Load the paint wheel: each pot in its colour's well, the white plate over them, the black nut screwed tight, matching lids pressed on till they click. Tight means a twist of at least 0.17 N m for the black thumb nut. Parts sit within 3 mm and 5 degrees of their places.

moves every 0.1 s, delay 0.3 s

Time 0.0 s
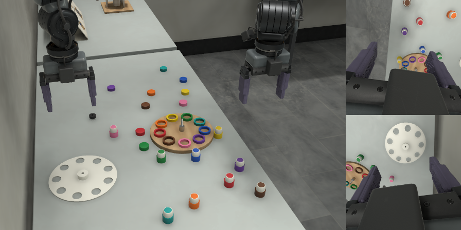C534 R442631455500600500404500472094e406533512 L562633468500600500404500472094e590607549

hold
B500505500
B500516500
B500531500
B500544501
B500553501
B500556501
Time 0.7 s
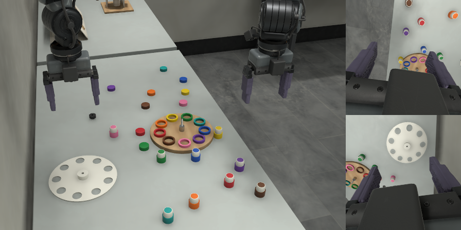C534 R448631457500600500404500472094e413533514 L567633470500600500404500472094e597607551

B500555500
B500547500
B500535501
B500521501
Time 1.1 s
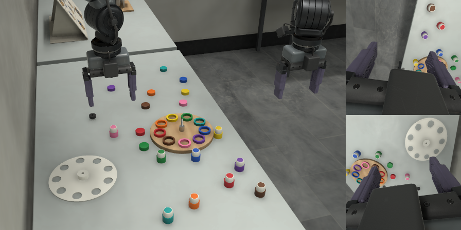C534 R472631463500600500404500472094e436533520 L591633477500600500404500472094e620607557

B500507499
B501499495
B503499488
B505501481
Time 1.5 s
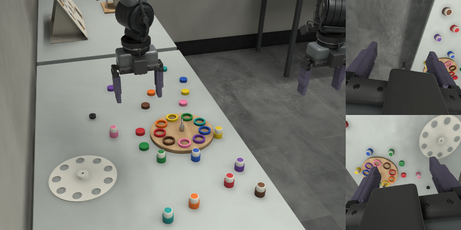C534 R482631466500600500404500472094e446533523 L602633480500600500404500472094e630607560

B506502475
B507502469
B509503462
B511504456
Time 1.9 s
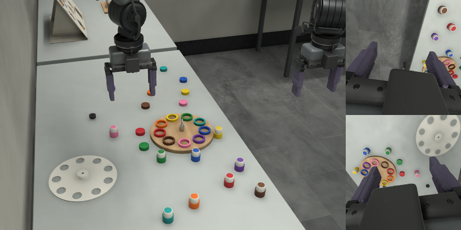C534 R476631469500600500403500477094e443533528 L596633477500600500403500477094e628607556

B512504450
B514503445
B515503440
B516504435
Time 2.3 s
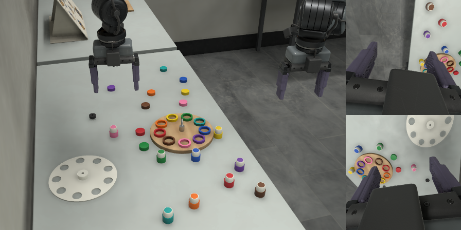C534 R463631479500600500400500490094e438533542 L583633471500600500400500490094e626607545

B516504431
B517504428
B519505424
B520505421
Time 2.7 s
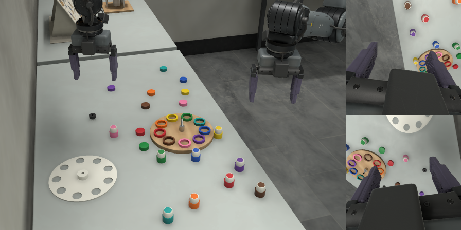C534 R446631497500600500400500510094e434533563 L562633466500600500400500510094e619607530

B520505419
B520504418
B520504417
B520505417
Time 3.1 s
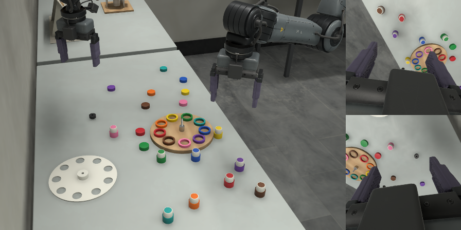C534 R431631523500600500406500533094e435533590 L536633464500600500406500533094e606607513

B520505417
B520505417
B520504418
B520504420
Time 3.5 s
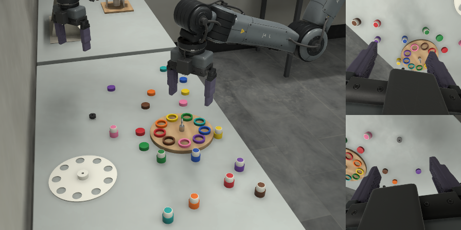C534 R423631554500600500417500556094e443533617 L509633470500600500417500556094e589607500

B519504423
B518505426
B517505429
B517504433
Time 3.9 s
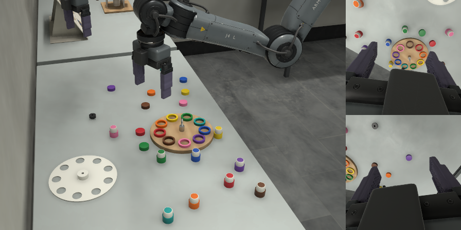C534 R421631584500600500433500575094e457533641 L485633482500600500433500575094e570607491

B516503437
B514503442
B512503447
B511503452
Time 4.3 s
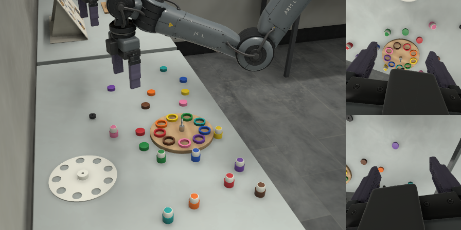C534 R426631609500600500450500587094e473533658 L468633497500600500450500587094e553607488

B510503458
B509503465
B507502471
B506502478
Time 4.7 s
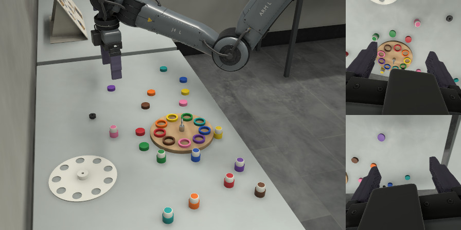C534 R433631627500600500464500593094e487533668 L457633509500600500464500593094e540607488

B504501484
B502501491
hold
hold
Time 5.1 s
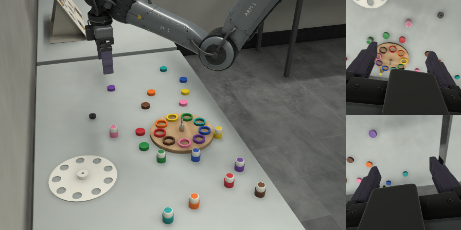C534 R437631635500600500471500596094e494533671 L453633515500600500471500596094e534607488

hold
hold
hold
L499499500499501501500
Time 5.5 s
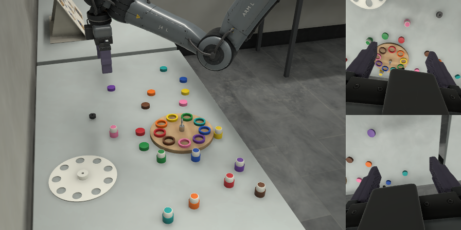C534 R438631635500600500471500596094e494533672 L453633516500600500471500596094e534607488

L495497502498503503500
L488494506496506506500
L482491510493510510500
L477487514490514513500
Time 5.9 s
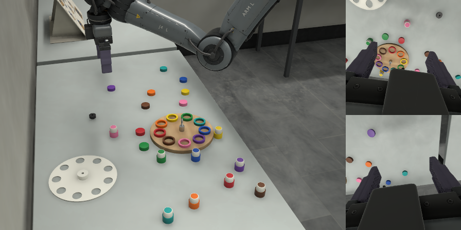C534 R438631635500600500471500596094e494533672 L452632516498600499473501596094e533607488

L474484520488518516500e485491494
L472482526487522518500e484490493
L474482533487526519500e481487489
L477485538486529520500e479485487
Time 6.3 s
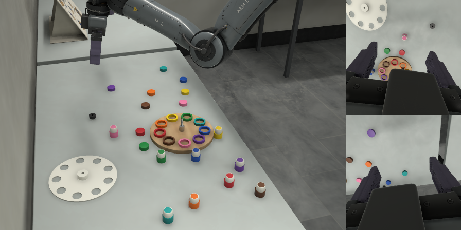C534 R438631635500600500471500596094e494533672 L442627522478597486492512599094e527604485

L483492543485532519500
L489505548487535516500
L494520547492535510500e478478488
L500532540497531504500e479477491
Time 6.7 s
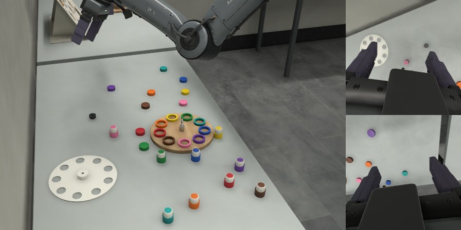C534 R438631635500600500471500596094e494533672 L432621539445581483527537589094e518597480

L506541529500526497500e482479493
L513547517501521491500e484481494
L518549504501517486500e485480495
L520548490499514483500e486480494
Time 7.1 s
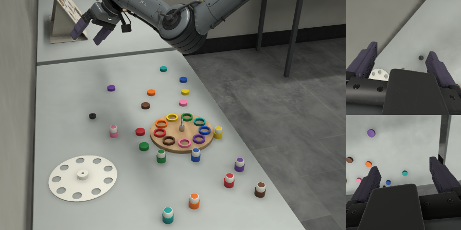C534 R438631635500600500471500596094e494533672 L431633556435576505560547565094e508587476

L522545477498510481500e487480495
L523540467496505479500e488480495
L522532460495501479500e489480497
L520524457494498480500e490481497
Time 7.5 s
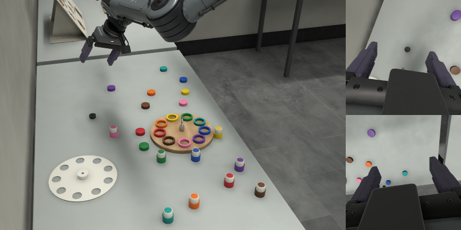C534 R438631635500600500471500596094e494533672 L440654553456589516581531550094e502578473

L518517456494496482500e491484498
L516511460494494484500e493486498
L513506466495494487500e494488500
L509502473496495490500e496491500
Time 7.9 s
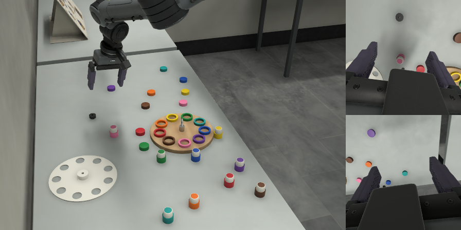C534 R438631635500600500471500596094e494533672 L449666534483598508586511549094e498570471

L506500481497496493500e497494501
L504501489498498496500e498497501
L502500496499499498500
hold
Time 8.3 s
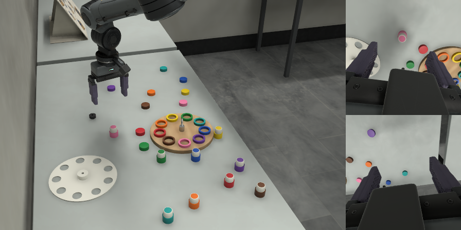C534 R438631635500600500471500596094e494533672 L453667522498600501583501556094e496566470

hold
hold
L500501501
R500505500e500505500 L500506500e500505501
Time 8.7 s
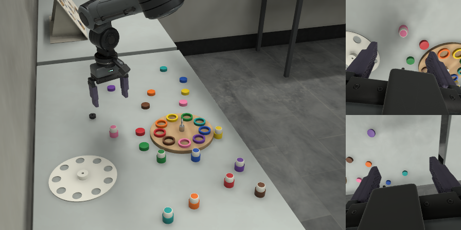C534 R438631635500600500471500596094e494533672 L453667521500600500582500557094e496566471

R500513500e500513500 L500513500e500513500
R501521500e500519500 L501520500e500520501
R500524500e499521499 L501524500e501522502
R499522500e499519499 L500522500e501520502
R500517500e500516500 L500518500e500517500
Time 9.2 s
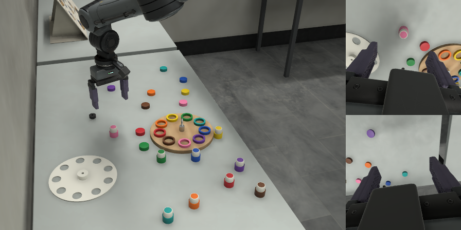C534 R438635635500600500471500596094e494538672 L453671521500600500582500557094e496571471

R500515500e501517501 L500515500e499517499
R500511500e502517501 L500511500e498515497
hold
hold
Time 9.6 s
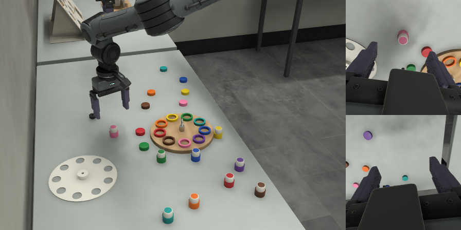C534 R438644635500600500471500596094e494546671 L454680521500600500583500556094e496579471

hold
hold
hold
L500507500500500500460
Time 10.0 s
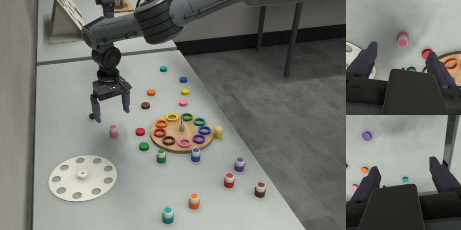C534 R438646635500600500471500596094e494548672 L453682521500600500582500557094e496581471

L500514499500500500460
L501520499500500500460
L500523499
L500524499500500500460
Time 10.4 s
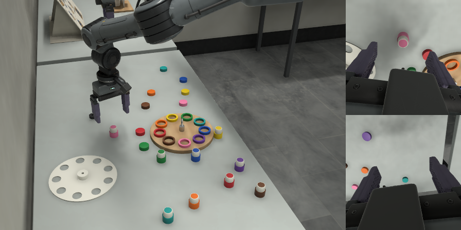C534 R438646635500600500471500596094e494548672 L453684521500600500582500557094e497582472

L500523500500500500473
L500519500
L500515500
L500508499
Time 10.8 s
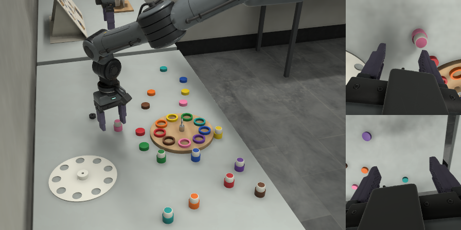C534 R438646635500600500471500596094e494548672 L454694520501600500582499557054e499588477

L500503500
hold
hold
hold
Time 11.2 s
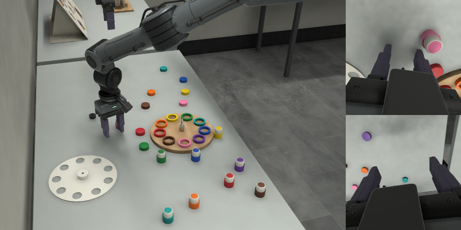C534 R438646635500600500471500596094e494548672 L454699520500600500582500557044e500590480

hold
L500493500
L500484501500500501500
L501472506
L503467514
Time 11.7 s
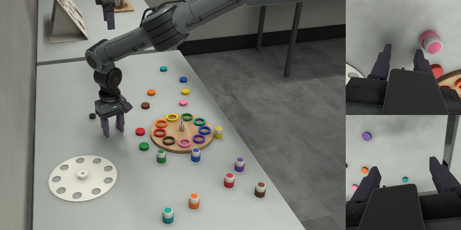C534 R438646635500600500471500596094e494548672 L454699521500600500582500557044e499589479

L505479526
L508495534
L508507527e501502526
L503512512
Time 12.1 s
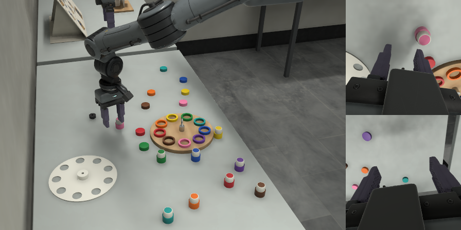C534 R438646635500600500471500596094e494548672 L454688525499600500582501557044e497585477

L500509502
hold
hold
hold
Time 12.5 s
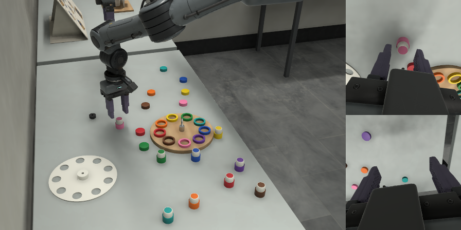C534 R438646635500600500471500596094e494548672 L456690534499600500582500557044e498586485

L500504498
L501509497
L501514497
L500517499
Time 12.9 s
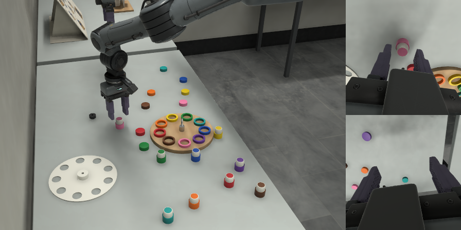C534 R438646635500600500471500596094e494548672 L457691534499600500582500557044e498586484

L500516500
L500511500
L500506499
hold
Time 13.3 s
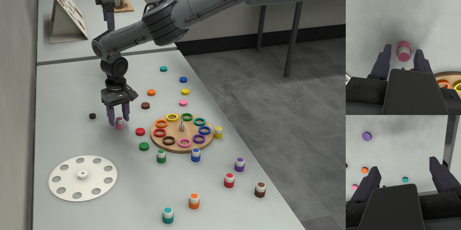C534 R438646635500600500471500596094e494548672 L457698533500600500582500557044e500590488

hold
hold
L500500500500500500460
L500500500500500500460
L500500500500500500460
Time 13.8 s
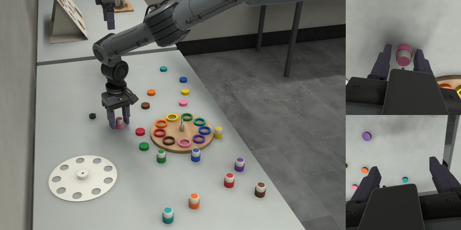C534 R438646635500600500471500596094e494548672 L457700533499600500582500557044e501590489

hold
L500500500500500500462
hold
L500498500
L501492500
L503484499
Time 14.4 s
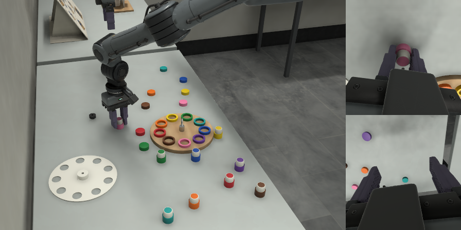C534 R438646635500600500471500596094e494548672 L457700533499600500582500557029e501590489

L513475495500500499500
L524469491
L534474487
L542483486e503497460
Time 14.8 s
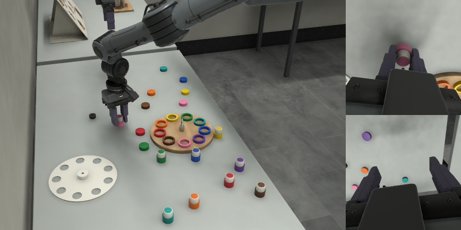C534 R438646635500600500471500596094e494548672 L458695533499600500582500557029e499588481

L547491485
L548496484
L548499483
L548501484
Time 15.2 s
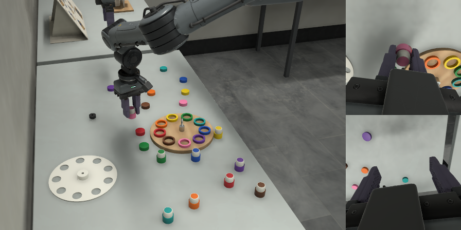C534 R438646635500600500471500596094e494548672 L476684527499600500582500557029e500587463

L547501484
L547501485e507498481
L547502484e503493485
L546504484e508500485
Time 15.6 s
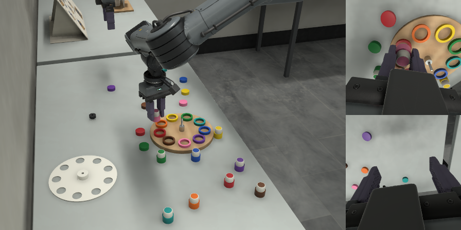C534 R438646635500600500471500596094e494548672 L495684520500600500582500557029e507590451

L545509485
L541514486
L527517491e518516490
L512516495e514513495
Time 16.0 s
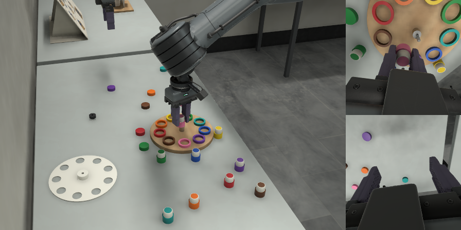C534 R438646635500600500471500596094e494548672 L515685514500600500582500557029e510591444

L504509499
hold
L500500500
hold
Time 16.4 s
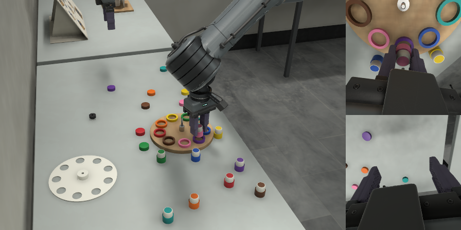C534 R438646635500600500471500596094e494548672 L526692510500600500582500557029e516596441

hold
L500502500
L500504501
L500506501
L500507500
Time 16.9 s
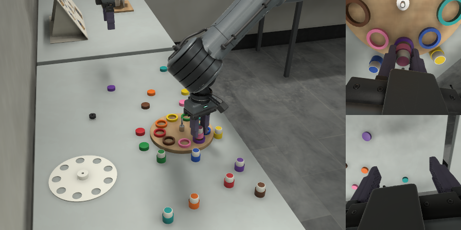C534 R438646635500600500471500596094e494548672 L526692510500600500582500557029e516596441

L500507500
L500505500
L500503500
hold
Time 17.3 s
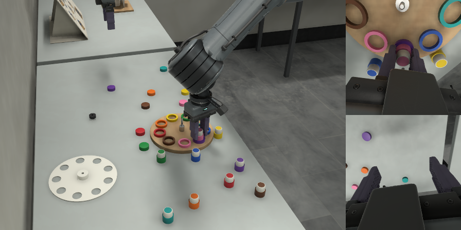C534 R438646635500600500471500596094e494548672 L526696511500600500582500557029e517597441

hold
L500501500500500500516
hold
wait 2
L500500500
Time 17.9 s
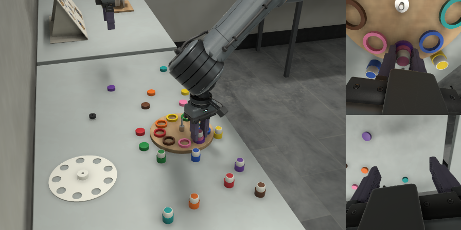C534 R438646635500600500471500596094e494548672 L526696511500600500582500557029e517597441

hold
L500498500500499500500
L500496500500497500500
L500493500499494500500
L500489500499489500500
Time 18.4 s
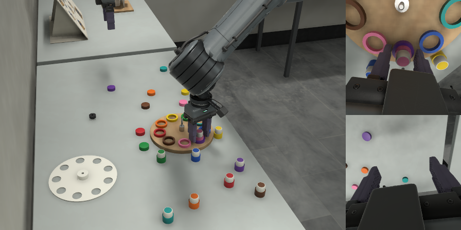C534 R438646635500600500471500596094e494548672 L526696511500600500582500557045e517597441

L502485502500486500500
L503481502500485500500
L507479503500485500500e494495503
L510479506500485500500e487492509
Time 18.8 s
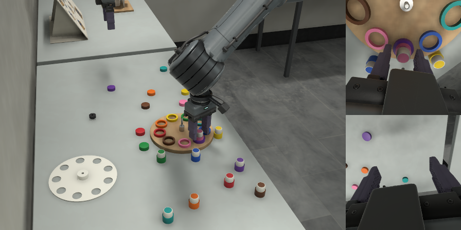C534 R438646635500600500471500596094e494548672 L526692511500600500575500567045e518597441

L515483509500485500500e484492515
L519489511500485500500e485496520
L522496512500485500500e487499523
L522502512500485500500e490502525
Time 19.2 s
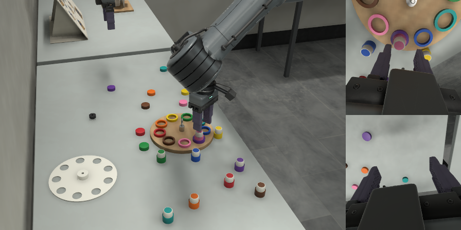C534 R438646635500600500471500596094e494548672 L529683513500600500557500582045e513595444

L520507511500485500500e496507522
L516513509500485499500e504512514
L512516506500485499500e515519502
L506516503500485500500e528527491
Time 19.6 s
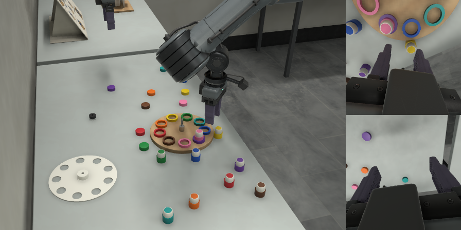C534 R438646635500600500471500596094e494548672 L538682518499600500537500593045e509596454

L503513501500488500500e529524488
L502509500500492500500e518513493
L499504500500496501500e507505497
L499502500
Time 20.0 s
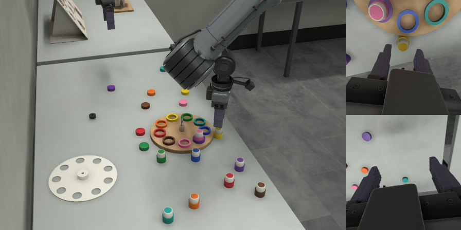C534 R438646635500600500471500596094e494548672 L543689520500600500515500599045e518605452

hold
hold
hold
L500504499
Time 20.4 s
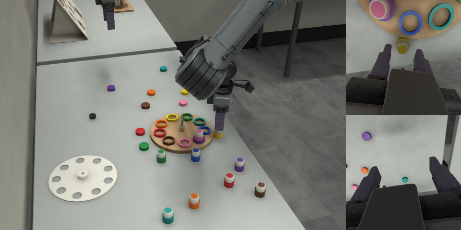C534 R438646635500600500471500596094e494548672 L543691521500600500510500599045e520607451

L500508498
L500514498
L500517500e511507494
L500515500e514509494
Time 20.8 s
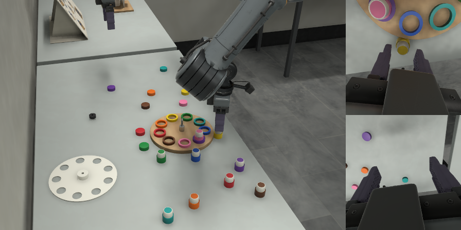C534 R438646635500600500471500596094e494548672 L543692520500600500510500599045e521607451

L500511500e512507495
hold
hold
L500500500
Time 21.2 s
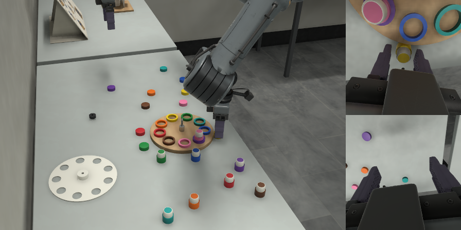C534 R438646635500600500471500596094e494548672 L543699520500600500510500599045e526610449

hold
L500500500500499500460
L500500500500499500460
L500500500500500500460
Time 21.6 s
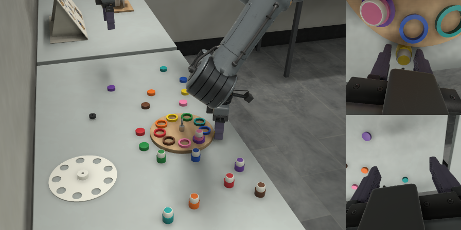C534 R438646635500600500471500596094e494548672 L543699520500600500510500599045e526610448

hold
hold
L500500500500500500468
L500499500
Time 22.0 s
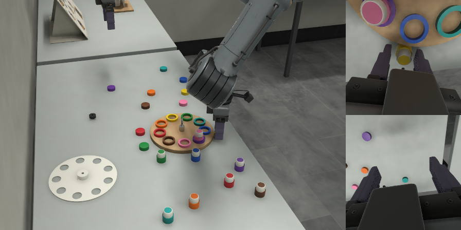C534 R438646635500600500471500596094e494548672 L543699520500600500510500600032e527610448

L500492501
L498483501
L493472504500502499500e486493508
L487465507500505499500e481490513
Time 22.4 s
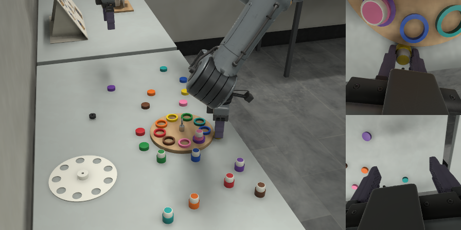C534 R438646635500600500471500596094e494548672 L543698520500600500510500600029e526610448

L475469514500508500500e470483520
L465479520499509500500e458471527
L458490523499510500500e455462531
L457498524500511500500e462461529
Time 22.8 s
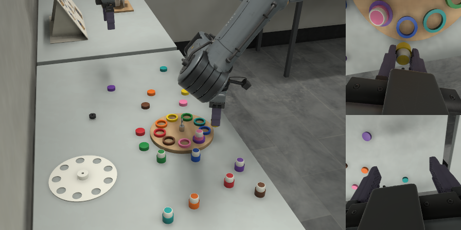C534 R438646635500600500471500596094e494548672 L537685523500600501516499599029e518606453

L457502523500511500500e475472525
L457504523500510500500e487486521
L460512522501508500500e494495519
L466518519501506500500e498501518
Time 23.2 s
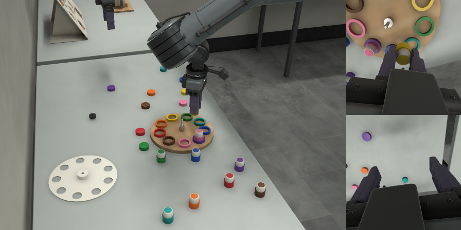C534 R438646635500600500471500596094e494548672 L518683533500600499532501595029e502591466

L479519512e504509512
L491517506e506511505
L498510501
hold
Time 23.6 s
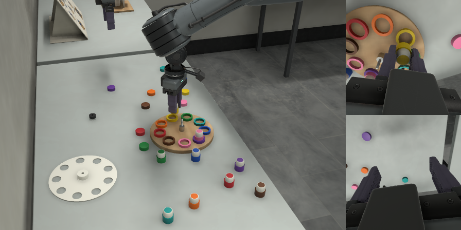C534 R438646635500600500471500596094e494548672 L503690541501600500541500591029e501591474

L500500499
hold
hold
hold
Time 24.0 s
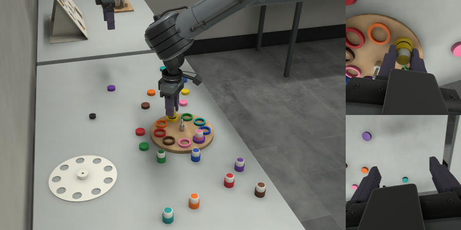C534 R438646635500600500471500596094e494548672 L503692541500600500540500591029e502593474

L501501500
L501503501
L501506501
L500507500
L500507500
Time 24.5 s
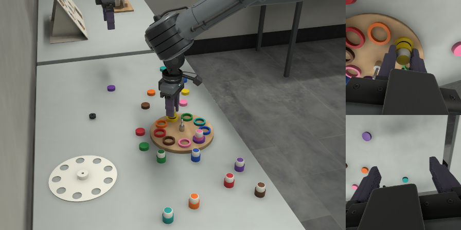C534 R438646635500600500471500596094e494548672 L504693541500600500540500591029e502593474

L500506500
hold
hold
L500501500500500500515
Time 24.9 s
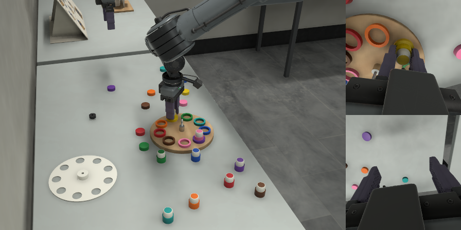C534 R438646635500600500471500596094e494548672 L504696542500600500540500592029e503595475

hold
hold
hold
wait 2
L500498500
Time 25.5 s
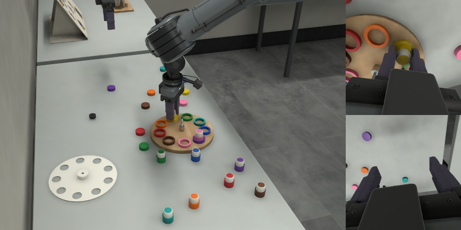C534 R438646635500600500471500596094e494548672 L503696541500600500540500592043e503595475

L500492499
L499483498500501500500
L498471494500503500500
L497463486500506500500
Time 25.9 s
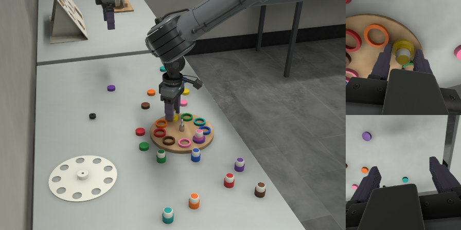C534 R438646635500600500471500596094e494548672 L504695541500600500540500591044e503594474

L496468473499510500500e491476473
L494478461499513500500e495477465
L492489454500514499500e501480458
L492497451500515499500
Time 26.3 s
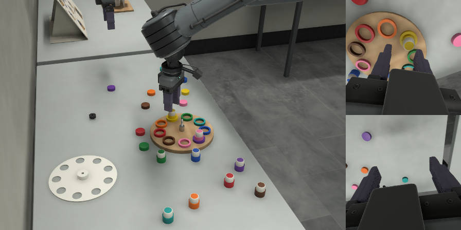C534 R438646635500600500471500596094e494548672 L502681535500600500549500587044e499586466

L492500451500515500500
L492502452500514500500
L492505452500514500500
L492509453500514500500e516488466
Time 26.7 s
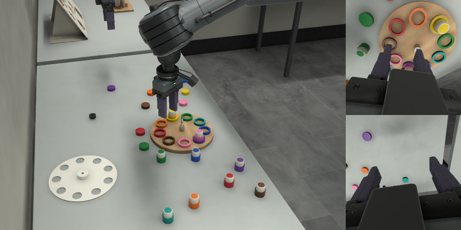C534 R438646635500600500471500596094e494548672 L499678514500600500567500574044e502579447

L493517458500511500500e515493474
L494524465500508500500
L497524479
L499519491
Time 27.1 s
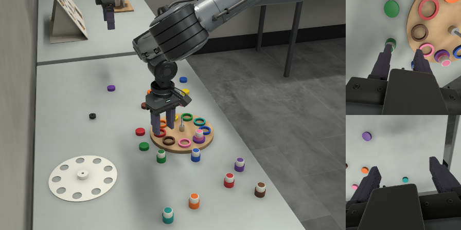C534 R438646635500600500471500596094e494548672 L496682494500600500580500560044e509574432

L499510498
hold
L500500500
hold
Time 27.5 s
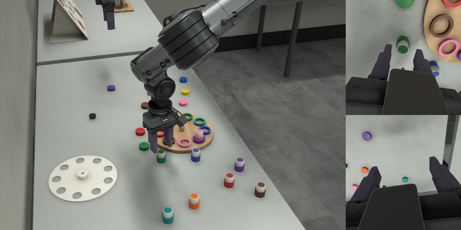C534 R438646635500600500471500596094e494548672 L495690488500600500582500557044e512577430

hold
hold
L500505500
L501510499
L501514499
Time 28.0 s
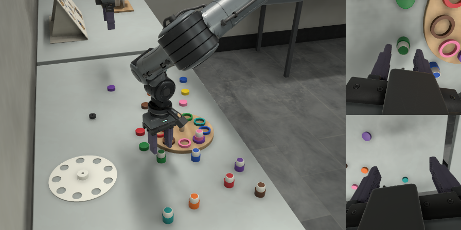C534 R438646635500600500471500596094e494548672 L495691488500600500582500557044e512577430

L500517500
L500515500
L500511500
L500506499
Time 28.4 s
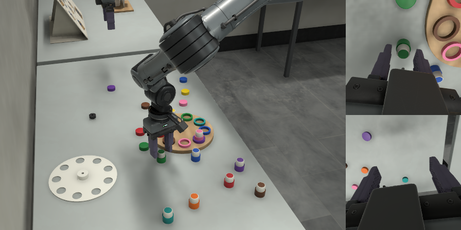C534 R438646635500600500471500596094e494548672 L495696488500600500582500557044e513581432

hold
hold
hold
L500499500500501500460
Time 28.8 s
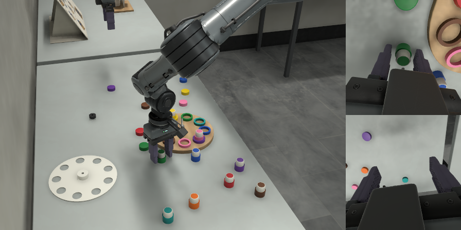C534 R438646635500600500471500596094e494548672 L495700488500600500582500557044e513583433

L500499500500501500460
L500500500500500500460
hold
L500500501500500500460
hold
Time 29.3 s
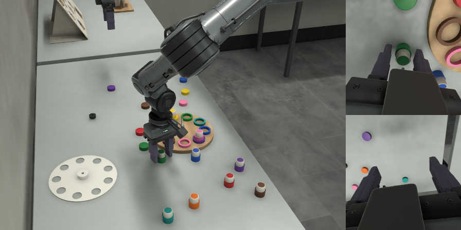C534 R438646635500600500471500596094e494548672 L495699488500600500583500556041e513582433

L500500500
hold
L500495500e497495500
L500487501
L502476506
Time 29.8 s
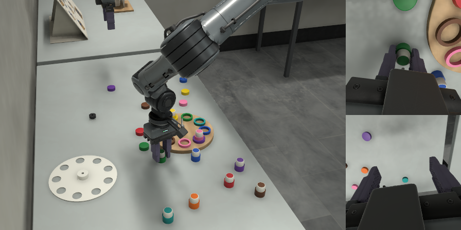C534 R438646635500600500471500596094e494548672 L495699488500600500583500556029e513582433

L505465513
L509463524
L514470535e484493518
L517481543e480500530
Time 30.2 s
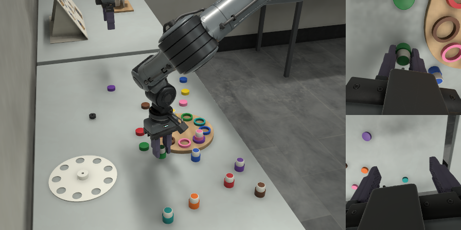C534 R438646635500600500471500596094e494548672 L496692490500600500583500557029e511577431

L518490547
L520496549
L520499549
L519502548
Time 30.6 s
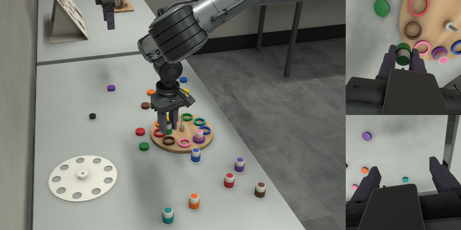C534 R438646635500600500471500596094e494548672 L502680506500600500583500556029e504577442

L519505548e493515548
L518512545e497516546
L516522540
L512525529
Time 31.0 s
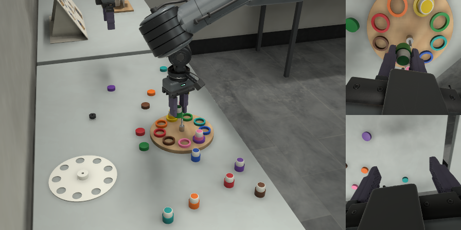C534 R438646635500600500471500596094e494548672 L510680527500600500583500556029e499585463

L506523514
L501516504
L500507500
hold
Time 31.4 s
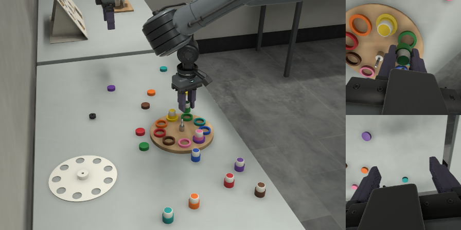C534 R438646635500600500471500596094e494548672 L517689543500600500583500556029e502593476

hold
hold
L500501500
L500503500
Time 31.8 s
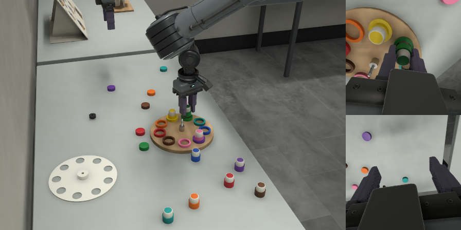C534 R438646635500600500471500596094e494548672 L517692543500600500583500556029e502594477

L500505500
L500507500
L500507501
L500506500
L500503500
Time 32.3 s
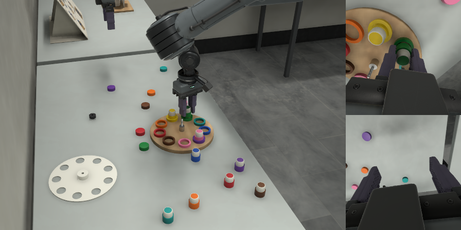C534 R438646635500600500471500596094e494548672 L516694543500600500583500556029e503595477

hold
hold
L500501500500500500515
hold
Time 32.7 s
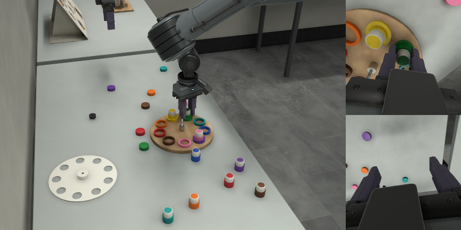C534 R438646635500600500471500596094e494548672 L516696543500600500583500556029e503595477

hold
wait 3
L500495500
L500486499
L500475492e492486491
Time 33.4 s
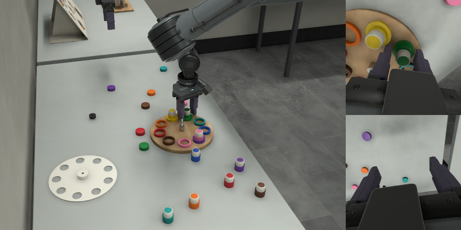C534 R438646635500600500471500596094e494548672 L516696543500600500583500556044e503595477

L501466482e490480481
L503469469e493481469
L505482457e499486457
L505493449e505488449
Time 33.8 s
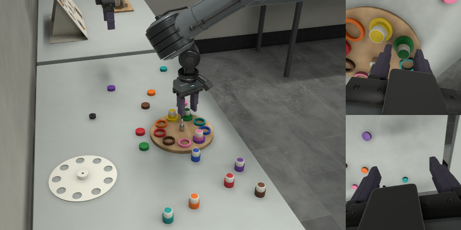C534 R438646635500600500471500596094e494548672 L517688541500600500583500556044e501590472

L505499446e511489447
L505501447e516488446
L506503447e521488447
L506508448e526490449
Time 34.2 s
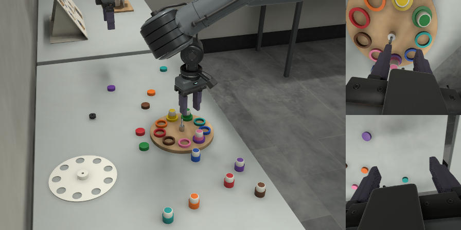C534 R438646635500600500471500596094e494548672 L519681518500600500583500557044e503584452

L505514451e529492454
L504518462e525496467
L502520479e519505482
L501516492e513509492
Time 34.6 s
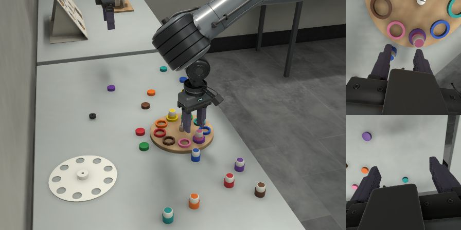C534 R438646635500600500471500596094e494548672 L521683498500600500583500556044e514580430

hold
hold
hold
hold
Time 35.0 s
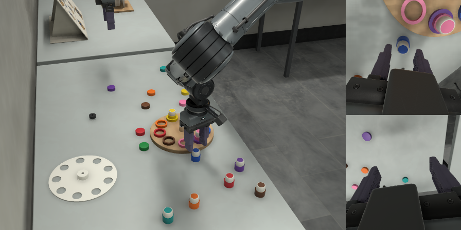C534 R438646635500600500471500596094e494548672 L522691490500600500583500556044e520582425

L500504500
L500509500
L500515500
L500518501
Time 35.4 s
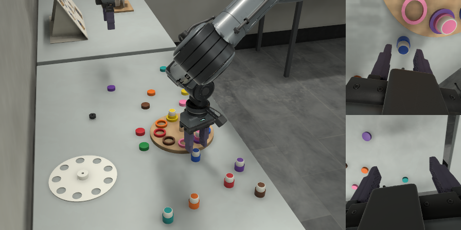C534 R438646635500600500471500596094e494548672 L522691490500600500583500556044e520582425

L500515500
L500511500e507509499
hold
hold
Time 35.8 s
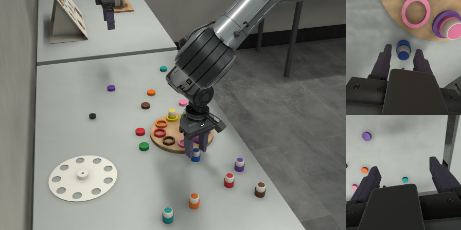C534 R438646635500600500471500596094e494548672 L522697490500600500583500556044e521586427

L499500500
hold
L500500500500500500460
L500500500500500500460
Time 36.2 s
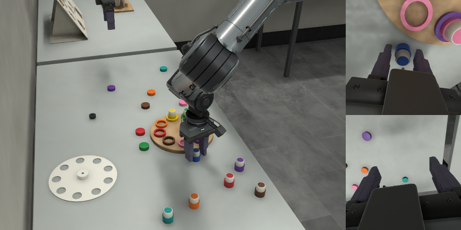C534 R438646635500600500471500596094e494548672 L522699490500600500583500556044e522587426

L500500500500500500460
hold
L500500500500500500466
hold
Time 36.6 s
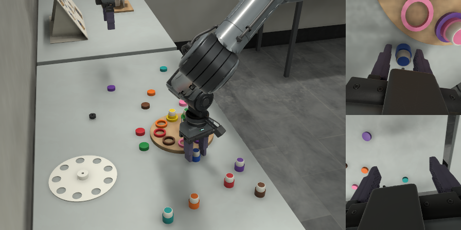C534 R438646635500600500471500596094e494548672 L522699490500600500583500556034e522587426

L500498500
L500491501
L501483502
L502471508
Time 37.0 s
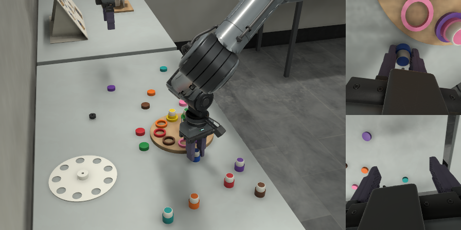C534 R438646635500600500471500596094e494548672 L522699490500600500583500556028e522587426

L504462516e486489505
L508466529e477496521
L511477540e472506537
L513489548e473515548
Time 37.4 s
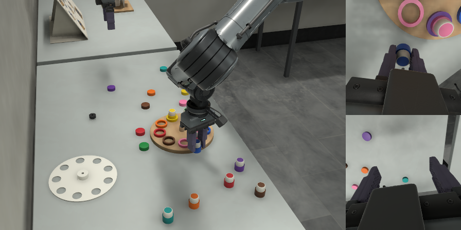C534 R438646635500600500471500596094e494548672 L523687494500600500583500556028e519584426

L514500549e479520552
L512513544
L510524535
L506525520
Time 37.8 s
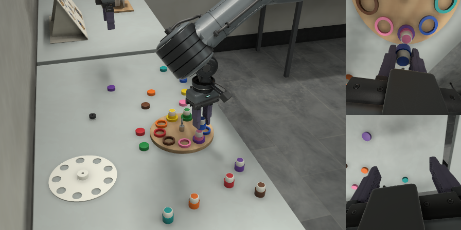C534 R438646635500600500471500596094e494548672 L528681513500600500583500556028e509589445

L503519507
L500510500
L500504499
hold
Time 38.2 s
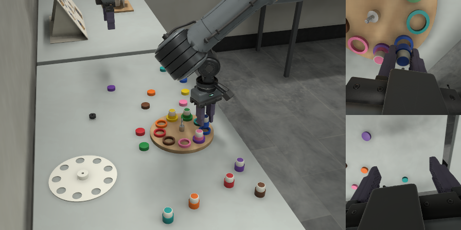C534 R438646635500600500471500596094e494548672 L531691523500600500583500556028e509597456

hold
L500501500
L500502500
L501505500
L500507500
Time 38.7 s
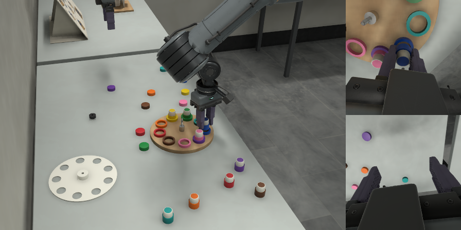C534 R438646635500600500471500596094e494548672 L531692523500600500583500556028e510598456

L500507500
L500505500
L500503500
hold
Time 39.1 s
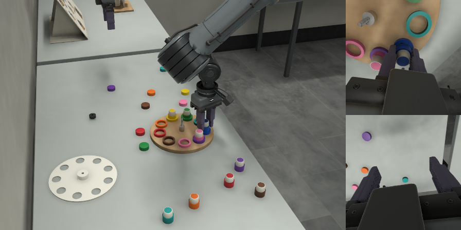C534 R438646635500600500471500596094e494548672 L531695523500600500583500556028e511599456

hold
hold
L500500500501500500516
hold
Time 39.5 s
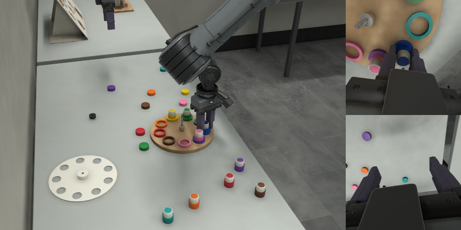C534 R438646635500600500471500596094e494548672 L531696523500600500583500556028e511599456

hold
hold
hold
hold
L500496500
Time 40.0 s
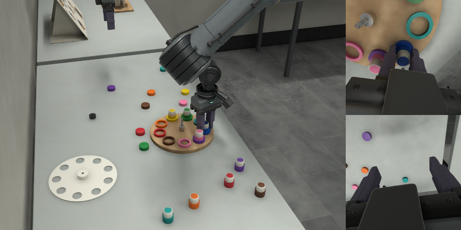C534 R438646635500600500471500596094e494548672 L531696523500600501583499556037e511599455

L500488500
L501477498e492490500
L503466494e487482499
L508463485e483473496
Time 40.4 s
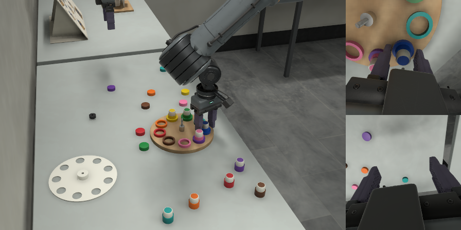C534 R438646635500600500471500596094e494548672 L531694523500600501583500556044e511598455

L513469474e489473486
L518480464
L522491459
L524499458e526498454
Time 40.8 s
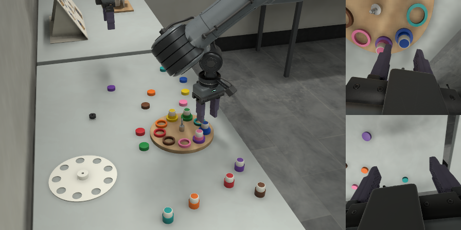C534 R438646635500600500471500596094e494548672 L534680518500600501583500556044e505588451

L524502457e537499448
L523504458e555501440
L522508458e570497438
L521516462e575492446
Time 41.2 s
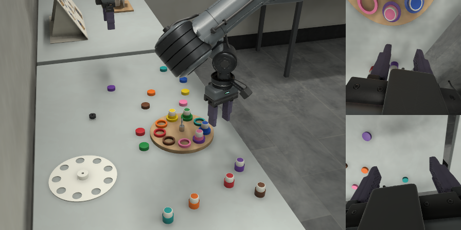C534 R438646635500600500471500596094e494548672 L543677501500600501583499556044e516586431

L517525469e575494460
L511528478e561499476
L505523488e538503490
L501515496500500501500e518504498
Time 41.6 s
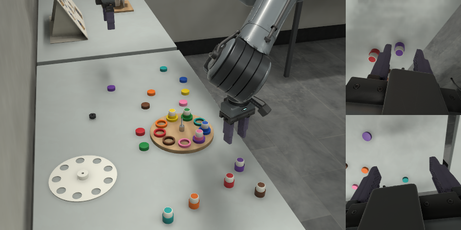C534 R438646635500600500471500596094e494548672 L553682483501600500582499557044e547584409

Le507503500
hold
hold
hold
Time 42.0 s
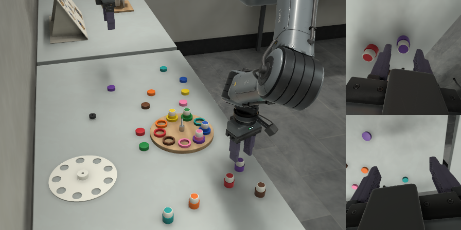C534 R438646635500600500471500596094e494548672 L555691479500600500582500557044e558586407

L500504500
L500509500
L500515500
L500517501
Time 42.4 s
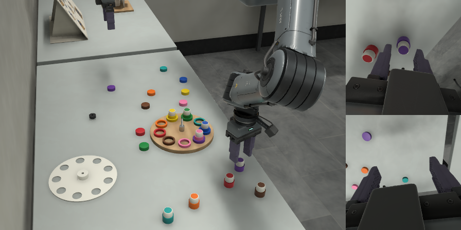C534 R438646635500600500471500596094e494548672 L555691479500600500582500557044e558586407

L500515500
L500511500
L500506500
hold
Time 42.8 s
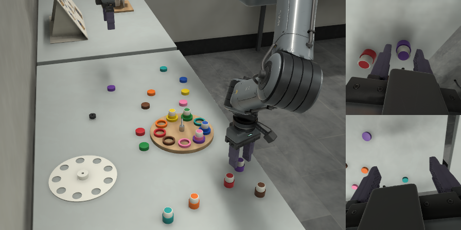C534 R438646635500600500471500596094e494548672 L555697479500600500582500557044e557589408

hold
hold
L500500500500500500460
L500500500500500500460
L500500500500500500460
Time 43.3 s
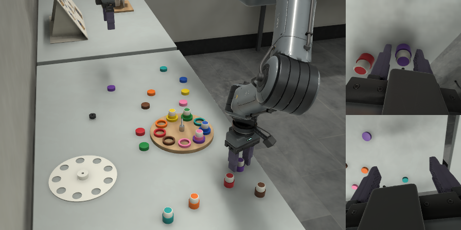C534 R438646635500600500471500596094e494548672 L555699479500600500582500557044e557590409

hold
L500500500500500500460
L500500500500500500471
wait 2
L499495501
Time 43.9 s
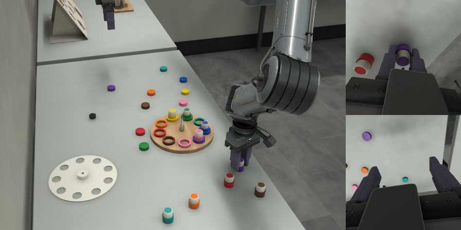C534 R438646635500600500471500596094e494548672 L555699479500600500582500557029e557590409

L497486502
L488478506e490496501
L474474514e474502509
L461478521e461509518
L454486524e454512526
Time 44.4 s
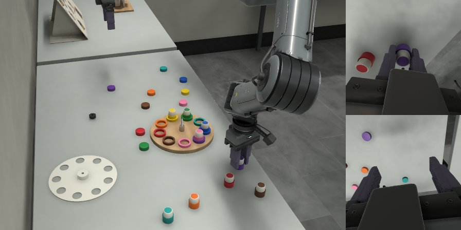C534 R438646635500600500471500596094e494548672 L554695480500600500582500557029e556588408

L452493526e453512531
L451498527e456509532
L451500527
L452500527
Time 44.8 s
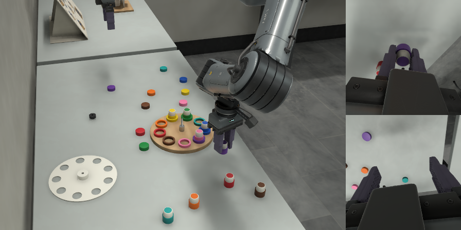C534 R438646635500600500471500596094e494548672 L537687488500600501583500556029e538592418

L452502526
L453505525
L461509521
L475512514
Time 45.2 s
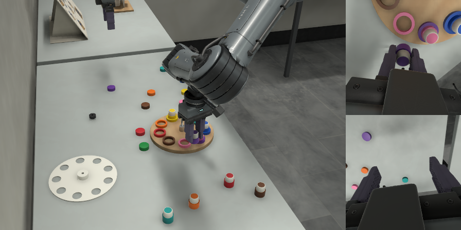C534 R438646635500600500471500596094e494548672 L516687500500600500583500556029e523594432

L488510507
L496505502
hold
hold
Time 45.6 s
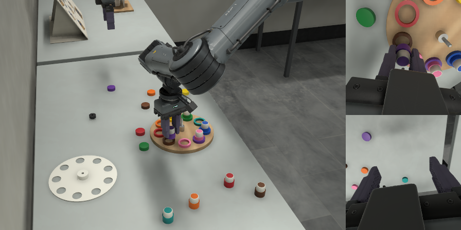C534 R438646635500600500471500596094e494548672 L501691508500600500582500557029e517596441

hold
L501502501
L501504501
L500505500
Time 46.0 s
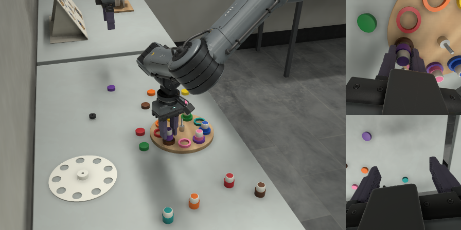C534 R438646635500600500471500596094e494548672 L501692508500600500583500557029e517596441

L500506500
L500507500
L500506500
L500503500
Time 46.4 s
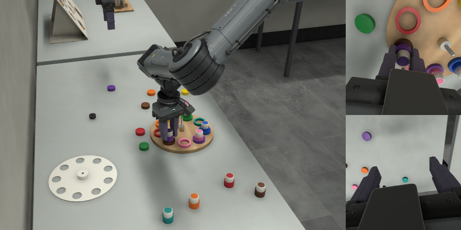C534 R438646635500600500471500596094e494548672 L501694508500600500582500557029e517597441

hold
hold
L500500500500500500515
hold
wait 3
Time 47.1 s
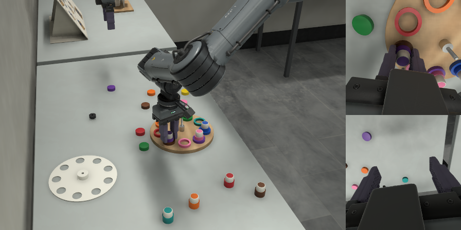C534 R438646635500600500471500596094e494548672 L501696508500600500582500557029e518598441

hold
L501496498e498496498
L504489495e498493493
L513485486e505491483
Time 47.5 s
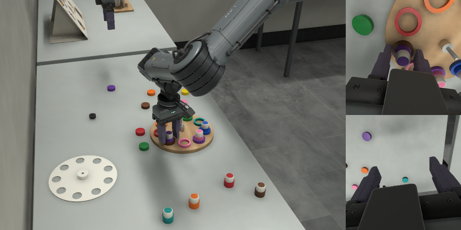C534 R438646635500600500471500596094e494548672 L501696508500600500583500557044e518598441

L525485474
L533489465
L536494461
L537497461
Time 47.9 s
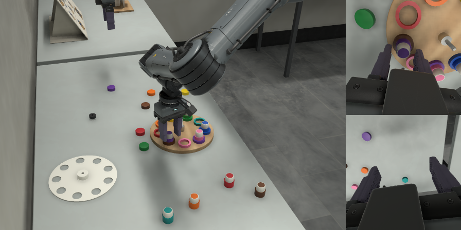C534 R438646635500600500471500596094e494548672 L505691504500600500582500557044e521594434

L537499461
L537501461e541483465
L537501460
L536501461
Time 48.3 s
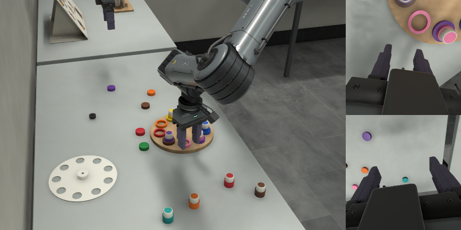C534 R438646635500600500471500596094e494548672 L521688487500600500583500557044e537590417

L536502462
L531503468
L522505477
L511504487
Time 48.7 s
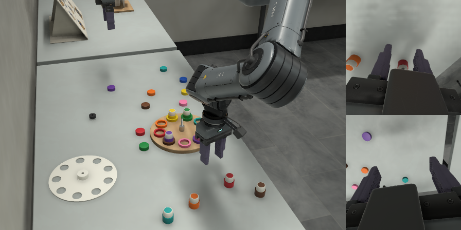C534 R438646635500600500471500596094e494548672 L537689470500600500582500557044e558580404

L504502495
hold
hold
hold
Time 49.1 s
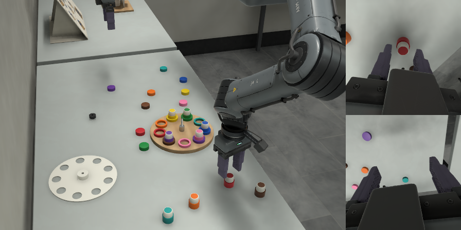C534 R438646635500600500471500596094e494548672 L545690461500600500583500556044e568576401

L499504500
L499509500
L500515501
L501518501e492508504
L500516500
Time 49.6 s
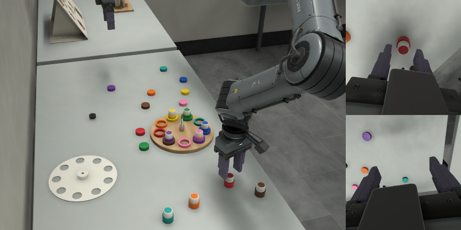C534 R438646635500600500471500596094e494548672 L545692461500600500582500557044e567577401

L499510499
L501505500
hold
hold
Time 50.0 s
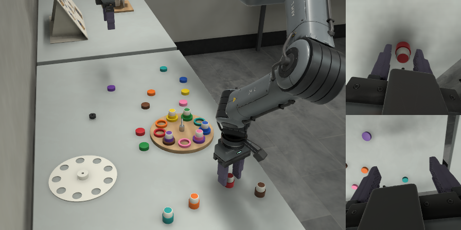C534 R438646635500600500471500596094e494548672 L545699461500600500583500556044e564580403

hold
L500500500500500500460
L500500500500500500460
L500500500500500500460
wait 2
L500500500500500500466
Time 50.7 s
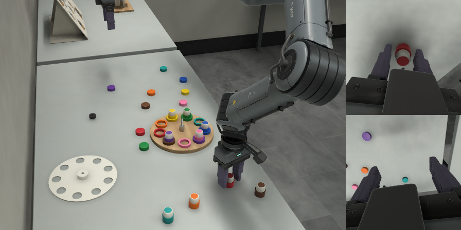C534 R438646635500600500471500596094e494548672 L545699461500600500583500556044e564580403

hold
hold
L499495500
L499486501
L494474506
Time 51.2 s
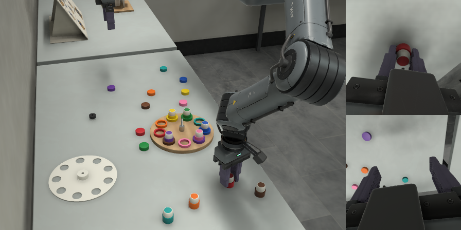C534 R438646635500600500471500596094e494548672 L545699461500600500583500557028e564580403

L486464516
L477465525
L470475533e450511516
L465485539
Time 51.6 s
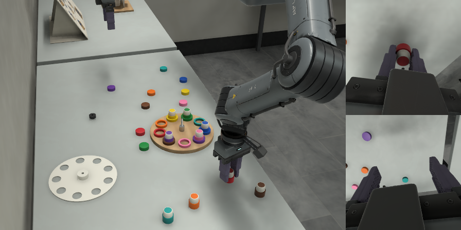C534 R438646635500600500471500596094e494548672 L544691463500600500582500557028e564577402

L462493541
L463498542
L463500542
L462500542e453510542
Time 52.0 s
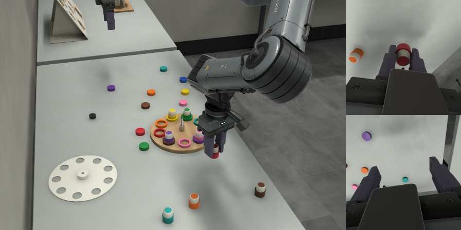C534 R438646635500600500471500596094e494548672 L530681478500600500583500556028e541584411

L462500542e451499544
L463500541e455494545
L463500541500500500500e459490545
L466506539e469495544
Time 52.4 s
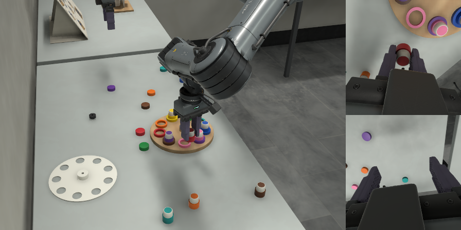C534 R438646635500600500471500596094e494548672 L513681496500600500582500557028e519588429

L469517535e481505541
L477524526
L489524513
L497518503
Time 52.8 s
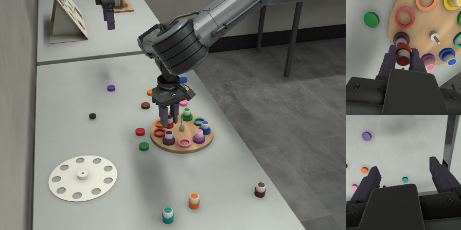C534 R438646635500600500471500596094e494548672 L497683513500600500582500557028e505587449

L499509499
hold
hold
hold
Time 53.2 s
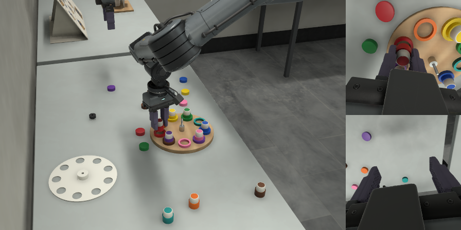C534 R438646635500600500471500596094e494548672 L493692519500600500582500557028e506590454

L501501500
L502503500
L502505500
L500506500
L499506500
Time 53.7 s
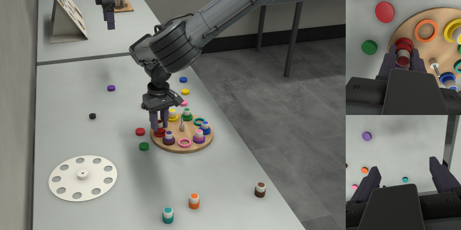C534 R438646635500600500471500596094e494548672 L493693519500600500582500557028e506591454

L500506500
L501504500
hold
hold
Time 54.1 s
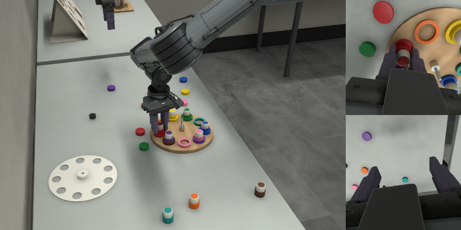C534 R438646635500600500471500596094e494548672 L493696519500600500583500557028e506592454

L500500500500500500516
hold
hold
hold
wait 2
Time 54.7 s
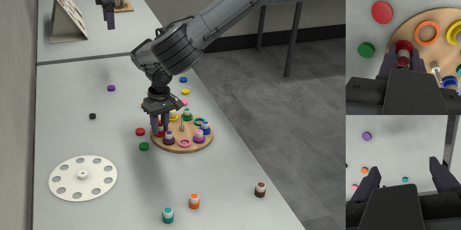C534 R438646635500600500471500596094e494548672 L493696519500600500582500557028e506592454

L500495499
L501487498
L504478488
L508473474
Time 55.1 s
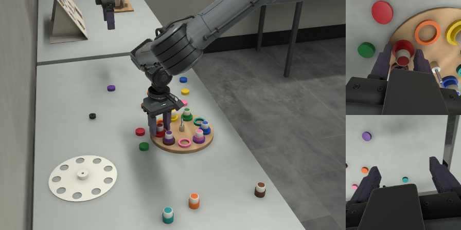C534 R438646635500600500471500596094e494548672 L493695519500600500583500556044e506592454

L512476460e509480460
L515484453
L516492450
L517498449
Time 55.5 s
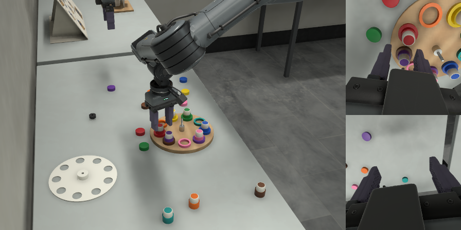C534 R438646635500600500471500596094e494548672 L496685508500600500582500557044e508586442

L517500448
L517500448e535484460
L517500448e537482463
L516500449e540483467
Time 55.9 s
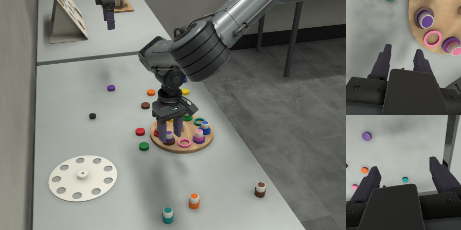C534 R438646635500600500471500596094e494548672 L504683486500600500582500557044e522580422

L517501449e542483470
L516502449
L516505450
L516510451
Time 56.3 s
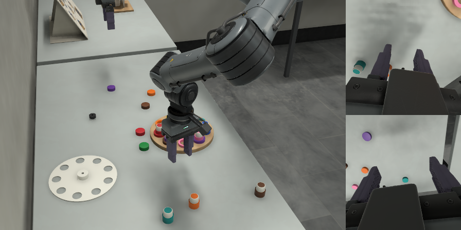C534 R438646635500600500471500596094e494548672 L511683463500600500582500557044e539572407

L513515461
L508518477
L502514490
hold
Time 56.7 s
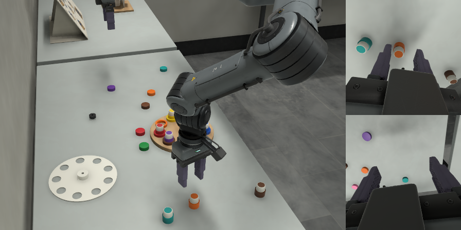C534 R438646635500600500471500596094e494548672 L518687443500600500583500556044e556568400

L500501500
L500500500
hold
L500502500
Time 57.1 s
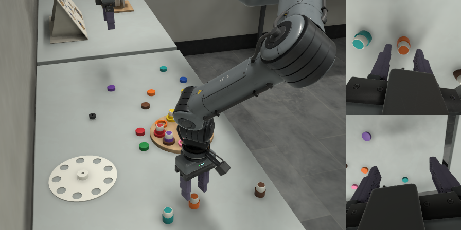C534 R438646635500600500471500596094e494548672 L519690441500600500583500556044e556569400

L500506500
L500512500
L501517500e491506504
L501517500e490507505
L500513500e495507504
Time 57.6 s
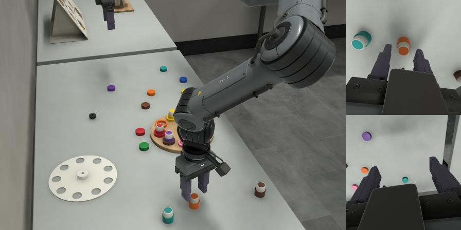C534 R438646635500600500471500596094e494548672 L519692441500600500582500557044e555571401

L500508500
L500503500
hold
hold
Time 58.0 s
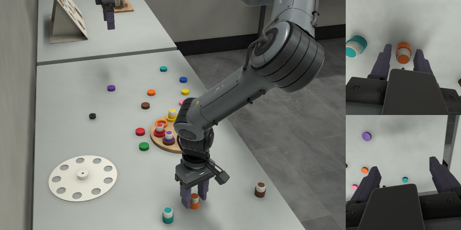C534 R438646635500600500471500596094e494548672 L519699441500600500583500556044e553573403

L500500499500500500460
L500500499500500500460
L500500500500500500460
hold
hold
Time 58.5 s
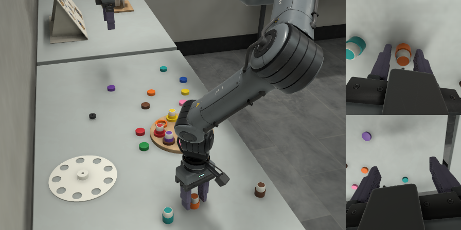C534 R438646635500600500471500596094e494548672 L519699440500600500582500557044e553573403

L500500500500500500465
hold
hold
L500495500
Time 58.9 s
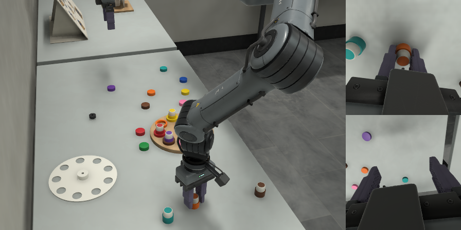C534 R438646635500600500471500596094e494548672 L519699441500600500582500557029e553573403

L499486501
L498475506
L496465515
L493463526
L489470537e476496506
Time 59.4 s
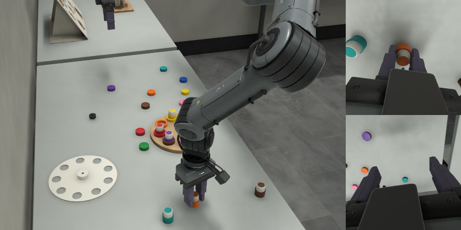C534 R438646635500600500471500596094e494548672 L519695441500600500582500557029e555571401

L488481546
L486490550
L487496551
L487499551e455516530
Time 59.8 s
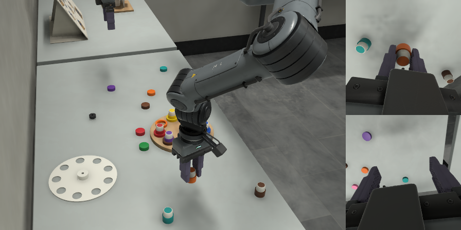C534 R438646635500600500471500596094e494548672 L515681454500600500582500557029e546569403

L486500551e455515535
L486500551e458515538
L487500551e462514540
L487500551
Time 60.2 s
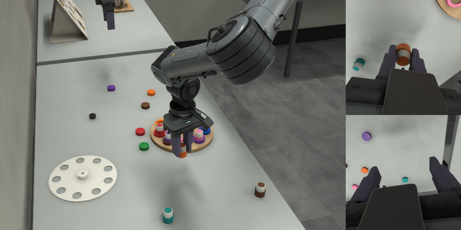C534 R438646635500600500471500596094e494548672 L509679476500600500582500557029e527576416

L486500551
L486500551
L486502551
L487505550e480509549
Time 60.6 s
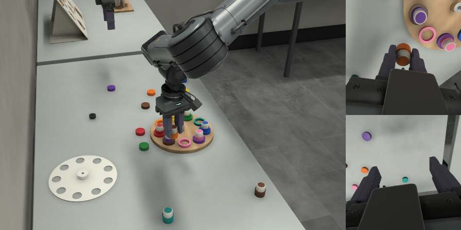C534 R438646635500600500471500596094e494548672 L503679498500600500582500557029e511582434

L488512547e485509548
L489521543
L492525531
L496523516
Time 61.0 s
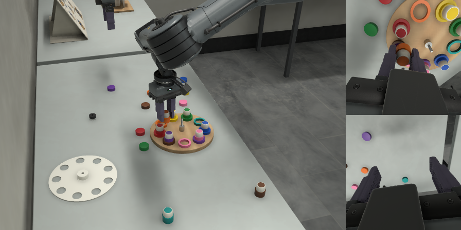C534 R438646635500600500471500596094e494548672 L497681521500600500583500557029e503586455

L498516504
L499507500
hold
L500500500
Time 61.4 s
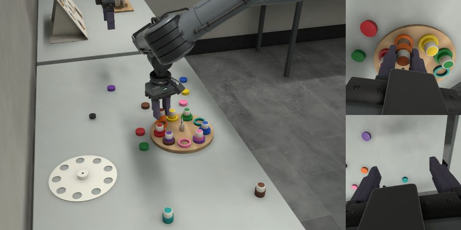C534 R438646635500600500471500596094e494548672 L494691532500600500582500557029e503592466

hold
L501501500
L501503500
L501505500
L501506500
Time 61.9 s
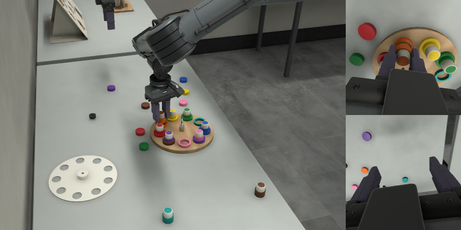C534 R438646635500600500471500596094e494548672 L494692532500600500582500557029e503592466

L500507500
L500507500
L500505500
hold
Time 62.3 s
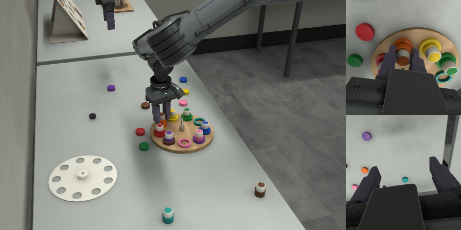C534 R438646635500600500471500596094e494548672 L494694532500600500582500557029e504593466

hold
L500501500500500500515
hold
hold
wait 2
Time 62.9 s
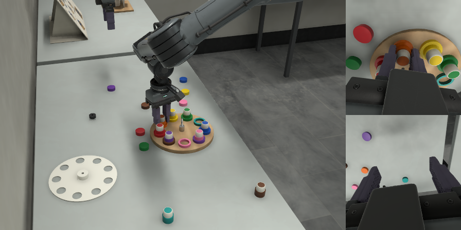C534 R438646635500600500471500596094e494548672 L494696532500600500583500556029e504594466

hold
L500495499
L500487499
L500476494
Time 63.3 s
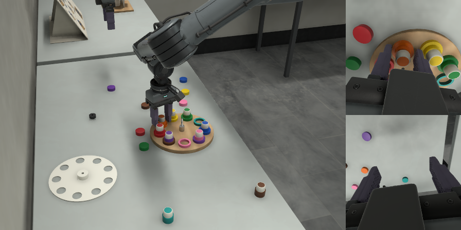C534 R438646635500600500471500596094e494548672 L494696532500600500583500556044e504594466

L500465487e492481482
L501466474
L502477461
L503489452
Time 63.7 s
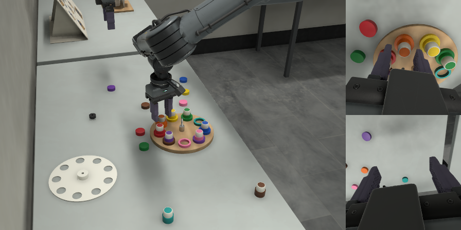C534 R438646635500600500471500596094e494548672 L494686529500600500583500556044e502589462

L504497449
L504500449
L503500448e521486458
L503500449
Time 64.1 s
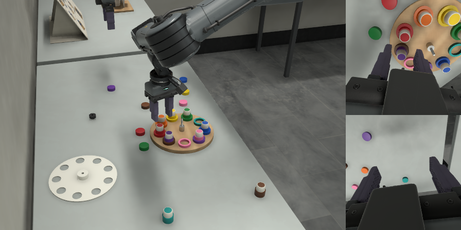C534 R438646635500600500471500596094e494548672 L495680510500600500583500556044e507583443

L503500449
L504500449
L504500449
L503500449e530484470
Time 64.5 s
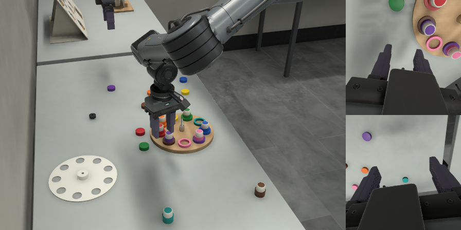C534 R438646635500600500471500596094e494548672 L497680488500600500583500556044e518578424

L503500449
L503500449
L503501449
L503502449
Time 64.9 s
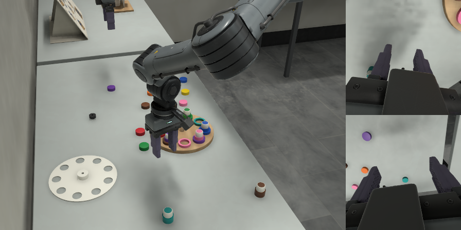C534 R438646635500600500471500596094e494548672 L499679465500600500583500556044e532571411

L503504449e526488486
L503509452
L502517456
L503522467
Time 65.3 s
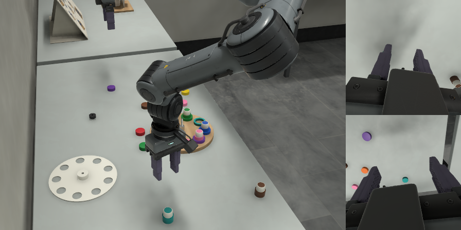C534 R438646635500600500471500596094e494548672 L500681442500600500583500556044e545566403

L502521482
L500515493
L500507498
hold
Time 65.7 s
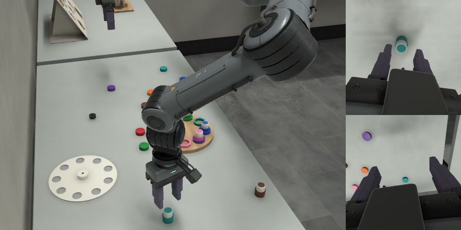C534 R438646635500600500471500596094e494548672 L502689428500600500583500556044e549568402

hold
L500504501
L500509501
L500515501
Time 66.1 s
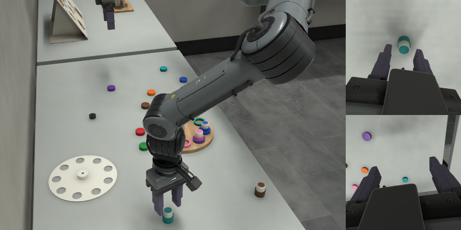C534 R438646635500600500471500596094e494548672 L502691427500600500583500556044e549569402

L500517500
L500515500
L501511500
L500506500
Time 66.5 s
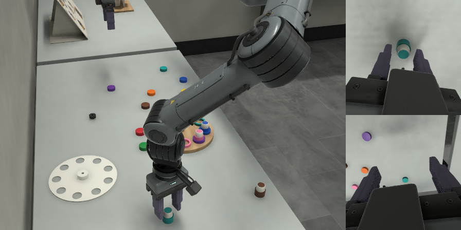C534 R438646635500600500471500596094e494548672 L501696428500600500582500557044e547572404

hold
hold
hold
L500500499500500500460
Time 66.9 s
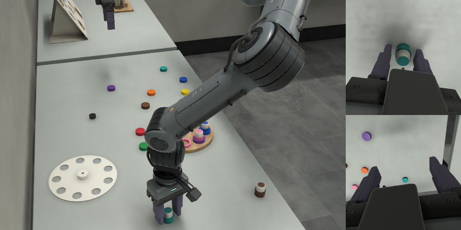C534 R438646635500600500471500596094e494548672 L502699428500600500583500556044e546574405

L500500499500500500460
L500500500500500500460
hold
L500500500500500500460
hold
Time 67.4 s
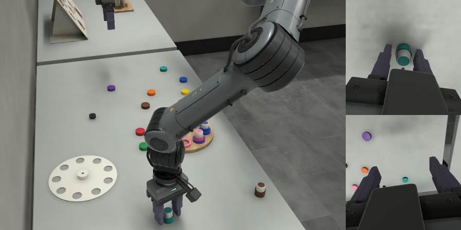C534 R438646635500600500471500596094e494548672 L502699428500600500583500556040e546574405

hold
hold
L500495501
L501485502
L502473507e505484493
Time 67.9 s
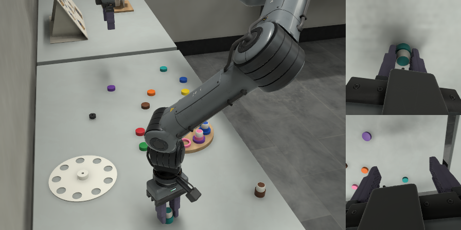C534 R438646635500600500471500596094e494548672 L502699428500600500583500556029e546574405

L504463516
L506463528
L510472540
L512483548
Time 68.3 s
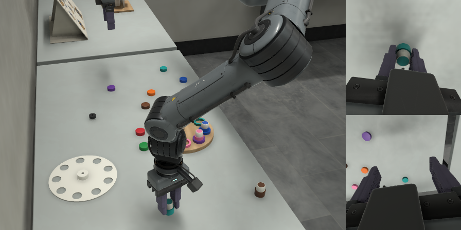C534 R438646635500600500471500596094e494548672 L503688431500600500583500556029e549568402

L512491552e480506509
L513497553
L513499553
L513500553
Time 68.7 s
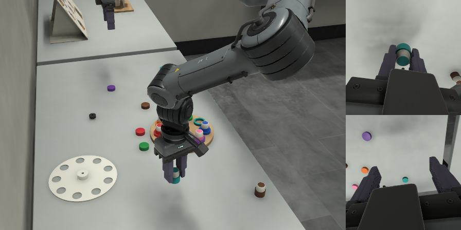C534 R438646635500600500471500596094e494548672 L507680451500600500583500556029e545567403

L513501553
L513501553e465519530
L513500553
L513500553
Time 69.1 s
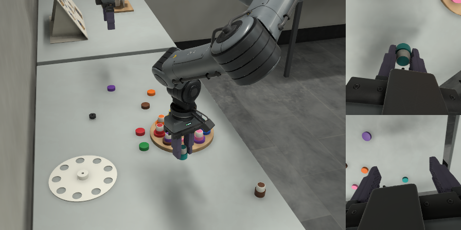C534 R438646635500600500471500596094e494548672 L513680474500600500583500556029e533575412

L513500553
L513500553e468519550
L512500553e464509556
L513502552e464502562
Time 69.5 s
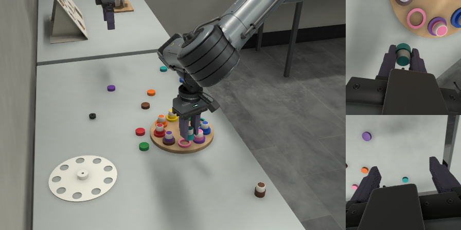C534 R438646635500600500471500596094e494548672 L518680498500600500583500556029e518585428

L513504552e472503563
L512511549e486512557
L511521544e499520549
L509525533
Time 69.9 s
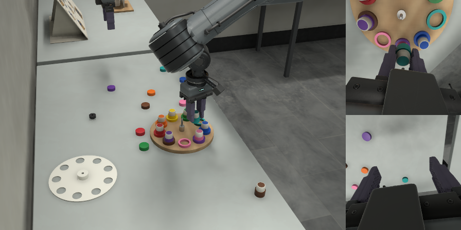C534 R438646635500600500471500596094e494548672 L524681521500600500583500556029e504588454

L505523518
L501517505500500500500
L500508500
hold
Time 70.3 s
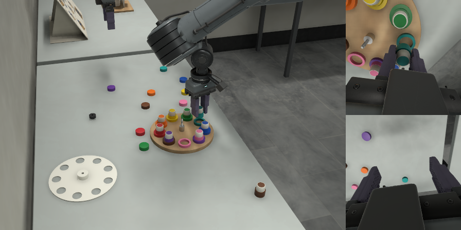C534 R438646635500600500471500596094e494548672 L527690536500600500583500556029e504596470

hold
hold
L500501500
L501503501
L501505500
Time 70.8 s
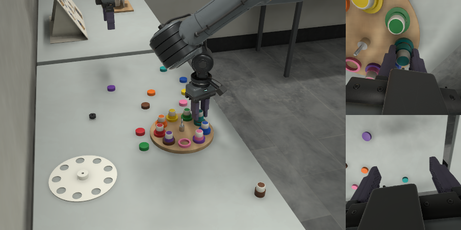C534 R438646635500600500471500596094e494548672 L527692536500600500583500556029e505597470

L500506500
L500507500
L500506500
L500503500
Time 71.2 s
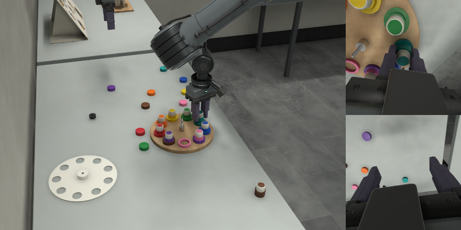C534 R438646635500600500471500596094e494548672 L527694536500600500583500556029e506598470

L500501500
hold
hold
L500501500500500500516
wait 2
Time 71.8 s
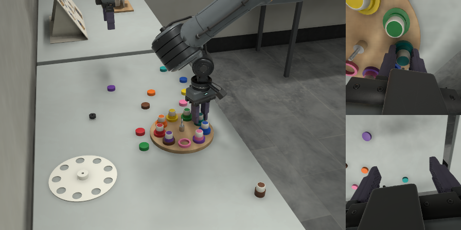C534 R438646635500600500471500596094e494548672 L527696536500600500583500556029e506598470

hold
hold
hold
L500495499
L501486498
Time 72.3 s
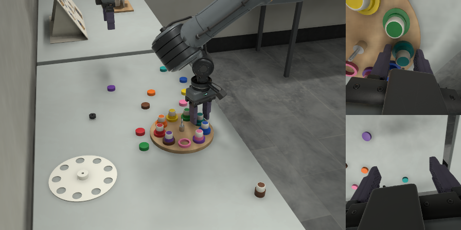C534 R438646635500600500471500596094e494548672 L527696536500600500583500556045e506598470

L504478491
L509472479e494486481
L515476465e497486470
L520488456e505491461
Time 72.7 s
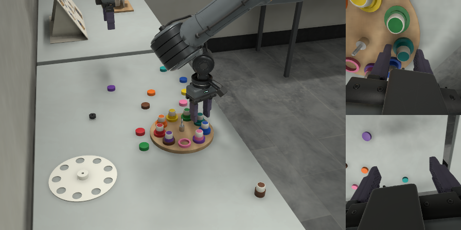C534 R438646635500600500471500596094e494548672 L528691534500600500583500556045e505596468

L522497452e512494455
L522500452e516493452
L522501452
L522500452e539497440
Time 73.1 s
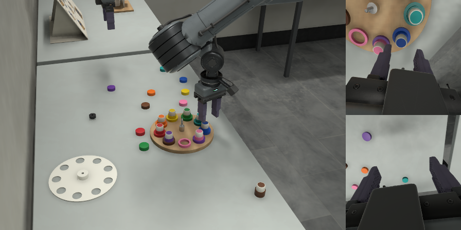C534 R438646635500600500471500596094e494548672 L536684516500600500583500556045e507592452

L522500452e559499431
L523500451e573493429
L522500451
L522501452
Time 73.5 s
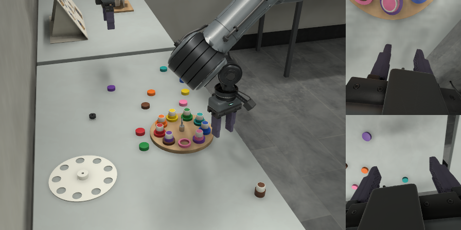C534 R438646635500600500471500596094e494548672 L546684496500600500583500556045e524590426

L520501454e575465458
L521501454e586466468
L522503453e585466479
L521508453e569469490
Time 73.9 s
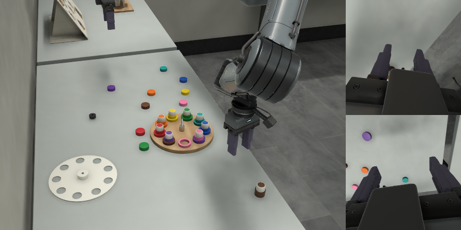C534 R438646635500600500471500596094e494548672 L555684475500600499582500557045e556578404

L517511461
L510514475
L505513488
L502507496
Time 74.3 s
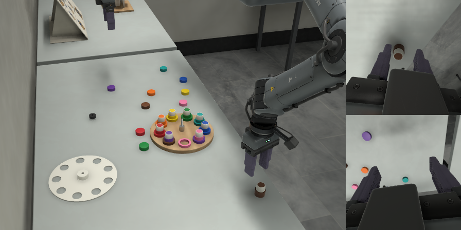C534 R438646635500600500471500596094e494548672 L565687455500600500582500557045e584566399

hold
hold
L499504500
L500509500
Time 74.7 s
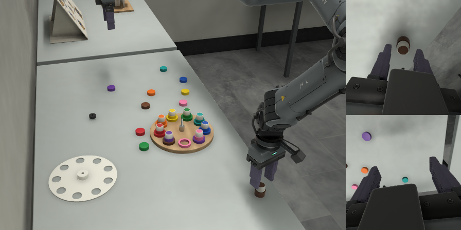C534 R438646635500600500471500596094e494548672 L566691452500600500583500556045e585566399

L500514500
L501517500
L500515500e496512503
L500511500e500509503
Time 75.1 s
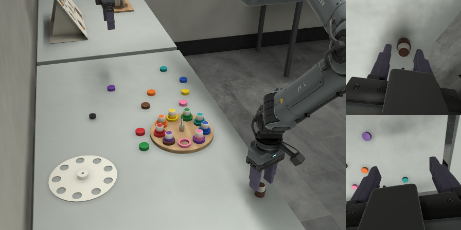C534 R438646635500600500471500596094e494548672 L566694452500600500583500556045e583568399

L501506500
hold
hold
hold
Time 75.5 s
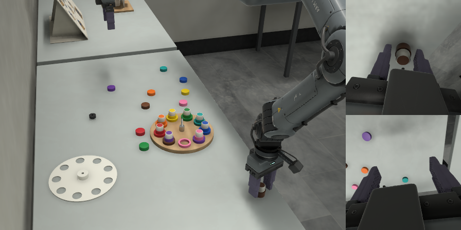C534 R438646635500600500471500596094e494548672 L566699452500600500583500556045e582572400

L500500500500500500460
L499500500500500500460
L499500500500500500460
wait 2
L501500501500500500465
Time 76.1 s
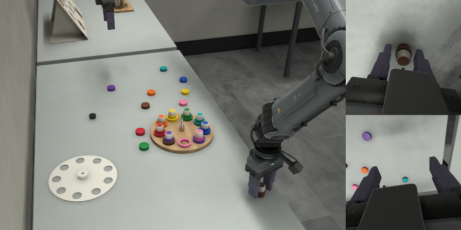C534 R438646635500600500471500596094e494548672 L566699452500600500583500556045e582572400

hold
L500500500
L498495501
L496487503
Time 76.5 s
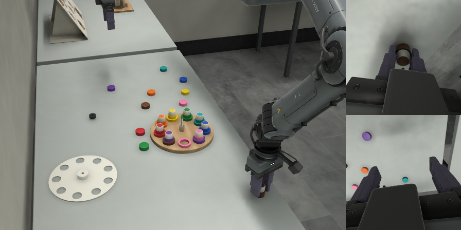C534 R438646635500600500471500596094e494548672 L566699452500600500583500556029e582572400

L489482511
L477481523
L467485533
L463491537
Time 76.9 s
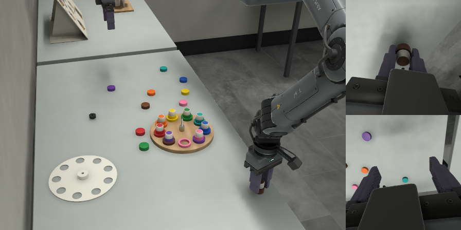C534 R438646635500600500471500596094e494548672 L564695454500600500582500557029e582571400

L463496538e451531513
L463499538e446532520
L462500538500500500500e447530525
L463500539e449527530
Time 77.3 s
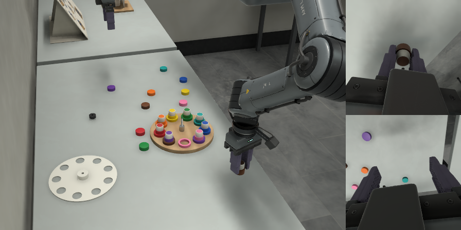C534 R438646635500600500471500596094e494548672 L549690469500600500583500556029e566581403

L463500538e451524534
L463500538e455520536
L463500538e459517537
L463501537e463513537
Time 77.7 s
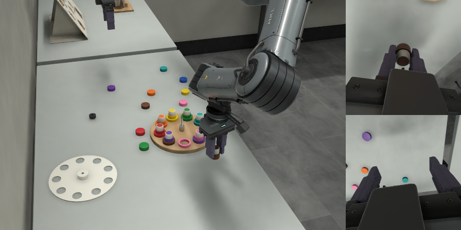C534 R438646635500600500471500596094e494548672 L532690486500600500583500556029e544593416

L469503531e471510532
L479505522e482506523
L489505512
L496502505
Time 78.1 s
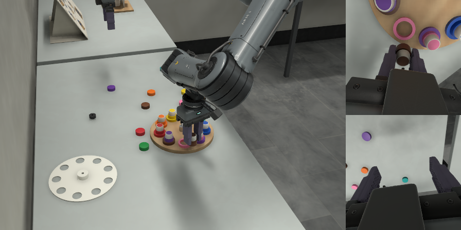C534 R438646635500600500471500596094e494548672 L516691501500600500583500556029e528599431

hold
hold
L500502500
L501504500
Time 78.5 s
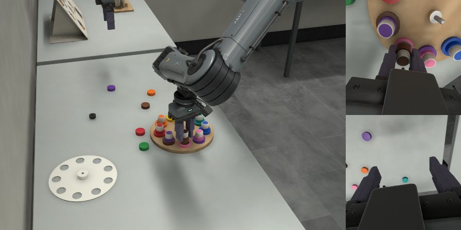C534 R438646635500600500471500596094e494548672 L513692505500600500583500556029e525600435

L501505500
L500506500
L500507499
L500506499
L500504500
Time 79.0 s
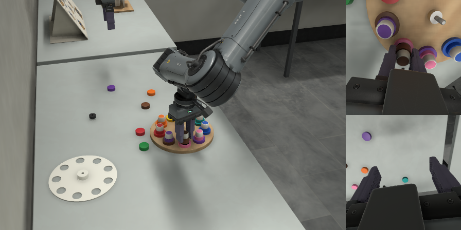C534 R438646635500600500471500596094e494548672 L514694505500600500583500556029e526601435

hold
hold
L500497500
L500494500
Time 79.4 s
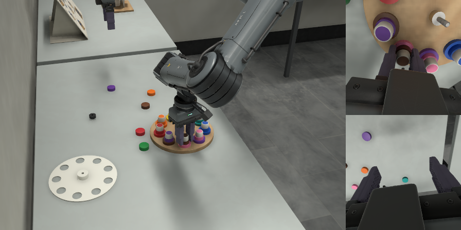C534 R438646635500600500471500596094e494548672 L514696505500600500583500556029e526601435

L500491500
L500489499
L500489494
L500492488
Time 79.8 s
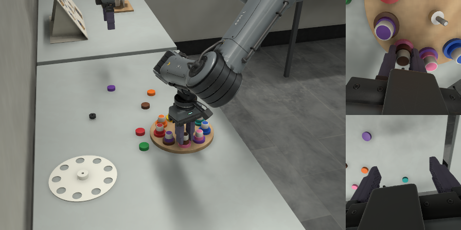C534 R438646635500600500471500596094e494548672 L514694505500600500583500556029e526601435

L500495477
L501498467
L501506463
L501513466
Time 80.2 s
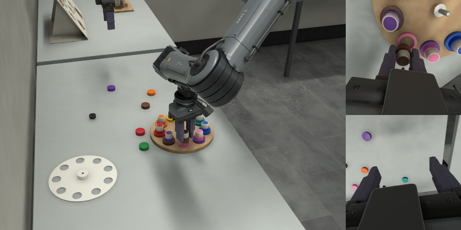C534 R438646635500600500471500596094e494548672 L514690499500600500583500556029e528598430

L501515479e512495487
L500514492
L499511498
L501509500
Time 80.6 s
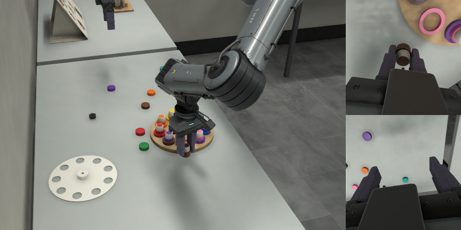C534 R438646635500600500471500596094e494548672 L515694486500600500583500556029e536594421

L500507500
L500504500
L500502500
L500502500
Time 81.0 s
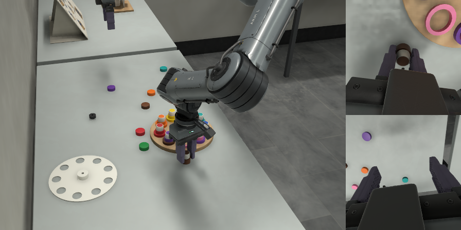C534 R438646635500600500471500596094e494548672 L514699485500600500583500556029e537595421

hold
hold
L500500500
hold
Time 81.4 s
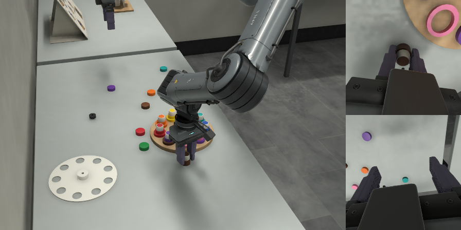C534 R438646635500600500471500596094e494548672 L514699485500600500583500556029e537596421

L500500500500500500516
hold
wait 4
L500499500
L500492500
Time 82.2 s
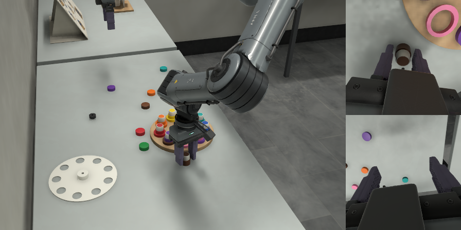C534 R438646635500600500471500596094e494548672 L514699485500600500583500556044e537596421

L500483501
L503472505
L506466512
L512474526e483501513
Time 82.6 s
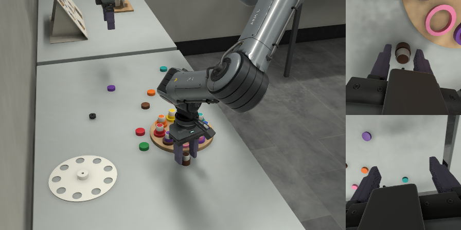C534 R438646635500600500471500596094e494548672 L514696486500600500583500556045e537595421

L518488540e472507527
L520498545e463505536
L518501541e465505539
L513504529e479507530
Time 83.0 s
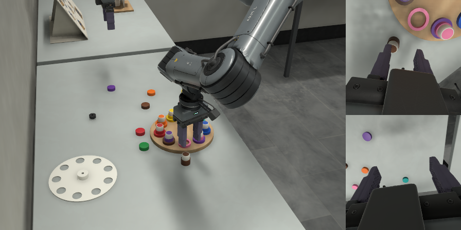C534 R438646635500600500471500596094e494548672 L519685496500600500583500556045e529594426

L509506518
L505504508
hold
hold
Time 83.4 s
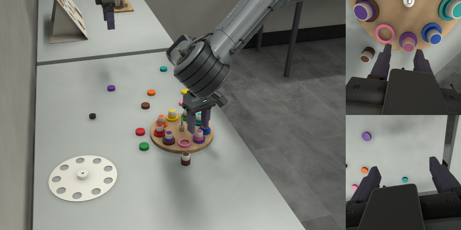C534 R438646635500600500471500596094e494548672 L525687510500600500583500556045e519597439

hold
L500504501
L500509501
L500514500
L500517500
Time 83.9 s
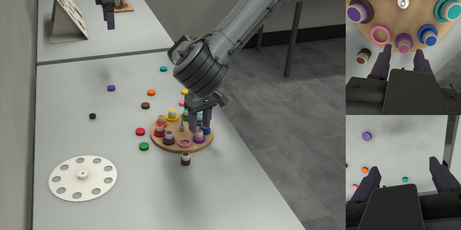C534 R438646635500600500471500596094e494548672 L525687510500600500583500556045e520598439

L501516500
L500511500
L500506500
hold
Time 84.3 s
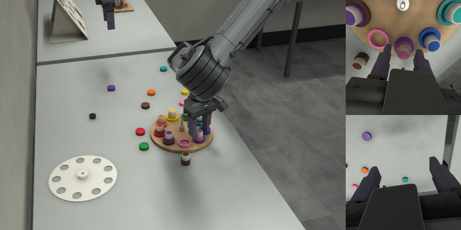C534 R438646635500600500471500596094e494548672 L526693511500600500583500556045e522601440

hold
hold
L500499500500500500460
L500500500500500500460
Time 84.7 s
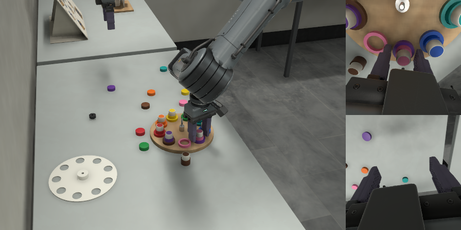C534 R438646635500600500471500596094e494548672 L526696511500600500583500556045e522601440

L500500500500500500460
hold
L500500500500500500460
L499500500500500500471
hold
L500500500
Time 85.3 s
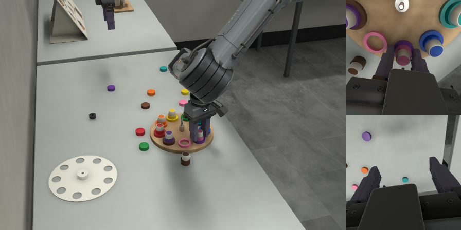C534 R438646635500600500471500596094e494548672 L526696511500600500583500556029e522601440

L500499500
L500496500
L500493500
L500489500
L498486499
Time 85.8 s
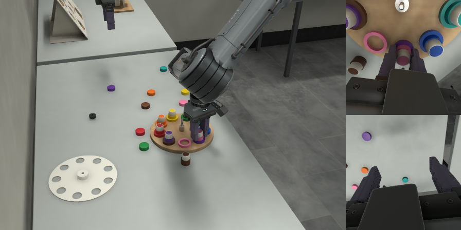C534 R438646635500600500471500596094e494548672 L526695511500600500583500556029e522601440

L495485497
L485488493
L471495486e494485490
L470504485e496488490
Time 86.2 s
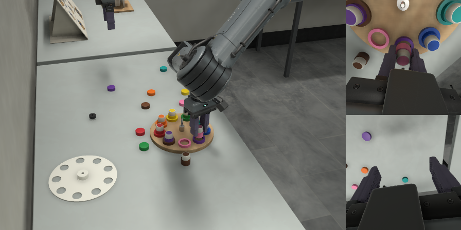C534 R438646635500600500471500596094e494548672 L525689510500600500583500556029e521599439

L481511491e501497495
L493512497e503502499
hold
L499501499
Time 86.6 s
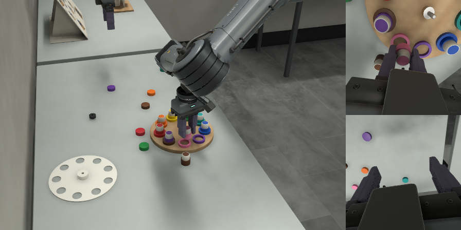C534 R438646635500600500471500596094e494548672 L514690505500600500583500556029e520595435

hold
hold
L500502501
L500504501
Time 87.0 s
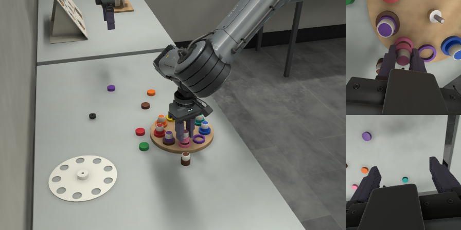C534 R438646635500600500471500596094e494548672 L514692505500600500583500556029e520595435

L500506501
L500507500
L500507500
L500506500
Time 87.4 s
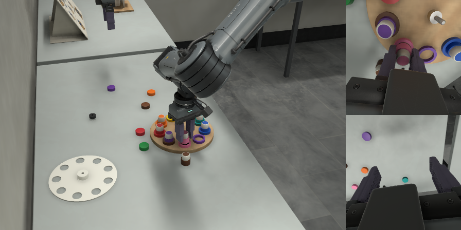C534 R438646635500600500471500596094e494548672 L513693505500600500583500556029e520596436

L500503500
hold
hold
L500501500500500500516
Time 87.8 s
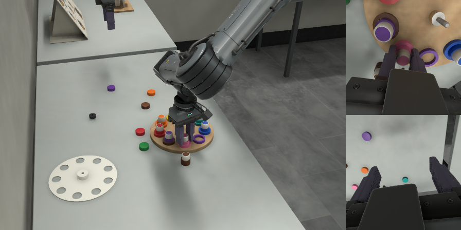C534 R438646635500600500471500596094e494548672 L514696505500600500583500556029e521597436

hold
hold
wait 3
L500497500
L499491500
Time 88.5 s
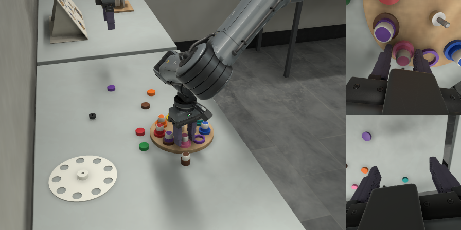C534 R438646635500600500471500596094e494548672 L514696505500600500583500556045e521597436

L496481501
L491471502
L482473505
L471486507e483489510
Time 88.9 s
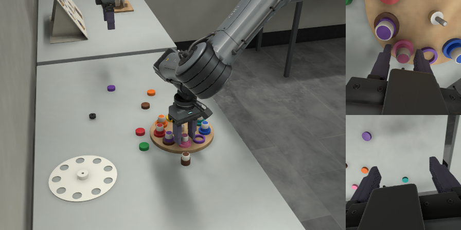C534 R438646635500600500471500596094e494548672 L513692505500600500583500556045e520595436

L471499507
L481507505
L492509502
hold
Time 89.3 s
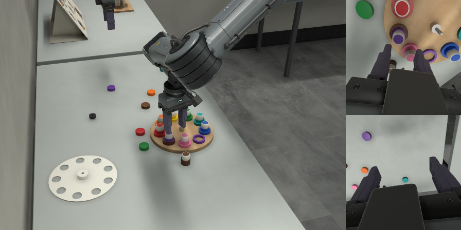C534 R438646635500600500471500596094e494548672 L503685507500600500583500556045e514591439

hold
hold
L501504501
L501509501
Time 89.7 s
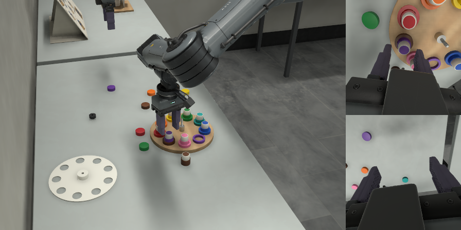C534 R438646635500600500471500596094e494548672 L501687508500600500583500556045e514592440

L501514501
L500517500
L500516500
L500511500
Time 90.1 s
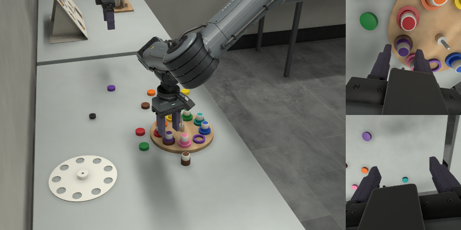C534 R438646635500600500471500596094e494548672 L501691508500600500583500556045e514594441

L500506500
hold
hold
hold
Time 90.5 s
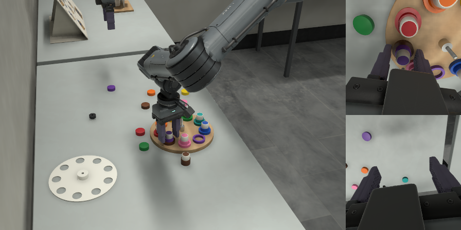C534 R438646635500600500471500596094e494548672 L501696508500600500583500556045e516596442

L500500500500499500460
L500500500500500500460
L500500500500500500460
hold
L500500500500500500471
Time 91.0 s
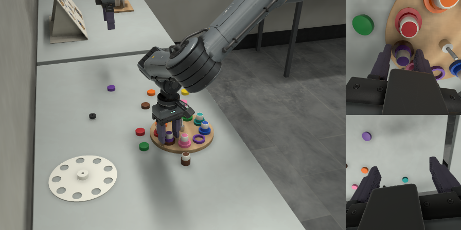C534 R438646635500600500471500596094e494548672 L501696508500600500582500557044e516596442

hold
L500498499
L500496500
L500493500
L500489500
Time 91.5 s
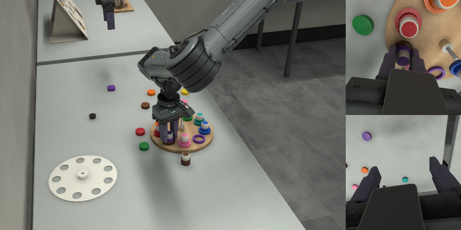C534 R438646635500600500471500596094e494548672 L501696508500600500582500557029e516596442

L500486500
L501484500
L509481501e496491496
L520475502e491484496
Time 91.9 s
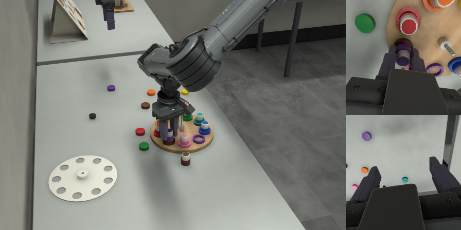C534 R438646635500600500471500596094e494548672 L501692508500600500582500557029e515594441

L532479504500500500500e487481500
L542491504e490489504
L544506504e500504505
L537520504
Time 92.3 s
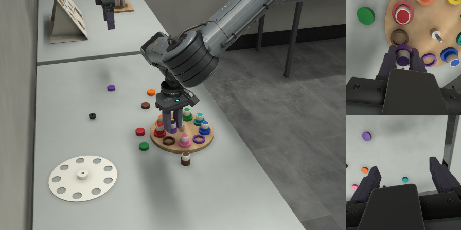C534 R438646635500600500471500596094e494548672 L507682509499600500582500557029e512588439

L525525503
L512522501e514518500
L503514500
L500506500
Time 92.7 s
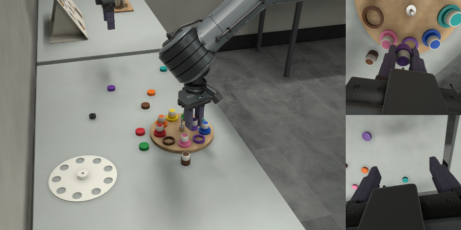C534 R438646635500600500471500596094e494548672 L524687511500600500582500557029e514593441

hold
hold
hold
L501502500
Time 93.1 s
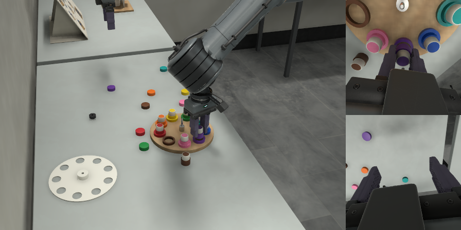C534 R438646635500600500471500596094e494548672 L525692511500600500582500557029e516596441

L501504500
L501505500
L500506499
L500507499
L500506500
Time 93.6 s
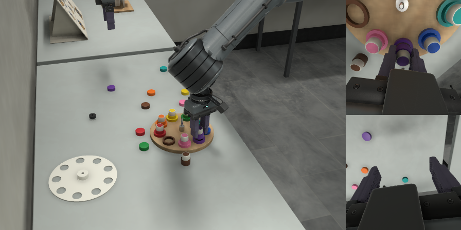C534 R438646635500600500471500596094e494548672 L526693511500600500582500557029e517597441

L500503500
L500501500
hold
hold
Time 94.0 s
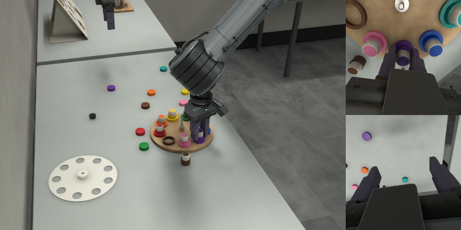C534 R438646635500600500471500596094e494548672 L526696511500600500582500557029e518597441

L500501500500500500515
hold
hold
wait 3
L500495500
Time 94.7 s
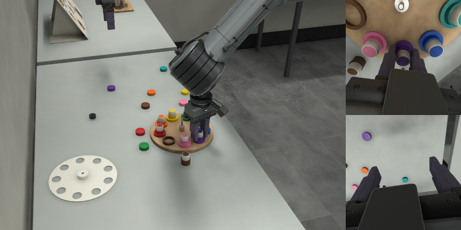C534 R438646635500600500471500596094e494548672 L526696511500600500582500557043e518598441

L499488500
L498477497
L497466493
L493463484
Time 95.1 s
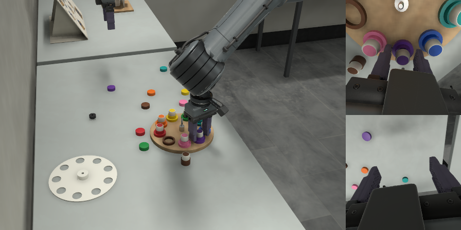C534 R438646635500600500471500596094e494548672 L526694511500600500582500557044e517597441

L487468472e499471474
L483480463
L482496458
L484513462
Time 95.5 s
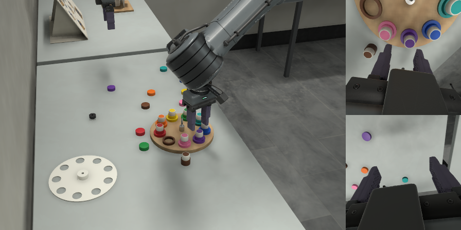C534 R438646635500600500471500596094e494548672 L522679504500600500582500557044e516587433

L487527470
L491530481
L496525491
L499516498
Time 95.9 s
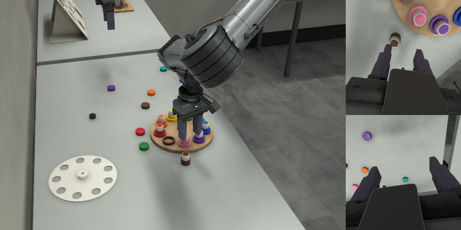C534 R438646635500600500471500596094e494548672 L516683488500600500582500557044e525582420

hold
hold
hold
hold
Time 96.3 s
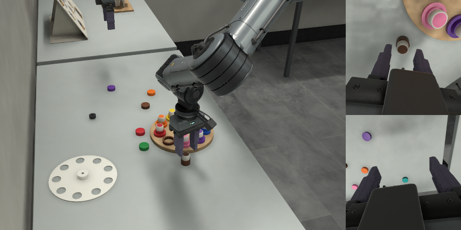C534 R438646635500600500471500596094e494548672 L515691485500600500583500556044e528585420

L499504499
L499509499
L500514500e499505504
L500517500e498506506
L500516500
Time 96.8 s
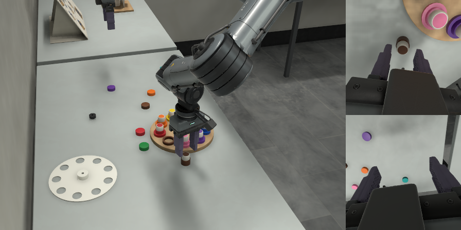C534 R438646635500600500471500596094e494548672 L514692485500600500582500557044e528586420

L500512500
hold
hold
L500500500
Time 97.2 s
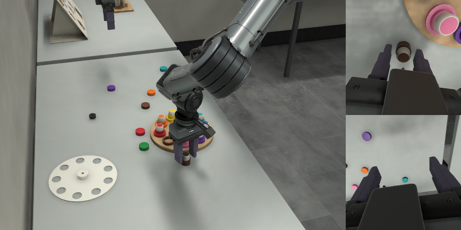C534 R438646635500600500471500596094e494548672 L514698485500600500582500557044e528589422

hold
L500500500500500500460
L500500500500500500460
L500500500500500500460
hold
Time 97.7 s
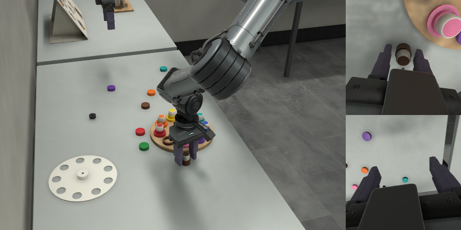C534 R438646635500600500471500596094e494548672 L514699485500600500582500557044e528589422

L500500500500500500471
hold
L500498500
L500491500
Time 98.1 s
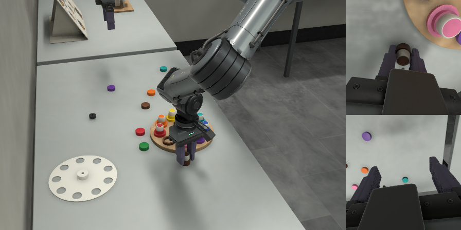C534 R438646635500600500471500596094e494548672 L514699485500600500582500557029e528589422

L498482502
L494470508499500500500
L490463517
L483471530e471493522
L478485540e466501535
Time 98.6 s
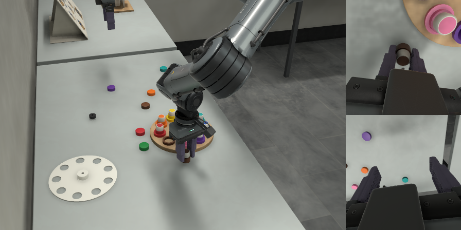C534 R438646635500600500471500596094e494548672 L514693486500600500582500557029e526586422

L476503542e471509540
L479516537e480514538
L487521523e491513525
L495519509
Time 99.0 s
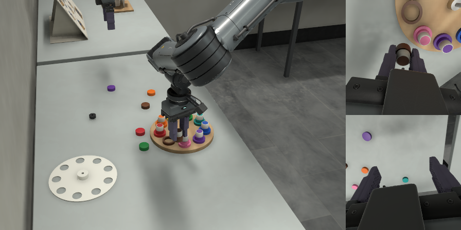C534 R438646635500600500471500596094e494548672 L506683500500600500582500557029e514586435

L499511501
L500503500
hold
hold
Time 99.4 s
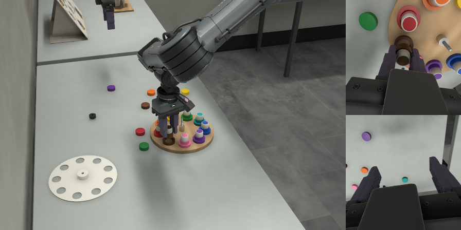C534 R438646635500600500471500596094e494548672 L501692508500600499582500557029e511591442

L500502500
L500504500
L500505501
L500506500
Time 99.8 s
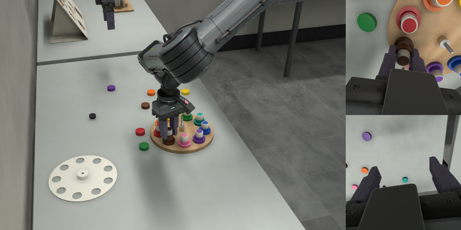C534 R438646635500600500471500596094e494548672 L501692508500600500582500557029e512591442

L500507500
L500506500
L500503500
hold
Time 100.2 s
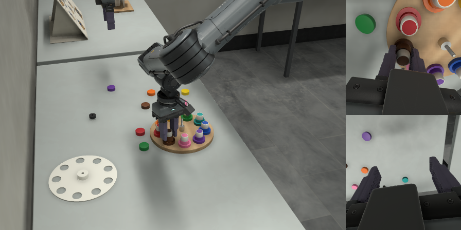C534 R438646635500600500471500596094e494548672 L501694508500600500582500557029e512592443

hold
L500500500500500500517
hold
hold
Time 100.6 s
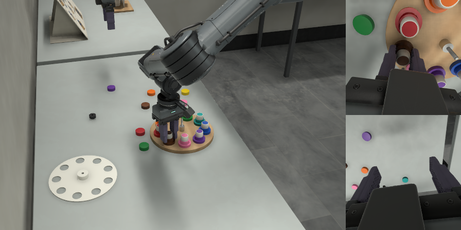C534 R438646635500600500471500596094e494548672 L501696508500600500582500557029e512592443

hold
hold
hold
L500499500
L500492500
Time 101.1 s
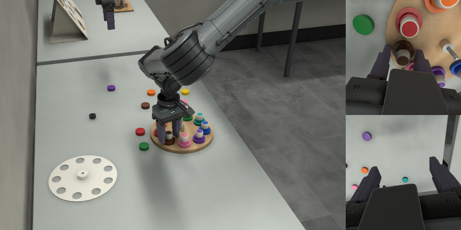C534 R438646635500600500471500596094e494548672 L501696508500600500582500557046e512592443

L498482499
L494470496
L488462492e492477489
L476466485e493475487
L466477479e496478487
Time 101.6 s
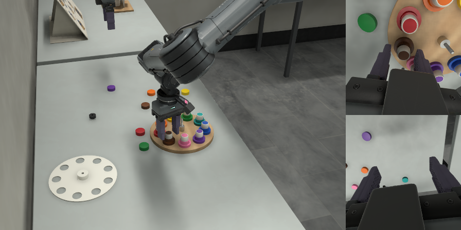C534 R438646635500600500471500596094e494548672 L500688507500600500583500557046e511589441

L461489476e498483489
L458497474e499487492
L457500473e498489496
L456500473
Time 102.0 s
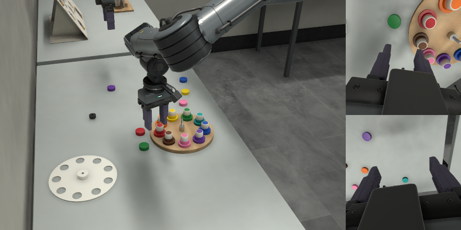C534 R438646635500600500471500596094e494548672 L486677499500600500582500557046e509579435

L456499473
L457500473
L457501473
L457503474
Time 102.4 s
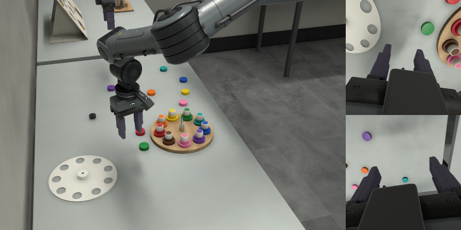C534 R438646635500600500471500596094e494548672 L467677487500600500582500557046e508575435

L458508474
L461515476
L468526480
L476534485e489516542
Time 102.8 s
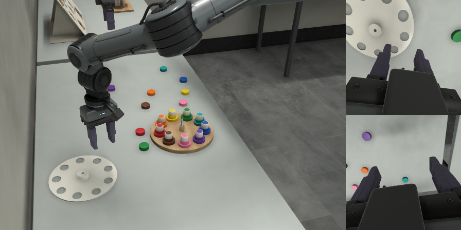C534 R438646635500600500471500596094e494548672 L449679475500600500582500557046e503574441

L487531492e493515537
L494522497e499514527
L498512499
hold
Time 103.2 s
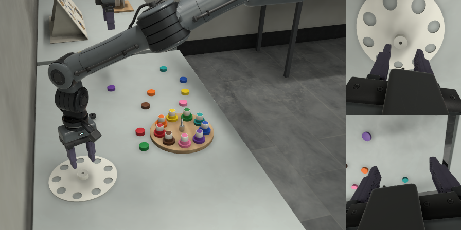C534 R438646635500600500471500596094e494548672 L438691468500600500583500556046e499581458

hold
hold
L501506500
L501512499
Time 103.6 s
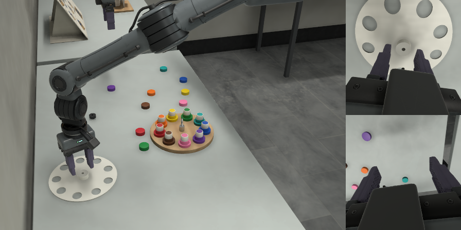C534 R438646635500600500471500596094e494548672 L437694468500600500582500557046e499583462

L502516500
L501514500
L500508500
L499502500
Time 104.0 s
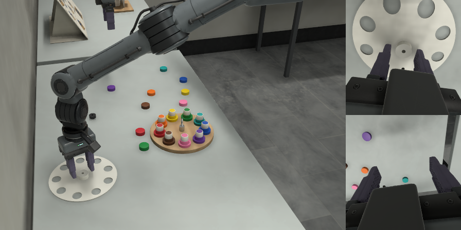C534 R438646635500600500471500596094e494548672 L438698467500600500582500557046e499587468

hold
hold
L500500500500500500460
L500500500500500500460
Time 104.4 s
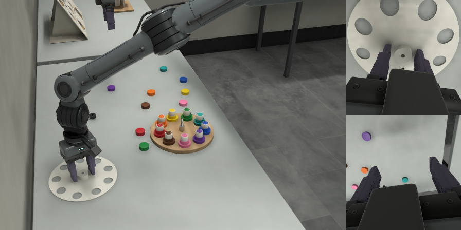C534 R438646635500600500471500596094e494548672 L438700467500600500583500557046e500589473

L500500500500500500460
L500500500500500500460
L500500500500500500469
hold
hold
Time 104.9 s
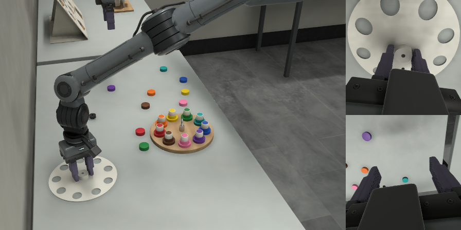C534 R438646635500600500471500596094e494548672 L438700468500600500583500557031e500589473

L502492500
L503482502
L506472504501499500500e504484450
L512468510501499500500e509487451
L518468515
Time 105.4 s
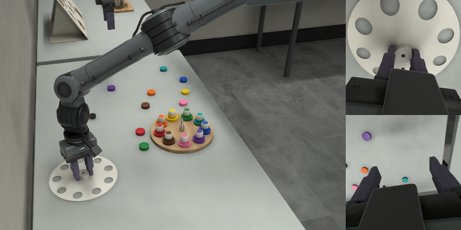C534 R438646636500600500471500596094e494548672 L439698468500600499582500557031e500585463

L528473523500499500500
L538482529501497500500e512494471
L543491532501497499500
L544497533500498499500
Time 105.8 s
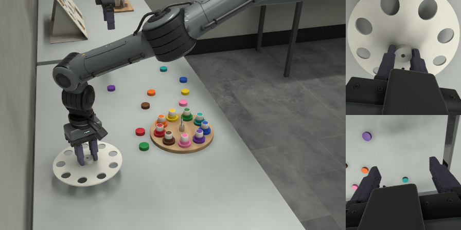C534 R438646635500600500471500596094e494548672 L445685473499600500582501558031e505581444

L544500534500498499500
L544500534501498499500
L543500532500498500500
L542500532500498500500e502510505
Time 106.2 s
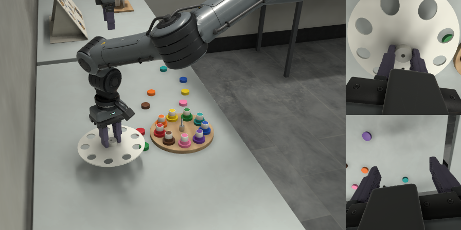C534 R438646635500600500471500596094e494548672 L463681487499600500579501561031e509583438

L543500534500498499500e498507509
L543500533500498499500e494503513
L543500533500498500500e490499517
L543501532500498500500e486496522
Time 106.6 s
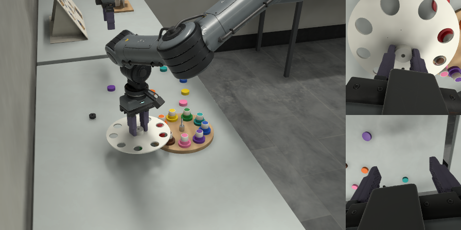C534 R438646635500600500471500596094e494548672 L482681502499600500577501564031e510587440

L542501531500498499500e487501525
L537502529e489502526
L528504521e491500522
L516504512e495501514
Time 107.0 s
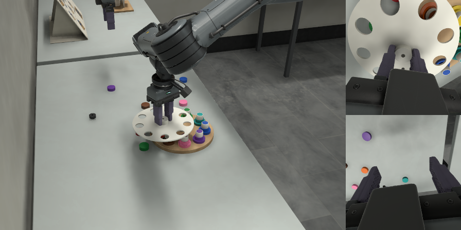C534 R438646635500600500471500596094e494548672 L501682516499600500575501566031e505587449

L507503505500500500500e499502505
Le500501501
hold
hold
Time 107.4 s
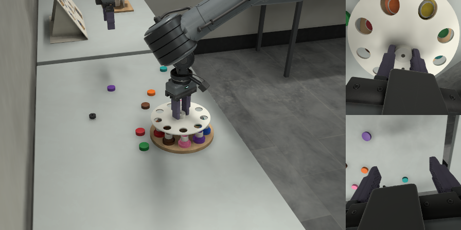C534 R438646635500600500471500596094e494548672 L511683524500600500575500567031e503588456

L500500499
L501502499
L501504500
L500506500
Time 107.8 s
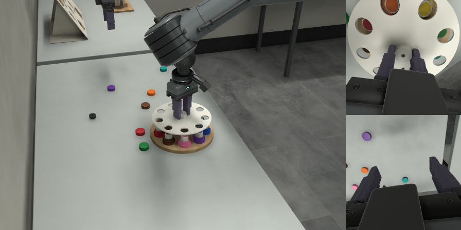C534 R438646635500600500471500596094e494548672 L511684524500600500575500567031e503588456

L500508500
L500509499
L500509500
L499509500
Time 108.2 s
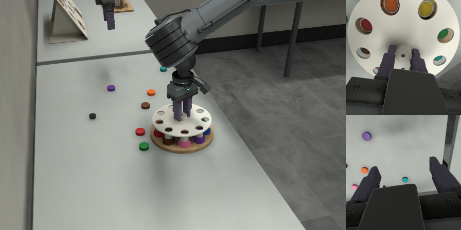C534 R438646635500600500471500596094e494548672 L512686524500600500574500567031e504589456

L499509500
L500508500
L500505500
hold
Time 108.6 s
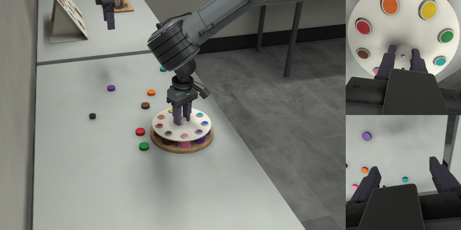C534 R438646635500600500471500596094e494548672 L512691524500600500575500567031e505591457

hold
R500500500500500500460 L500500500500500500515
R500500500500500500460
R500500500500500500460
hold
R500500500500500500460
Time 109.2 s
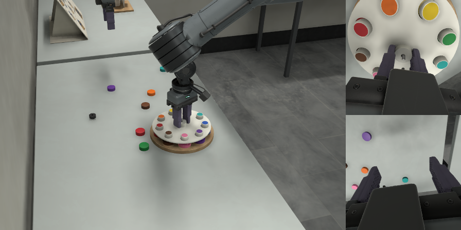C534 R438646635500600500471500596094e494548672 L512692524500600500575500567031e505592457

R500500500500500500471
hold
hold
hold
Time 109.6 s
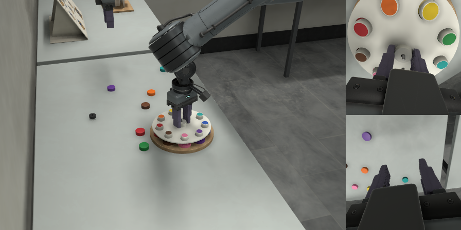C534 R438646635500600500471500596054e494548672 L512692524500600500575500567046e505592457

hold
R500501497500497500500 L500496499
R499504491500492500500 L500488498
R498509482500482500500 L500478489e496486487
R497514472500469500500 L500471476e497478474
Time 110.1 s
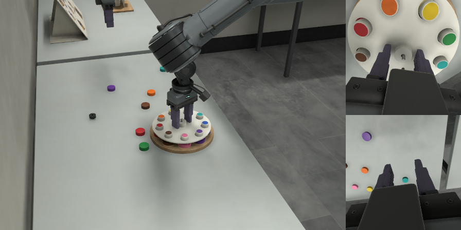C534 R438646635500600500471500596042e494548671 L512692524500600500575500567046e505592456

R497517464500461500500 L499472462
R497518460500458500500 L499480454
R497519460500458500500 L500488450
R496519460500459500500 L501493449
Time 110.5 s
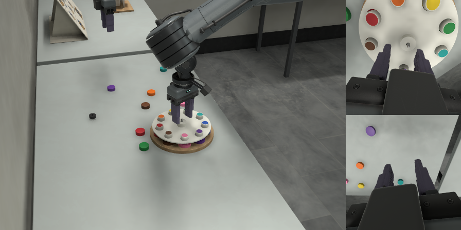C534 R437651626500600500439500580042e486548666 L512682517500600500575500567046e505584446

R496519460500458500500e472503471 L501495448e529479452
R497519460499458500500e473502468 L500496448e532478455
R496518460499459500500 L499496448e537481459
R496519460500459500500 L500496448e540481462
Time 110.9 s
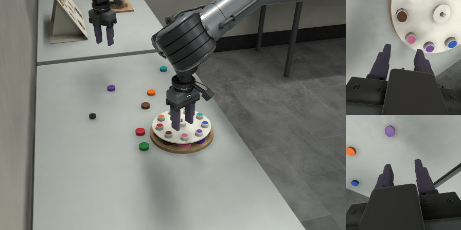C534 R436659608500600500404500527042e473551654 L512676495500600500575500567046e516575425

R496519460500458500500e481515467 L500496447e541480467
R496519460500458501500 L499497447e542482471
R497519460500458501500 L500497449e541483476
R496519460500458500500 L500496450e539483480
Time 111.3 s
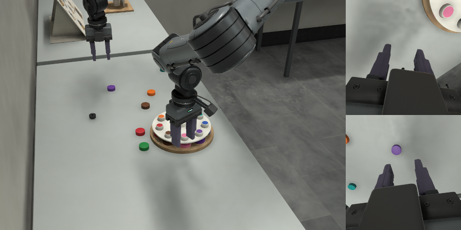C534 R434668590501600500406501465042e463554639 L512674472500600500575500567046e533567409

R496519461500459500500e489515462 L499496457
R497519461499459500500e492517463 L500498469
R497520462500458500500e494515460 L500499483
R495521462500458501500e496517457 L499500493
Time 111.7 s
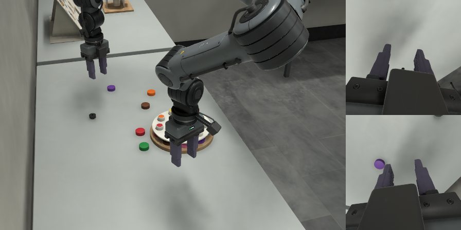C534 R433676573500600500446501416042e457560621 L512673449500600500575500567046e550560400

R496524464500458500500e500517459
R498527470500458500500
R498525477499465500500e504517468
R499518487499477501500e504515483
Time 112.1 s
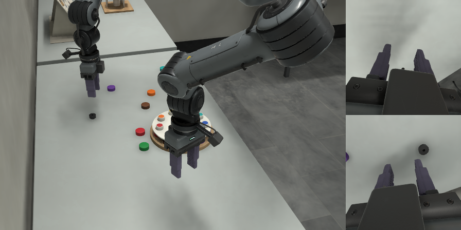C534 R431686556500600500507500400042e455567602 L512672443500600500575500567046e553559399

R499512496500488501500e504510493
hold
R500501499500499500500
hold
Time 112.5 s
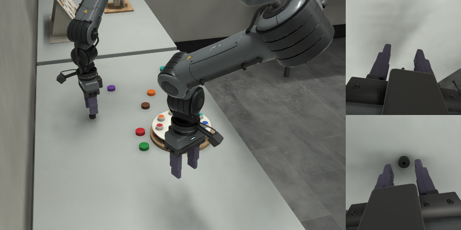C534 R431695547500600500550500413042e457573593 L512672443500600500575500567046e553559399

hold
R500505501
R500510500
R500512500
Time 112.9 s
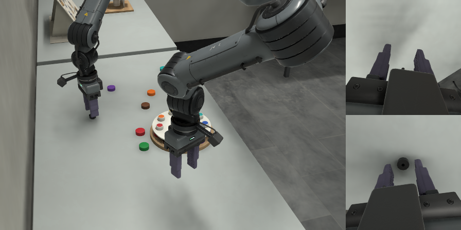C534 R431696547500600500552500414042e457574592 L512673443500600500575500567046e553559399

R500511500
R500507500
hold
hold
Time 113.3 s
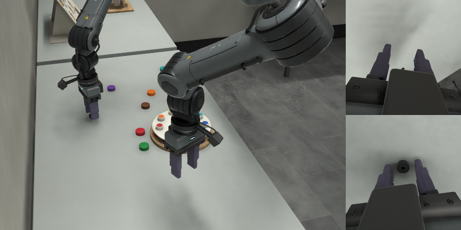C534 R431701547500600500552500414042e459577590 L512673443500600500575500567046e553559399

hold
R500500501500500500460
R500500500500500500460
R500500500500500500460
hold
R500500500500500500460
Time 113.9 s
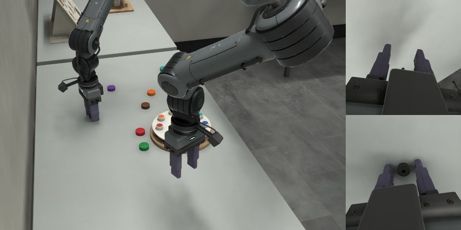C534 R431701547500600500552500414042e459578590 L512673443500600500575500567046e553559399

hold
hold
hold
R501495500500497500500
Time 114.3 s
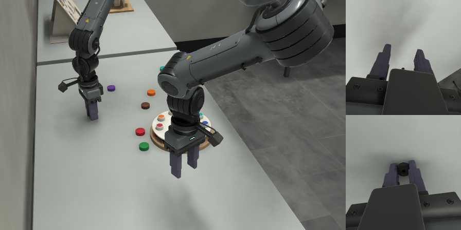C534 R431701547500600500552500414022e459578590 L512673443500600500575500567046e553559399

R502485500500492500500e496491510
R507473498500482500500e493482515
R517463495500468500500e491474518 L500500500
R531464491500459500500e492473514
R543474488500457499500e496483510
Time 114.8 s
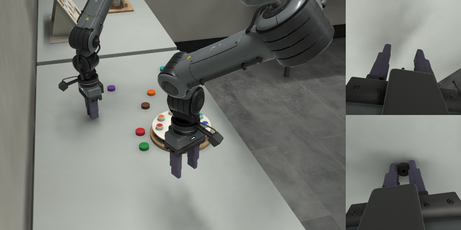C534 R432697547500600500559500419022e457573594 L512672443500600500575500567046e553559399

R550485485500458499500e498491500
R552493485500458500500e499495491
R553498484500457500500e500501487
R554500484501457500500e502506480
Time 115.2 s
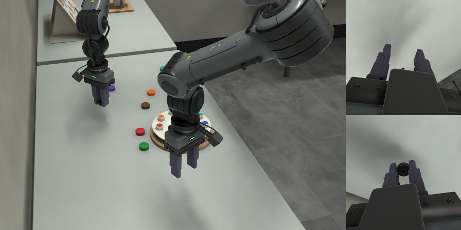C534 R449683542500600500597500475022e455565598 L512673443500600500575500567046e553559399

R554500484501457500500e502502475
R553500484500457499500e503498469
R553501484500458499500
R553500485500458500500
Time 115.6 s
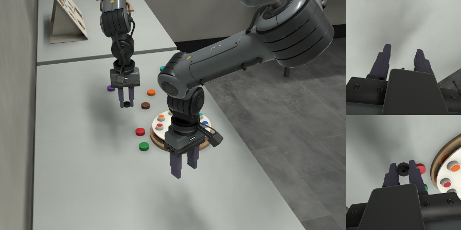C534 R470682536499600500595501532022e456565590 L512672443500600500575500567046e553559399

R553501485500457500500e511511467
R552502484500457499500e514515467
R545503487500465500500
R532504490500477500500
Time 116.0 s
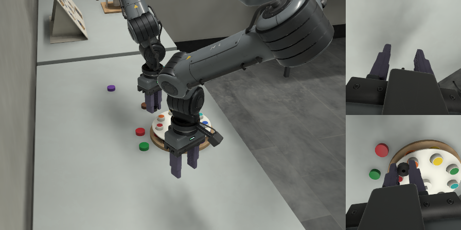C534 R493682529500600500555500583022e459567574 L512672443500600500575500567046e553559399

R518504495500488500500
R507503499500495500500
R501501500
hold
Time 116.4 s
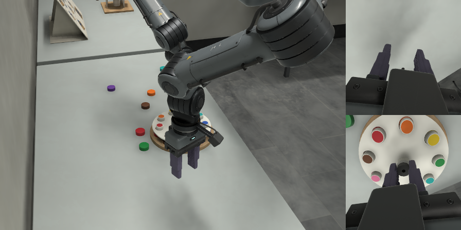C534 R511684524500600500512500599022e465571563 L512672443500600500575500567046e553559399

hold
hold
R500501500
R499502500
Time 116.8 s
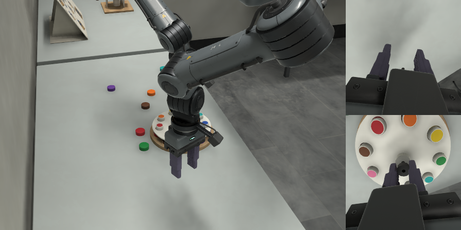C534 R511684524500600500510500599022e465571562 L512672443500600500575500567046e553559399

R500504500
R500506500
R500507500
R500507500
R500505500
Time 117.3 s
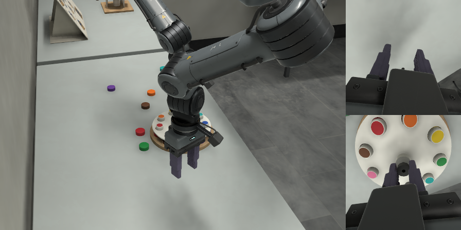C534 R511686524500600500510500599022e465572562 L512673443500600500575500567046e553559399

R499502500
hold
hold
R499502500500511500500
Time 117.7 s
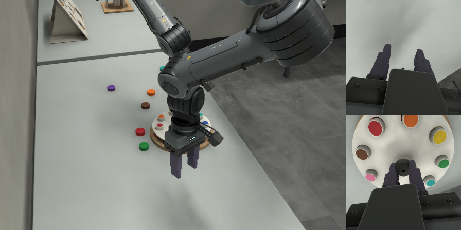C534 R512688524500600500510500599022e466573562 L512673443500600500575500567046e553559399

R499502500500524500500
R499502500500538500500
R499502500500548500500
R499502500500552500500
R499502500500554500500
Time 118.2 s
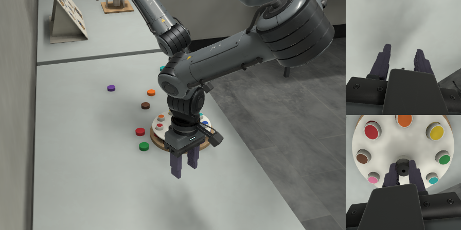C534 R512688524500600500534500594022e465577566 L512673443500600500575500567046e553559399

R499502500500554500500
R499502500500554500500
R499502500500554500500
R499502500500553500500
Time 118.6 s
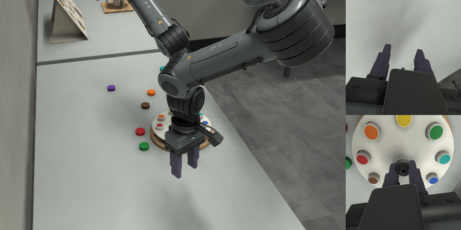C534 R512688524500600500590500543022e466585573 L512673443500600500575500567046e553559399

R499501500500553500500
R499501500500554500500
R499501500500554499500e503506505
R499501500500554499500e500500502
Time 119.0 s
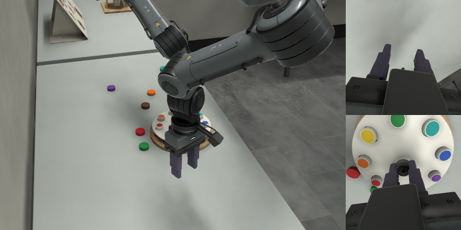C534 R512688524500600500594500465022e469593579 L512673443500600500575500567046e553559399

R499501500500554500500e500500500
R499501500500554500500e499499500
R499501500500554500500e500501501
R499501500500554500500e501501501
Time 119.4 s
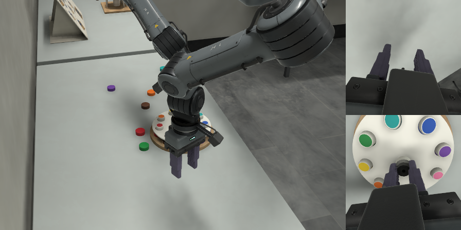C534 R512688524500600500539500408022e470595580 L512672443500600500574500567046e553559399

R499501500500554500500e501502502
R499501500500553500500e499499500
R499501500500553500500e500500500
R499501500500554500500e500500500
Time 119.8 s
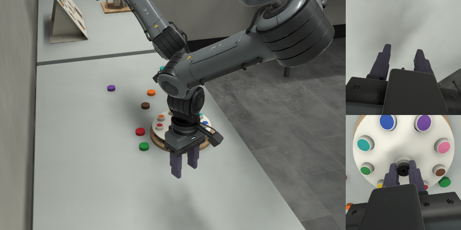C534 R512688524500600500461500408022e470595580 L512672443500600500574500567046e553559399

R499501500500554500500e501502502
R499501500500553500500e501501501
R499501500500553500500e500499499
R499501500500552500500e500500500
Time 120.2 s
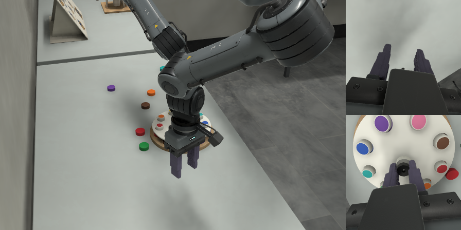C534 R512688524500600500407500464022e470595580 L512673443500600500575500567046e553559399

R499501500500542500500
R500501500500530500500
R500501500500517500500
hold
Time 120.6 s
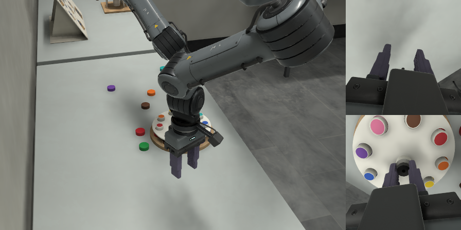C534 R512688524500600500408500539022e470596581 L512673443500600500575500567046e553559399

hold
R500501500500500500512
hold
hold
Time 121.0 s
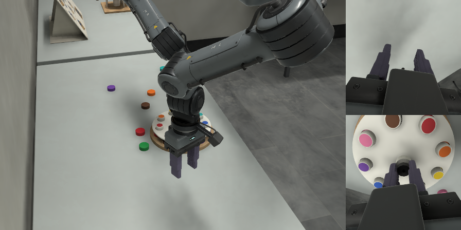C534 R512688524500600500419500558022e471597582 L512673443500600500575500567046e553559399

hold
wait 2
R500500500500498500500
R500500500500489500500
R500500500500478500500
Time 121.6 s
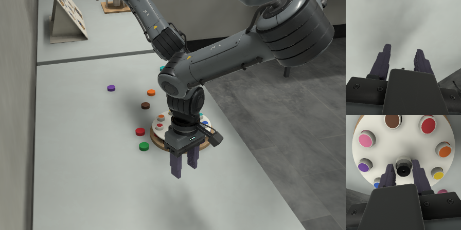C534 R512688524500600500418500558034e471597582 L512673443500600500575500567046e553559399

R500499500500464500500e493487491
R499499500500453500500
R499500500500449500500
R501500500500449500500e494483487
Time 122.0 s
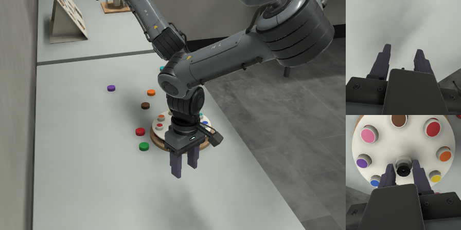C534 R512688524500600500407500537034e470594580 L512673443500600500575500567046e553559399

R501500500500449500500
R499499499500448500500
R499500500500448500500e495481485
R500500500500449500500
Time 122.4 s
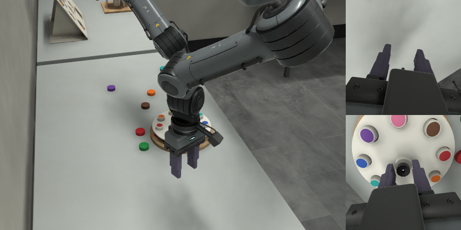C534 R512688524500600500412500453034e467587574 L512672443500600500574500567046e553559399

R500499500500449500500
R500499500500448500500e499481484
R500500500500448500500e500487488
R500500500500449500500e500495496
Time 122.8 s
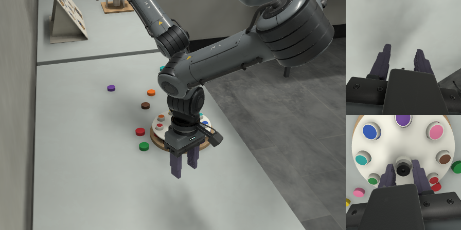C534 R512688524500600500462500408034e466579568 L512673443500600500575500567046e553559399

R501500500500449500500e500500500
R500500500500448500500e500501501
R500500500500448500500e500498498
R500500500500449500500e500500500
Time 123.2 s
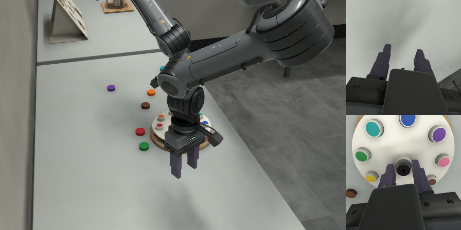C534 R511688524500600500538500408034e466576564 L512672443500600500575500567046e553559399

R500500500500449500500e500502502
R500500500500448500500e500499500
R500499500500448500500e500499500
R500500500500449500500e499502503
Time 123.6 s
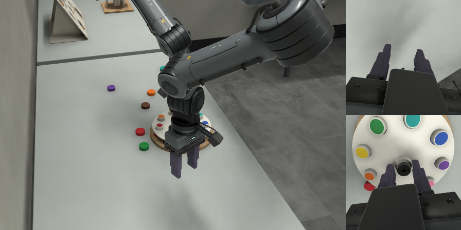C534 R512688524500600500592500462034e466576564 L512672443500600500575500567046e553559399

R500500500500449500500e500500500
R500500500500448500500e500499499
R500500499500448500500e500498498
R500500500500449500500e500499499
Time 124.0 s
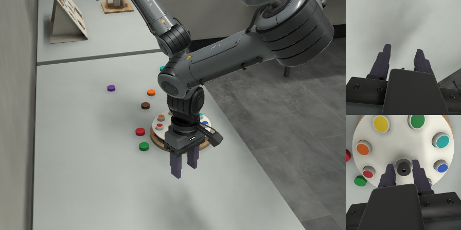C534 R512688524500600500592500538034e466576564 L512673443500600500575500567046e553559399

R500499500500449500500e500502502
R500500500500450500500e500498499
R500500500500459500500
R500500500500470500500
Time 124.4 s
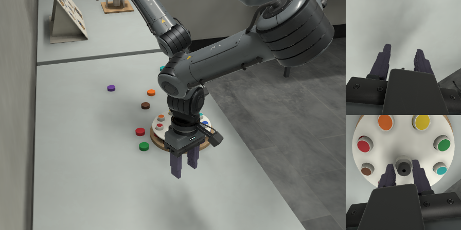C534 R512688524500600500538500592034e466575564 L512672443500600500575500567046e553559399

R500500500500484500500
hold
hold
R499500500500501500466
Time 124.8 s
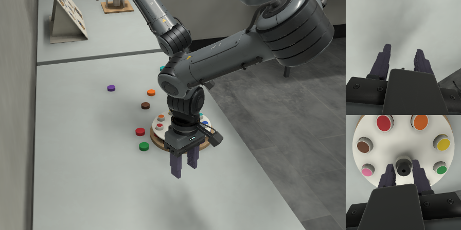C534 R512688524500600500484500599034e466572561 L512672443500600500574500567046e553559399

hold
R500500500
hold
hold
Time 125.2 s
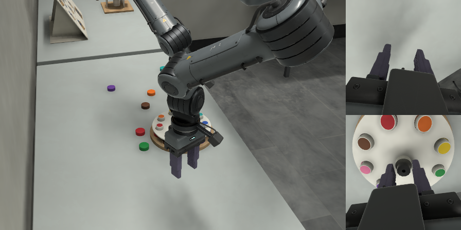C534 R511688524500600500483500599034e466572561 L512673443500600500575500567046e553559399

hold
hold
hold
R500500500500501500500
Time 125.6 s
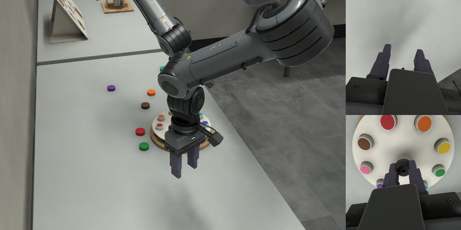C534 R512688524500600500484500599022e466572561 L512672443500600500575500567046e553559399

R500500500500510500500
R500500500500523500500
R500500500500536500500
R500500500500546500500
R500500500500551500500
R500500500500551499500
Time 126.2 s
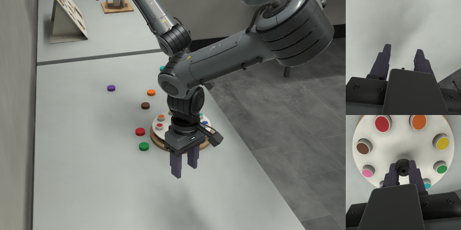C534 R512688524500600500508500600022e466576565 L512673443500600500575500567046e553559399

R500500500500551499500
R500500499500552500500
R500500499500552500500
R500500499500551500500
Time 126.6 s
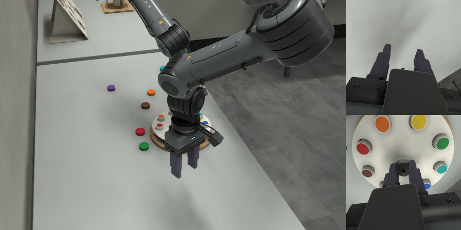C534 R512688524500600500574500567022e466584572 L512672443500600500575500567046e553559399

R500500499500551500500
R500500499500552500500
R499500499499552500500e505513510
R499500499499551500500e501504504
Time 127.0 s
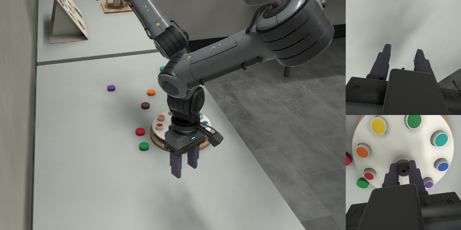C534 R512688524500600500600500495022e469591577 L512673443500600500575500567046e553559399

R499500499500551500500e499499500
R499500499500552500500e500500501
R499500499499552500500e500500501
R499500500499552500500e500501502
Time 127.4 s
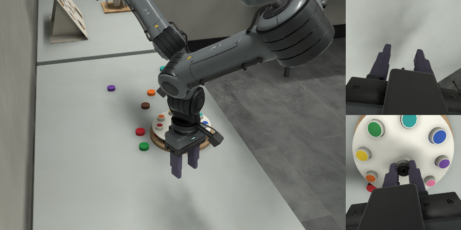C534 R512688524500600500567500426022e470594580 L512673443500600500575500567046e553559399

R499500500500552500500e499499500
R499500500500551500500e500501502
R499500500500551500500e500500501
R499500500500552500500e500500501
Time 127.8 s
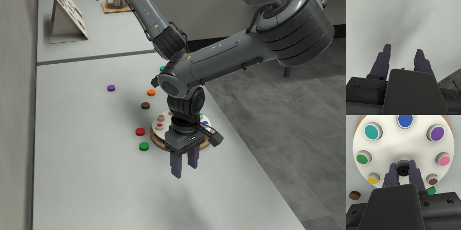C534 R512688524500600500494500400022e470595580 L512673443500600500575500567046e553559399

R499500500500552500500e499499500
R499500500500552500500e498497498
R499500500500552501500e500500500
R499500500500551500500e501501501
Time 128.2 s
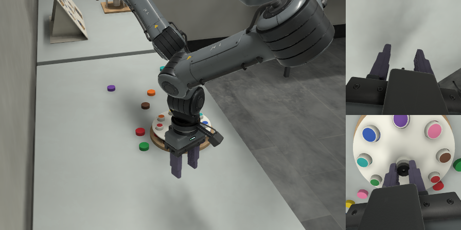C534 R512688524500600500426500433022e470595580 L512673443500600500574500567046e553559399

R499500501500551500500e501501501
R499500501500550500500e499498498
R500501501500541500500e500499498
R500501501500529500500
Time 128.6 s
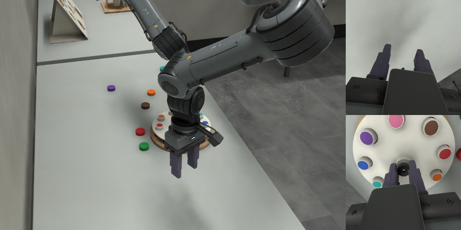C534 R512688524500600500400500505022e470595580 L512673443500600500575500567046e553559399

R500501500500516500500
hold
hold
hold
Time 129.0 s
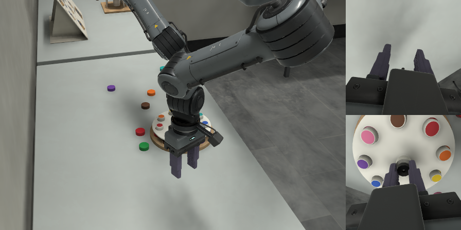C534 R512688524500600500417500556022e470595581 L512672443500600500575500567046e553559399

R500501500500500500512
hold
hold
hold
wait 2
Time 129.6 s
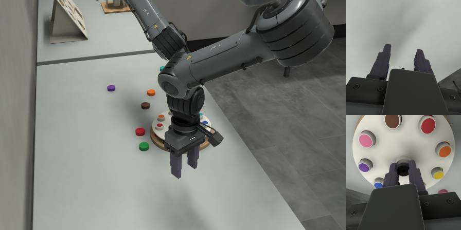C534 R512688524500600500419500558026e470595581 L512673443500600500575500567046e553559399

R500499500500494500500
R500499500500483500500
R500500500500470500500
R500500500500458500500e494486489
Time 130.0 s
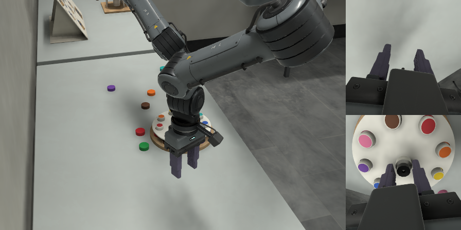C534 R512688524500600500417500555034e470595581 L512673443500600500575500567046e553559399

R500500500500451500500
R500499500500449500500
R500500501500449500500e495482485
R500500500500448500500
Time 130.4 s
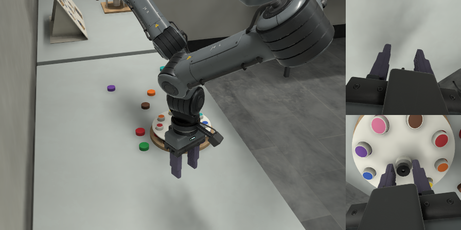C534 R511688524500600500400500500034e468590577 L512672443500600500575500567046e553559399

R500500499500448500500
R500499500500449500500e498482484
R500499501500449500500
R500500500500448500500
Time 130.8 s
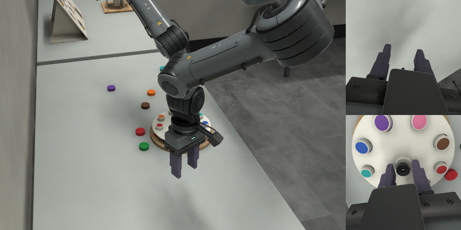C534 R512688524500600500429500429034e466582570 L512672443500600500575500567046e553559399

R500500500500448500500e500491491
R500500500500448500500e500500500
R500500500500449500500e500499500
R500500500500449500500e500499499
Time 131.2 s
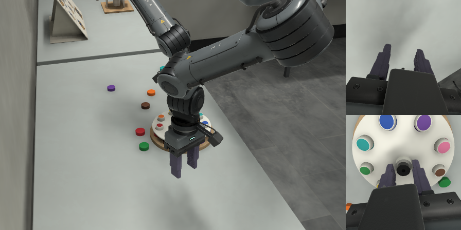C534 R512688524500600500500500400034e466576564 L512673443500600500575500567046e553559399

R500499499500448500500e500499499
R500500500500448500500e500500500
R500500500500449500500e500501501
R500500500500449500500e500500500
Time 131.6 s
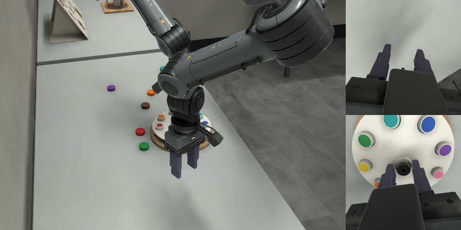C534 R512688524500600500577500437034e466576564 L512672443500600500575500567046e553559399

R500500500500448500500e499497499
R500500500500448500500e499499501
R500500500500448500500e499501502
R500500501500449500500e499500501
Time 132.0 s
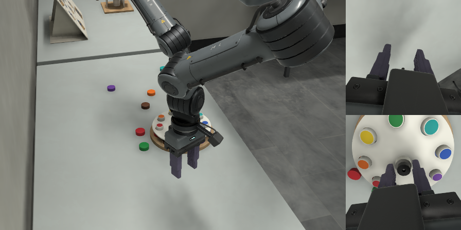C534 R511688524500600500600500500034e466575564 L512672443500600500575500567046e553559399

R500500500500449500500e500501501
R500500500500448500500e500497498
R500500500500448500500e500498499
R500499500500449500500
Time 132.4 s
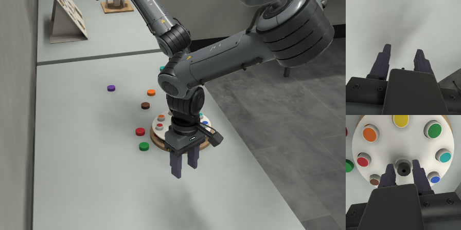C534 R512688524500600500563500577034e466576564 L512672443500600500575500567046e553559399

R500500500500455500500
R500500499500464500500
R500500500500477500500
hold
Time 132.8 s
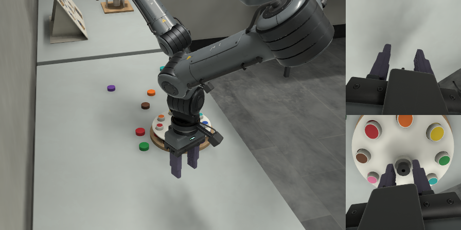C534 R512688524500600500504500600034e466572561 L512673443500600500575500567046e553559399

hold
R500500500500500500500
hold
hold
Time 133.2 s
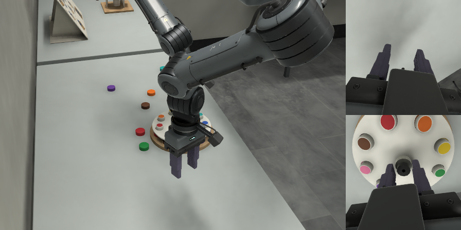C534 R512688524500600500483500599034e466570559 L512673443500600500575500567046e553559399

R500500500500500500466
hold
hold
hold
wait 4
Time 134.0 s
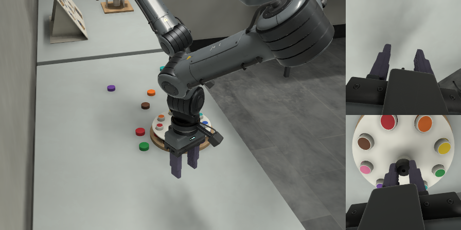C534 R512688524500600500483500599022e466570559 L512672443500600500575500567046e553559399

R500500500500506500500
R500500500500517500500
R500500500500530500500
R500500500500542500500
R500500500500549499500
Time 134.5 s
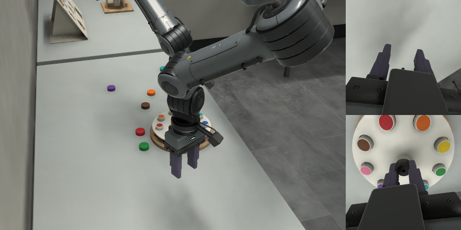C534 R512688524500600500495500600022e466571560 L512673443500600500575500567046e553559399

R500500500500551499500
R500500500500551500500
R500500500500551500500
R500500499500552499500
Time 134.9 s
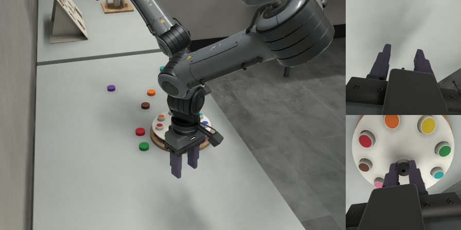C534 R512688524500600500560500580022e466579567 L512672443500600500575500567046e553559399

R500500499500552499500
R500500499500551500500
R500500499500551500500
R499500499500552500500
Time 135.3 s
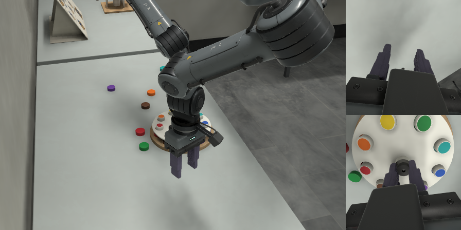C534 R512688524500600500599500514022e467587574 L512673443500600500575500567046e553559399

R499500499500552500500
R499500500499552500500e502506505
R499500500499551500500e500502503
R499500500500551500500e500500501
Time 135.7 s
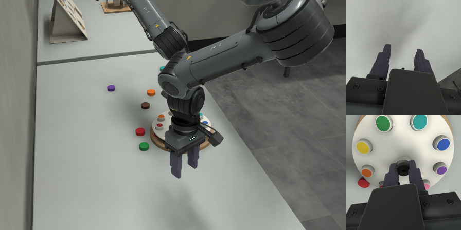C534 R512688524500600500580500440022e470594579 L512673443500600500575500567046e553559399

R499500500500552500500e500499500
R499500500500552500500e500500500
R499500500500552500500e500501501
R499500500500551500500e500501501
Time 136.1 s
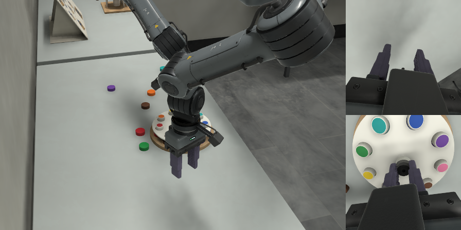C534 R512688524500600500514500401022e470594580 L512672443500600500574500567046e553559399

R499500500500551500500e499498499
R499500500500552500500e500500501
R499500500500552500500e500500501
R499500500500552500500e500501501
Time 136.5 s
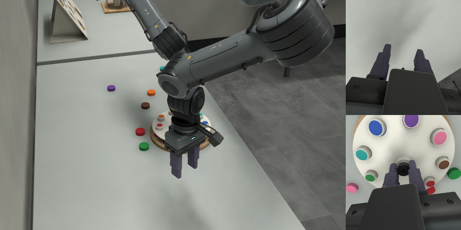C534 R512688524500600500440500420022e470594580 L512673443500600500575500567046e553559399

R499500500500552500500e499499499
R499500500500552500500e501501501
R499500500500551500500e500500500
R499500500500546500500
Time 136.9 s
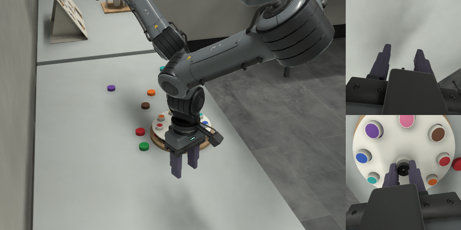C534 R512688524500600500401500486022e470595580 L512673443500600500575500567046e553559399

R500500500500535500500e503506504
R500500500500522500500
R500500500500510500500
hold
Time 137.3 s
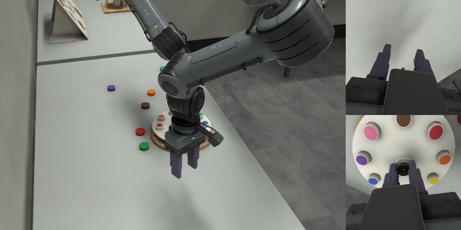C534 R512688524500600500414500551022e471596581 L512673443500600500575500567046e553559399

hold
R500500500500499500512
hold
R500500500500500500500
hold
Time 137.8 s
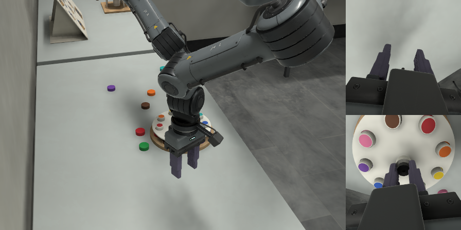C534 R512688524500600500419500558022e471597582 L512673443500600500575500567046e553559399

R500500500500498500500
R500500500500489500500
R500500500500478500500
R500500500500464500500
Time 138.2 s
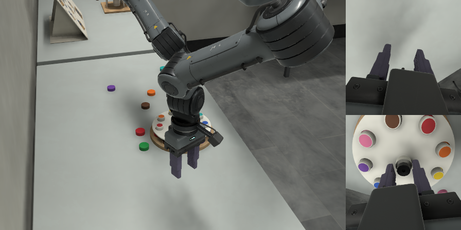C534 R512688524500600500418500558034e471597582 L512673443500600500575500567046e553559399

R500500500500453500500e492484489
R500500500500450500500
R500499500500449500500
R500499500500448500500e494482486
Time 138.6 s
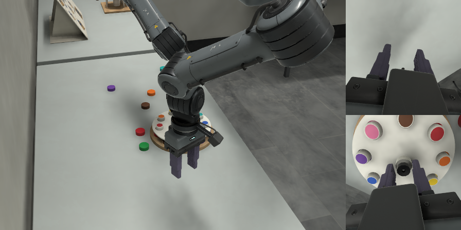C534 R512688524500600500402500519034e469593578 L512673443500600500575500567046e553559399

R500500500500448500500
R500500500500448500500
R500499500500449500500e497481484
R500499500500449500500
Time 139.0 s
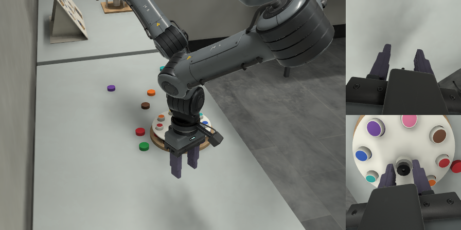C534 R512688524500600500417500444034e466585573 L512673443500600500575500567046e553559399

R500500500500448500500
R500500500500448500500e500487489
R500500500500449500500e500494495
R500500500500449500500e500500500
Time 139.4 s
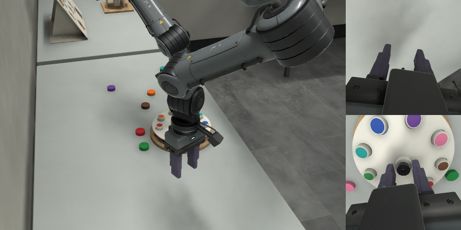C534 R512688524500600500481500402034e466577566 L512672443500600500575500567046e553559399

R500500500500449500500e500501501
R500499500500448500500e500500500
R500500499500448500500e500500500
R500500500500448500500e500501501
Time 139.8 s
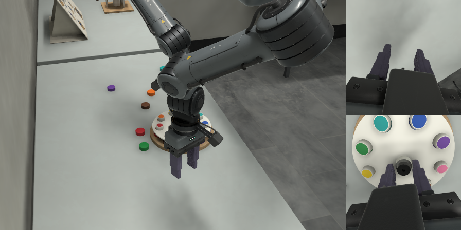C534 R512688524500600500555500417034e466576565 L512673443500600500575500567046e553559399

R500500500500448500500e500498499
R500500500500449500500e500500500
R500500499500449500500e499501502
R500500500500449500500e499499500
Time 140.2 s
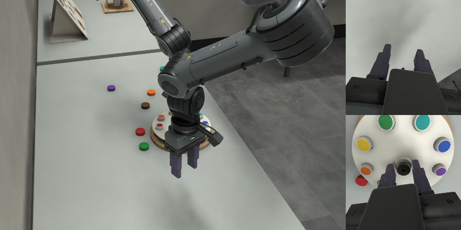C534 R512688524500600500598500481034e466576564 L512673443500600500574500567046e553559399

R500499500500448500500e499498500
R500500500500448500500e500498499
R500500501500449500500e500499500
R500500500500448500500e500502502
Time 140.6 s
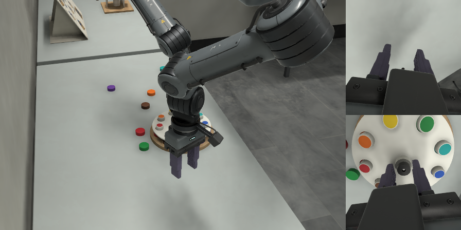C534 R512688524500600500583500556034e466575564 L512673443500600500575500567046e553559399

R500500500500450500500e500498498
R500500500500460500500
R500500500500471500500
R500500500500484500500
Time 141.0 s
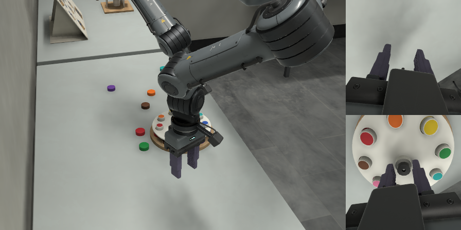C534 R512688524500600500520500598034e466575564 L512673443500600500575500567046e553559399

hold
hold
hold
R499499500500500500466
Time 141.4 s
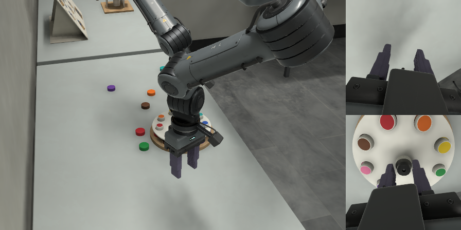C534 R512688524500600500483500599034e466572561 L512672443500600500575500567046e553559399

hold
R500500500
hold
hold
hold
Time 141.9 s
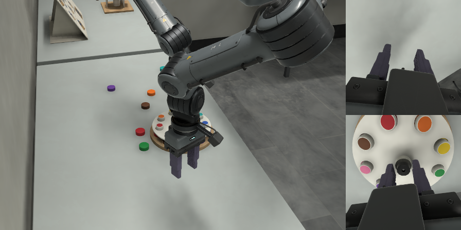C534 R511688524500600500483500599024e466572561 L512672443500600500575500567046e553559399

R500500500500506500500
R500501500500516500500
R500501500500529500500
R500501500500542500500
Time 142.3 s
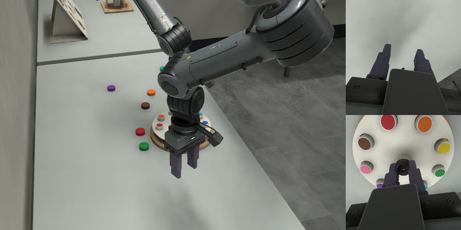C534 R511688524500600500486500599022e466572562 L512673443500600500575500567046e553559399

R500501500500550500500
R500501500500551499500
R500501499500551499500
R500501499500552500500
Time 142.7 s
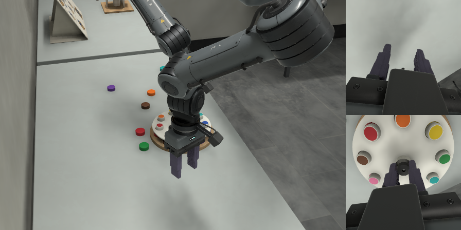C534 R511688524500600500543500590022e466578567 L512673443500600500575500567046e553559399

R500501499500552500500
R500501499500552500500
R500501499500551500500
R500501499500552500500
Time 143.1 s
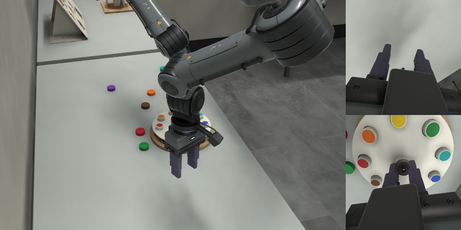C534 R512688524500600500594500534022e467586574 L512673443500600500575500567046e553559399

R499501499500552500500
R499501499500551500500e503508506
R499501499500551500500e501502502
R499501499500552500500e499499500
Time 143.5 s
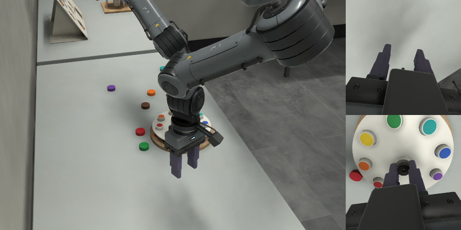C534 R512688524500600500591500458022e470594579 L512673443500600500575500567046e553559399

R499501499500553500500e501502502
R499501499500552500500e500500501
R499501500500552501500e499499500
R499501500500552501500e500500500
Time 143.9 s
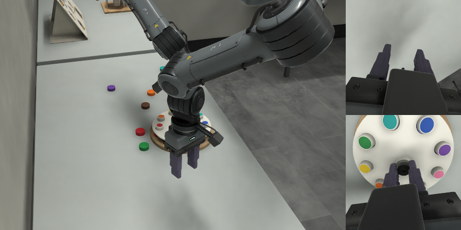C534 R512688524500600500536500407022e470595580 L512673443500600500574500567046e553559399

R499501500500552500500e500501501
R499501500500553500500e500501501
R499501500500547500500e500501500
R499501500500536500500e499498499
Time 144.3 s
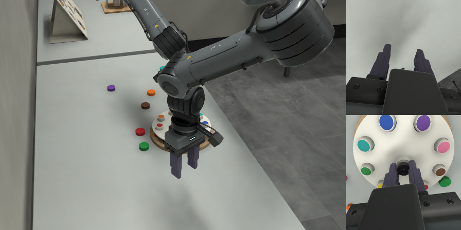C534 R512688524500600500461500408022e470594580 L512673443500600500575500567046e553559399

R499501500500524500500
hold
R500501500500504500500
hold
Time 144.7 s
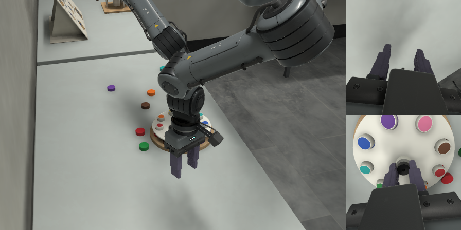C534 R512688524500600500419500441023e470594580 L512672443500600500575500567046e553559399

hold
R500501500500523500500e501502501
R500501500500542500500e500500500
R500501499500531500500
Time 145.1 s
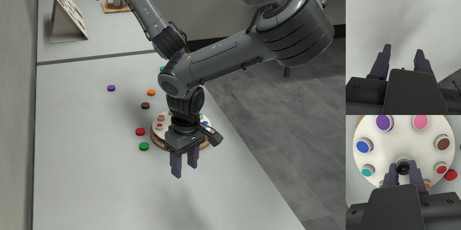C534 R512688524500600500418500443023e470594580 L512673443500600500575500567046e553559399

hold
hold
R499500500500501500500
hold
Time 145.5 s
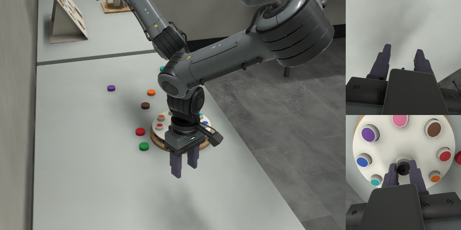C534 R512688524500600500402500480023e470594580 L512673443500600500575500567046e553559399

hold
R500500500500522500500e500499499
R499500500500540500500e500500499
R500500499500530500500
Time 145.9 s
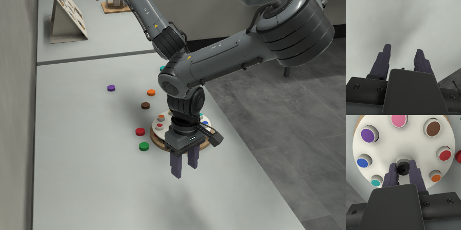C534 R512688524500600500402500481023e470595580 L512673443500600500575500567046e553559399

hold
hold
hold
R499500500500524500500e499497498
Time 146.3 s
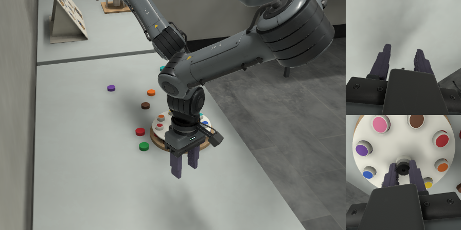C534 R512688524500600500402500519023e470595580 L512672443500600500575500567046e553559399

R499500500500542500500e500499500
R499500500500531501500
hold
R500500500500502500500
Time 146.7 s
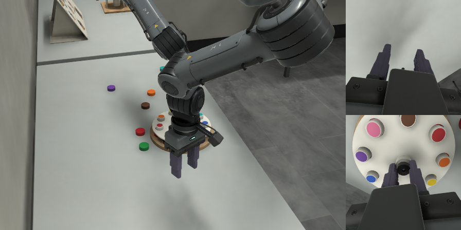C534 R512688524500600500412500548025e470594580 L512672443500600500574500567046e553559399

hold
R500500500500500500511
hold
hold
hold
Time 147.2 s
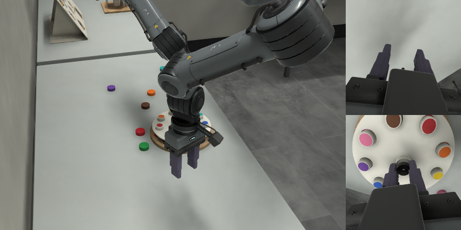C534 R512688524500600500418500557023e470595580 L512673443500600500575500567046e553559399

hold
hold
R500500500500499500500
R500500500500490500500
R500500500500477500500
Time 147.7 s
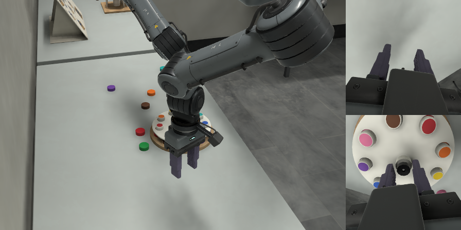C534 R512688524500600500418500557034e470595580 L512672443500600500575500567046e553559399

R500500500500464500500
R500500500500454500500e493484489
R500499500500449500500
R499499500500448500500
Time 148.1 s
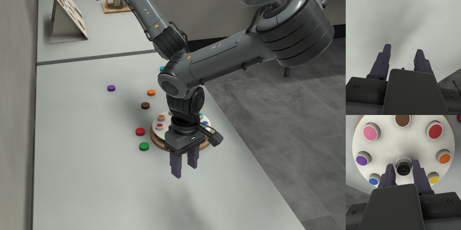C534 R512688524500600500404500527034e469593579 L512673443500600500575500567046e553559399

R500500500500449500500e495482486
R500500500500450500500
R500499499500459500500
R500500500500471500500
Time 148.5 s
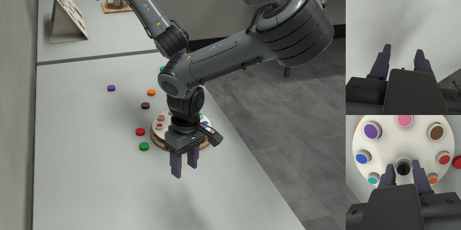C534 R512688524500600500412500452034e466585573 L512673443500600500575500567046e553559399

R500500500500485500500
hold
hold
hold
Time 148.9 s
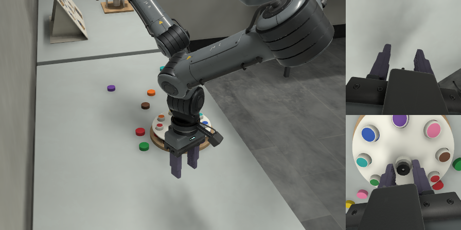C534 R512688524500600500443500418034e466581569 L512673443500600500575500567046e553559399

R500500500500500500466
hold
hold
hold
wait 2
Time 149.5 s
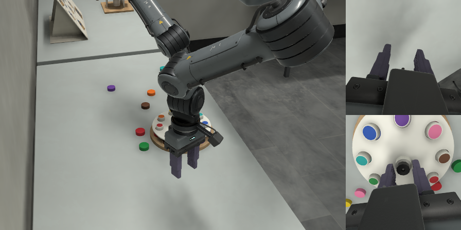C534 R512688524500600500443500418025e466581569 L512673443500600500575500567046e553559399

R500500500500512500500
R500501500500533500500e501510509
R500501500500536500500
R500501499500520500500
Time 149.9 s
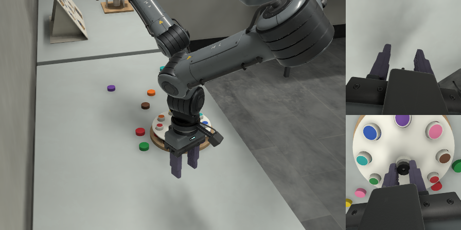C534 R512688524500600500438500422023e466581570 L512673443500600500575500567046e553559399

hold
hold
R500501500500523500500
R500501500500542500500
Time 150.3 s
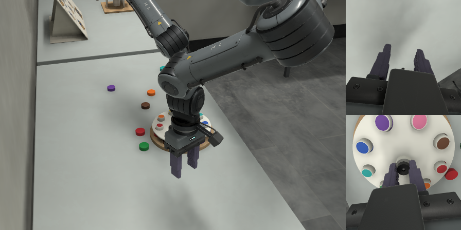C534 R512688524500600500416500445023e466584572 L512673443500600500575500567046e553559399

R499501500500531500500
R499501500500512500500
hold
hold
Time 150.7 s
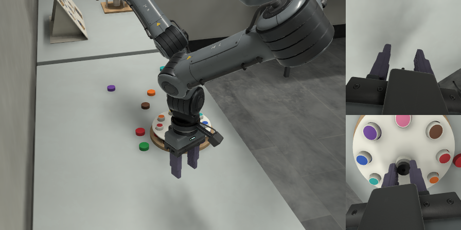C534 R512688524500600500402500481024e467589576 L512673443500600500575500567046e553559399

R500501499500522500500e502505503
R500501499500541500500
R499501500500530500500
R500501500500512500500
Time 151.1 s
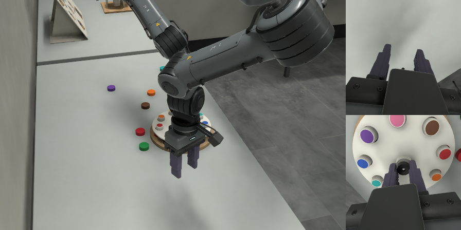C534 R512688524500600500400500496023e468590576 L512673443500600500575500567046e553559399

hold
hold
R499501500500501500521
hold
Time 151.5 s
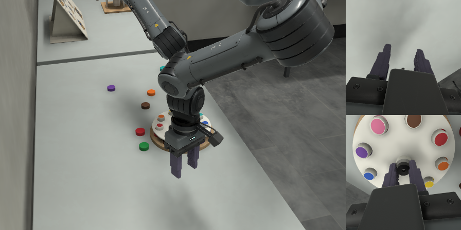C534 R512688524500600500403500523023e469592578 L512673443500600500575500567046e553559399

hold
hold
R501500500
hold
R500498500
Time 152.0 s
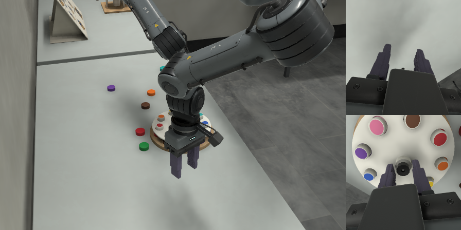C534 R511688524500600500403500523044e469592578 L512673443500600500575500567046e553559399

R499493500500502500500
R497486500500504501500e495492499
R488478500500509501500e488478497
R477474500500514500500e482465498
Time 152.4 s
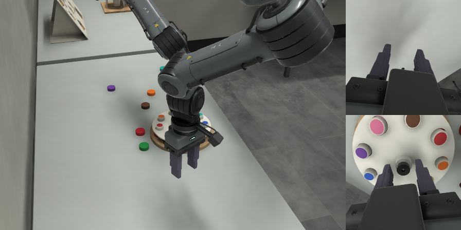C534 R511687524500600500403500525044e469592579 L512672443500600500575500567046e553559399

R465479501500516500500e482465505
R459487501500516500500e486477514
R456496501500516499500e491488519
R456505501500515499500
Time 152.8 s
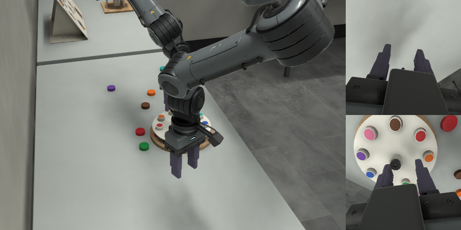C534 R502677524499600500409499542044e462580579 L512672443500600500574500567046e553559399

R459516500500515500500
R466526500500516500500e505516510
R477533501500516500500
R486536501500515501500
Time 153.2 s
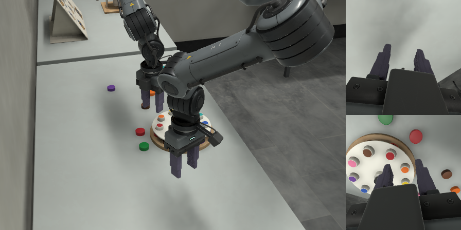C534 R483679524500600500422500562044e460577586 L512672443500600500575500567046e553559399

R494530500500511501500
R498520500500506500500
R499509500500503500500
hold
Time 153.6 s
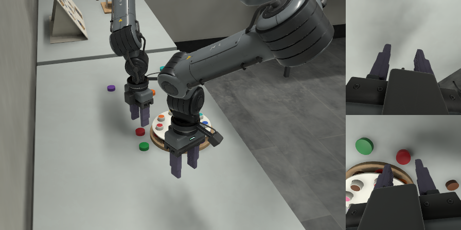C534 R476693524500600500437500578044e464586587 L512673443500600500575500567046e553559399

hold
hold
R500500500
R500503500
R500508500
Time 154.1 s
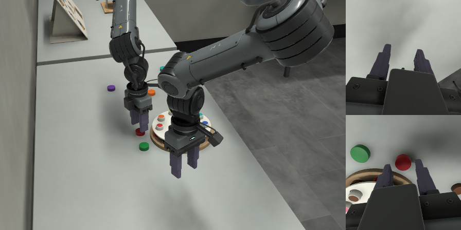C534 R476696524500600501439500579044e464588586 L512673443500600500575500567046e553559399

R500512499
R500513499
R500510499
hold
hold
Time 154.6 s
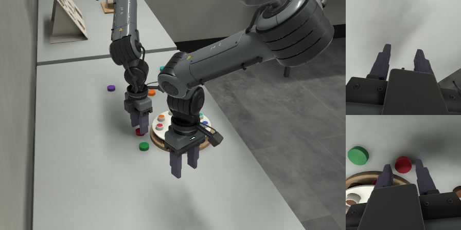C534 R476700524500600501439500579044e466590585 L512672443500600500574500567046e553559399

hold
R499500501500500500460
R500500501500500500460
R500500500500500500460
hold
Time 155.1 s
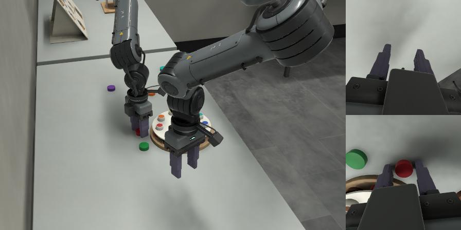C534 R476701524500600500439500579044e466591585 L512672443500600500575500567046e553559399

R500500500500500500467
R500500500
R500497500499499500500
R500491500499498501500e495493501
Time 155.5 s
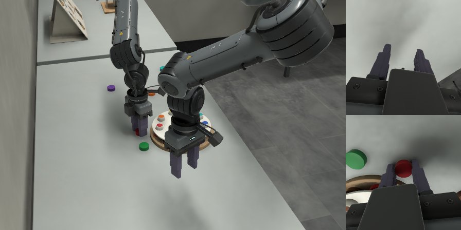C534 R476701524500600500439500579032e466591585 L512672443500600500575500567046e553559399

R501482500500495501500
R504471498500491500500
R511466496500489499500
R520468494501488500500
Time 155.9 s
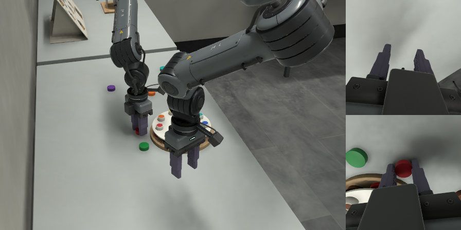C534 R476698524499600500437500578032e465588586 L512673443500600500575500567046e553559399

R528479490501488500500e498491486
R533494488500488500500e503499480
R529504490500490500500
R518509494500494499500
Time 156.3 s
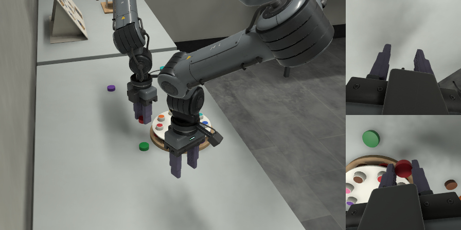C534 R482685522499600499425500566032e462582584 L512673443500600500575500567046e553559399

R507508498500497499500
R502504500
hold
R500500500
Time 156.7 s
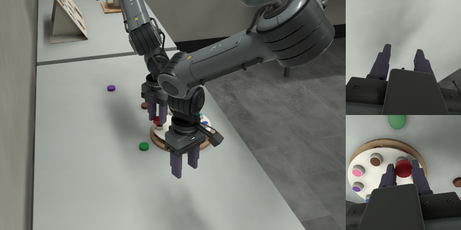C534 R492687519500600500417500556032e464585579 L512672443500600500575500567046e553559399

hold
R500501500
R500504499
R500506499
R500507500
R501507500
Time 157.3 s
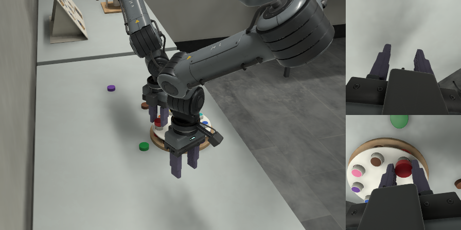C534 R492688519500600500417500556032e465585578 L512673443500600500575500567046e553559399

R500507500500500501500
R499506500
R499507500
R499507500
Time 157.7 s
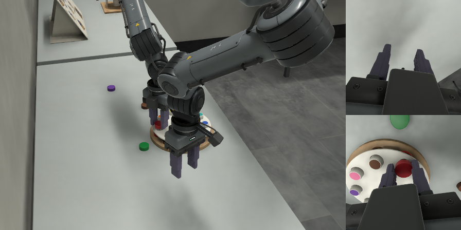C534 R493690518500600500417500556032e466587578 L512673443500600500575500567046e553559399

hold
R499504500
R499500500
R499498500
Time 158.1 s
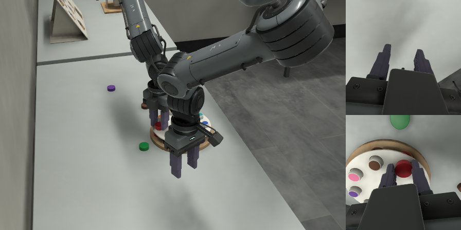C534 R493691519500600500417500556032e466587578 L512673443500600500575500567046e553559399

R499497500
hold
hold
R499497500500500500512
hold
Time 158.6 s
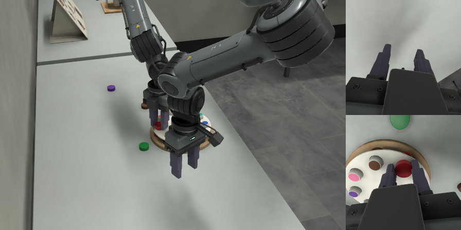C534 R493691519500600500417500556032e466587578 L512672443500600500575500567046e553559399

hold
hold
hold
R501501500
R500499499500499500500
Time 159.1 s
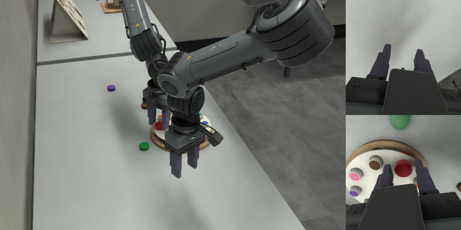C534 R492690518500600500417500556044e465587578 L512672443500600500575500567046e553559399

R498495498500497500500
R493492492500494500500
R487492484500490500500
R482496477500487500500e501488479
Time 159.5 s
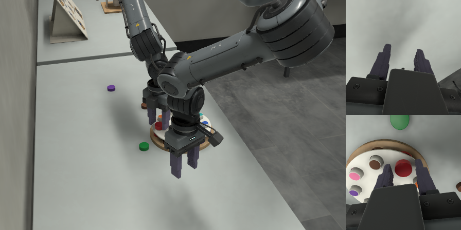C534 R492689518500600500416500554044e465586578 L512673443500600500575500567046e553559399

R478502474500486500500
R480510476500487500500
R486519484500487500500
R493521490500488500500
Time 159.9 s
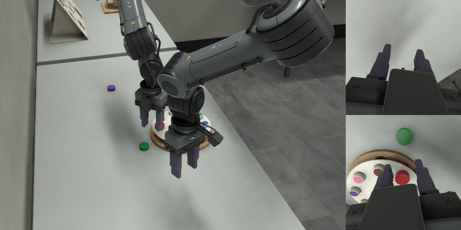C534 R485688509500600500407500538044e466582570 L512672443500600500575500567046e553559399

R497516496500492501500
R499509499
R499504501500499500500
hold
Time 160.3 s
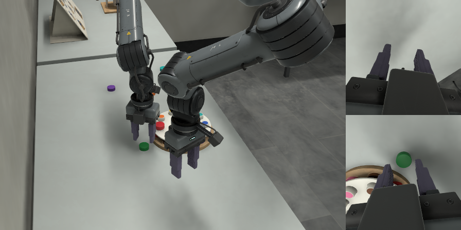C534 R481695504500600500402500522044e470584564 L512672443500600500575500567046e553559399

hold
hold
R500505500
R500510499
R501512499
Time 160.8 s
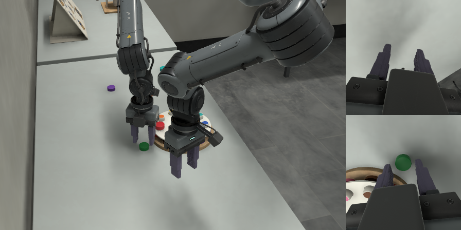C534 R481696504500600500402500521044e470585564 L512672443500600500575500567046e553559399

R501511499
R500507500
hold
hold
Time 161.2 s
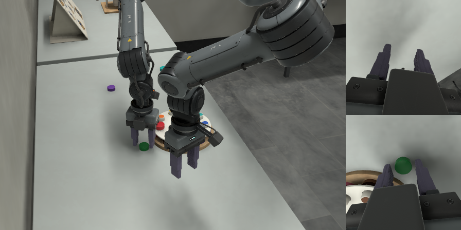C534 R481700504500600500402500521044e472587563 L512672443500600500574500567046e553559399

R499500500500500500460
R500500500500500500460
R500500500500500500460
R500500500500500500461
hold
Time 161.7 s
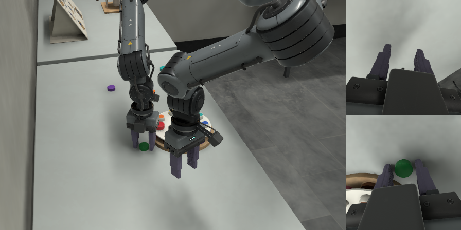C534 R481702504500600500402500521044e473588563 L512673443500600500575500567046e553559399

hold
R500498500
R500491501
R501481502e490487505
R505468505e485480510
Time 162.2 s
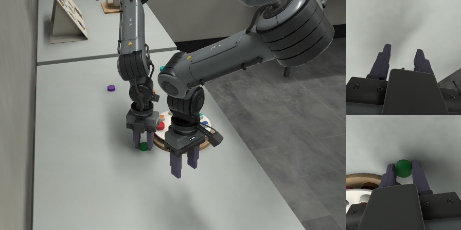C534 R481701504500600500402500521032e472588563 L512673443500600500575500567046e553559399

R511459511e482478516
R521466523e484484522
R530479532e488493524
R536491538e492501524
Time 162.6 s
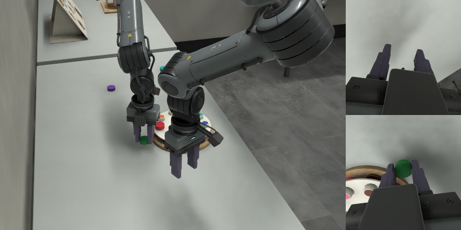C534 R482691505500600500402500521032e466580567 L512672443500600500575500567046e553559399

R537498539e495505522
R537501539e498508520
R537503539e500510518
R536505539e502512517
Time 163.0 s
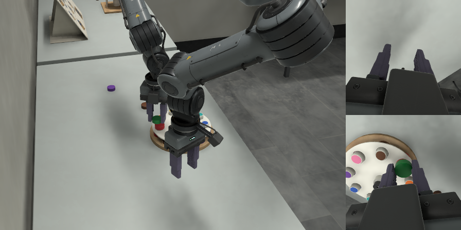C534 R495682520499600500402499521032e462579577 L512673443500600500575500567046e553559399

R533507536e503513515
R524510526e504513510
R514512515e504511506
R506508506e503506503
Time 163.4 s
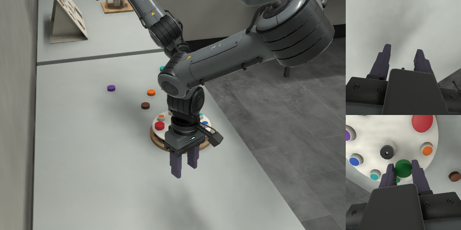C534 R511684537500600500402500521032e463584585 L512672443500600500574500567046e553559399

Re501502501
hold
hold
R501501500
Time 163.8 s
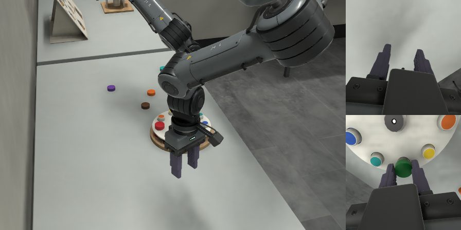C534 R516688543500600500402500521032e464587587 L512672443500600500574500567046e553559399

R501504500
R500506500
R500507500
R499507500
R500507500
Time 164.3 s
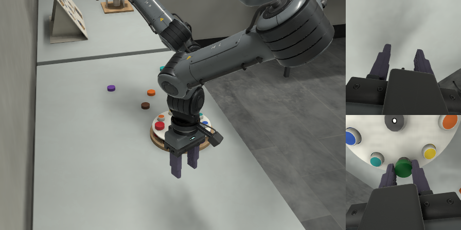C534 R516689543500600500402500521032e465588587 L512672443500600500575500567046e553559399

R500505500
R500506500
hold
hold
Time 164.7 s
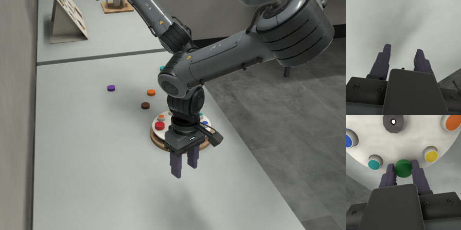C534 R516691543500600500402500521032e465589587 L512672443500600500575500567046e553559399

R500502500
R500498500
R500497500
hold
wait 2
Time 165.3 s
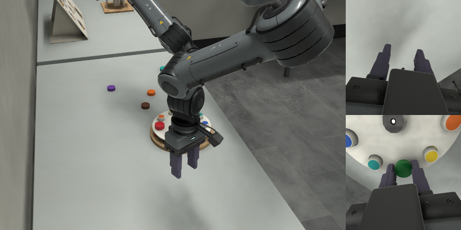C534 R516691543500600500402500521032e465589587 L512673443500600500575500567046e553559399

R500497500500500500512
hold
hold
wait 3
R500498502
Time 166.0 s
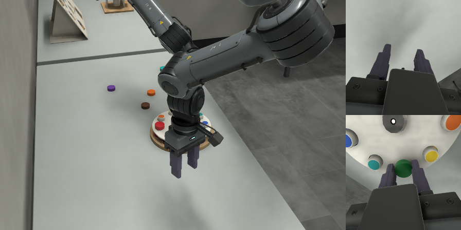C534 R516690543500600500402500521044e465589587 L512672443500600500575500567046e553559399

R499492506
R498489516500499500500e493490512
R497490531500497500500e491487525
R496494542500494500500e495493544
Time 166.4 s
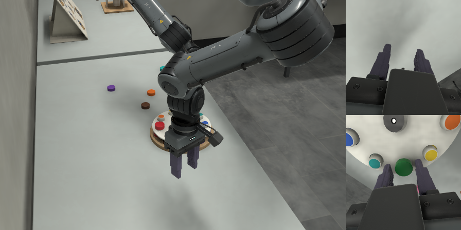C534 R516689544500600500402500521044e464588588 L512673443500600500575500567046e553559399

R496499547500491500500e502500559
R497509544500490500500e510506564
R498521536500492500500e519512561
R498525525500495500500e519512544
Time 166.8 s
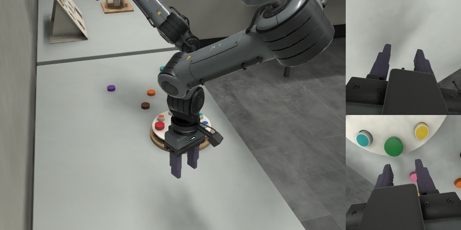C534 R515686558500600500401500514044e462585606 L512672443500600500575500567046e553559399

R499521512e514510524
R499514503e509508511
hold
R500501500
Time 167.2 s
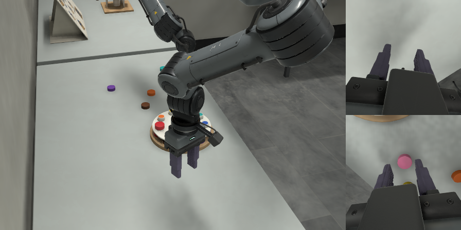C534 R514694572500600500400500504044e469590625 L512673443500600500575500567046e553559399

hold
hold
R500505501
R500510501
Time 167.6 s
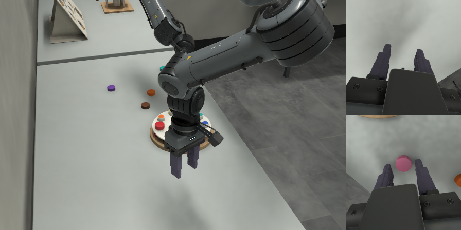C534 R513696572500600500400500504044e470591626 L512673443500600500575500567046e553559399

R501512501
R501511500
R499507500
hold
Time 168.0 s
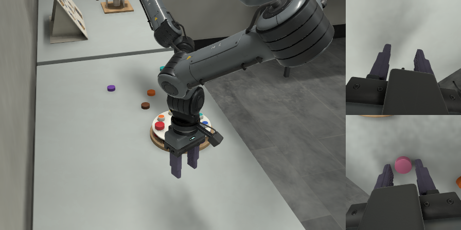C534 R514700572500600500400500504044e471592626 L512673443500600500575500567046e553559399

R500500500
hold
R500500500500500500460
R500500500500500500460
R500500500500500500460
hold
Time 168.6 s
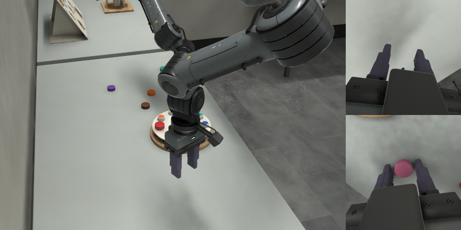C534 R514702572500600500400500504044e472593626 L512673443500600500575500567046e553559399

hold
R500500500500500500466
R500498500
R500490499
R500480496
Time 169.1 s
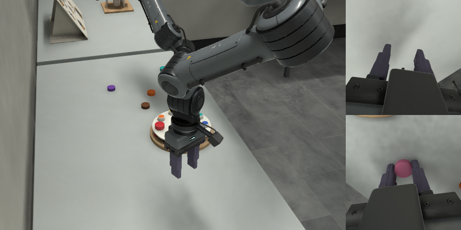C534 R514702572500600500400500504032e472593626 L512673443500600500575500567046e553559399

R500468488e491492490
R499461478e486492475
R499465464e486498457
R499475454e488503445
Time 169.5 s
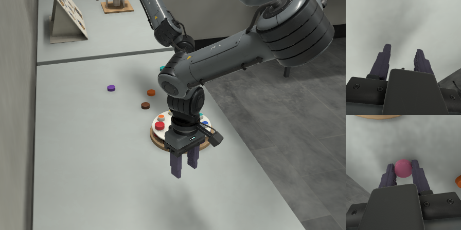C534 R514693570500600499400500504032e470591625 L512673443500600500575500567046e553559399

R500486447e492503438
R500494445e494495434
R500497444e498492436
R500499445e501488440
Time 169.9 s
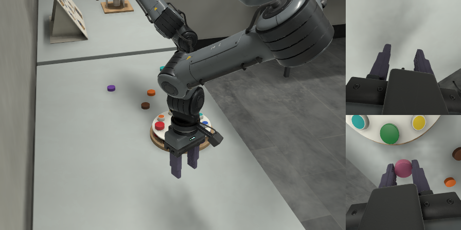C534 R513682552500600500400500504032e465591603 L512673443500600500575500567046e553559399

R500501446e506490446
R499502445e512496454
R500505446e516502459
R500509451e518504464
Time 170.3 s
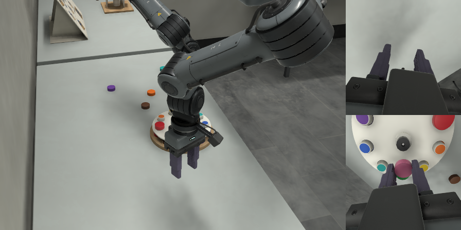C534 R514681527500600500400500504032e466586577 L512673443500600500575500567046e553559399

R500513465
R499514480
R500510493
hold
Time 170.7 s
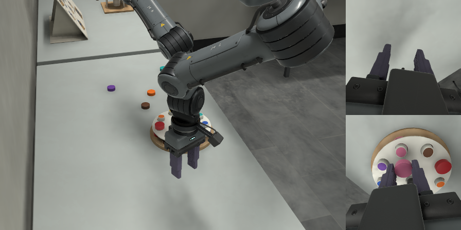C534 R514685507500600500400500504032e473588561 L512672443500600500575500567046e553559399

hold
hold
R499502500
R499505500
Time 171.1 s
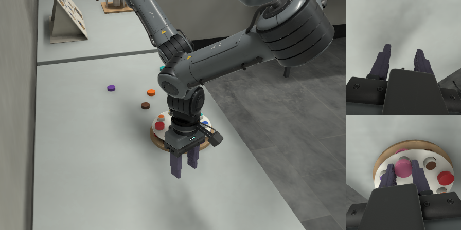C534 R514688505500600500400500504032e475589560 L512672443500600500575500567046e553559399

R500507500
R500507500
R500507500
R500507500
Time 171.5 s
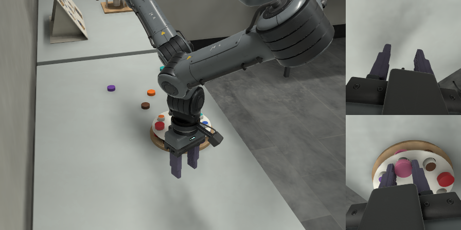C534 R513689505500600500400500504032e475590560 L512673443500600500575500567046e553559399

R500506500
R499507499
hold
R499506500
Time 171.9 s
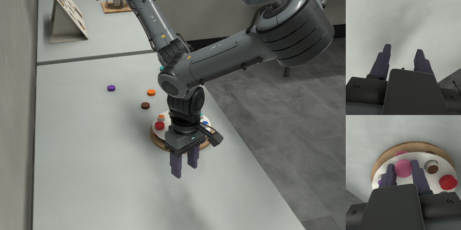C534 R514691505500600500400500504032e476591560 L512672443500600500574500567046e553559399

R499502500
R499498500
hold
hold
hold
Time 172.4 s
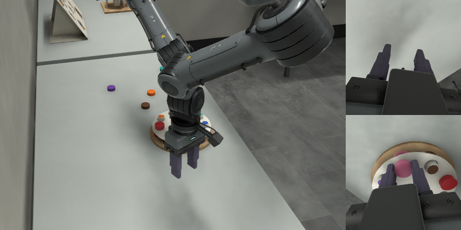C534 R514691505500600500400500504032e476591560 L512673443500600500575500567046e553559399

R499498499500500500512
hold
hold
hold
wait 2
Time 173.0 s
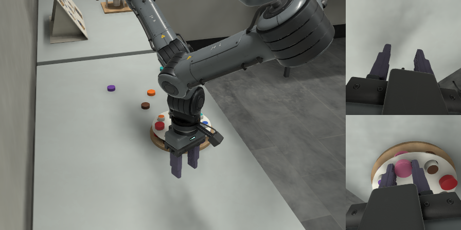C534 R514691505500600500400500504034e476591560 L512672443500600500575500567046e553559399

R501499502
R499492503
R496486506
R490482518
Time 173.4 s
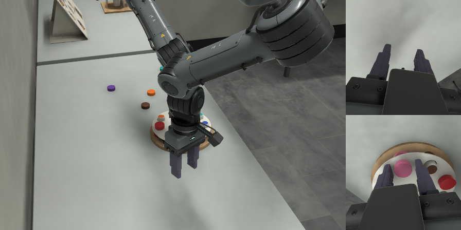C534 R513690505500600500400500504044e476590560 L512673443500600500575500567046e553559399

R483482531e478485528
R477487539e476484536
R476493542
R476497543
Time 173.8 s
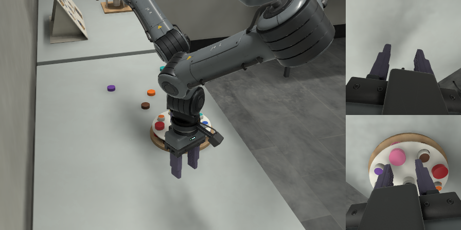C534 R509683513500600500400500504044e469586568 L512672443500600500574500567046e553559399

R476499544
R475500543
R475500543e492487547
R475501543e495486547
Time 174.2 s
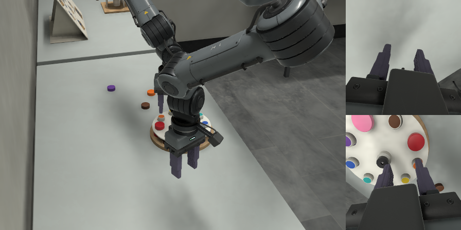C534 R498681531500600500400500504044e461581587 L512672443500600500575500567046e553559399

R475503543e498486547
R476508543
R477513540
R481523534
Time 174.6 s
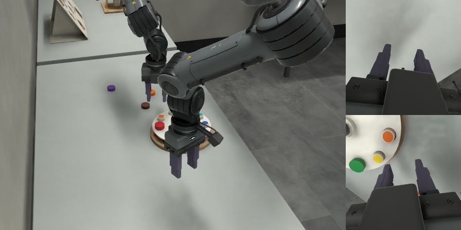C534 R487682550500600500400500504044e458576608 L512673443500600500575500567046e553559399

R485530526
R491527516
R497520506
R499511501
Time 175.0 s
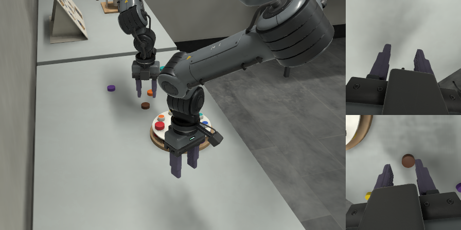C534 R478691565500600500400500504044e462576623 L512673443500600500575500567046e553559399

hold
hold
hold
R501505500e499500496
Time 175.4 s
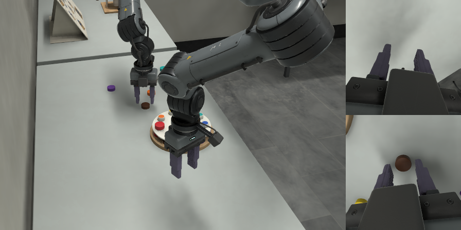C534 R477697567500600500400500504044e463579623 L512672443500600500575500567046e553559399

R501510500
R500511499
R501510500
R501507501
hold
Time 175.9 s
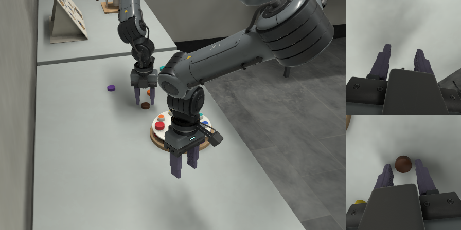C534 R477699567500600500400500504044e463580621 L512672443500600500574500567046e553559399

hold
hold
R500500500500500500460
R500500500500500500460
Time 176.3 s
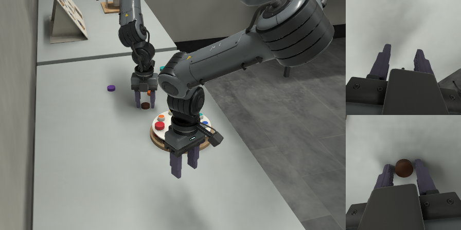C534 R478702567500600500400500504044e463581621 L512673443500600500575500567046e553559399

R499500500500500500460
hold
R500500499500500500466
hold
R500495499
R500488499
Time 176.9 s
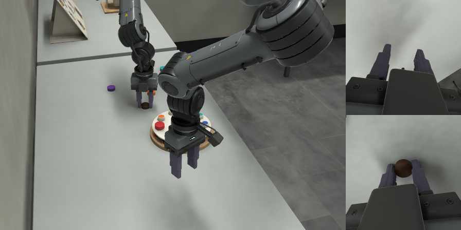C534 R477702567500600500400500504032e463581621 L512673443500600500575500567046e553559399

R502478494
R506468485
R510468474e490489481
R514475463e490496466
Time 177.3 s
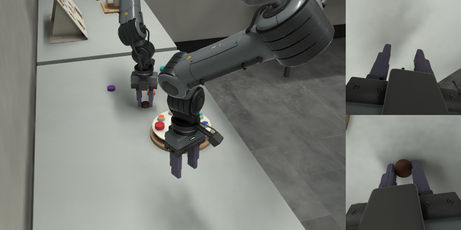C534 R478698566500600500400500504032e463579622 L512673443500600500575500567046e553559399

R517484457e493503457
R518492454e497508453
R518497453e501511451
R518499453e504511451
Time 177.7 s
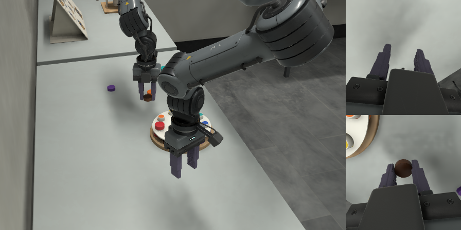C534 R483686553500600500400500504032e459577610 L512673443500600500575500567046e553559399

R518500453e507510452
R518500453e511510453
R518502454e514509454
R517504455
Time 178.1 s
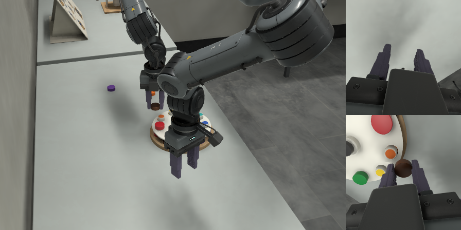C534 R491684533500600500400500504032e461581588 L512673443500600500575500567046e553559399

R515506463
R510508475
R504507487
R501503496
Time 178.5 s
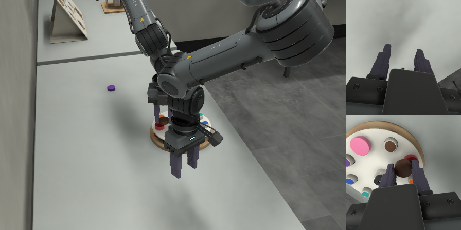C534 R499686513500600500400500504032e468585570 L512672443500600500575500567046e553559399

hold
hold
R500502500
R500505500
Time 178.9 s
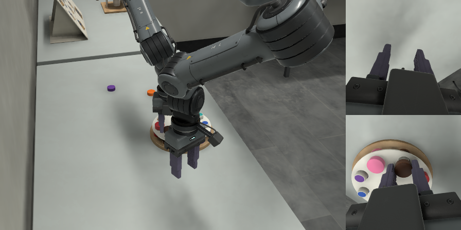C534 R501688508500600500400500504032e470587567 L512673443500600500575500567046e553559399

R500506500
R500507500
R500507500
R500507500
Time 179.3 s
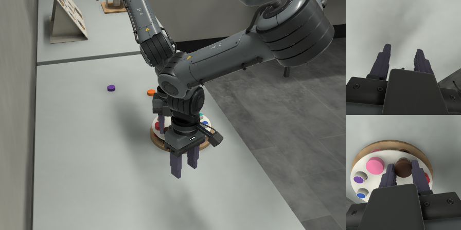C534 R501689508500600500400500504032e470588567 L512673443500600500575500567046e553559399

R500506500
R500507500
hold
hold
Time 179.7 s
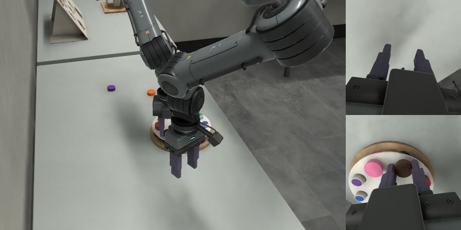C534 R501691508500600500400500504032e471588567 L512673443500600500574500567046e553559399

R500502500
R500498500
hold
hold
hold
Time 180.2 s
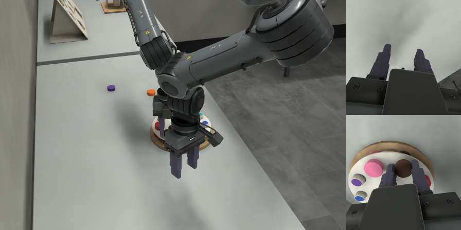C534 R501691508500600500400500504032e471589567 L512673443500600500575500567046e553559399

R500497499500500500512
hold
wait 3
R499500501
R500500502
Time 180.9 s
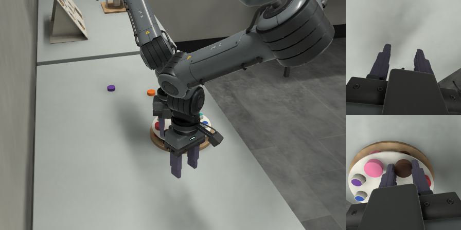C534 R501691508500600500400500504044e471588567 L512672443500600500575500567046e553559399

R500493503
R498485507e492490505
R495482520e486487518
R492484535e482488532
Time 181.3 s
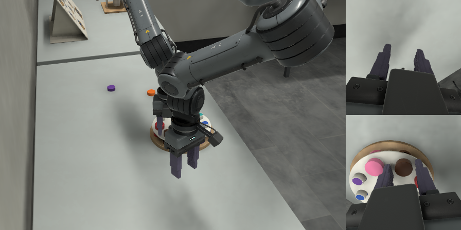C534 R501689509500600500400500504044e470588567 L512673443500600500575500567046e553559399

R490491546e483491541
R489497549e486493545
R489500549e489493547
R489500549e492492548
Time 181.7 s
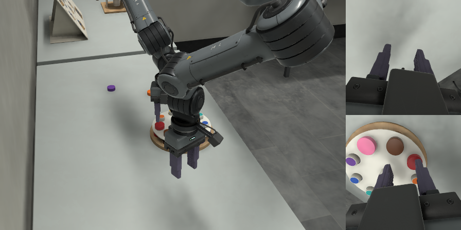C534 R497683522500600500400500504044e463583580 L512673443500600500575500567046e553559399

R489500550e495491550
R490501550e499491551
R489501549e502489551
R489500549e505487551
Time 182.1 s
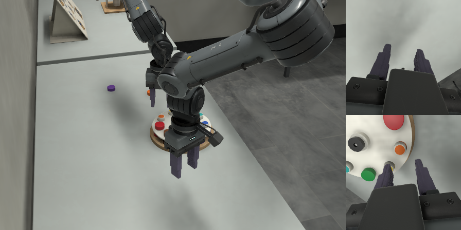C534 R492682544500600500400500504044e459579601 L512672443500600500575500567046e553559399

R489500549e509487552
R489502550e514487552
R489506550e517487549
R490511547e523494548
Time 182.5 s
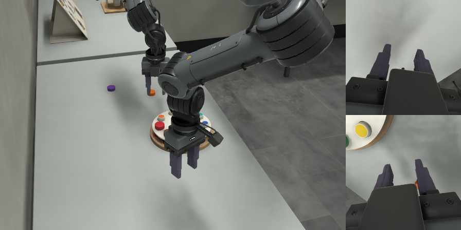C534 R487683565500600500400500504044e461574624 L512673443500600500575500567046e553559399

R492519541e526504540
R493527534
R495526520
R497520508
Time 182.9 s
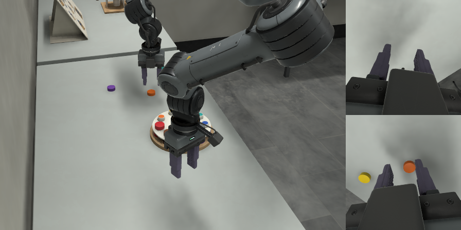C534 R483688586500600500400500504044e470571644 L512672443500600500575500567046e553559399

R500511501
hold
hold
R500500501
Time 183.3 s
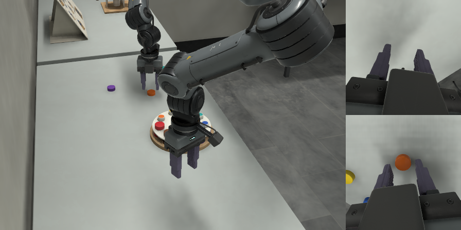C534 R481696591500600500400500504044e473575646 L512672443500600500574500567046e553559399

R500501500
R500505500
R500510500
R500512500
R500511500
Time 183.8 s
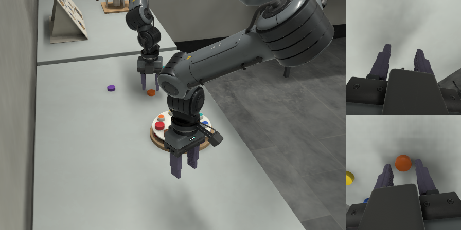C534 R482697591500600500400500504044e473575646 L512673443500600500575500567046e553559399

R500507500
R500502500
hold
hold
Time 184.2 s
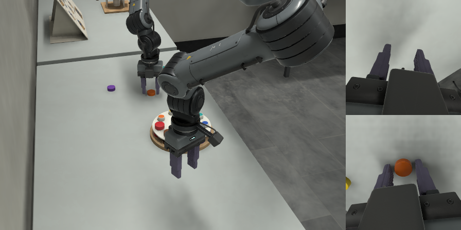C534 R482702592500600500400500504044e473578644 L512672443500600500575500567046e553559399

R500500500500500500460
R500500500500500500460
R500500500500500500460
hold
R500500500500500500467
hold
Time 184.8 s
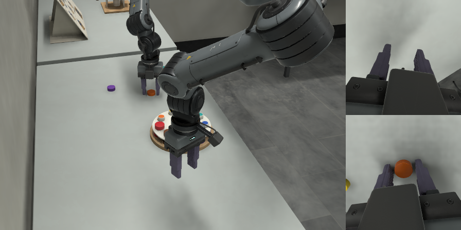C534 R482702592500600500400500504040e473578645 L512673443500600500575500567046e553559399

R500498500
R500490499
R500481495
R503472483e492490495
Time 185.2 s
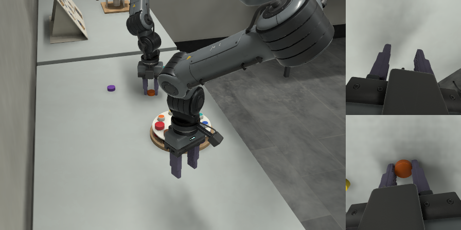C534 R482702592500600500400500504032e473578645 L512673443500600500575500567046e553559399

R506468470e486493484
R508474458e481500471
R510485451e479509457
R510493446e481514448
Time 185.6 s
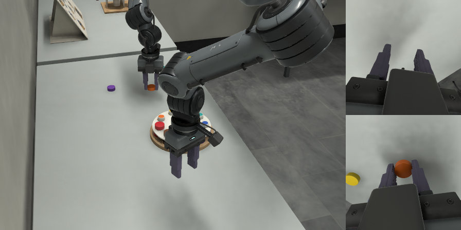C534 R483690584500600500400500504032e470574643 L512673443500600500575500567046e553559399

R510497445e485516445
R511500446e489515444
R511501447e494514444
R511501447e498513446
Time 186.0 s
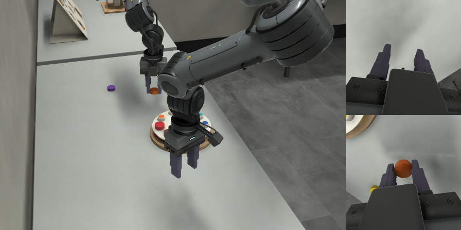C534 R487686562500600500400500504032e463579622 L512672443500600500575500567046e553559399

R510502449e502512449
R508504461
R505505476
R502503489
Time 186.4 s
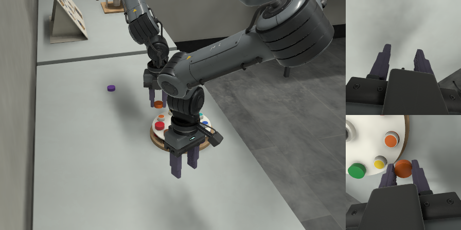C534 R492687539500600500400500504032e462585598 L512673443500600500575500567046e553559399

hold
hold
hold
R500503500
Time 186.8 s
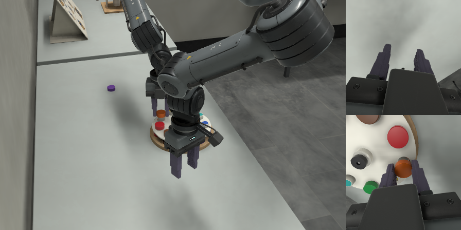C534 R494688532500600500400500504032e463587591 L512672443500600500575500567046e553559399

R500505500
R500506500
R500507500
R500507500
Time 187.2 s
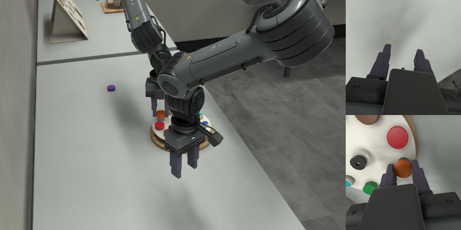C534 R494689532500600500400500504032e463587591 L512673443500600500575500567046e553559399

R500507500
R500506500
R500507500
R499507500
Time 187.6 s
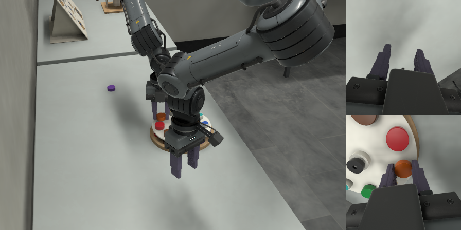C534 R494691532500600500400500504032e464589591 L512672443500600500575500567046e553559399

hold
R499503500
R499499500
R499498500
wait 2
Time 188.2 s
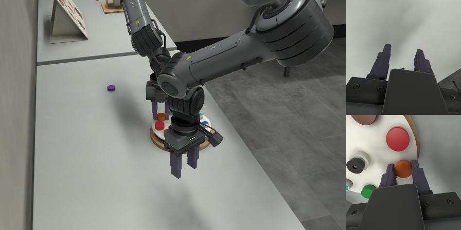C534 R494691532500600500400500504032e464589592 L512673443500600500575500567046e553559399

R499498500500500500512
hold
hold
hold
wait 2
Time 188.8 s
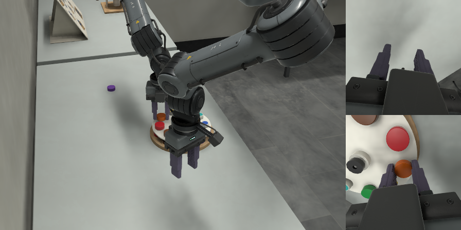C534 R494691532500600500400500504032e464589592 L512672443500600500575500567046e553559399

R501499501
R502493503
R503486509
R508484523e494490518
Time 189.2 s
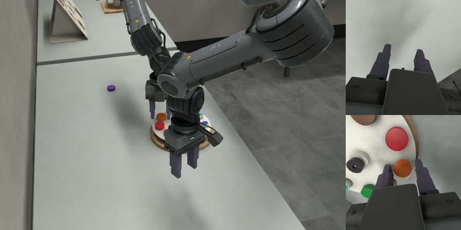C534 R494691532500600500400500504044e464588592 L512672443500600500575500567046e553559399

R514486537
R517490545
R518495547
R518498547
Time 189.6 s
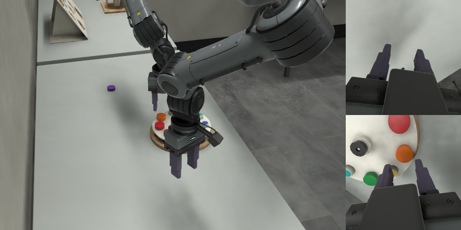C534 R497684542500600500400500504044e462585600 L512672443500600500575500567046e553559399

R518500548e507496542
R518501548e510494544
R518502548e514494548
R518505548e522495553
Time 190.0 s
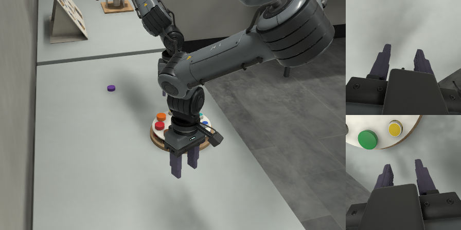C534 R505683563500600500400500504044e464584618 L512673443500600500575500567046e553559399

R518510546e532498559
R516519540e539501556
R512527533e536503542
R507526520
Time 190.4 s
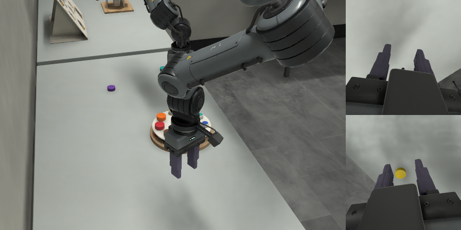C534 R512685583500600500400500504044e473582641 L512672443500600500575500567046e553559399

R502521508
R500511501
R500503500
hold
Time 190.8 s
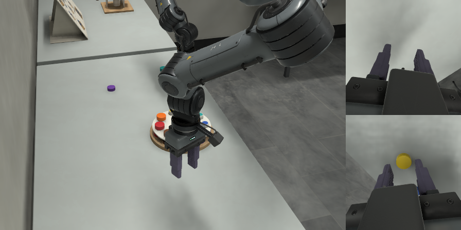C534 R516696593500600500400500504044e483584652 L512673443500600500574500567046e553559399

hold
R500505499
R500510500e505507500
R500512500e507508501
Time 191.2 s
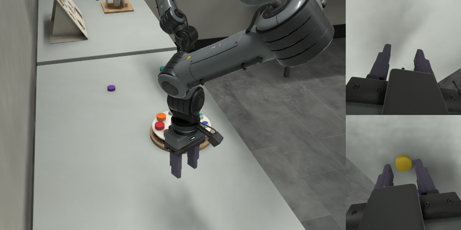C534 R516696593500600500400500504044e483584652 L512673443500600500575500567046e553559399

R500511501e505507500
R499507500e503504500
hold
R500500500
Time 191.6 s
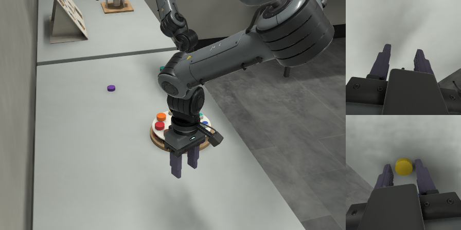C534 R516701593500600500400500504044e485587652 L512673443500600500575500567046e553559399

hold
R500500500500500500460
R500500500500500500460
R500500500500500500460
hold
R500500500500500500466
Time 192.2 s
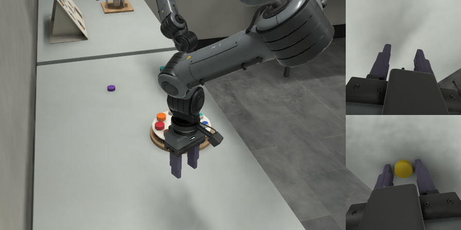C534 R516702593500600500400500504041e485587652 L512673443500600500575500567046e553559399

hold
R500499500
R500492499
R499483496
R496474488
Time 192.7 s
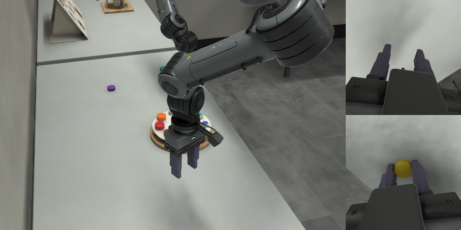C534 R516702593500600500400500504032e485587652 L512673443500600500575500567046e553559399

R494469477
R491473465e478509469
R488482456e472516453
R487490452e474518445
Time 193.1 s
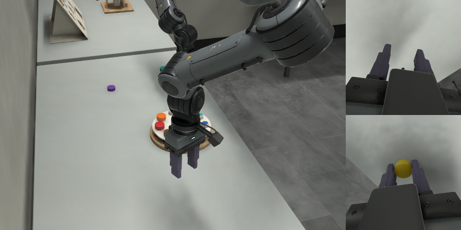C534 R515691588500600500400500504032e483586651 L512673443500600500575500567046e553559399

R488496451e479517444
R488499451e484514446
R488501451e488511449
R488502452e492508452
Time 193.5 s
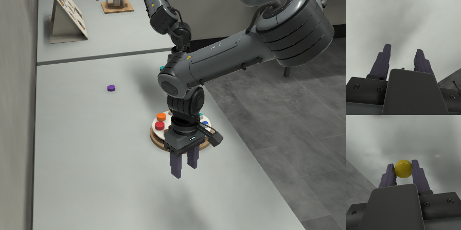C534 R509686568500600500400500504032e473592630 L512672443500600500575500567046e553559399

R489502456e491501454
R491503467e490494463
R494504479e495496477
R497503491e499499490
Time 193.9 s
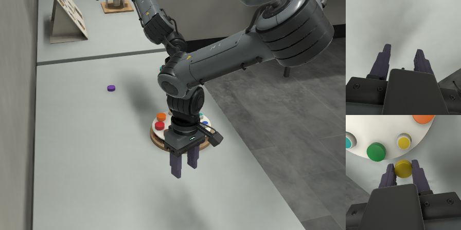C534 R504687547500600500400500504032e469595608 L512673443500600500575500567046e553559399

R500501498
R500500500
hold
R500501500
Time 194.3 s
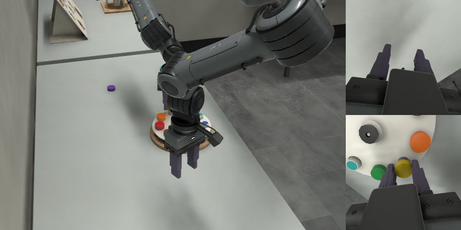C534 R503688542500600500400500504032e467594602 L512673443500600500575500567046e553559399

R500503501
R500504501
R500506501
R500507500
R500507500
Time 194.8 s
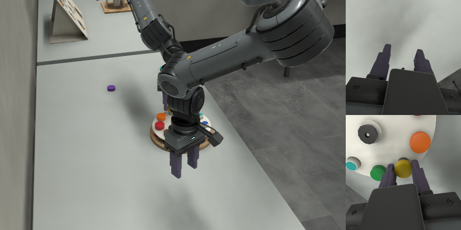C534 R503689542500600500400500504032e468595602 L512673443500600500575500567046e553559399

R499507500
R499505500
R499506500
hold
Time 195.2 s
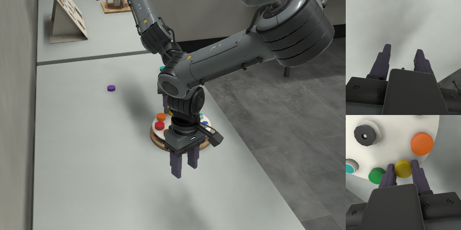C534 R503691542500600500400500504032e468596602 L512672443500600500575500567046e553559399

hold
R499502500
R499498500
R499497500
hold
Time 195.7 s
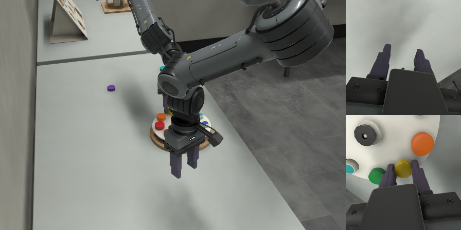C534 R503691542500600500400500504032e468596602 L512673443500600500575500567046e553559399

hold
R499497500500500500512
hold
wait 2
R500499501
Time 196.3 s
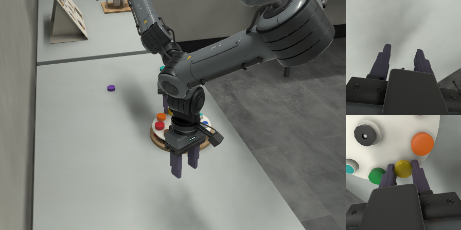C534 R503691542500600500400500504032e468596602 L512672443500600500575500567046e553559399

R502495506
R502491513
R504490527
R506492541
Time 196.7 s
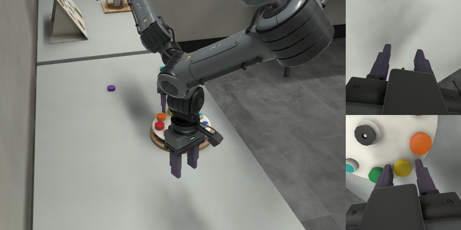C534 R503690542500600500400500504044e468595603 L512672443500600500575500567046e553559399

R508495548e503489545
R508497550e507487548
R508499549e512486552
R508500550e517485554
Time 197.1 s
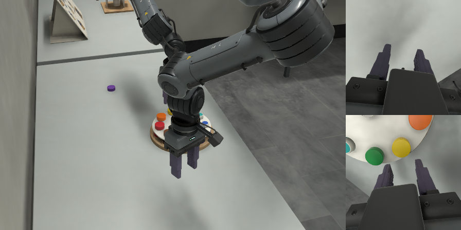C534 R505686556500600500400500504044e468591618 L512673443500600500575500567046e553559399

R508501550e522482555
R508500550e527478555
R508500549e531474554
R508501549e535471551
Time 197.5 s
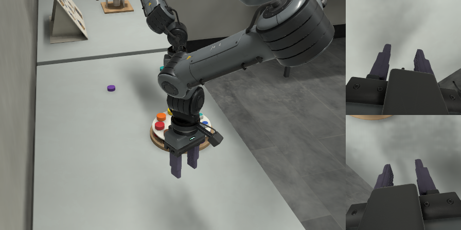C534 R508686578500600500400500504044e475585642 L512673443500600500575500567046e553559399

R508503549e543472548
R508507548e545475541
R507515545e533481527
R505521538
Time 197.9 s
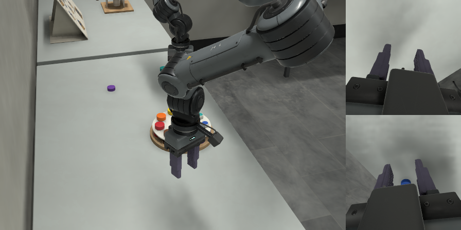C534 R511686599500600500400500504044e490573664 L512672443500600500575500567046e553559399

R503521524
R502518511e506507501
R501511502e502507499
hold
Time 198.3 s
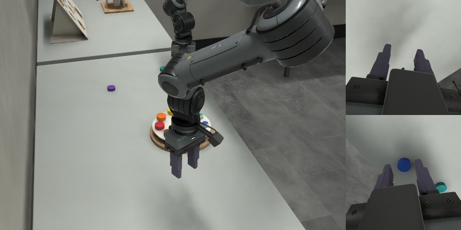C534 R514693618500600500400500504044e500568672 L512673443500600500575500567046e553559399

hold
hold
R500505500
R500510500
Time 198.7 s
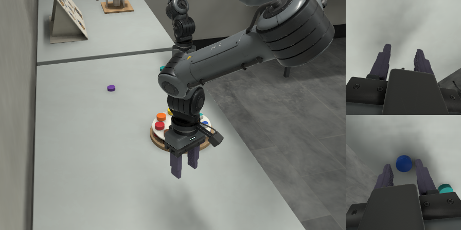C534 R514697619500600500400500504044e501570672 L512672443500600500575500567046e553559399

R500512500
R500511500
R500506500
hold
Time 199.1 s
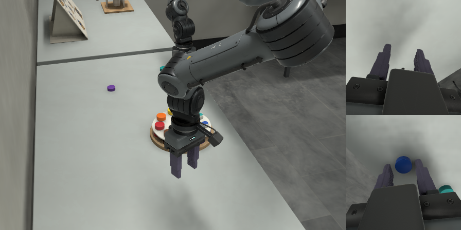C534 R514700619500600500400500504044e500572670 L512673443500600500575500567046e553559399

hold
R500500500500500500460
R500500500500500500460
R500500500500500500460
hold
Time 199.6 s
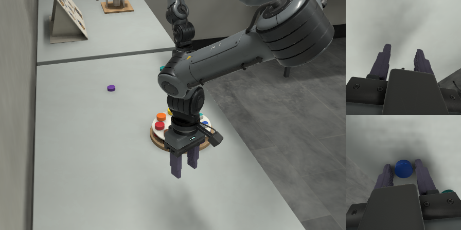C534 R514702619500600500400500504044e499574670 L512673443500600500575500567046e553559399

R500500500500500500461
hold
R500498500
R500490499
R500481495500500501500
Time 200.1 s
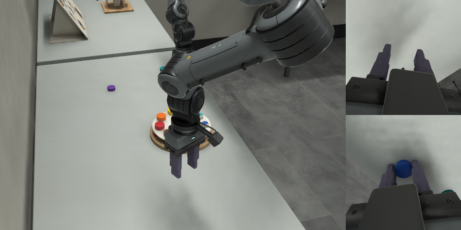C534 R514702619500600500400500504032e499574670 L512673443500600500575500567046e553559399

R502472483
R505467470
R507474457
R508485450e471529472
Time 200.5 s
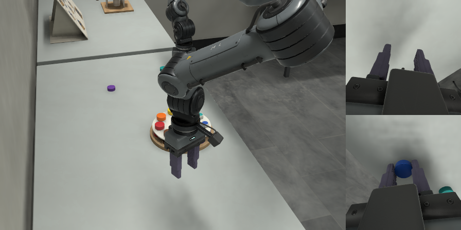C534 R514696617500600500400500504032e501570672 L512673443500600500575500567046e553559399

R508493445
R509497445
R510500445
R509501446e475546430
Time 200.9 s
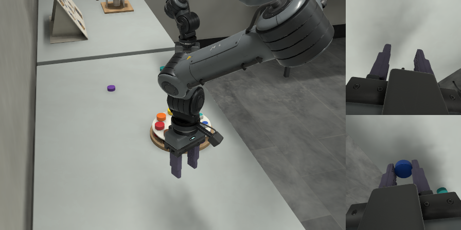C534 R518686598499600500400499504032e490580661 L512673443500600500575500567046e553559399

R509501445e479539424
R509500445e479527417
R510500445e477512412
R508500446e479499411
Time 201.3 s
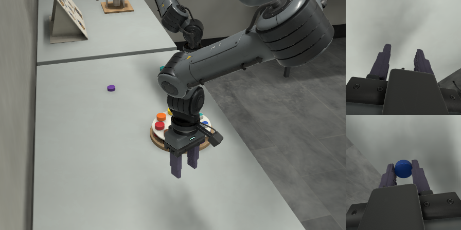C534 R522686574499600499400499504032e480600632 L512673443500600500575500567046e553559399

R508500446e485489415
R509500446e492483420
R510501447e500481428
R509502449e506483439
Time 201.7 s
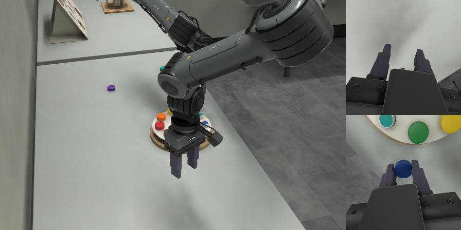C534 R526686550499600500400499504032e472601594 L512673443500600500575500567046e553559399

R507503461e508486456
R504505474e507493474
R502503488
R501501497
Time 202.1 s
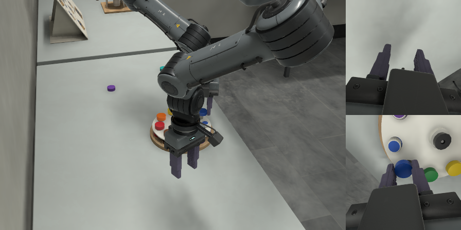C534 R530687527499600500400499504032e474593567 L512672443500600500575500567046e553559399

hold
hold
R500502500
R501505500
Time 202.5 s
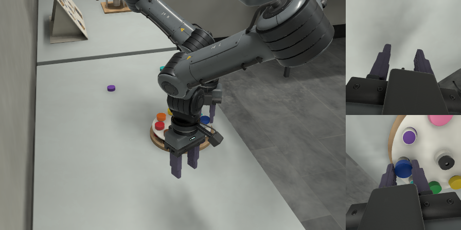C534 R531688523499600500400499504032e475593564 L512673443500600500575500567046e553559399

R501507501
R500507500
R499507500
R500506500
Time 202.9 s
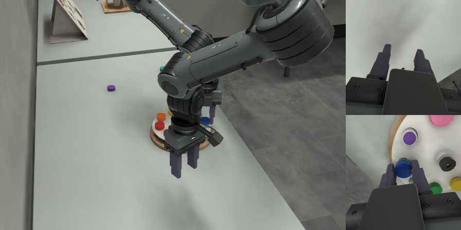C534 R531690523499600500400499504032e476594564 L512672443500600500575500567046e553559399

R500506500
R499506500
R499507500
R499506500
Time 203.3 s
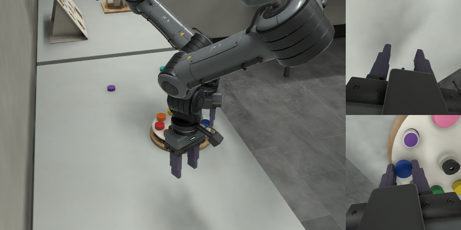C534 R531691523500600500400500504032e477595565 L512672443500600500574500567046e553559399

R499502500
R499498500
hold
R499497500
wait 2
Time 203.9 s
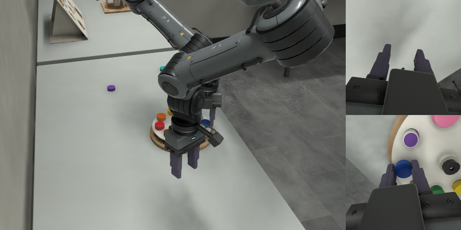C534 R531691523500600500400500504032e476595565 L512673443500600500575500567046e553559399

R499497500500500500512
hold
hold
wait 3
R500496502
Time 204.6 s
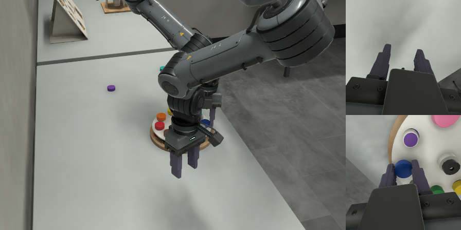C534 R531691523500600500400500504041e476595565 L512672443500600500575500567046e553559399

R498488503
R489481509
R478478519e478481520
R468481528e474478531
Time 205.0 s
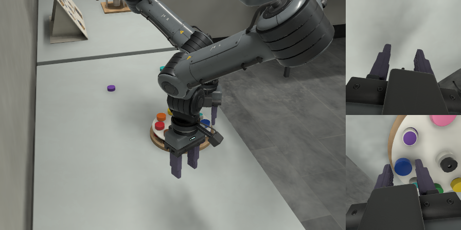C534 R531688523500600500400500504044e475594565 L512673443500600500575500567046e553559399

R463488532e475480541
R462495533e478482548
R462498534e482482550
R461500535e486481551
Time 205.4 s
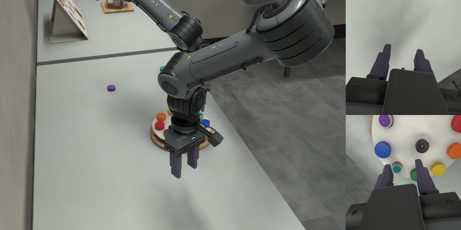C534 R518680534500600500400500504044e465585578 L512673443500600500575500567046e553559399

R461500534
R461500534
R461501534
R461500534
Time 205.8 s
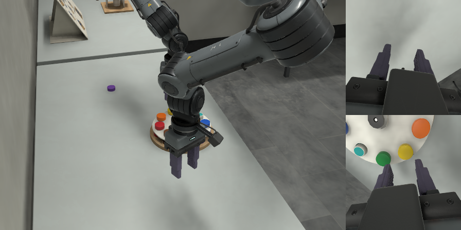C534 R501680549500600500400500504044e458577600 L512672443500600500575500567046e553559399

R461500534e504480543
R461500534
R461500534
R461500534
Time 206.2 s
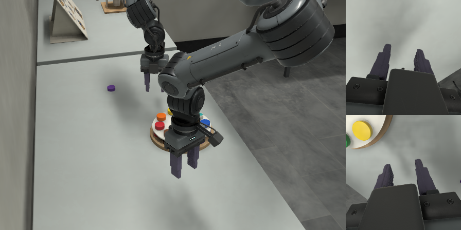C534 R483680564500600500400500504044e459569621 L512673443500600500575500567046e553559399

R462500534
R461500534e514495528
R461502534
R462506534
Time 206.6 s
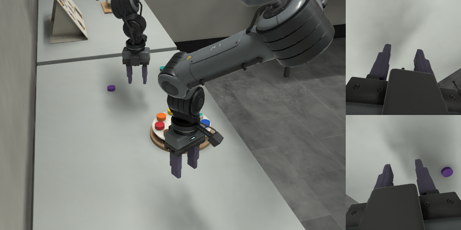C534 R466680578500600500400500504044e463563636 L512673443500600500575500567046e553559399

R462510532
R467519529
R473530524
R482533516
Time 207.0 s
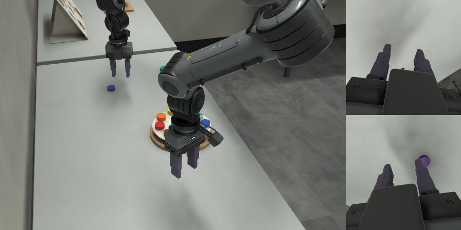C534 R449682593500600500400500504044e468562644 L512673443500600500575500567046e553559399

R492527507
R498517501
R500507500
hold
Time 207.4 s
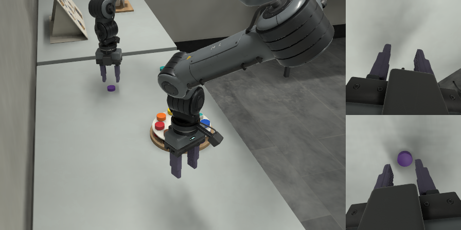C534 R440695600500600500400500504044e467569641 L512672443500600500575500567046e553559399

hold
R500500500
R500503500
R499508499
R500511499
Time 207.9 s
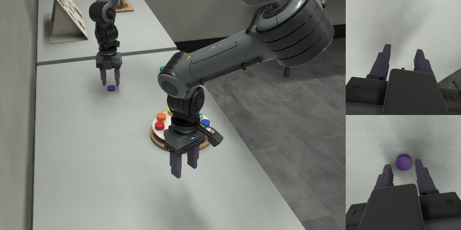C534 R440697600500600500400500504044e467570640 L512673443500600500575500567046e553559399

R500512499
R500509500
R500504500
hold
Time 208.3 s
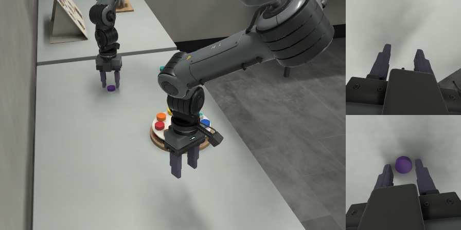C534 R440701600500600500400500504044e467573638 L512672443500600500575500567046e553559399

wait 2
R500500500500500500460
R500500500500500500460
R500500500500500500460
R500500500500500500460
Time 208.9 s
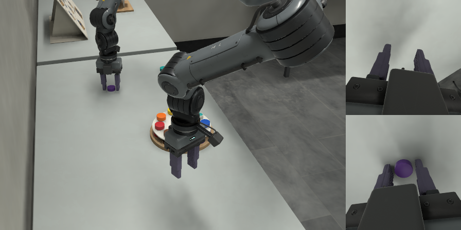C534 R440702600500600500400500504044e467573638 L512673443500600500575500567046e553559399

R500500500500500500490
R500500500500500500490
R500495500500500500490
R501486499
R504474495
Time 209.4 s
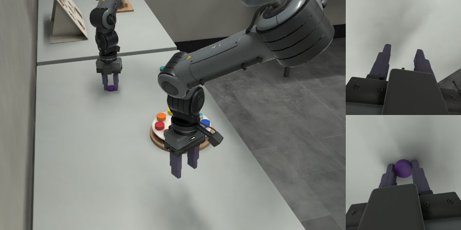C534 R440702600500600500400500504032e467573638 L512673443500600500575500567046e553559399

R510463489
R518462480
R526470471e497488500
R533481465e493495491
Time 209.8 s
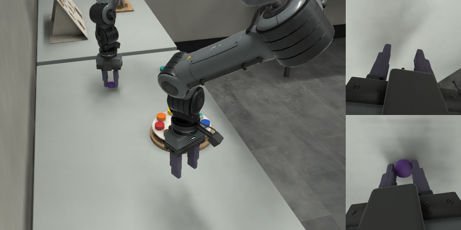C534 R442694599499600500400499504032e468567643 L512673443500600500575500567046e553559399

R535490462e491503484
R536496461e490509478
R537499460e489511473
R537500461500500499500e489513470
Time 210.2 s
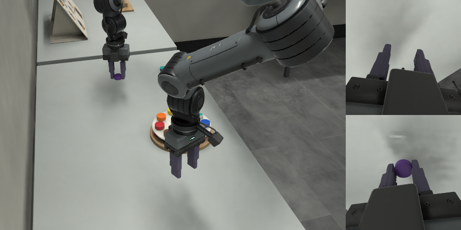C534 R454682586499600500400499504032e466565640 L512673443500600500575500567046e553559399

R537501461e490515466
R536500461e491515463
R536500461e492515460
R536500461
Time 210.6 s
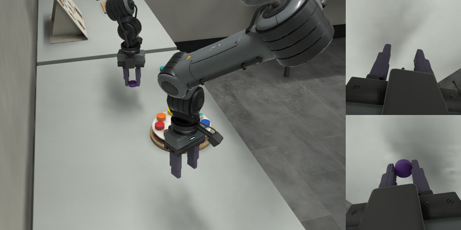C534 R470681569500600500400500504032e461570627 L512673443500600500575500567046e553559399

R537500461
R536500461
R536500461
R536500461e507514448
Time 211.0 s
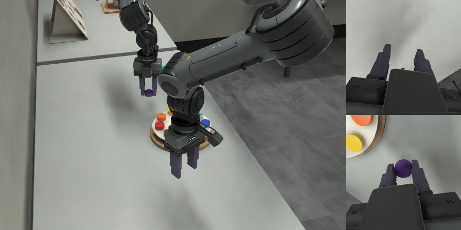C534 R486681552500600500400500504032e459578609 L512673443500600500575500567046e553559399

R537500461e511513447
R536501461e515514449
R536501461e517507446
R536503462e519501445
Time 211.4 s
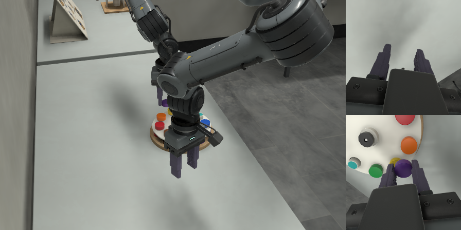C534 R502681535500600500400500504032e463585587 L512673443500600500575500567046e553559399

R535507463e524505451
R528512470
R518514481
R508512491
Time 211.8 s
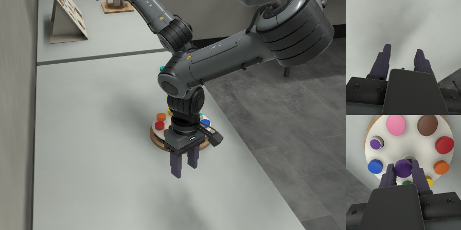C534 R518683518500600500400500504032e472587564 L512672443500600500575500567046e553559399

hold
R500501500
hold
hold
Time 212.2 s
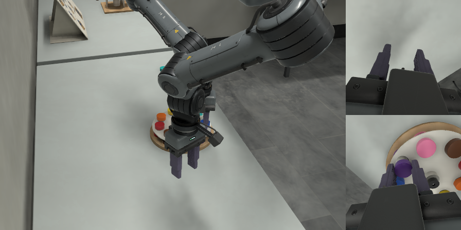C534 R525688510500600500400500504032e477591559 L512673443500600500575500567046e553559399

R501500500
R501500501
R501502501
R500504501
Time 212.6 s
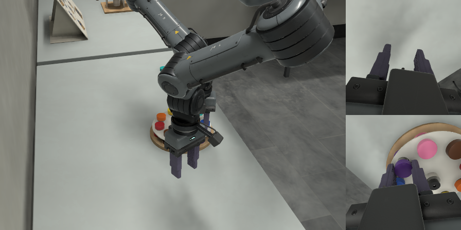C534 R525688510500600500400500504032e477591559 L512673443500600500575500567046e553559399

R500506500
R500507500
R500507500
R500507500
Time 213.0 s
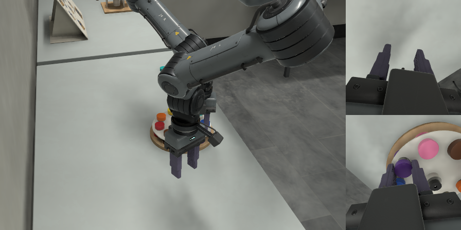C534 R525689511500600500400500504032e477592559 L512673443500600500575500567046e553559399

R500506500
R499506500
hold
hold
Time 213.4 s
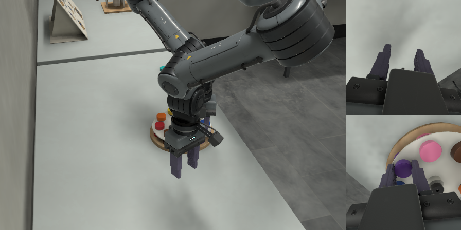C534 R526691511500600500400500504032e478593559 L512673443500600500575500567046e553559399

R499502500
R499498500
R499497500
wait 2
R499497500500501500512
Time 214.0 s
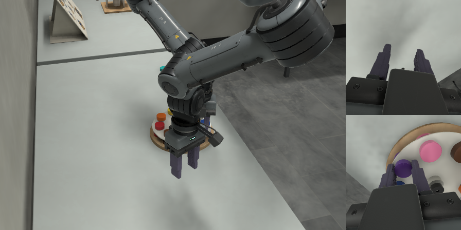C534 R526691511500600500400500504032e478593559 L512673443500600500575500567046e553559399

hold
hold
hold
hold
hold
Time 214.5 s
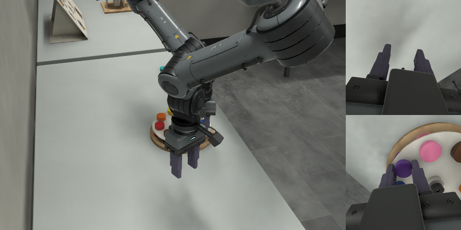C534 R526691511500600500400500504032e478593559 L512672443500600500575500567046e553559399

R501499501
R500491503
R498483508
R494479523e484487513
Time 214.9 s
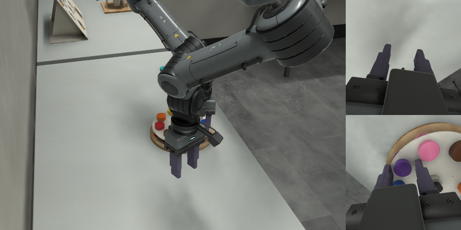C534 R526690511500600500400500505044e478592559 L512673443500600500575500567046e553559399

R491479537e477478519
R488485547e475476524
R488492552e477483534
R488497553e483496546
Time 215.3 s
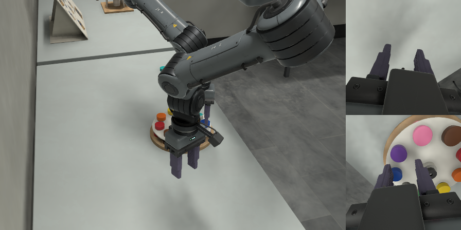C534 R523682520500600500400500505044e471586565 L512672443500600500574500567046e553559399

R488499553e486499554
R488500553
R488500552
R488500552e499495563
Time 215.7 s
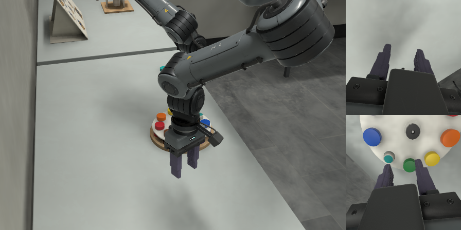C534 R518680543500600500400500505044e462582584 L512672443500600500575500567046e553559399

R488500552e508499577
R488500553e520499587
R488501553e528492588
R487501553e538486585
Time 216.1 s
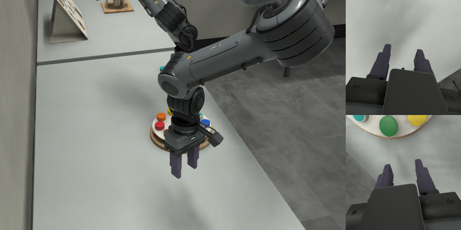C534 R511679569500600500400500505044e461580613 L512672443500600500575500567046e553559399

R487500552e544480578
R488500553e551476570
R487500552
R488500553
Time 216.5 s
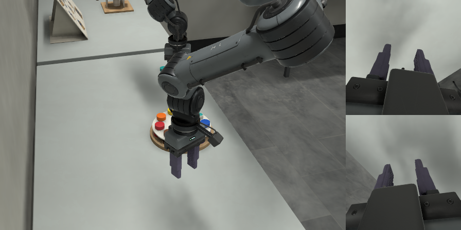C534 R506679589501600500400501505044e476574650 L512673443500600500575500567046e553559399

R487500553500499501500
R488501553
R488502552
R488507551
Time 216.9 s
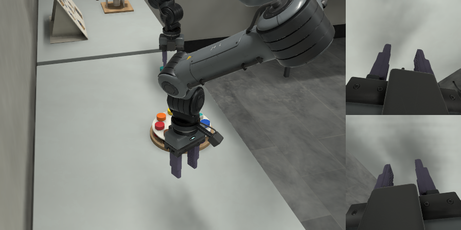C534 R501679612500600500400500504044e498562672 L512672443500600500575500567046e553559399

R488513549
R490524542
R492533532
R495532518
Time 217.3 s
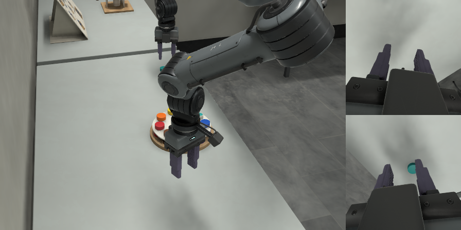C534 R495683635500600500400500504044e512553679 L512673443500600500575500567046e553559399

R498524507
R500512501
R501503500
R500500501
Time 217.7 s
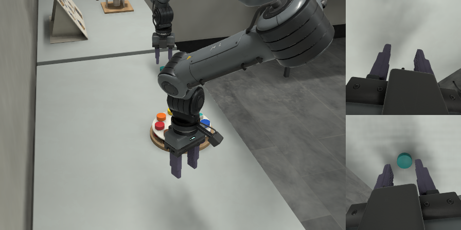C534 R493696644500600500400500504044e506558677 L512672443500600500575500567046e553559399

hold
R500501500
R499505500
R499510500
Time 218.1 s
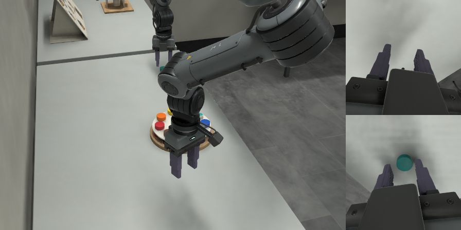C534 R493696644500600500400500504044e506559677 L512673443500600500575500567046e553559399

R499512499
R500511500
R500507500
hold
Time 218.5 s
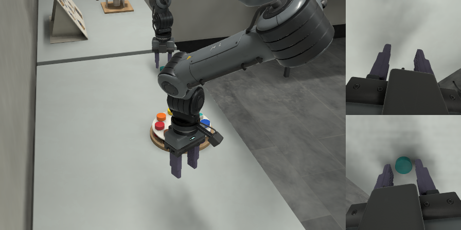C534 R493700644500600500400500504044e503562675 L512672443500600500575500567046e553559399

hold
hold
R500500500500500500460
R500500500500500500460
R500500500500500500460
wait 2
R500500500500500500467
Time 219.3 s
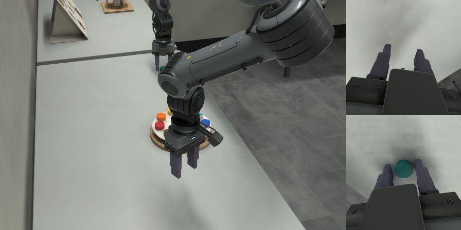C534 R493702644500600500400500504044e502563674 L512673443500600500575500567046e553559399

hold
hold
R500495499
R501486499
R502476493
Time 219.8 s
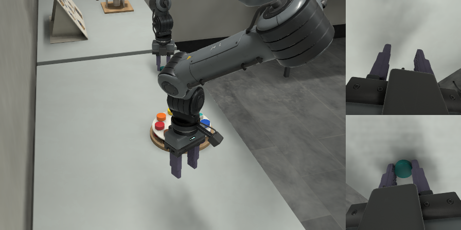C534 R493702644500600500400500504032e502563674 L512673443500600500575500567046e553559399

R505467482
R509467469
R513475460
R514485453
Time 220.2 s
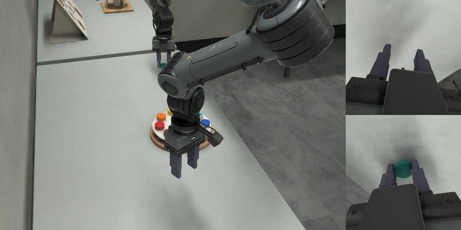C534 R493694642500600500400500504032e508557678 L512673443500600500575500567046e553559399

R514493449
R515498449
R516500449
R516500449
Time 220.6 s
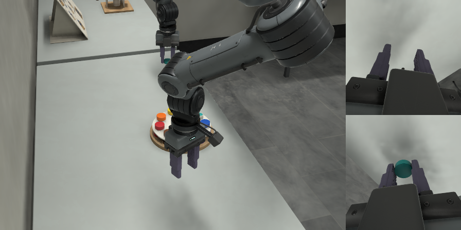C534 R499684624500600500400500504032e503560675 L512673443500600500575500567046e553559399

R516500449e462533463
R516500450500500499500e462534455
R515500450e465536448
R515501449e469538442
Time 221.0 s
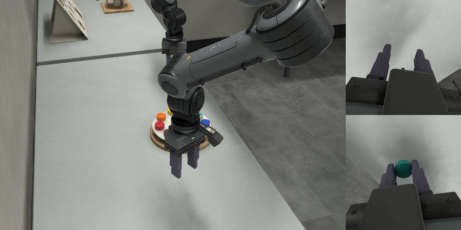C534 R506684601500600500400500504032e489574663 L512673443500600500575500567046e553559399

R516500449e475537436
R516500450e481533433
R516500450e486528430
R516500449e485516423
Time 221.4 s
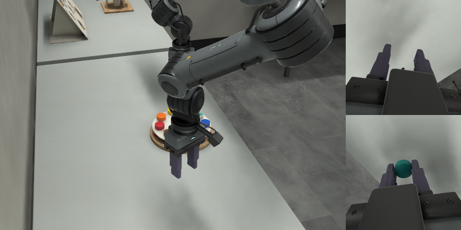C534 R513684579500600500400500504032e475590638 L512673443500600500575500567046e553559399

R516500449e485503416
R514502450e489494418
R515504452e498492425
R513505459e504494443
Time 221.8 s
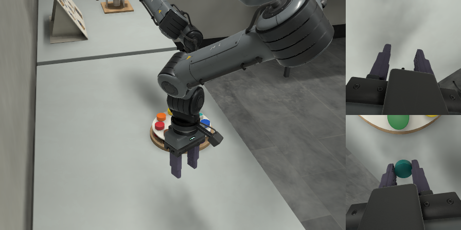C534 R521684557500600500400500504032e469597604 L512672443500600500575500567046e553559399

R509507472e507500467
R505507486e506503486
R502504495
hold
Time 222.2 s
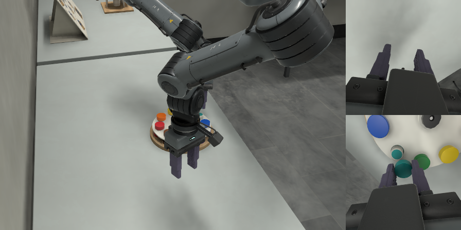C534 R526686538500600500400500504032e470595579 L512672443500600500575500567046e553559399

hold
hold
R501502500
R501504500
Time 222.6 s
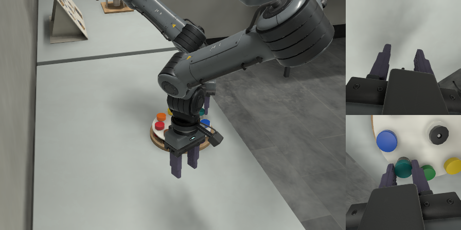C534 R527688536500600500400500504032e471595578 L512672443500600500575500567046e553559399

R500506500
R500507501
R500507501
R500507500
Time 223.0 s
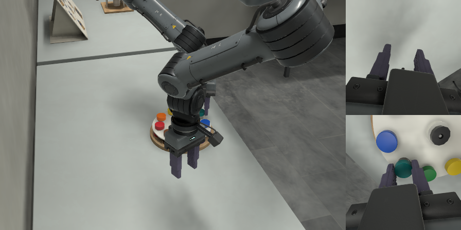C534 R527689536500600500400500504032e472596579 L512673443500600500575500567046e553559399

R500506500
R500506499
hold
R500505500
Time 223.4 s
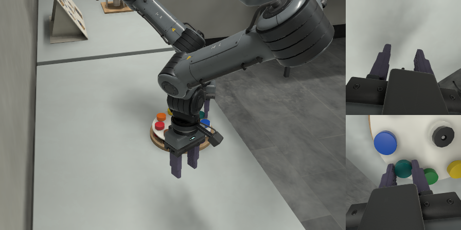C534 R527691536500600500400500504032e472597579 L512672443500600500574500567046e553559399

R500501500
R500498500
R500497500
hold
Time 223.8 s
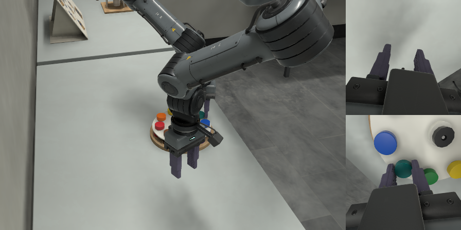C534 R527691536500600500400500504032e472597579 L512673443500600500575500567046e553559399

hold
R500497500500500500514
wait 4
R499498500
R499499500
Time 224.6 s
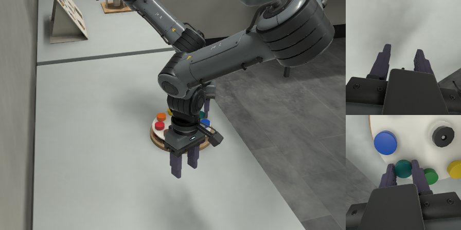C534 R527691536500600500400500504032e472597579 L512672443500600500575500567046e553559399

R499492501
R498483502
R491473508e485477498
R483468517e478465503
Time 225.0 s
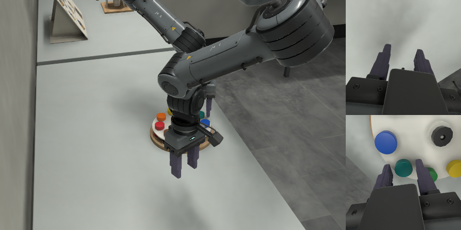C534 R527690536500600500400500504046e471596579 L512673443500600500575500567046e553559399

R474472526e477466521
R470481531e480473540
R467489534e484477551
R465495535e491484561
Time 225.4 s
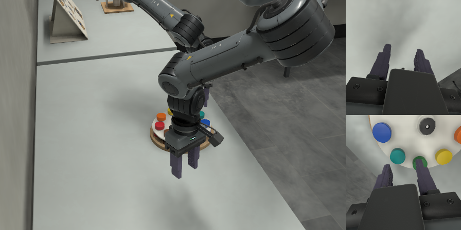C534 R522678541500600500400500504046e463584583 L512672443500600500575500567046e553559399

R465498536
R465499537
R464499536
R465499535
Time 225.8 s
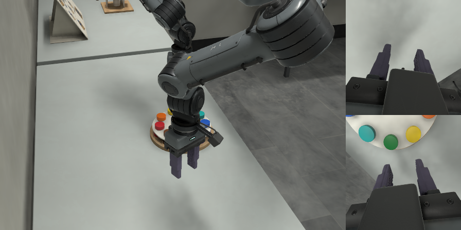C534 R507674556500600500400500504046e459576608 L512673443500600500575500567046e553559399

R465499535
R464499536e517480546
R464499536e518480542
R465499535e519483537
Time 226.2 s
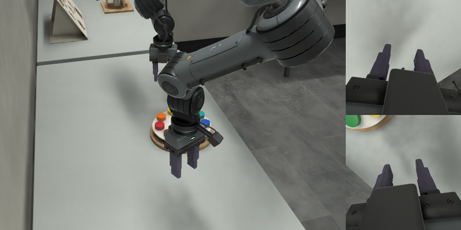C534 R491673571500600500400500504046e463568633 L512672443500600500575500567046e553559399

R466500534e519486533
R468499532e518489527
R475499525e513492518
R484500516e507495509
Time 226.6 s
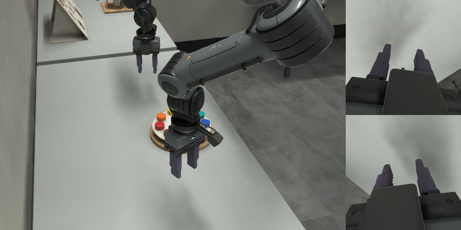C534 R474673589500600500400500504046e471560649 L512673443500600500575500567046e553559399

R492500507
R497500502
hold
hold
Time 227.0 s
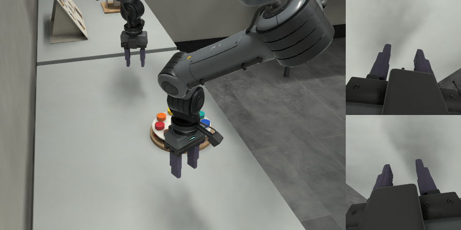C534 R466672596501600500400501504046e475558655 L512672443500600500575500567046e553559399

hold
hold
hold
hold
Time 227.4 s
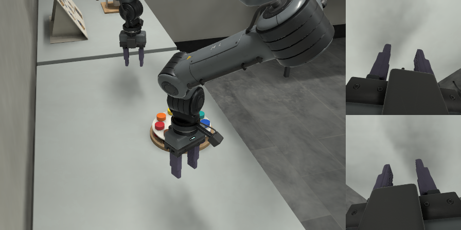C534 R466672596500600500400500504046e475558655 L512673443500600500575500567046e553559399

hold
hold
hold
hold
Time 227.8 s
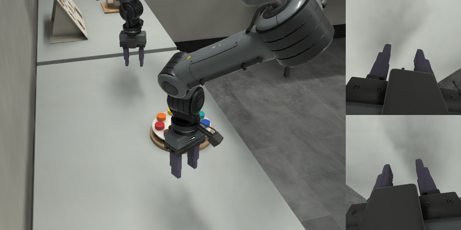C534 R466672596500600500400500504046e475558655 L512673443500600500575500567046e553559399

done
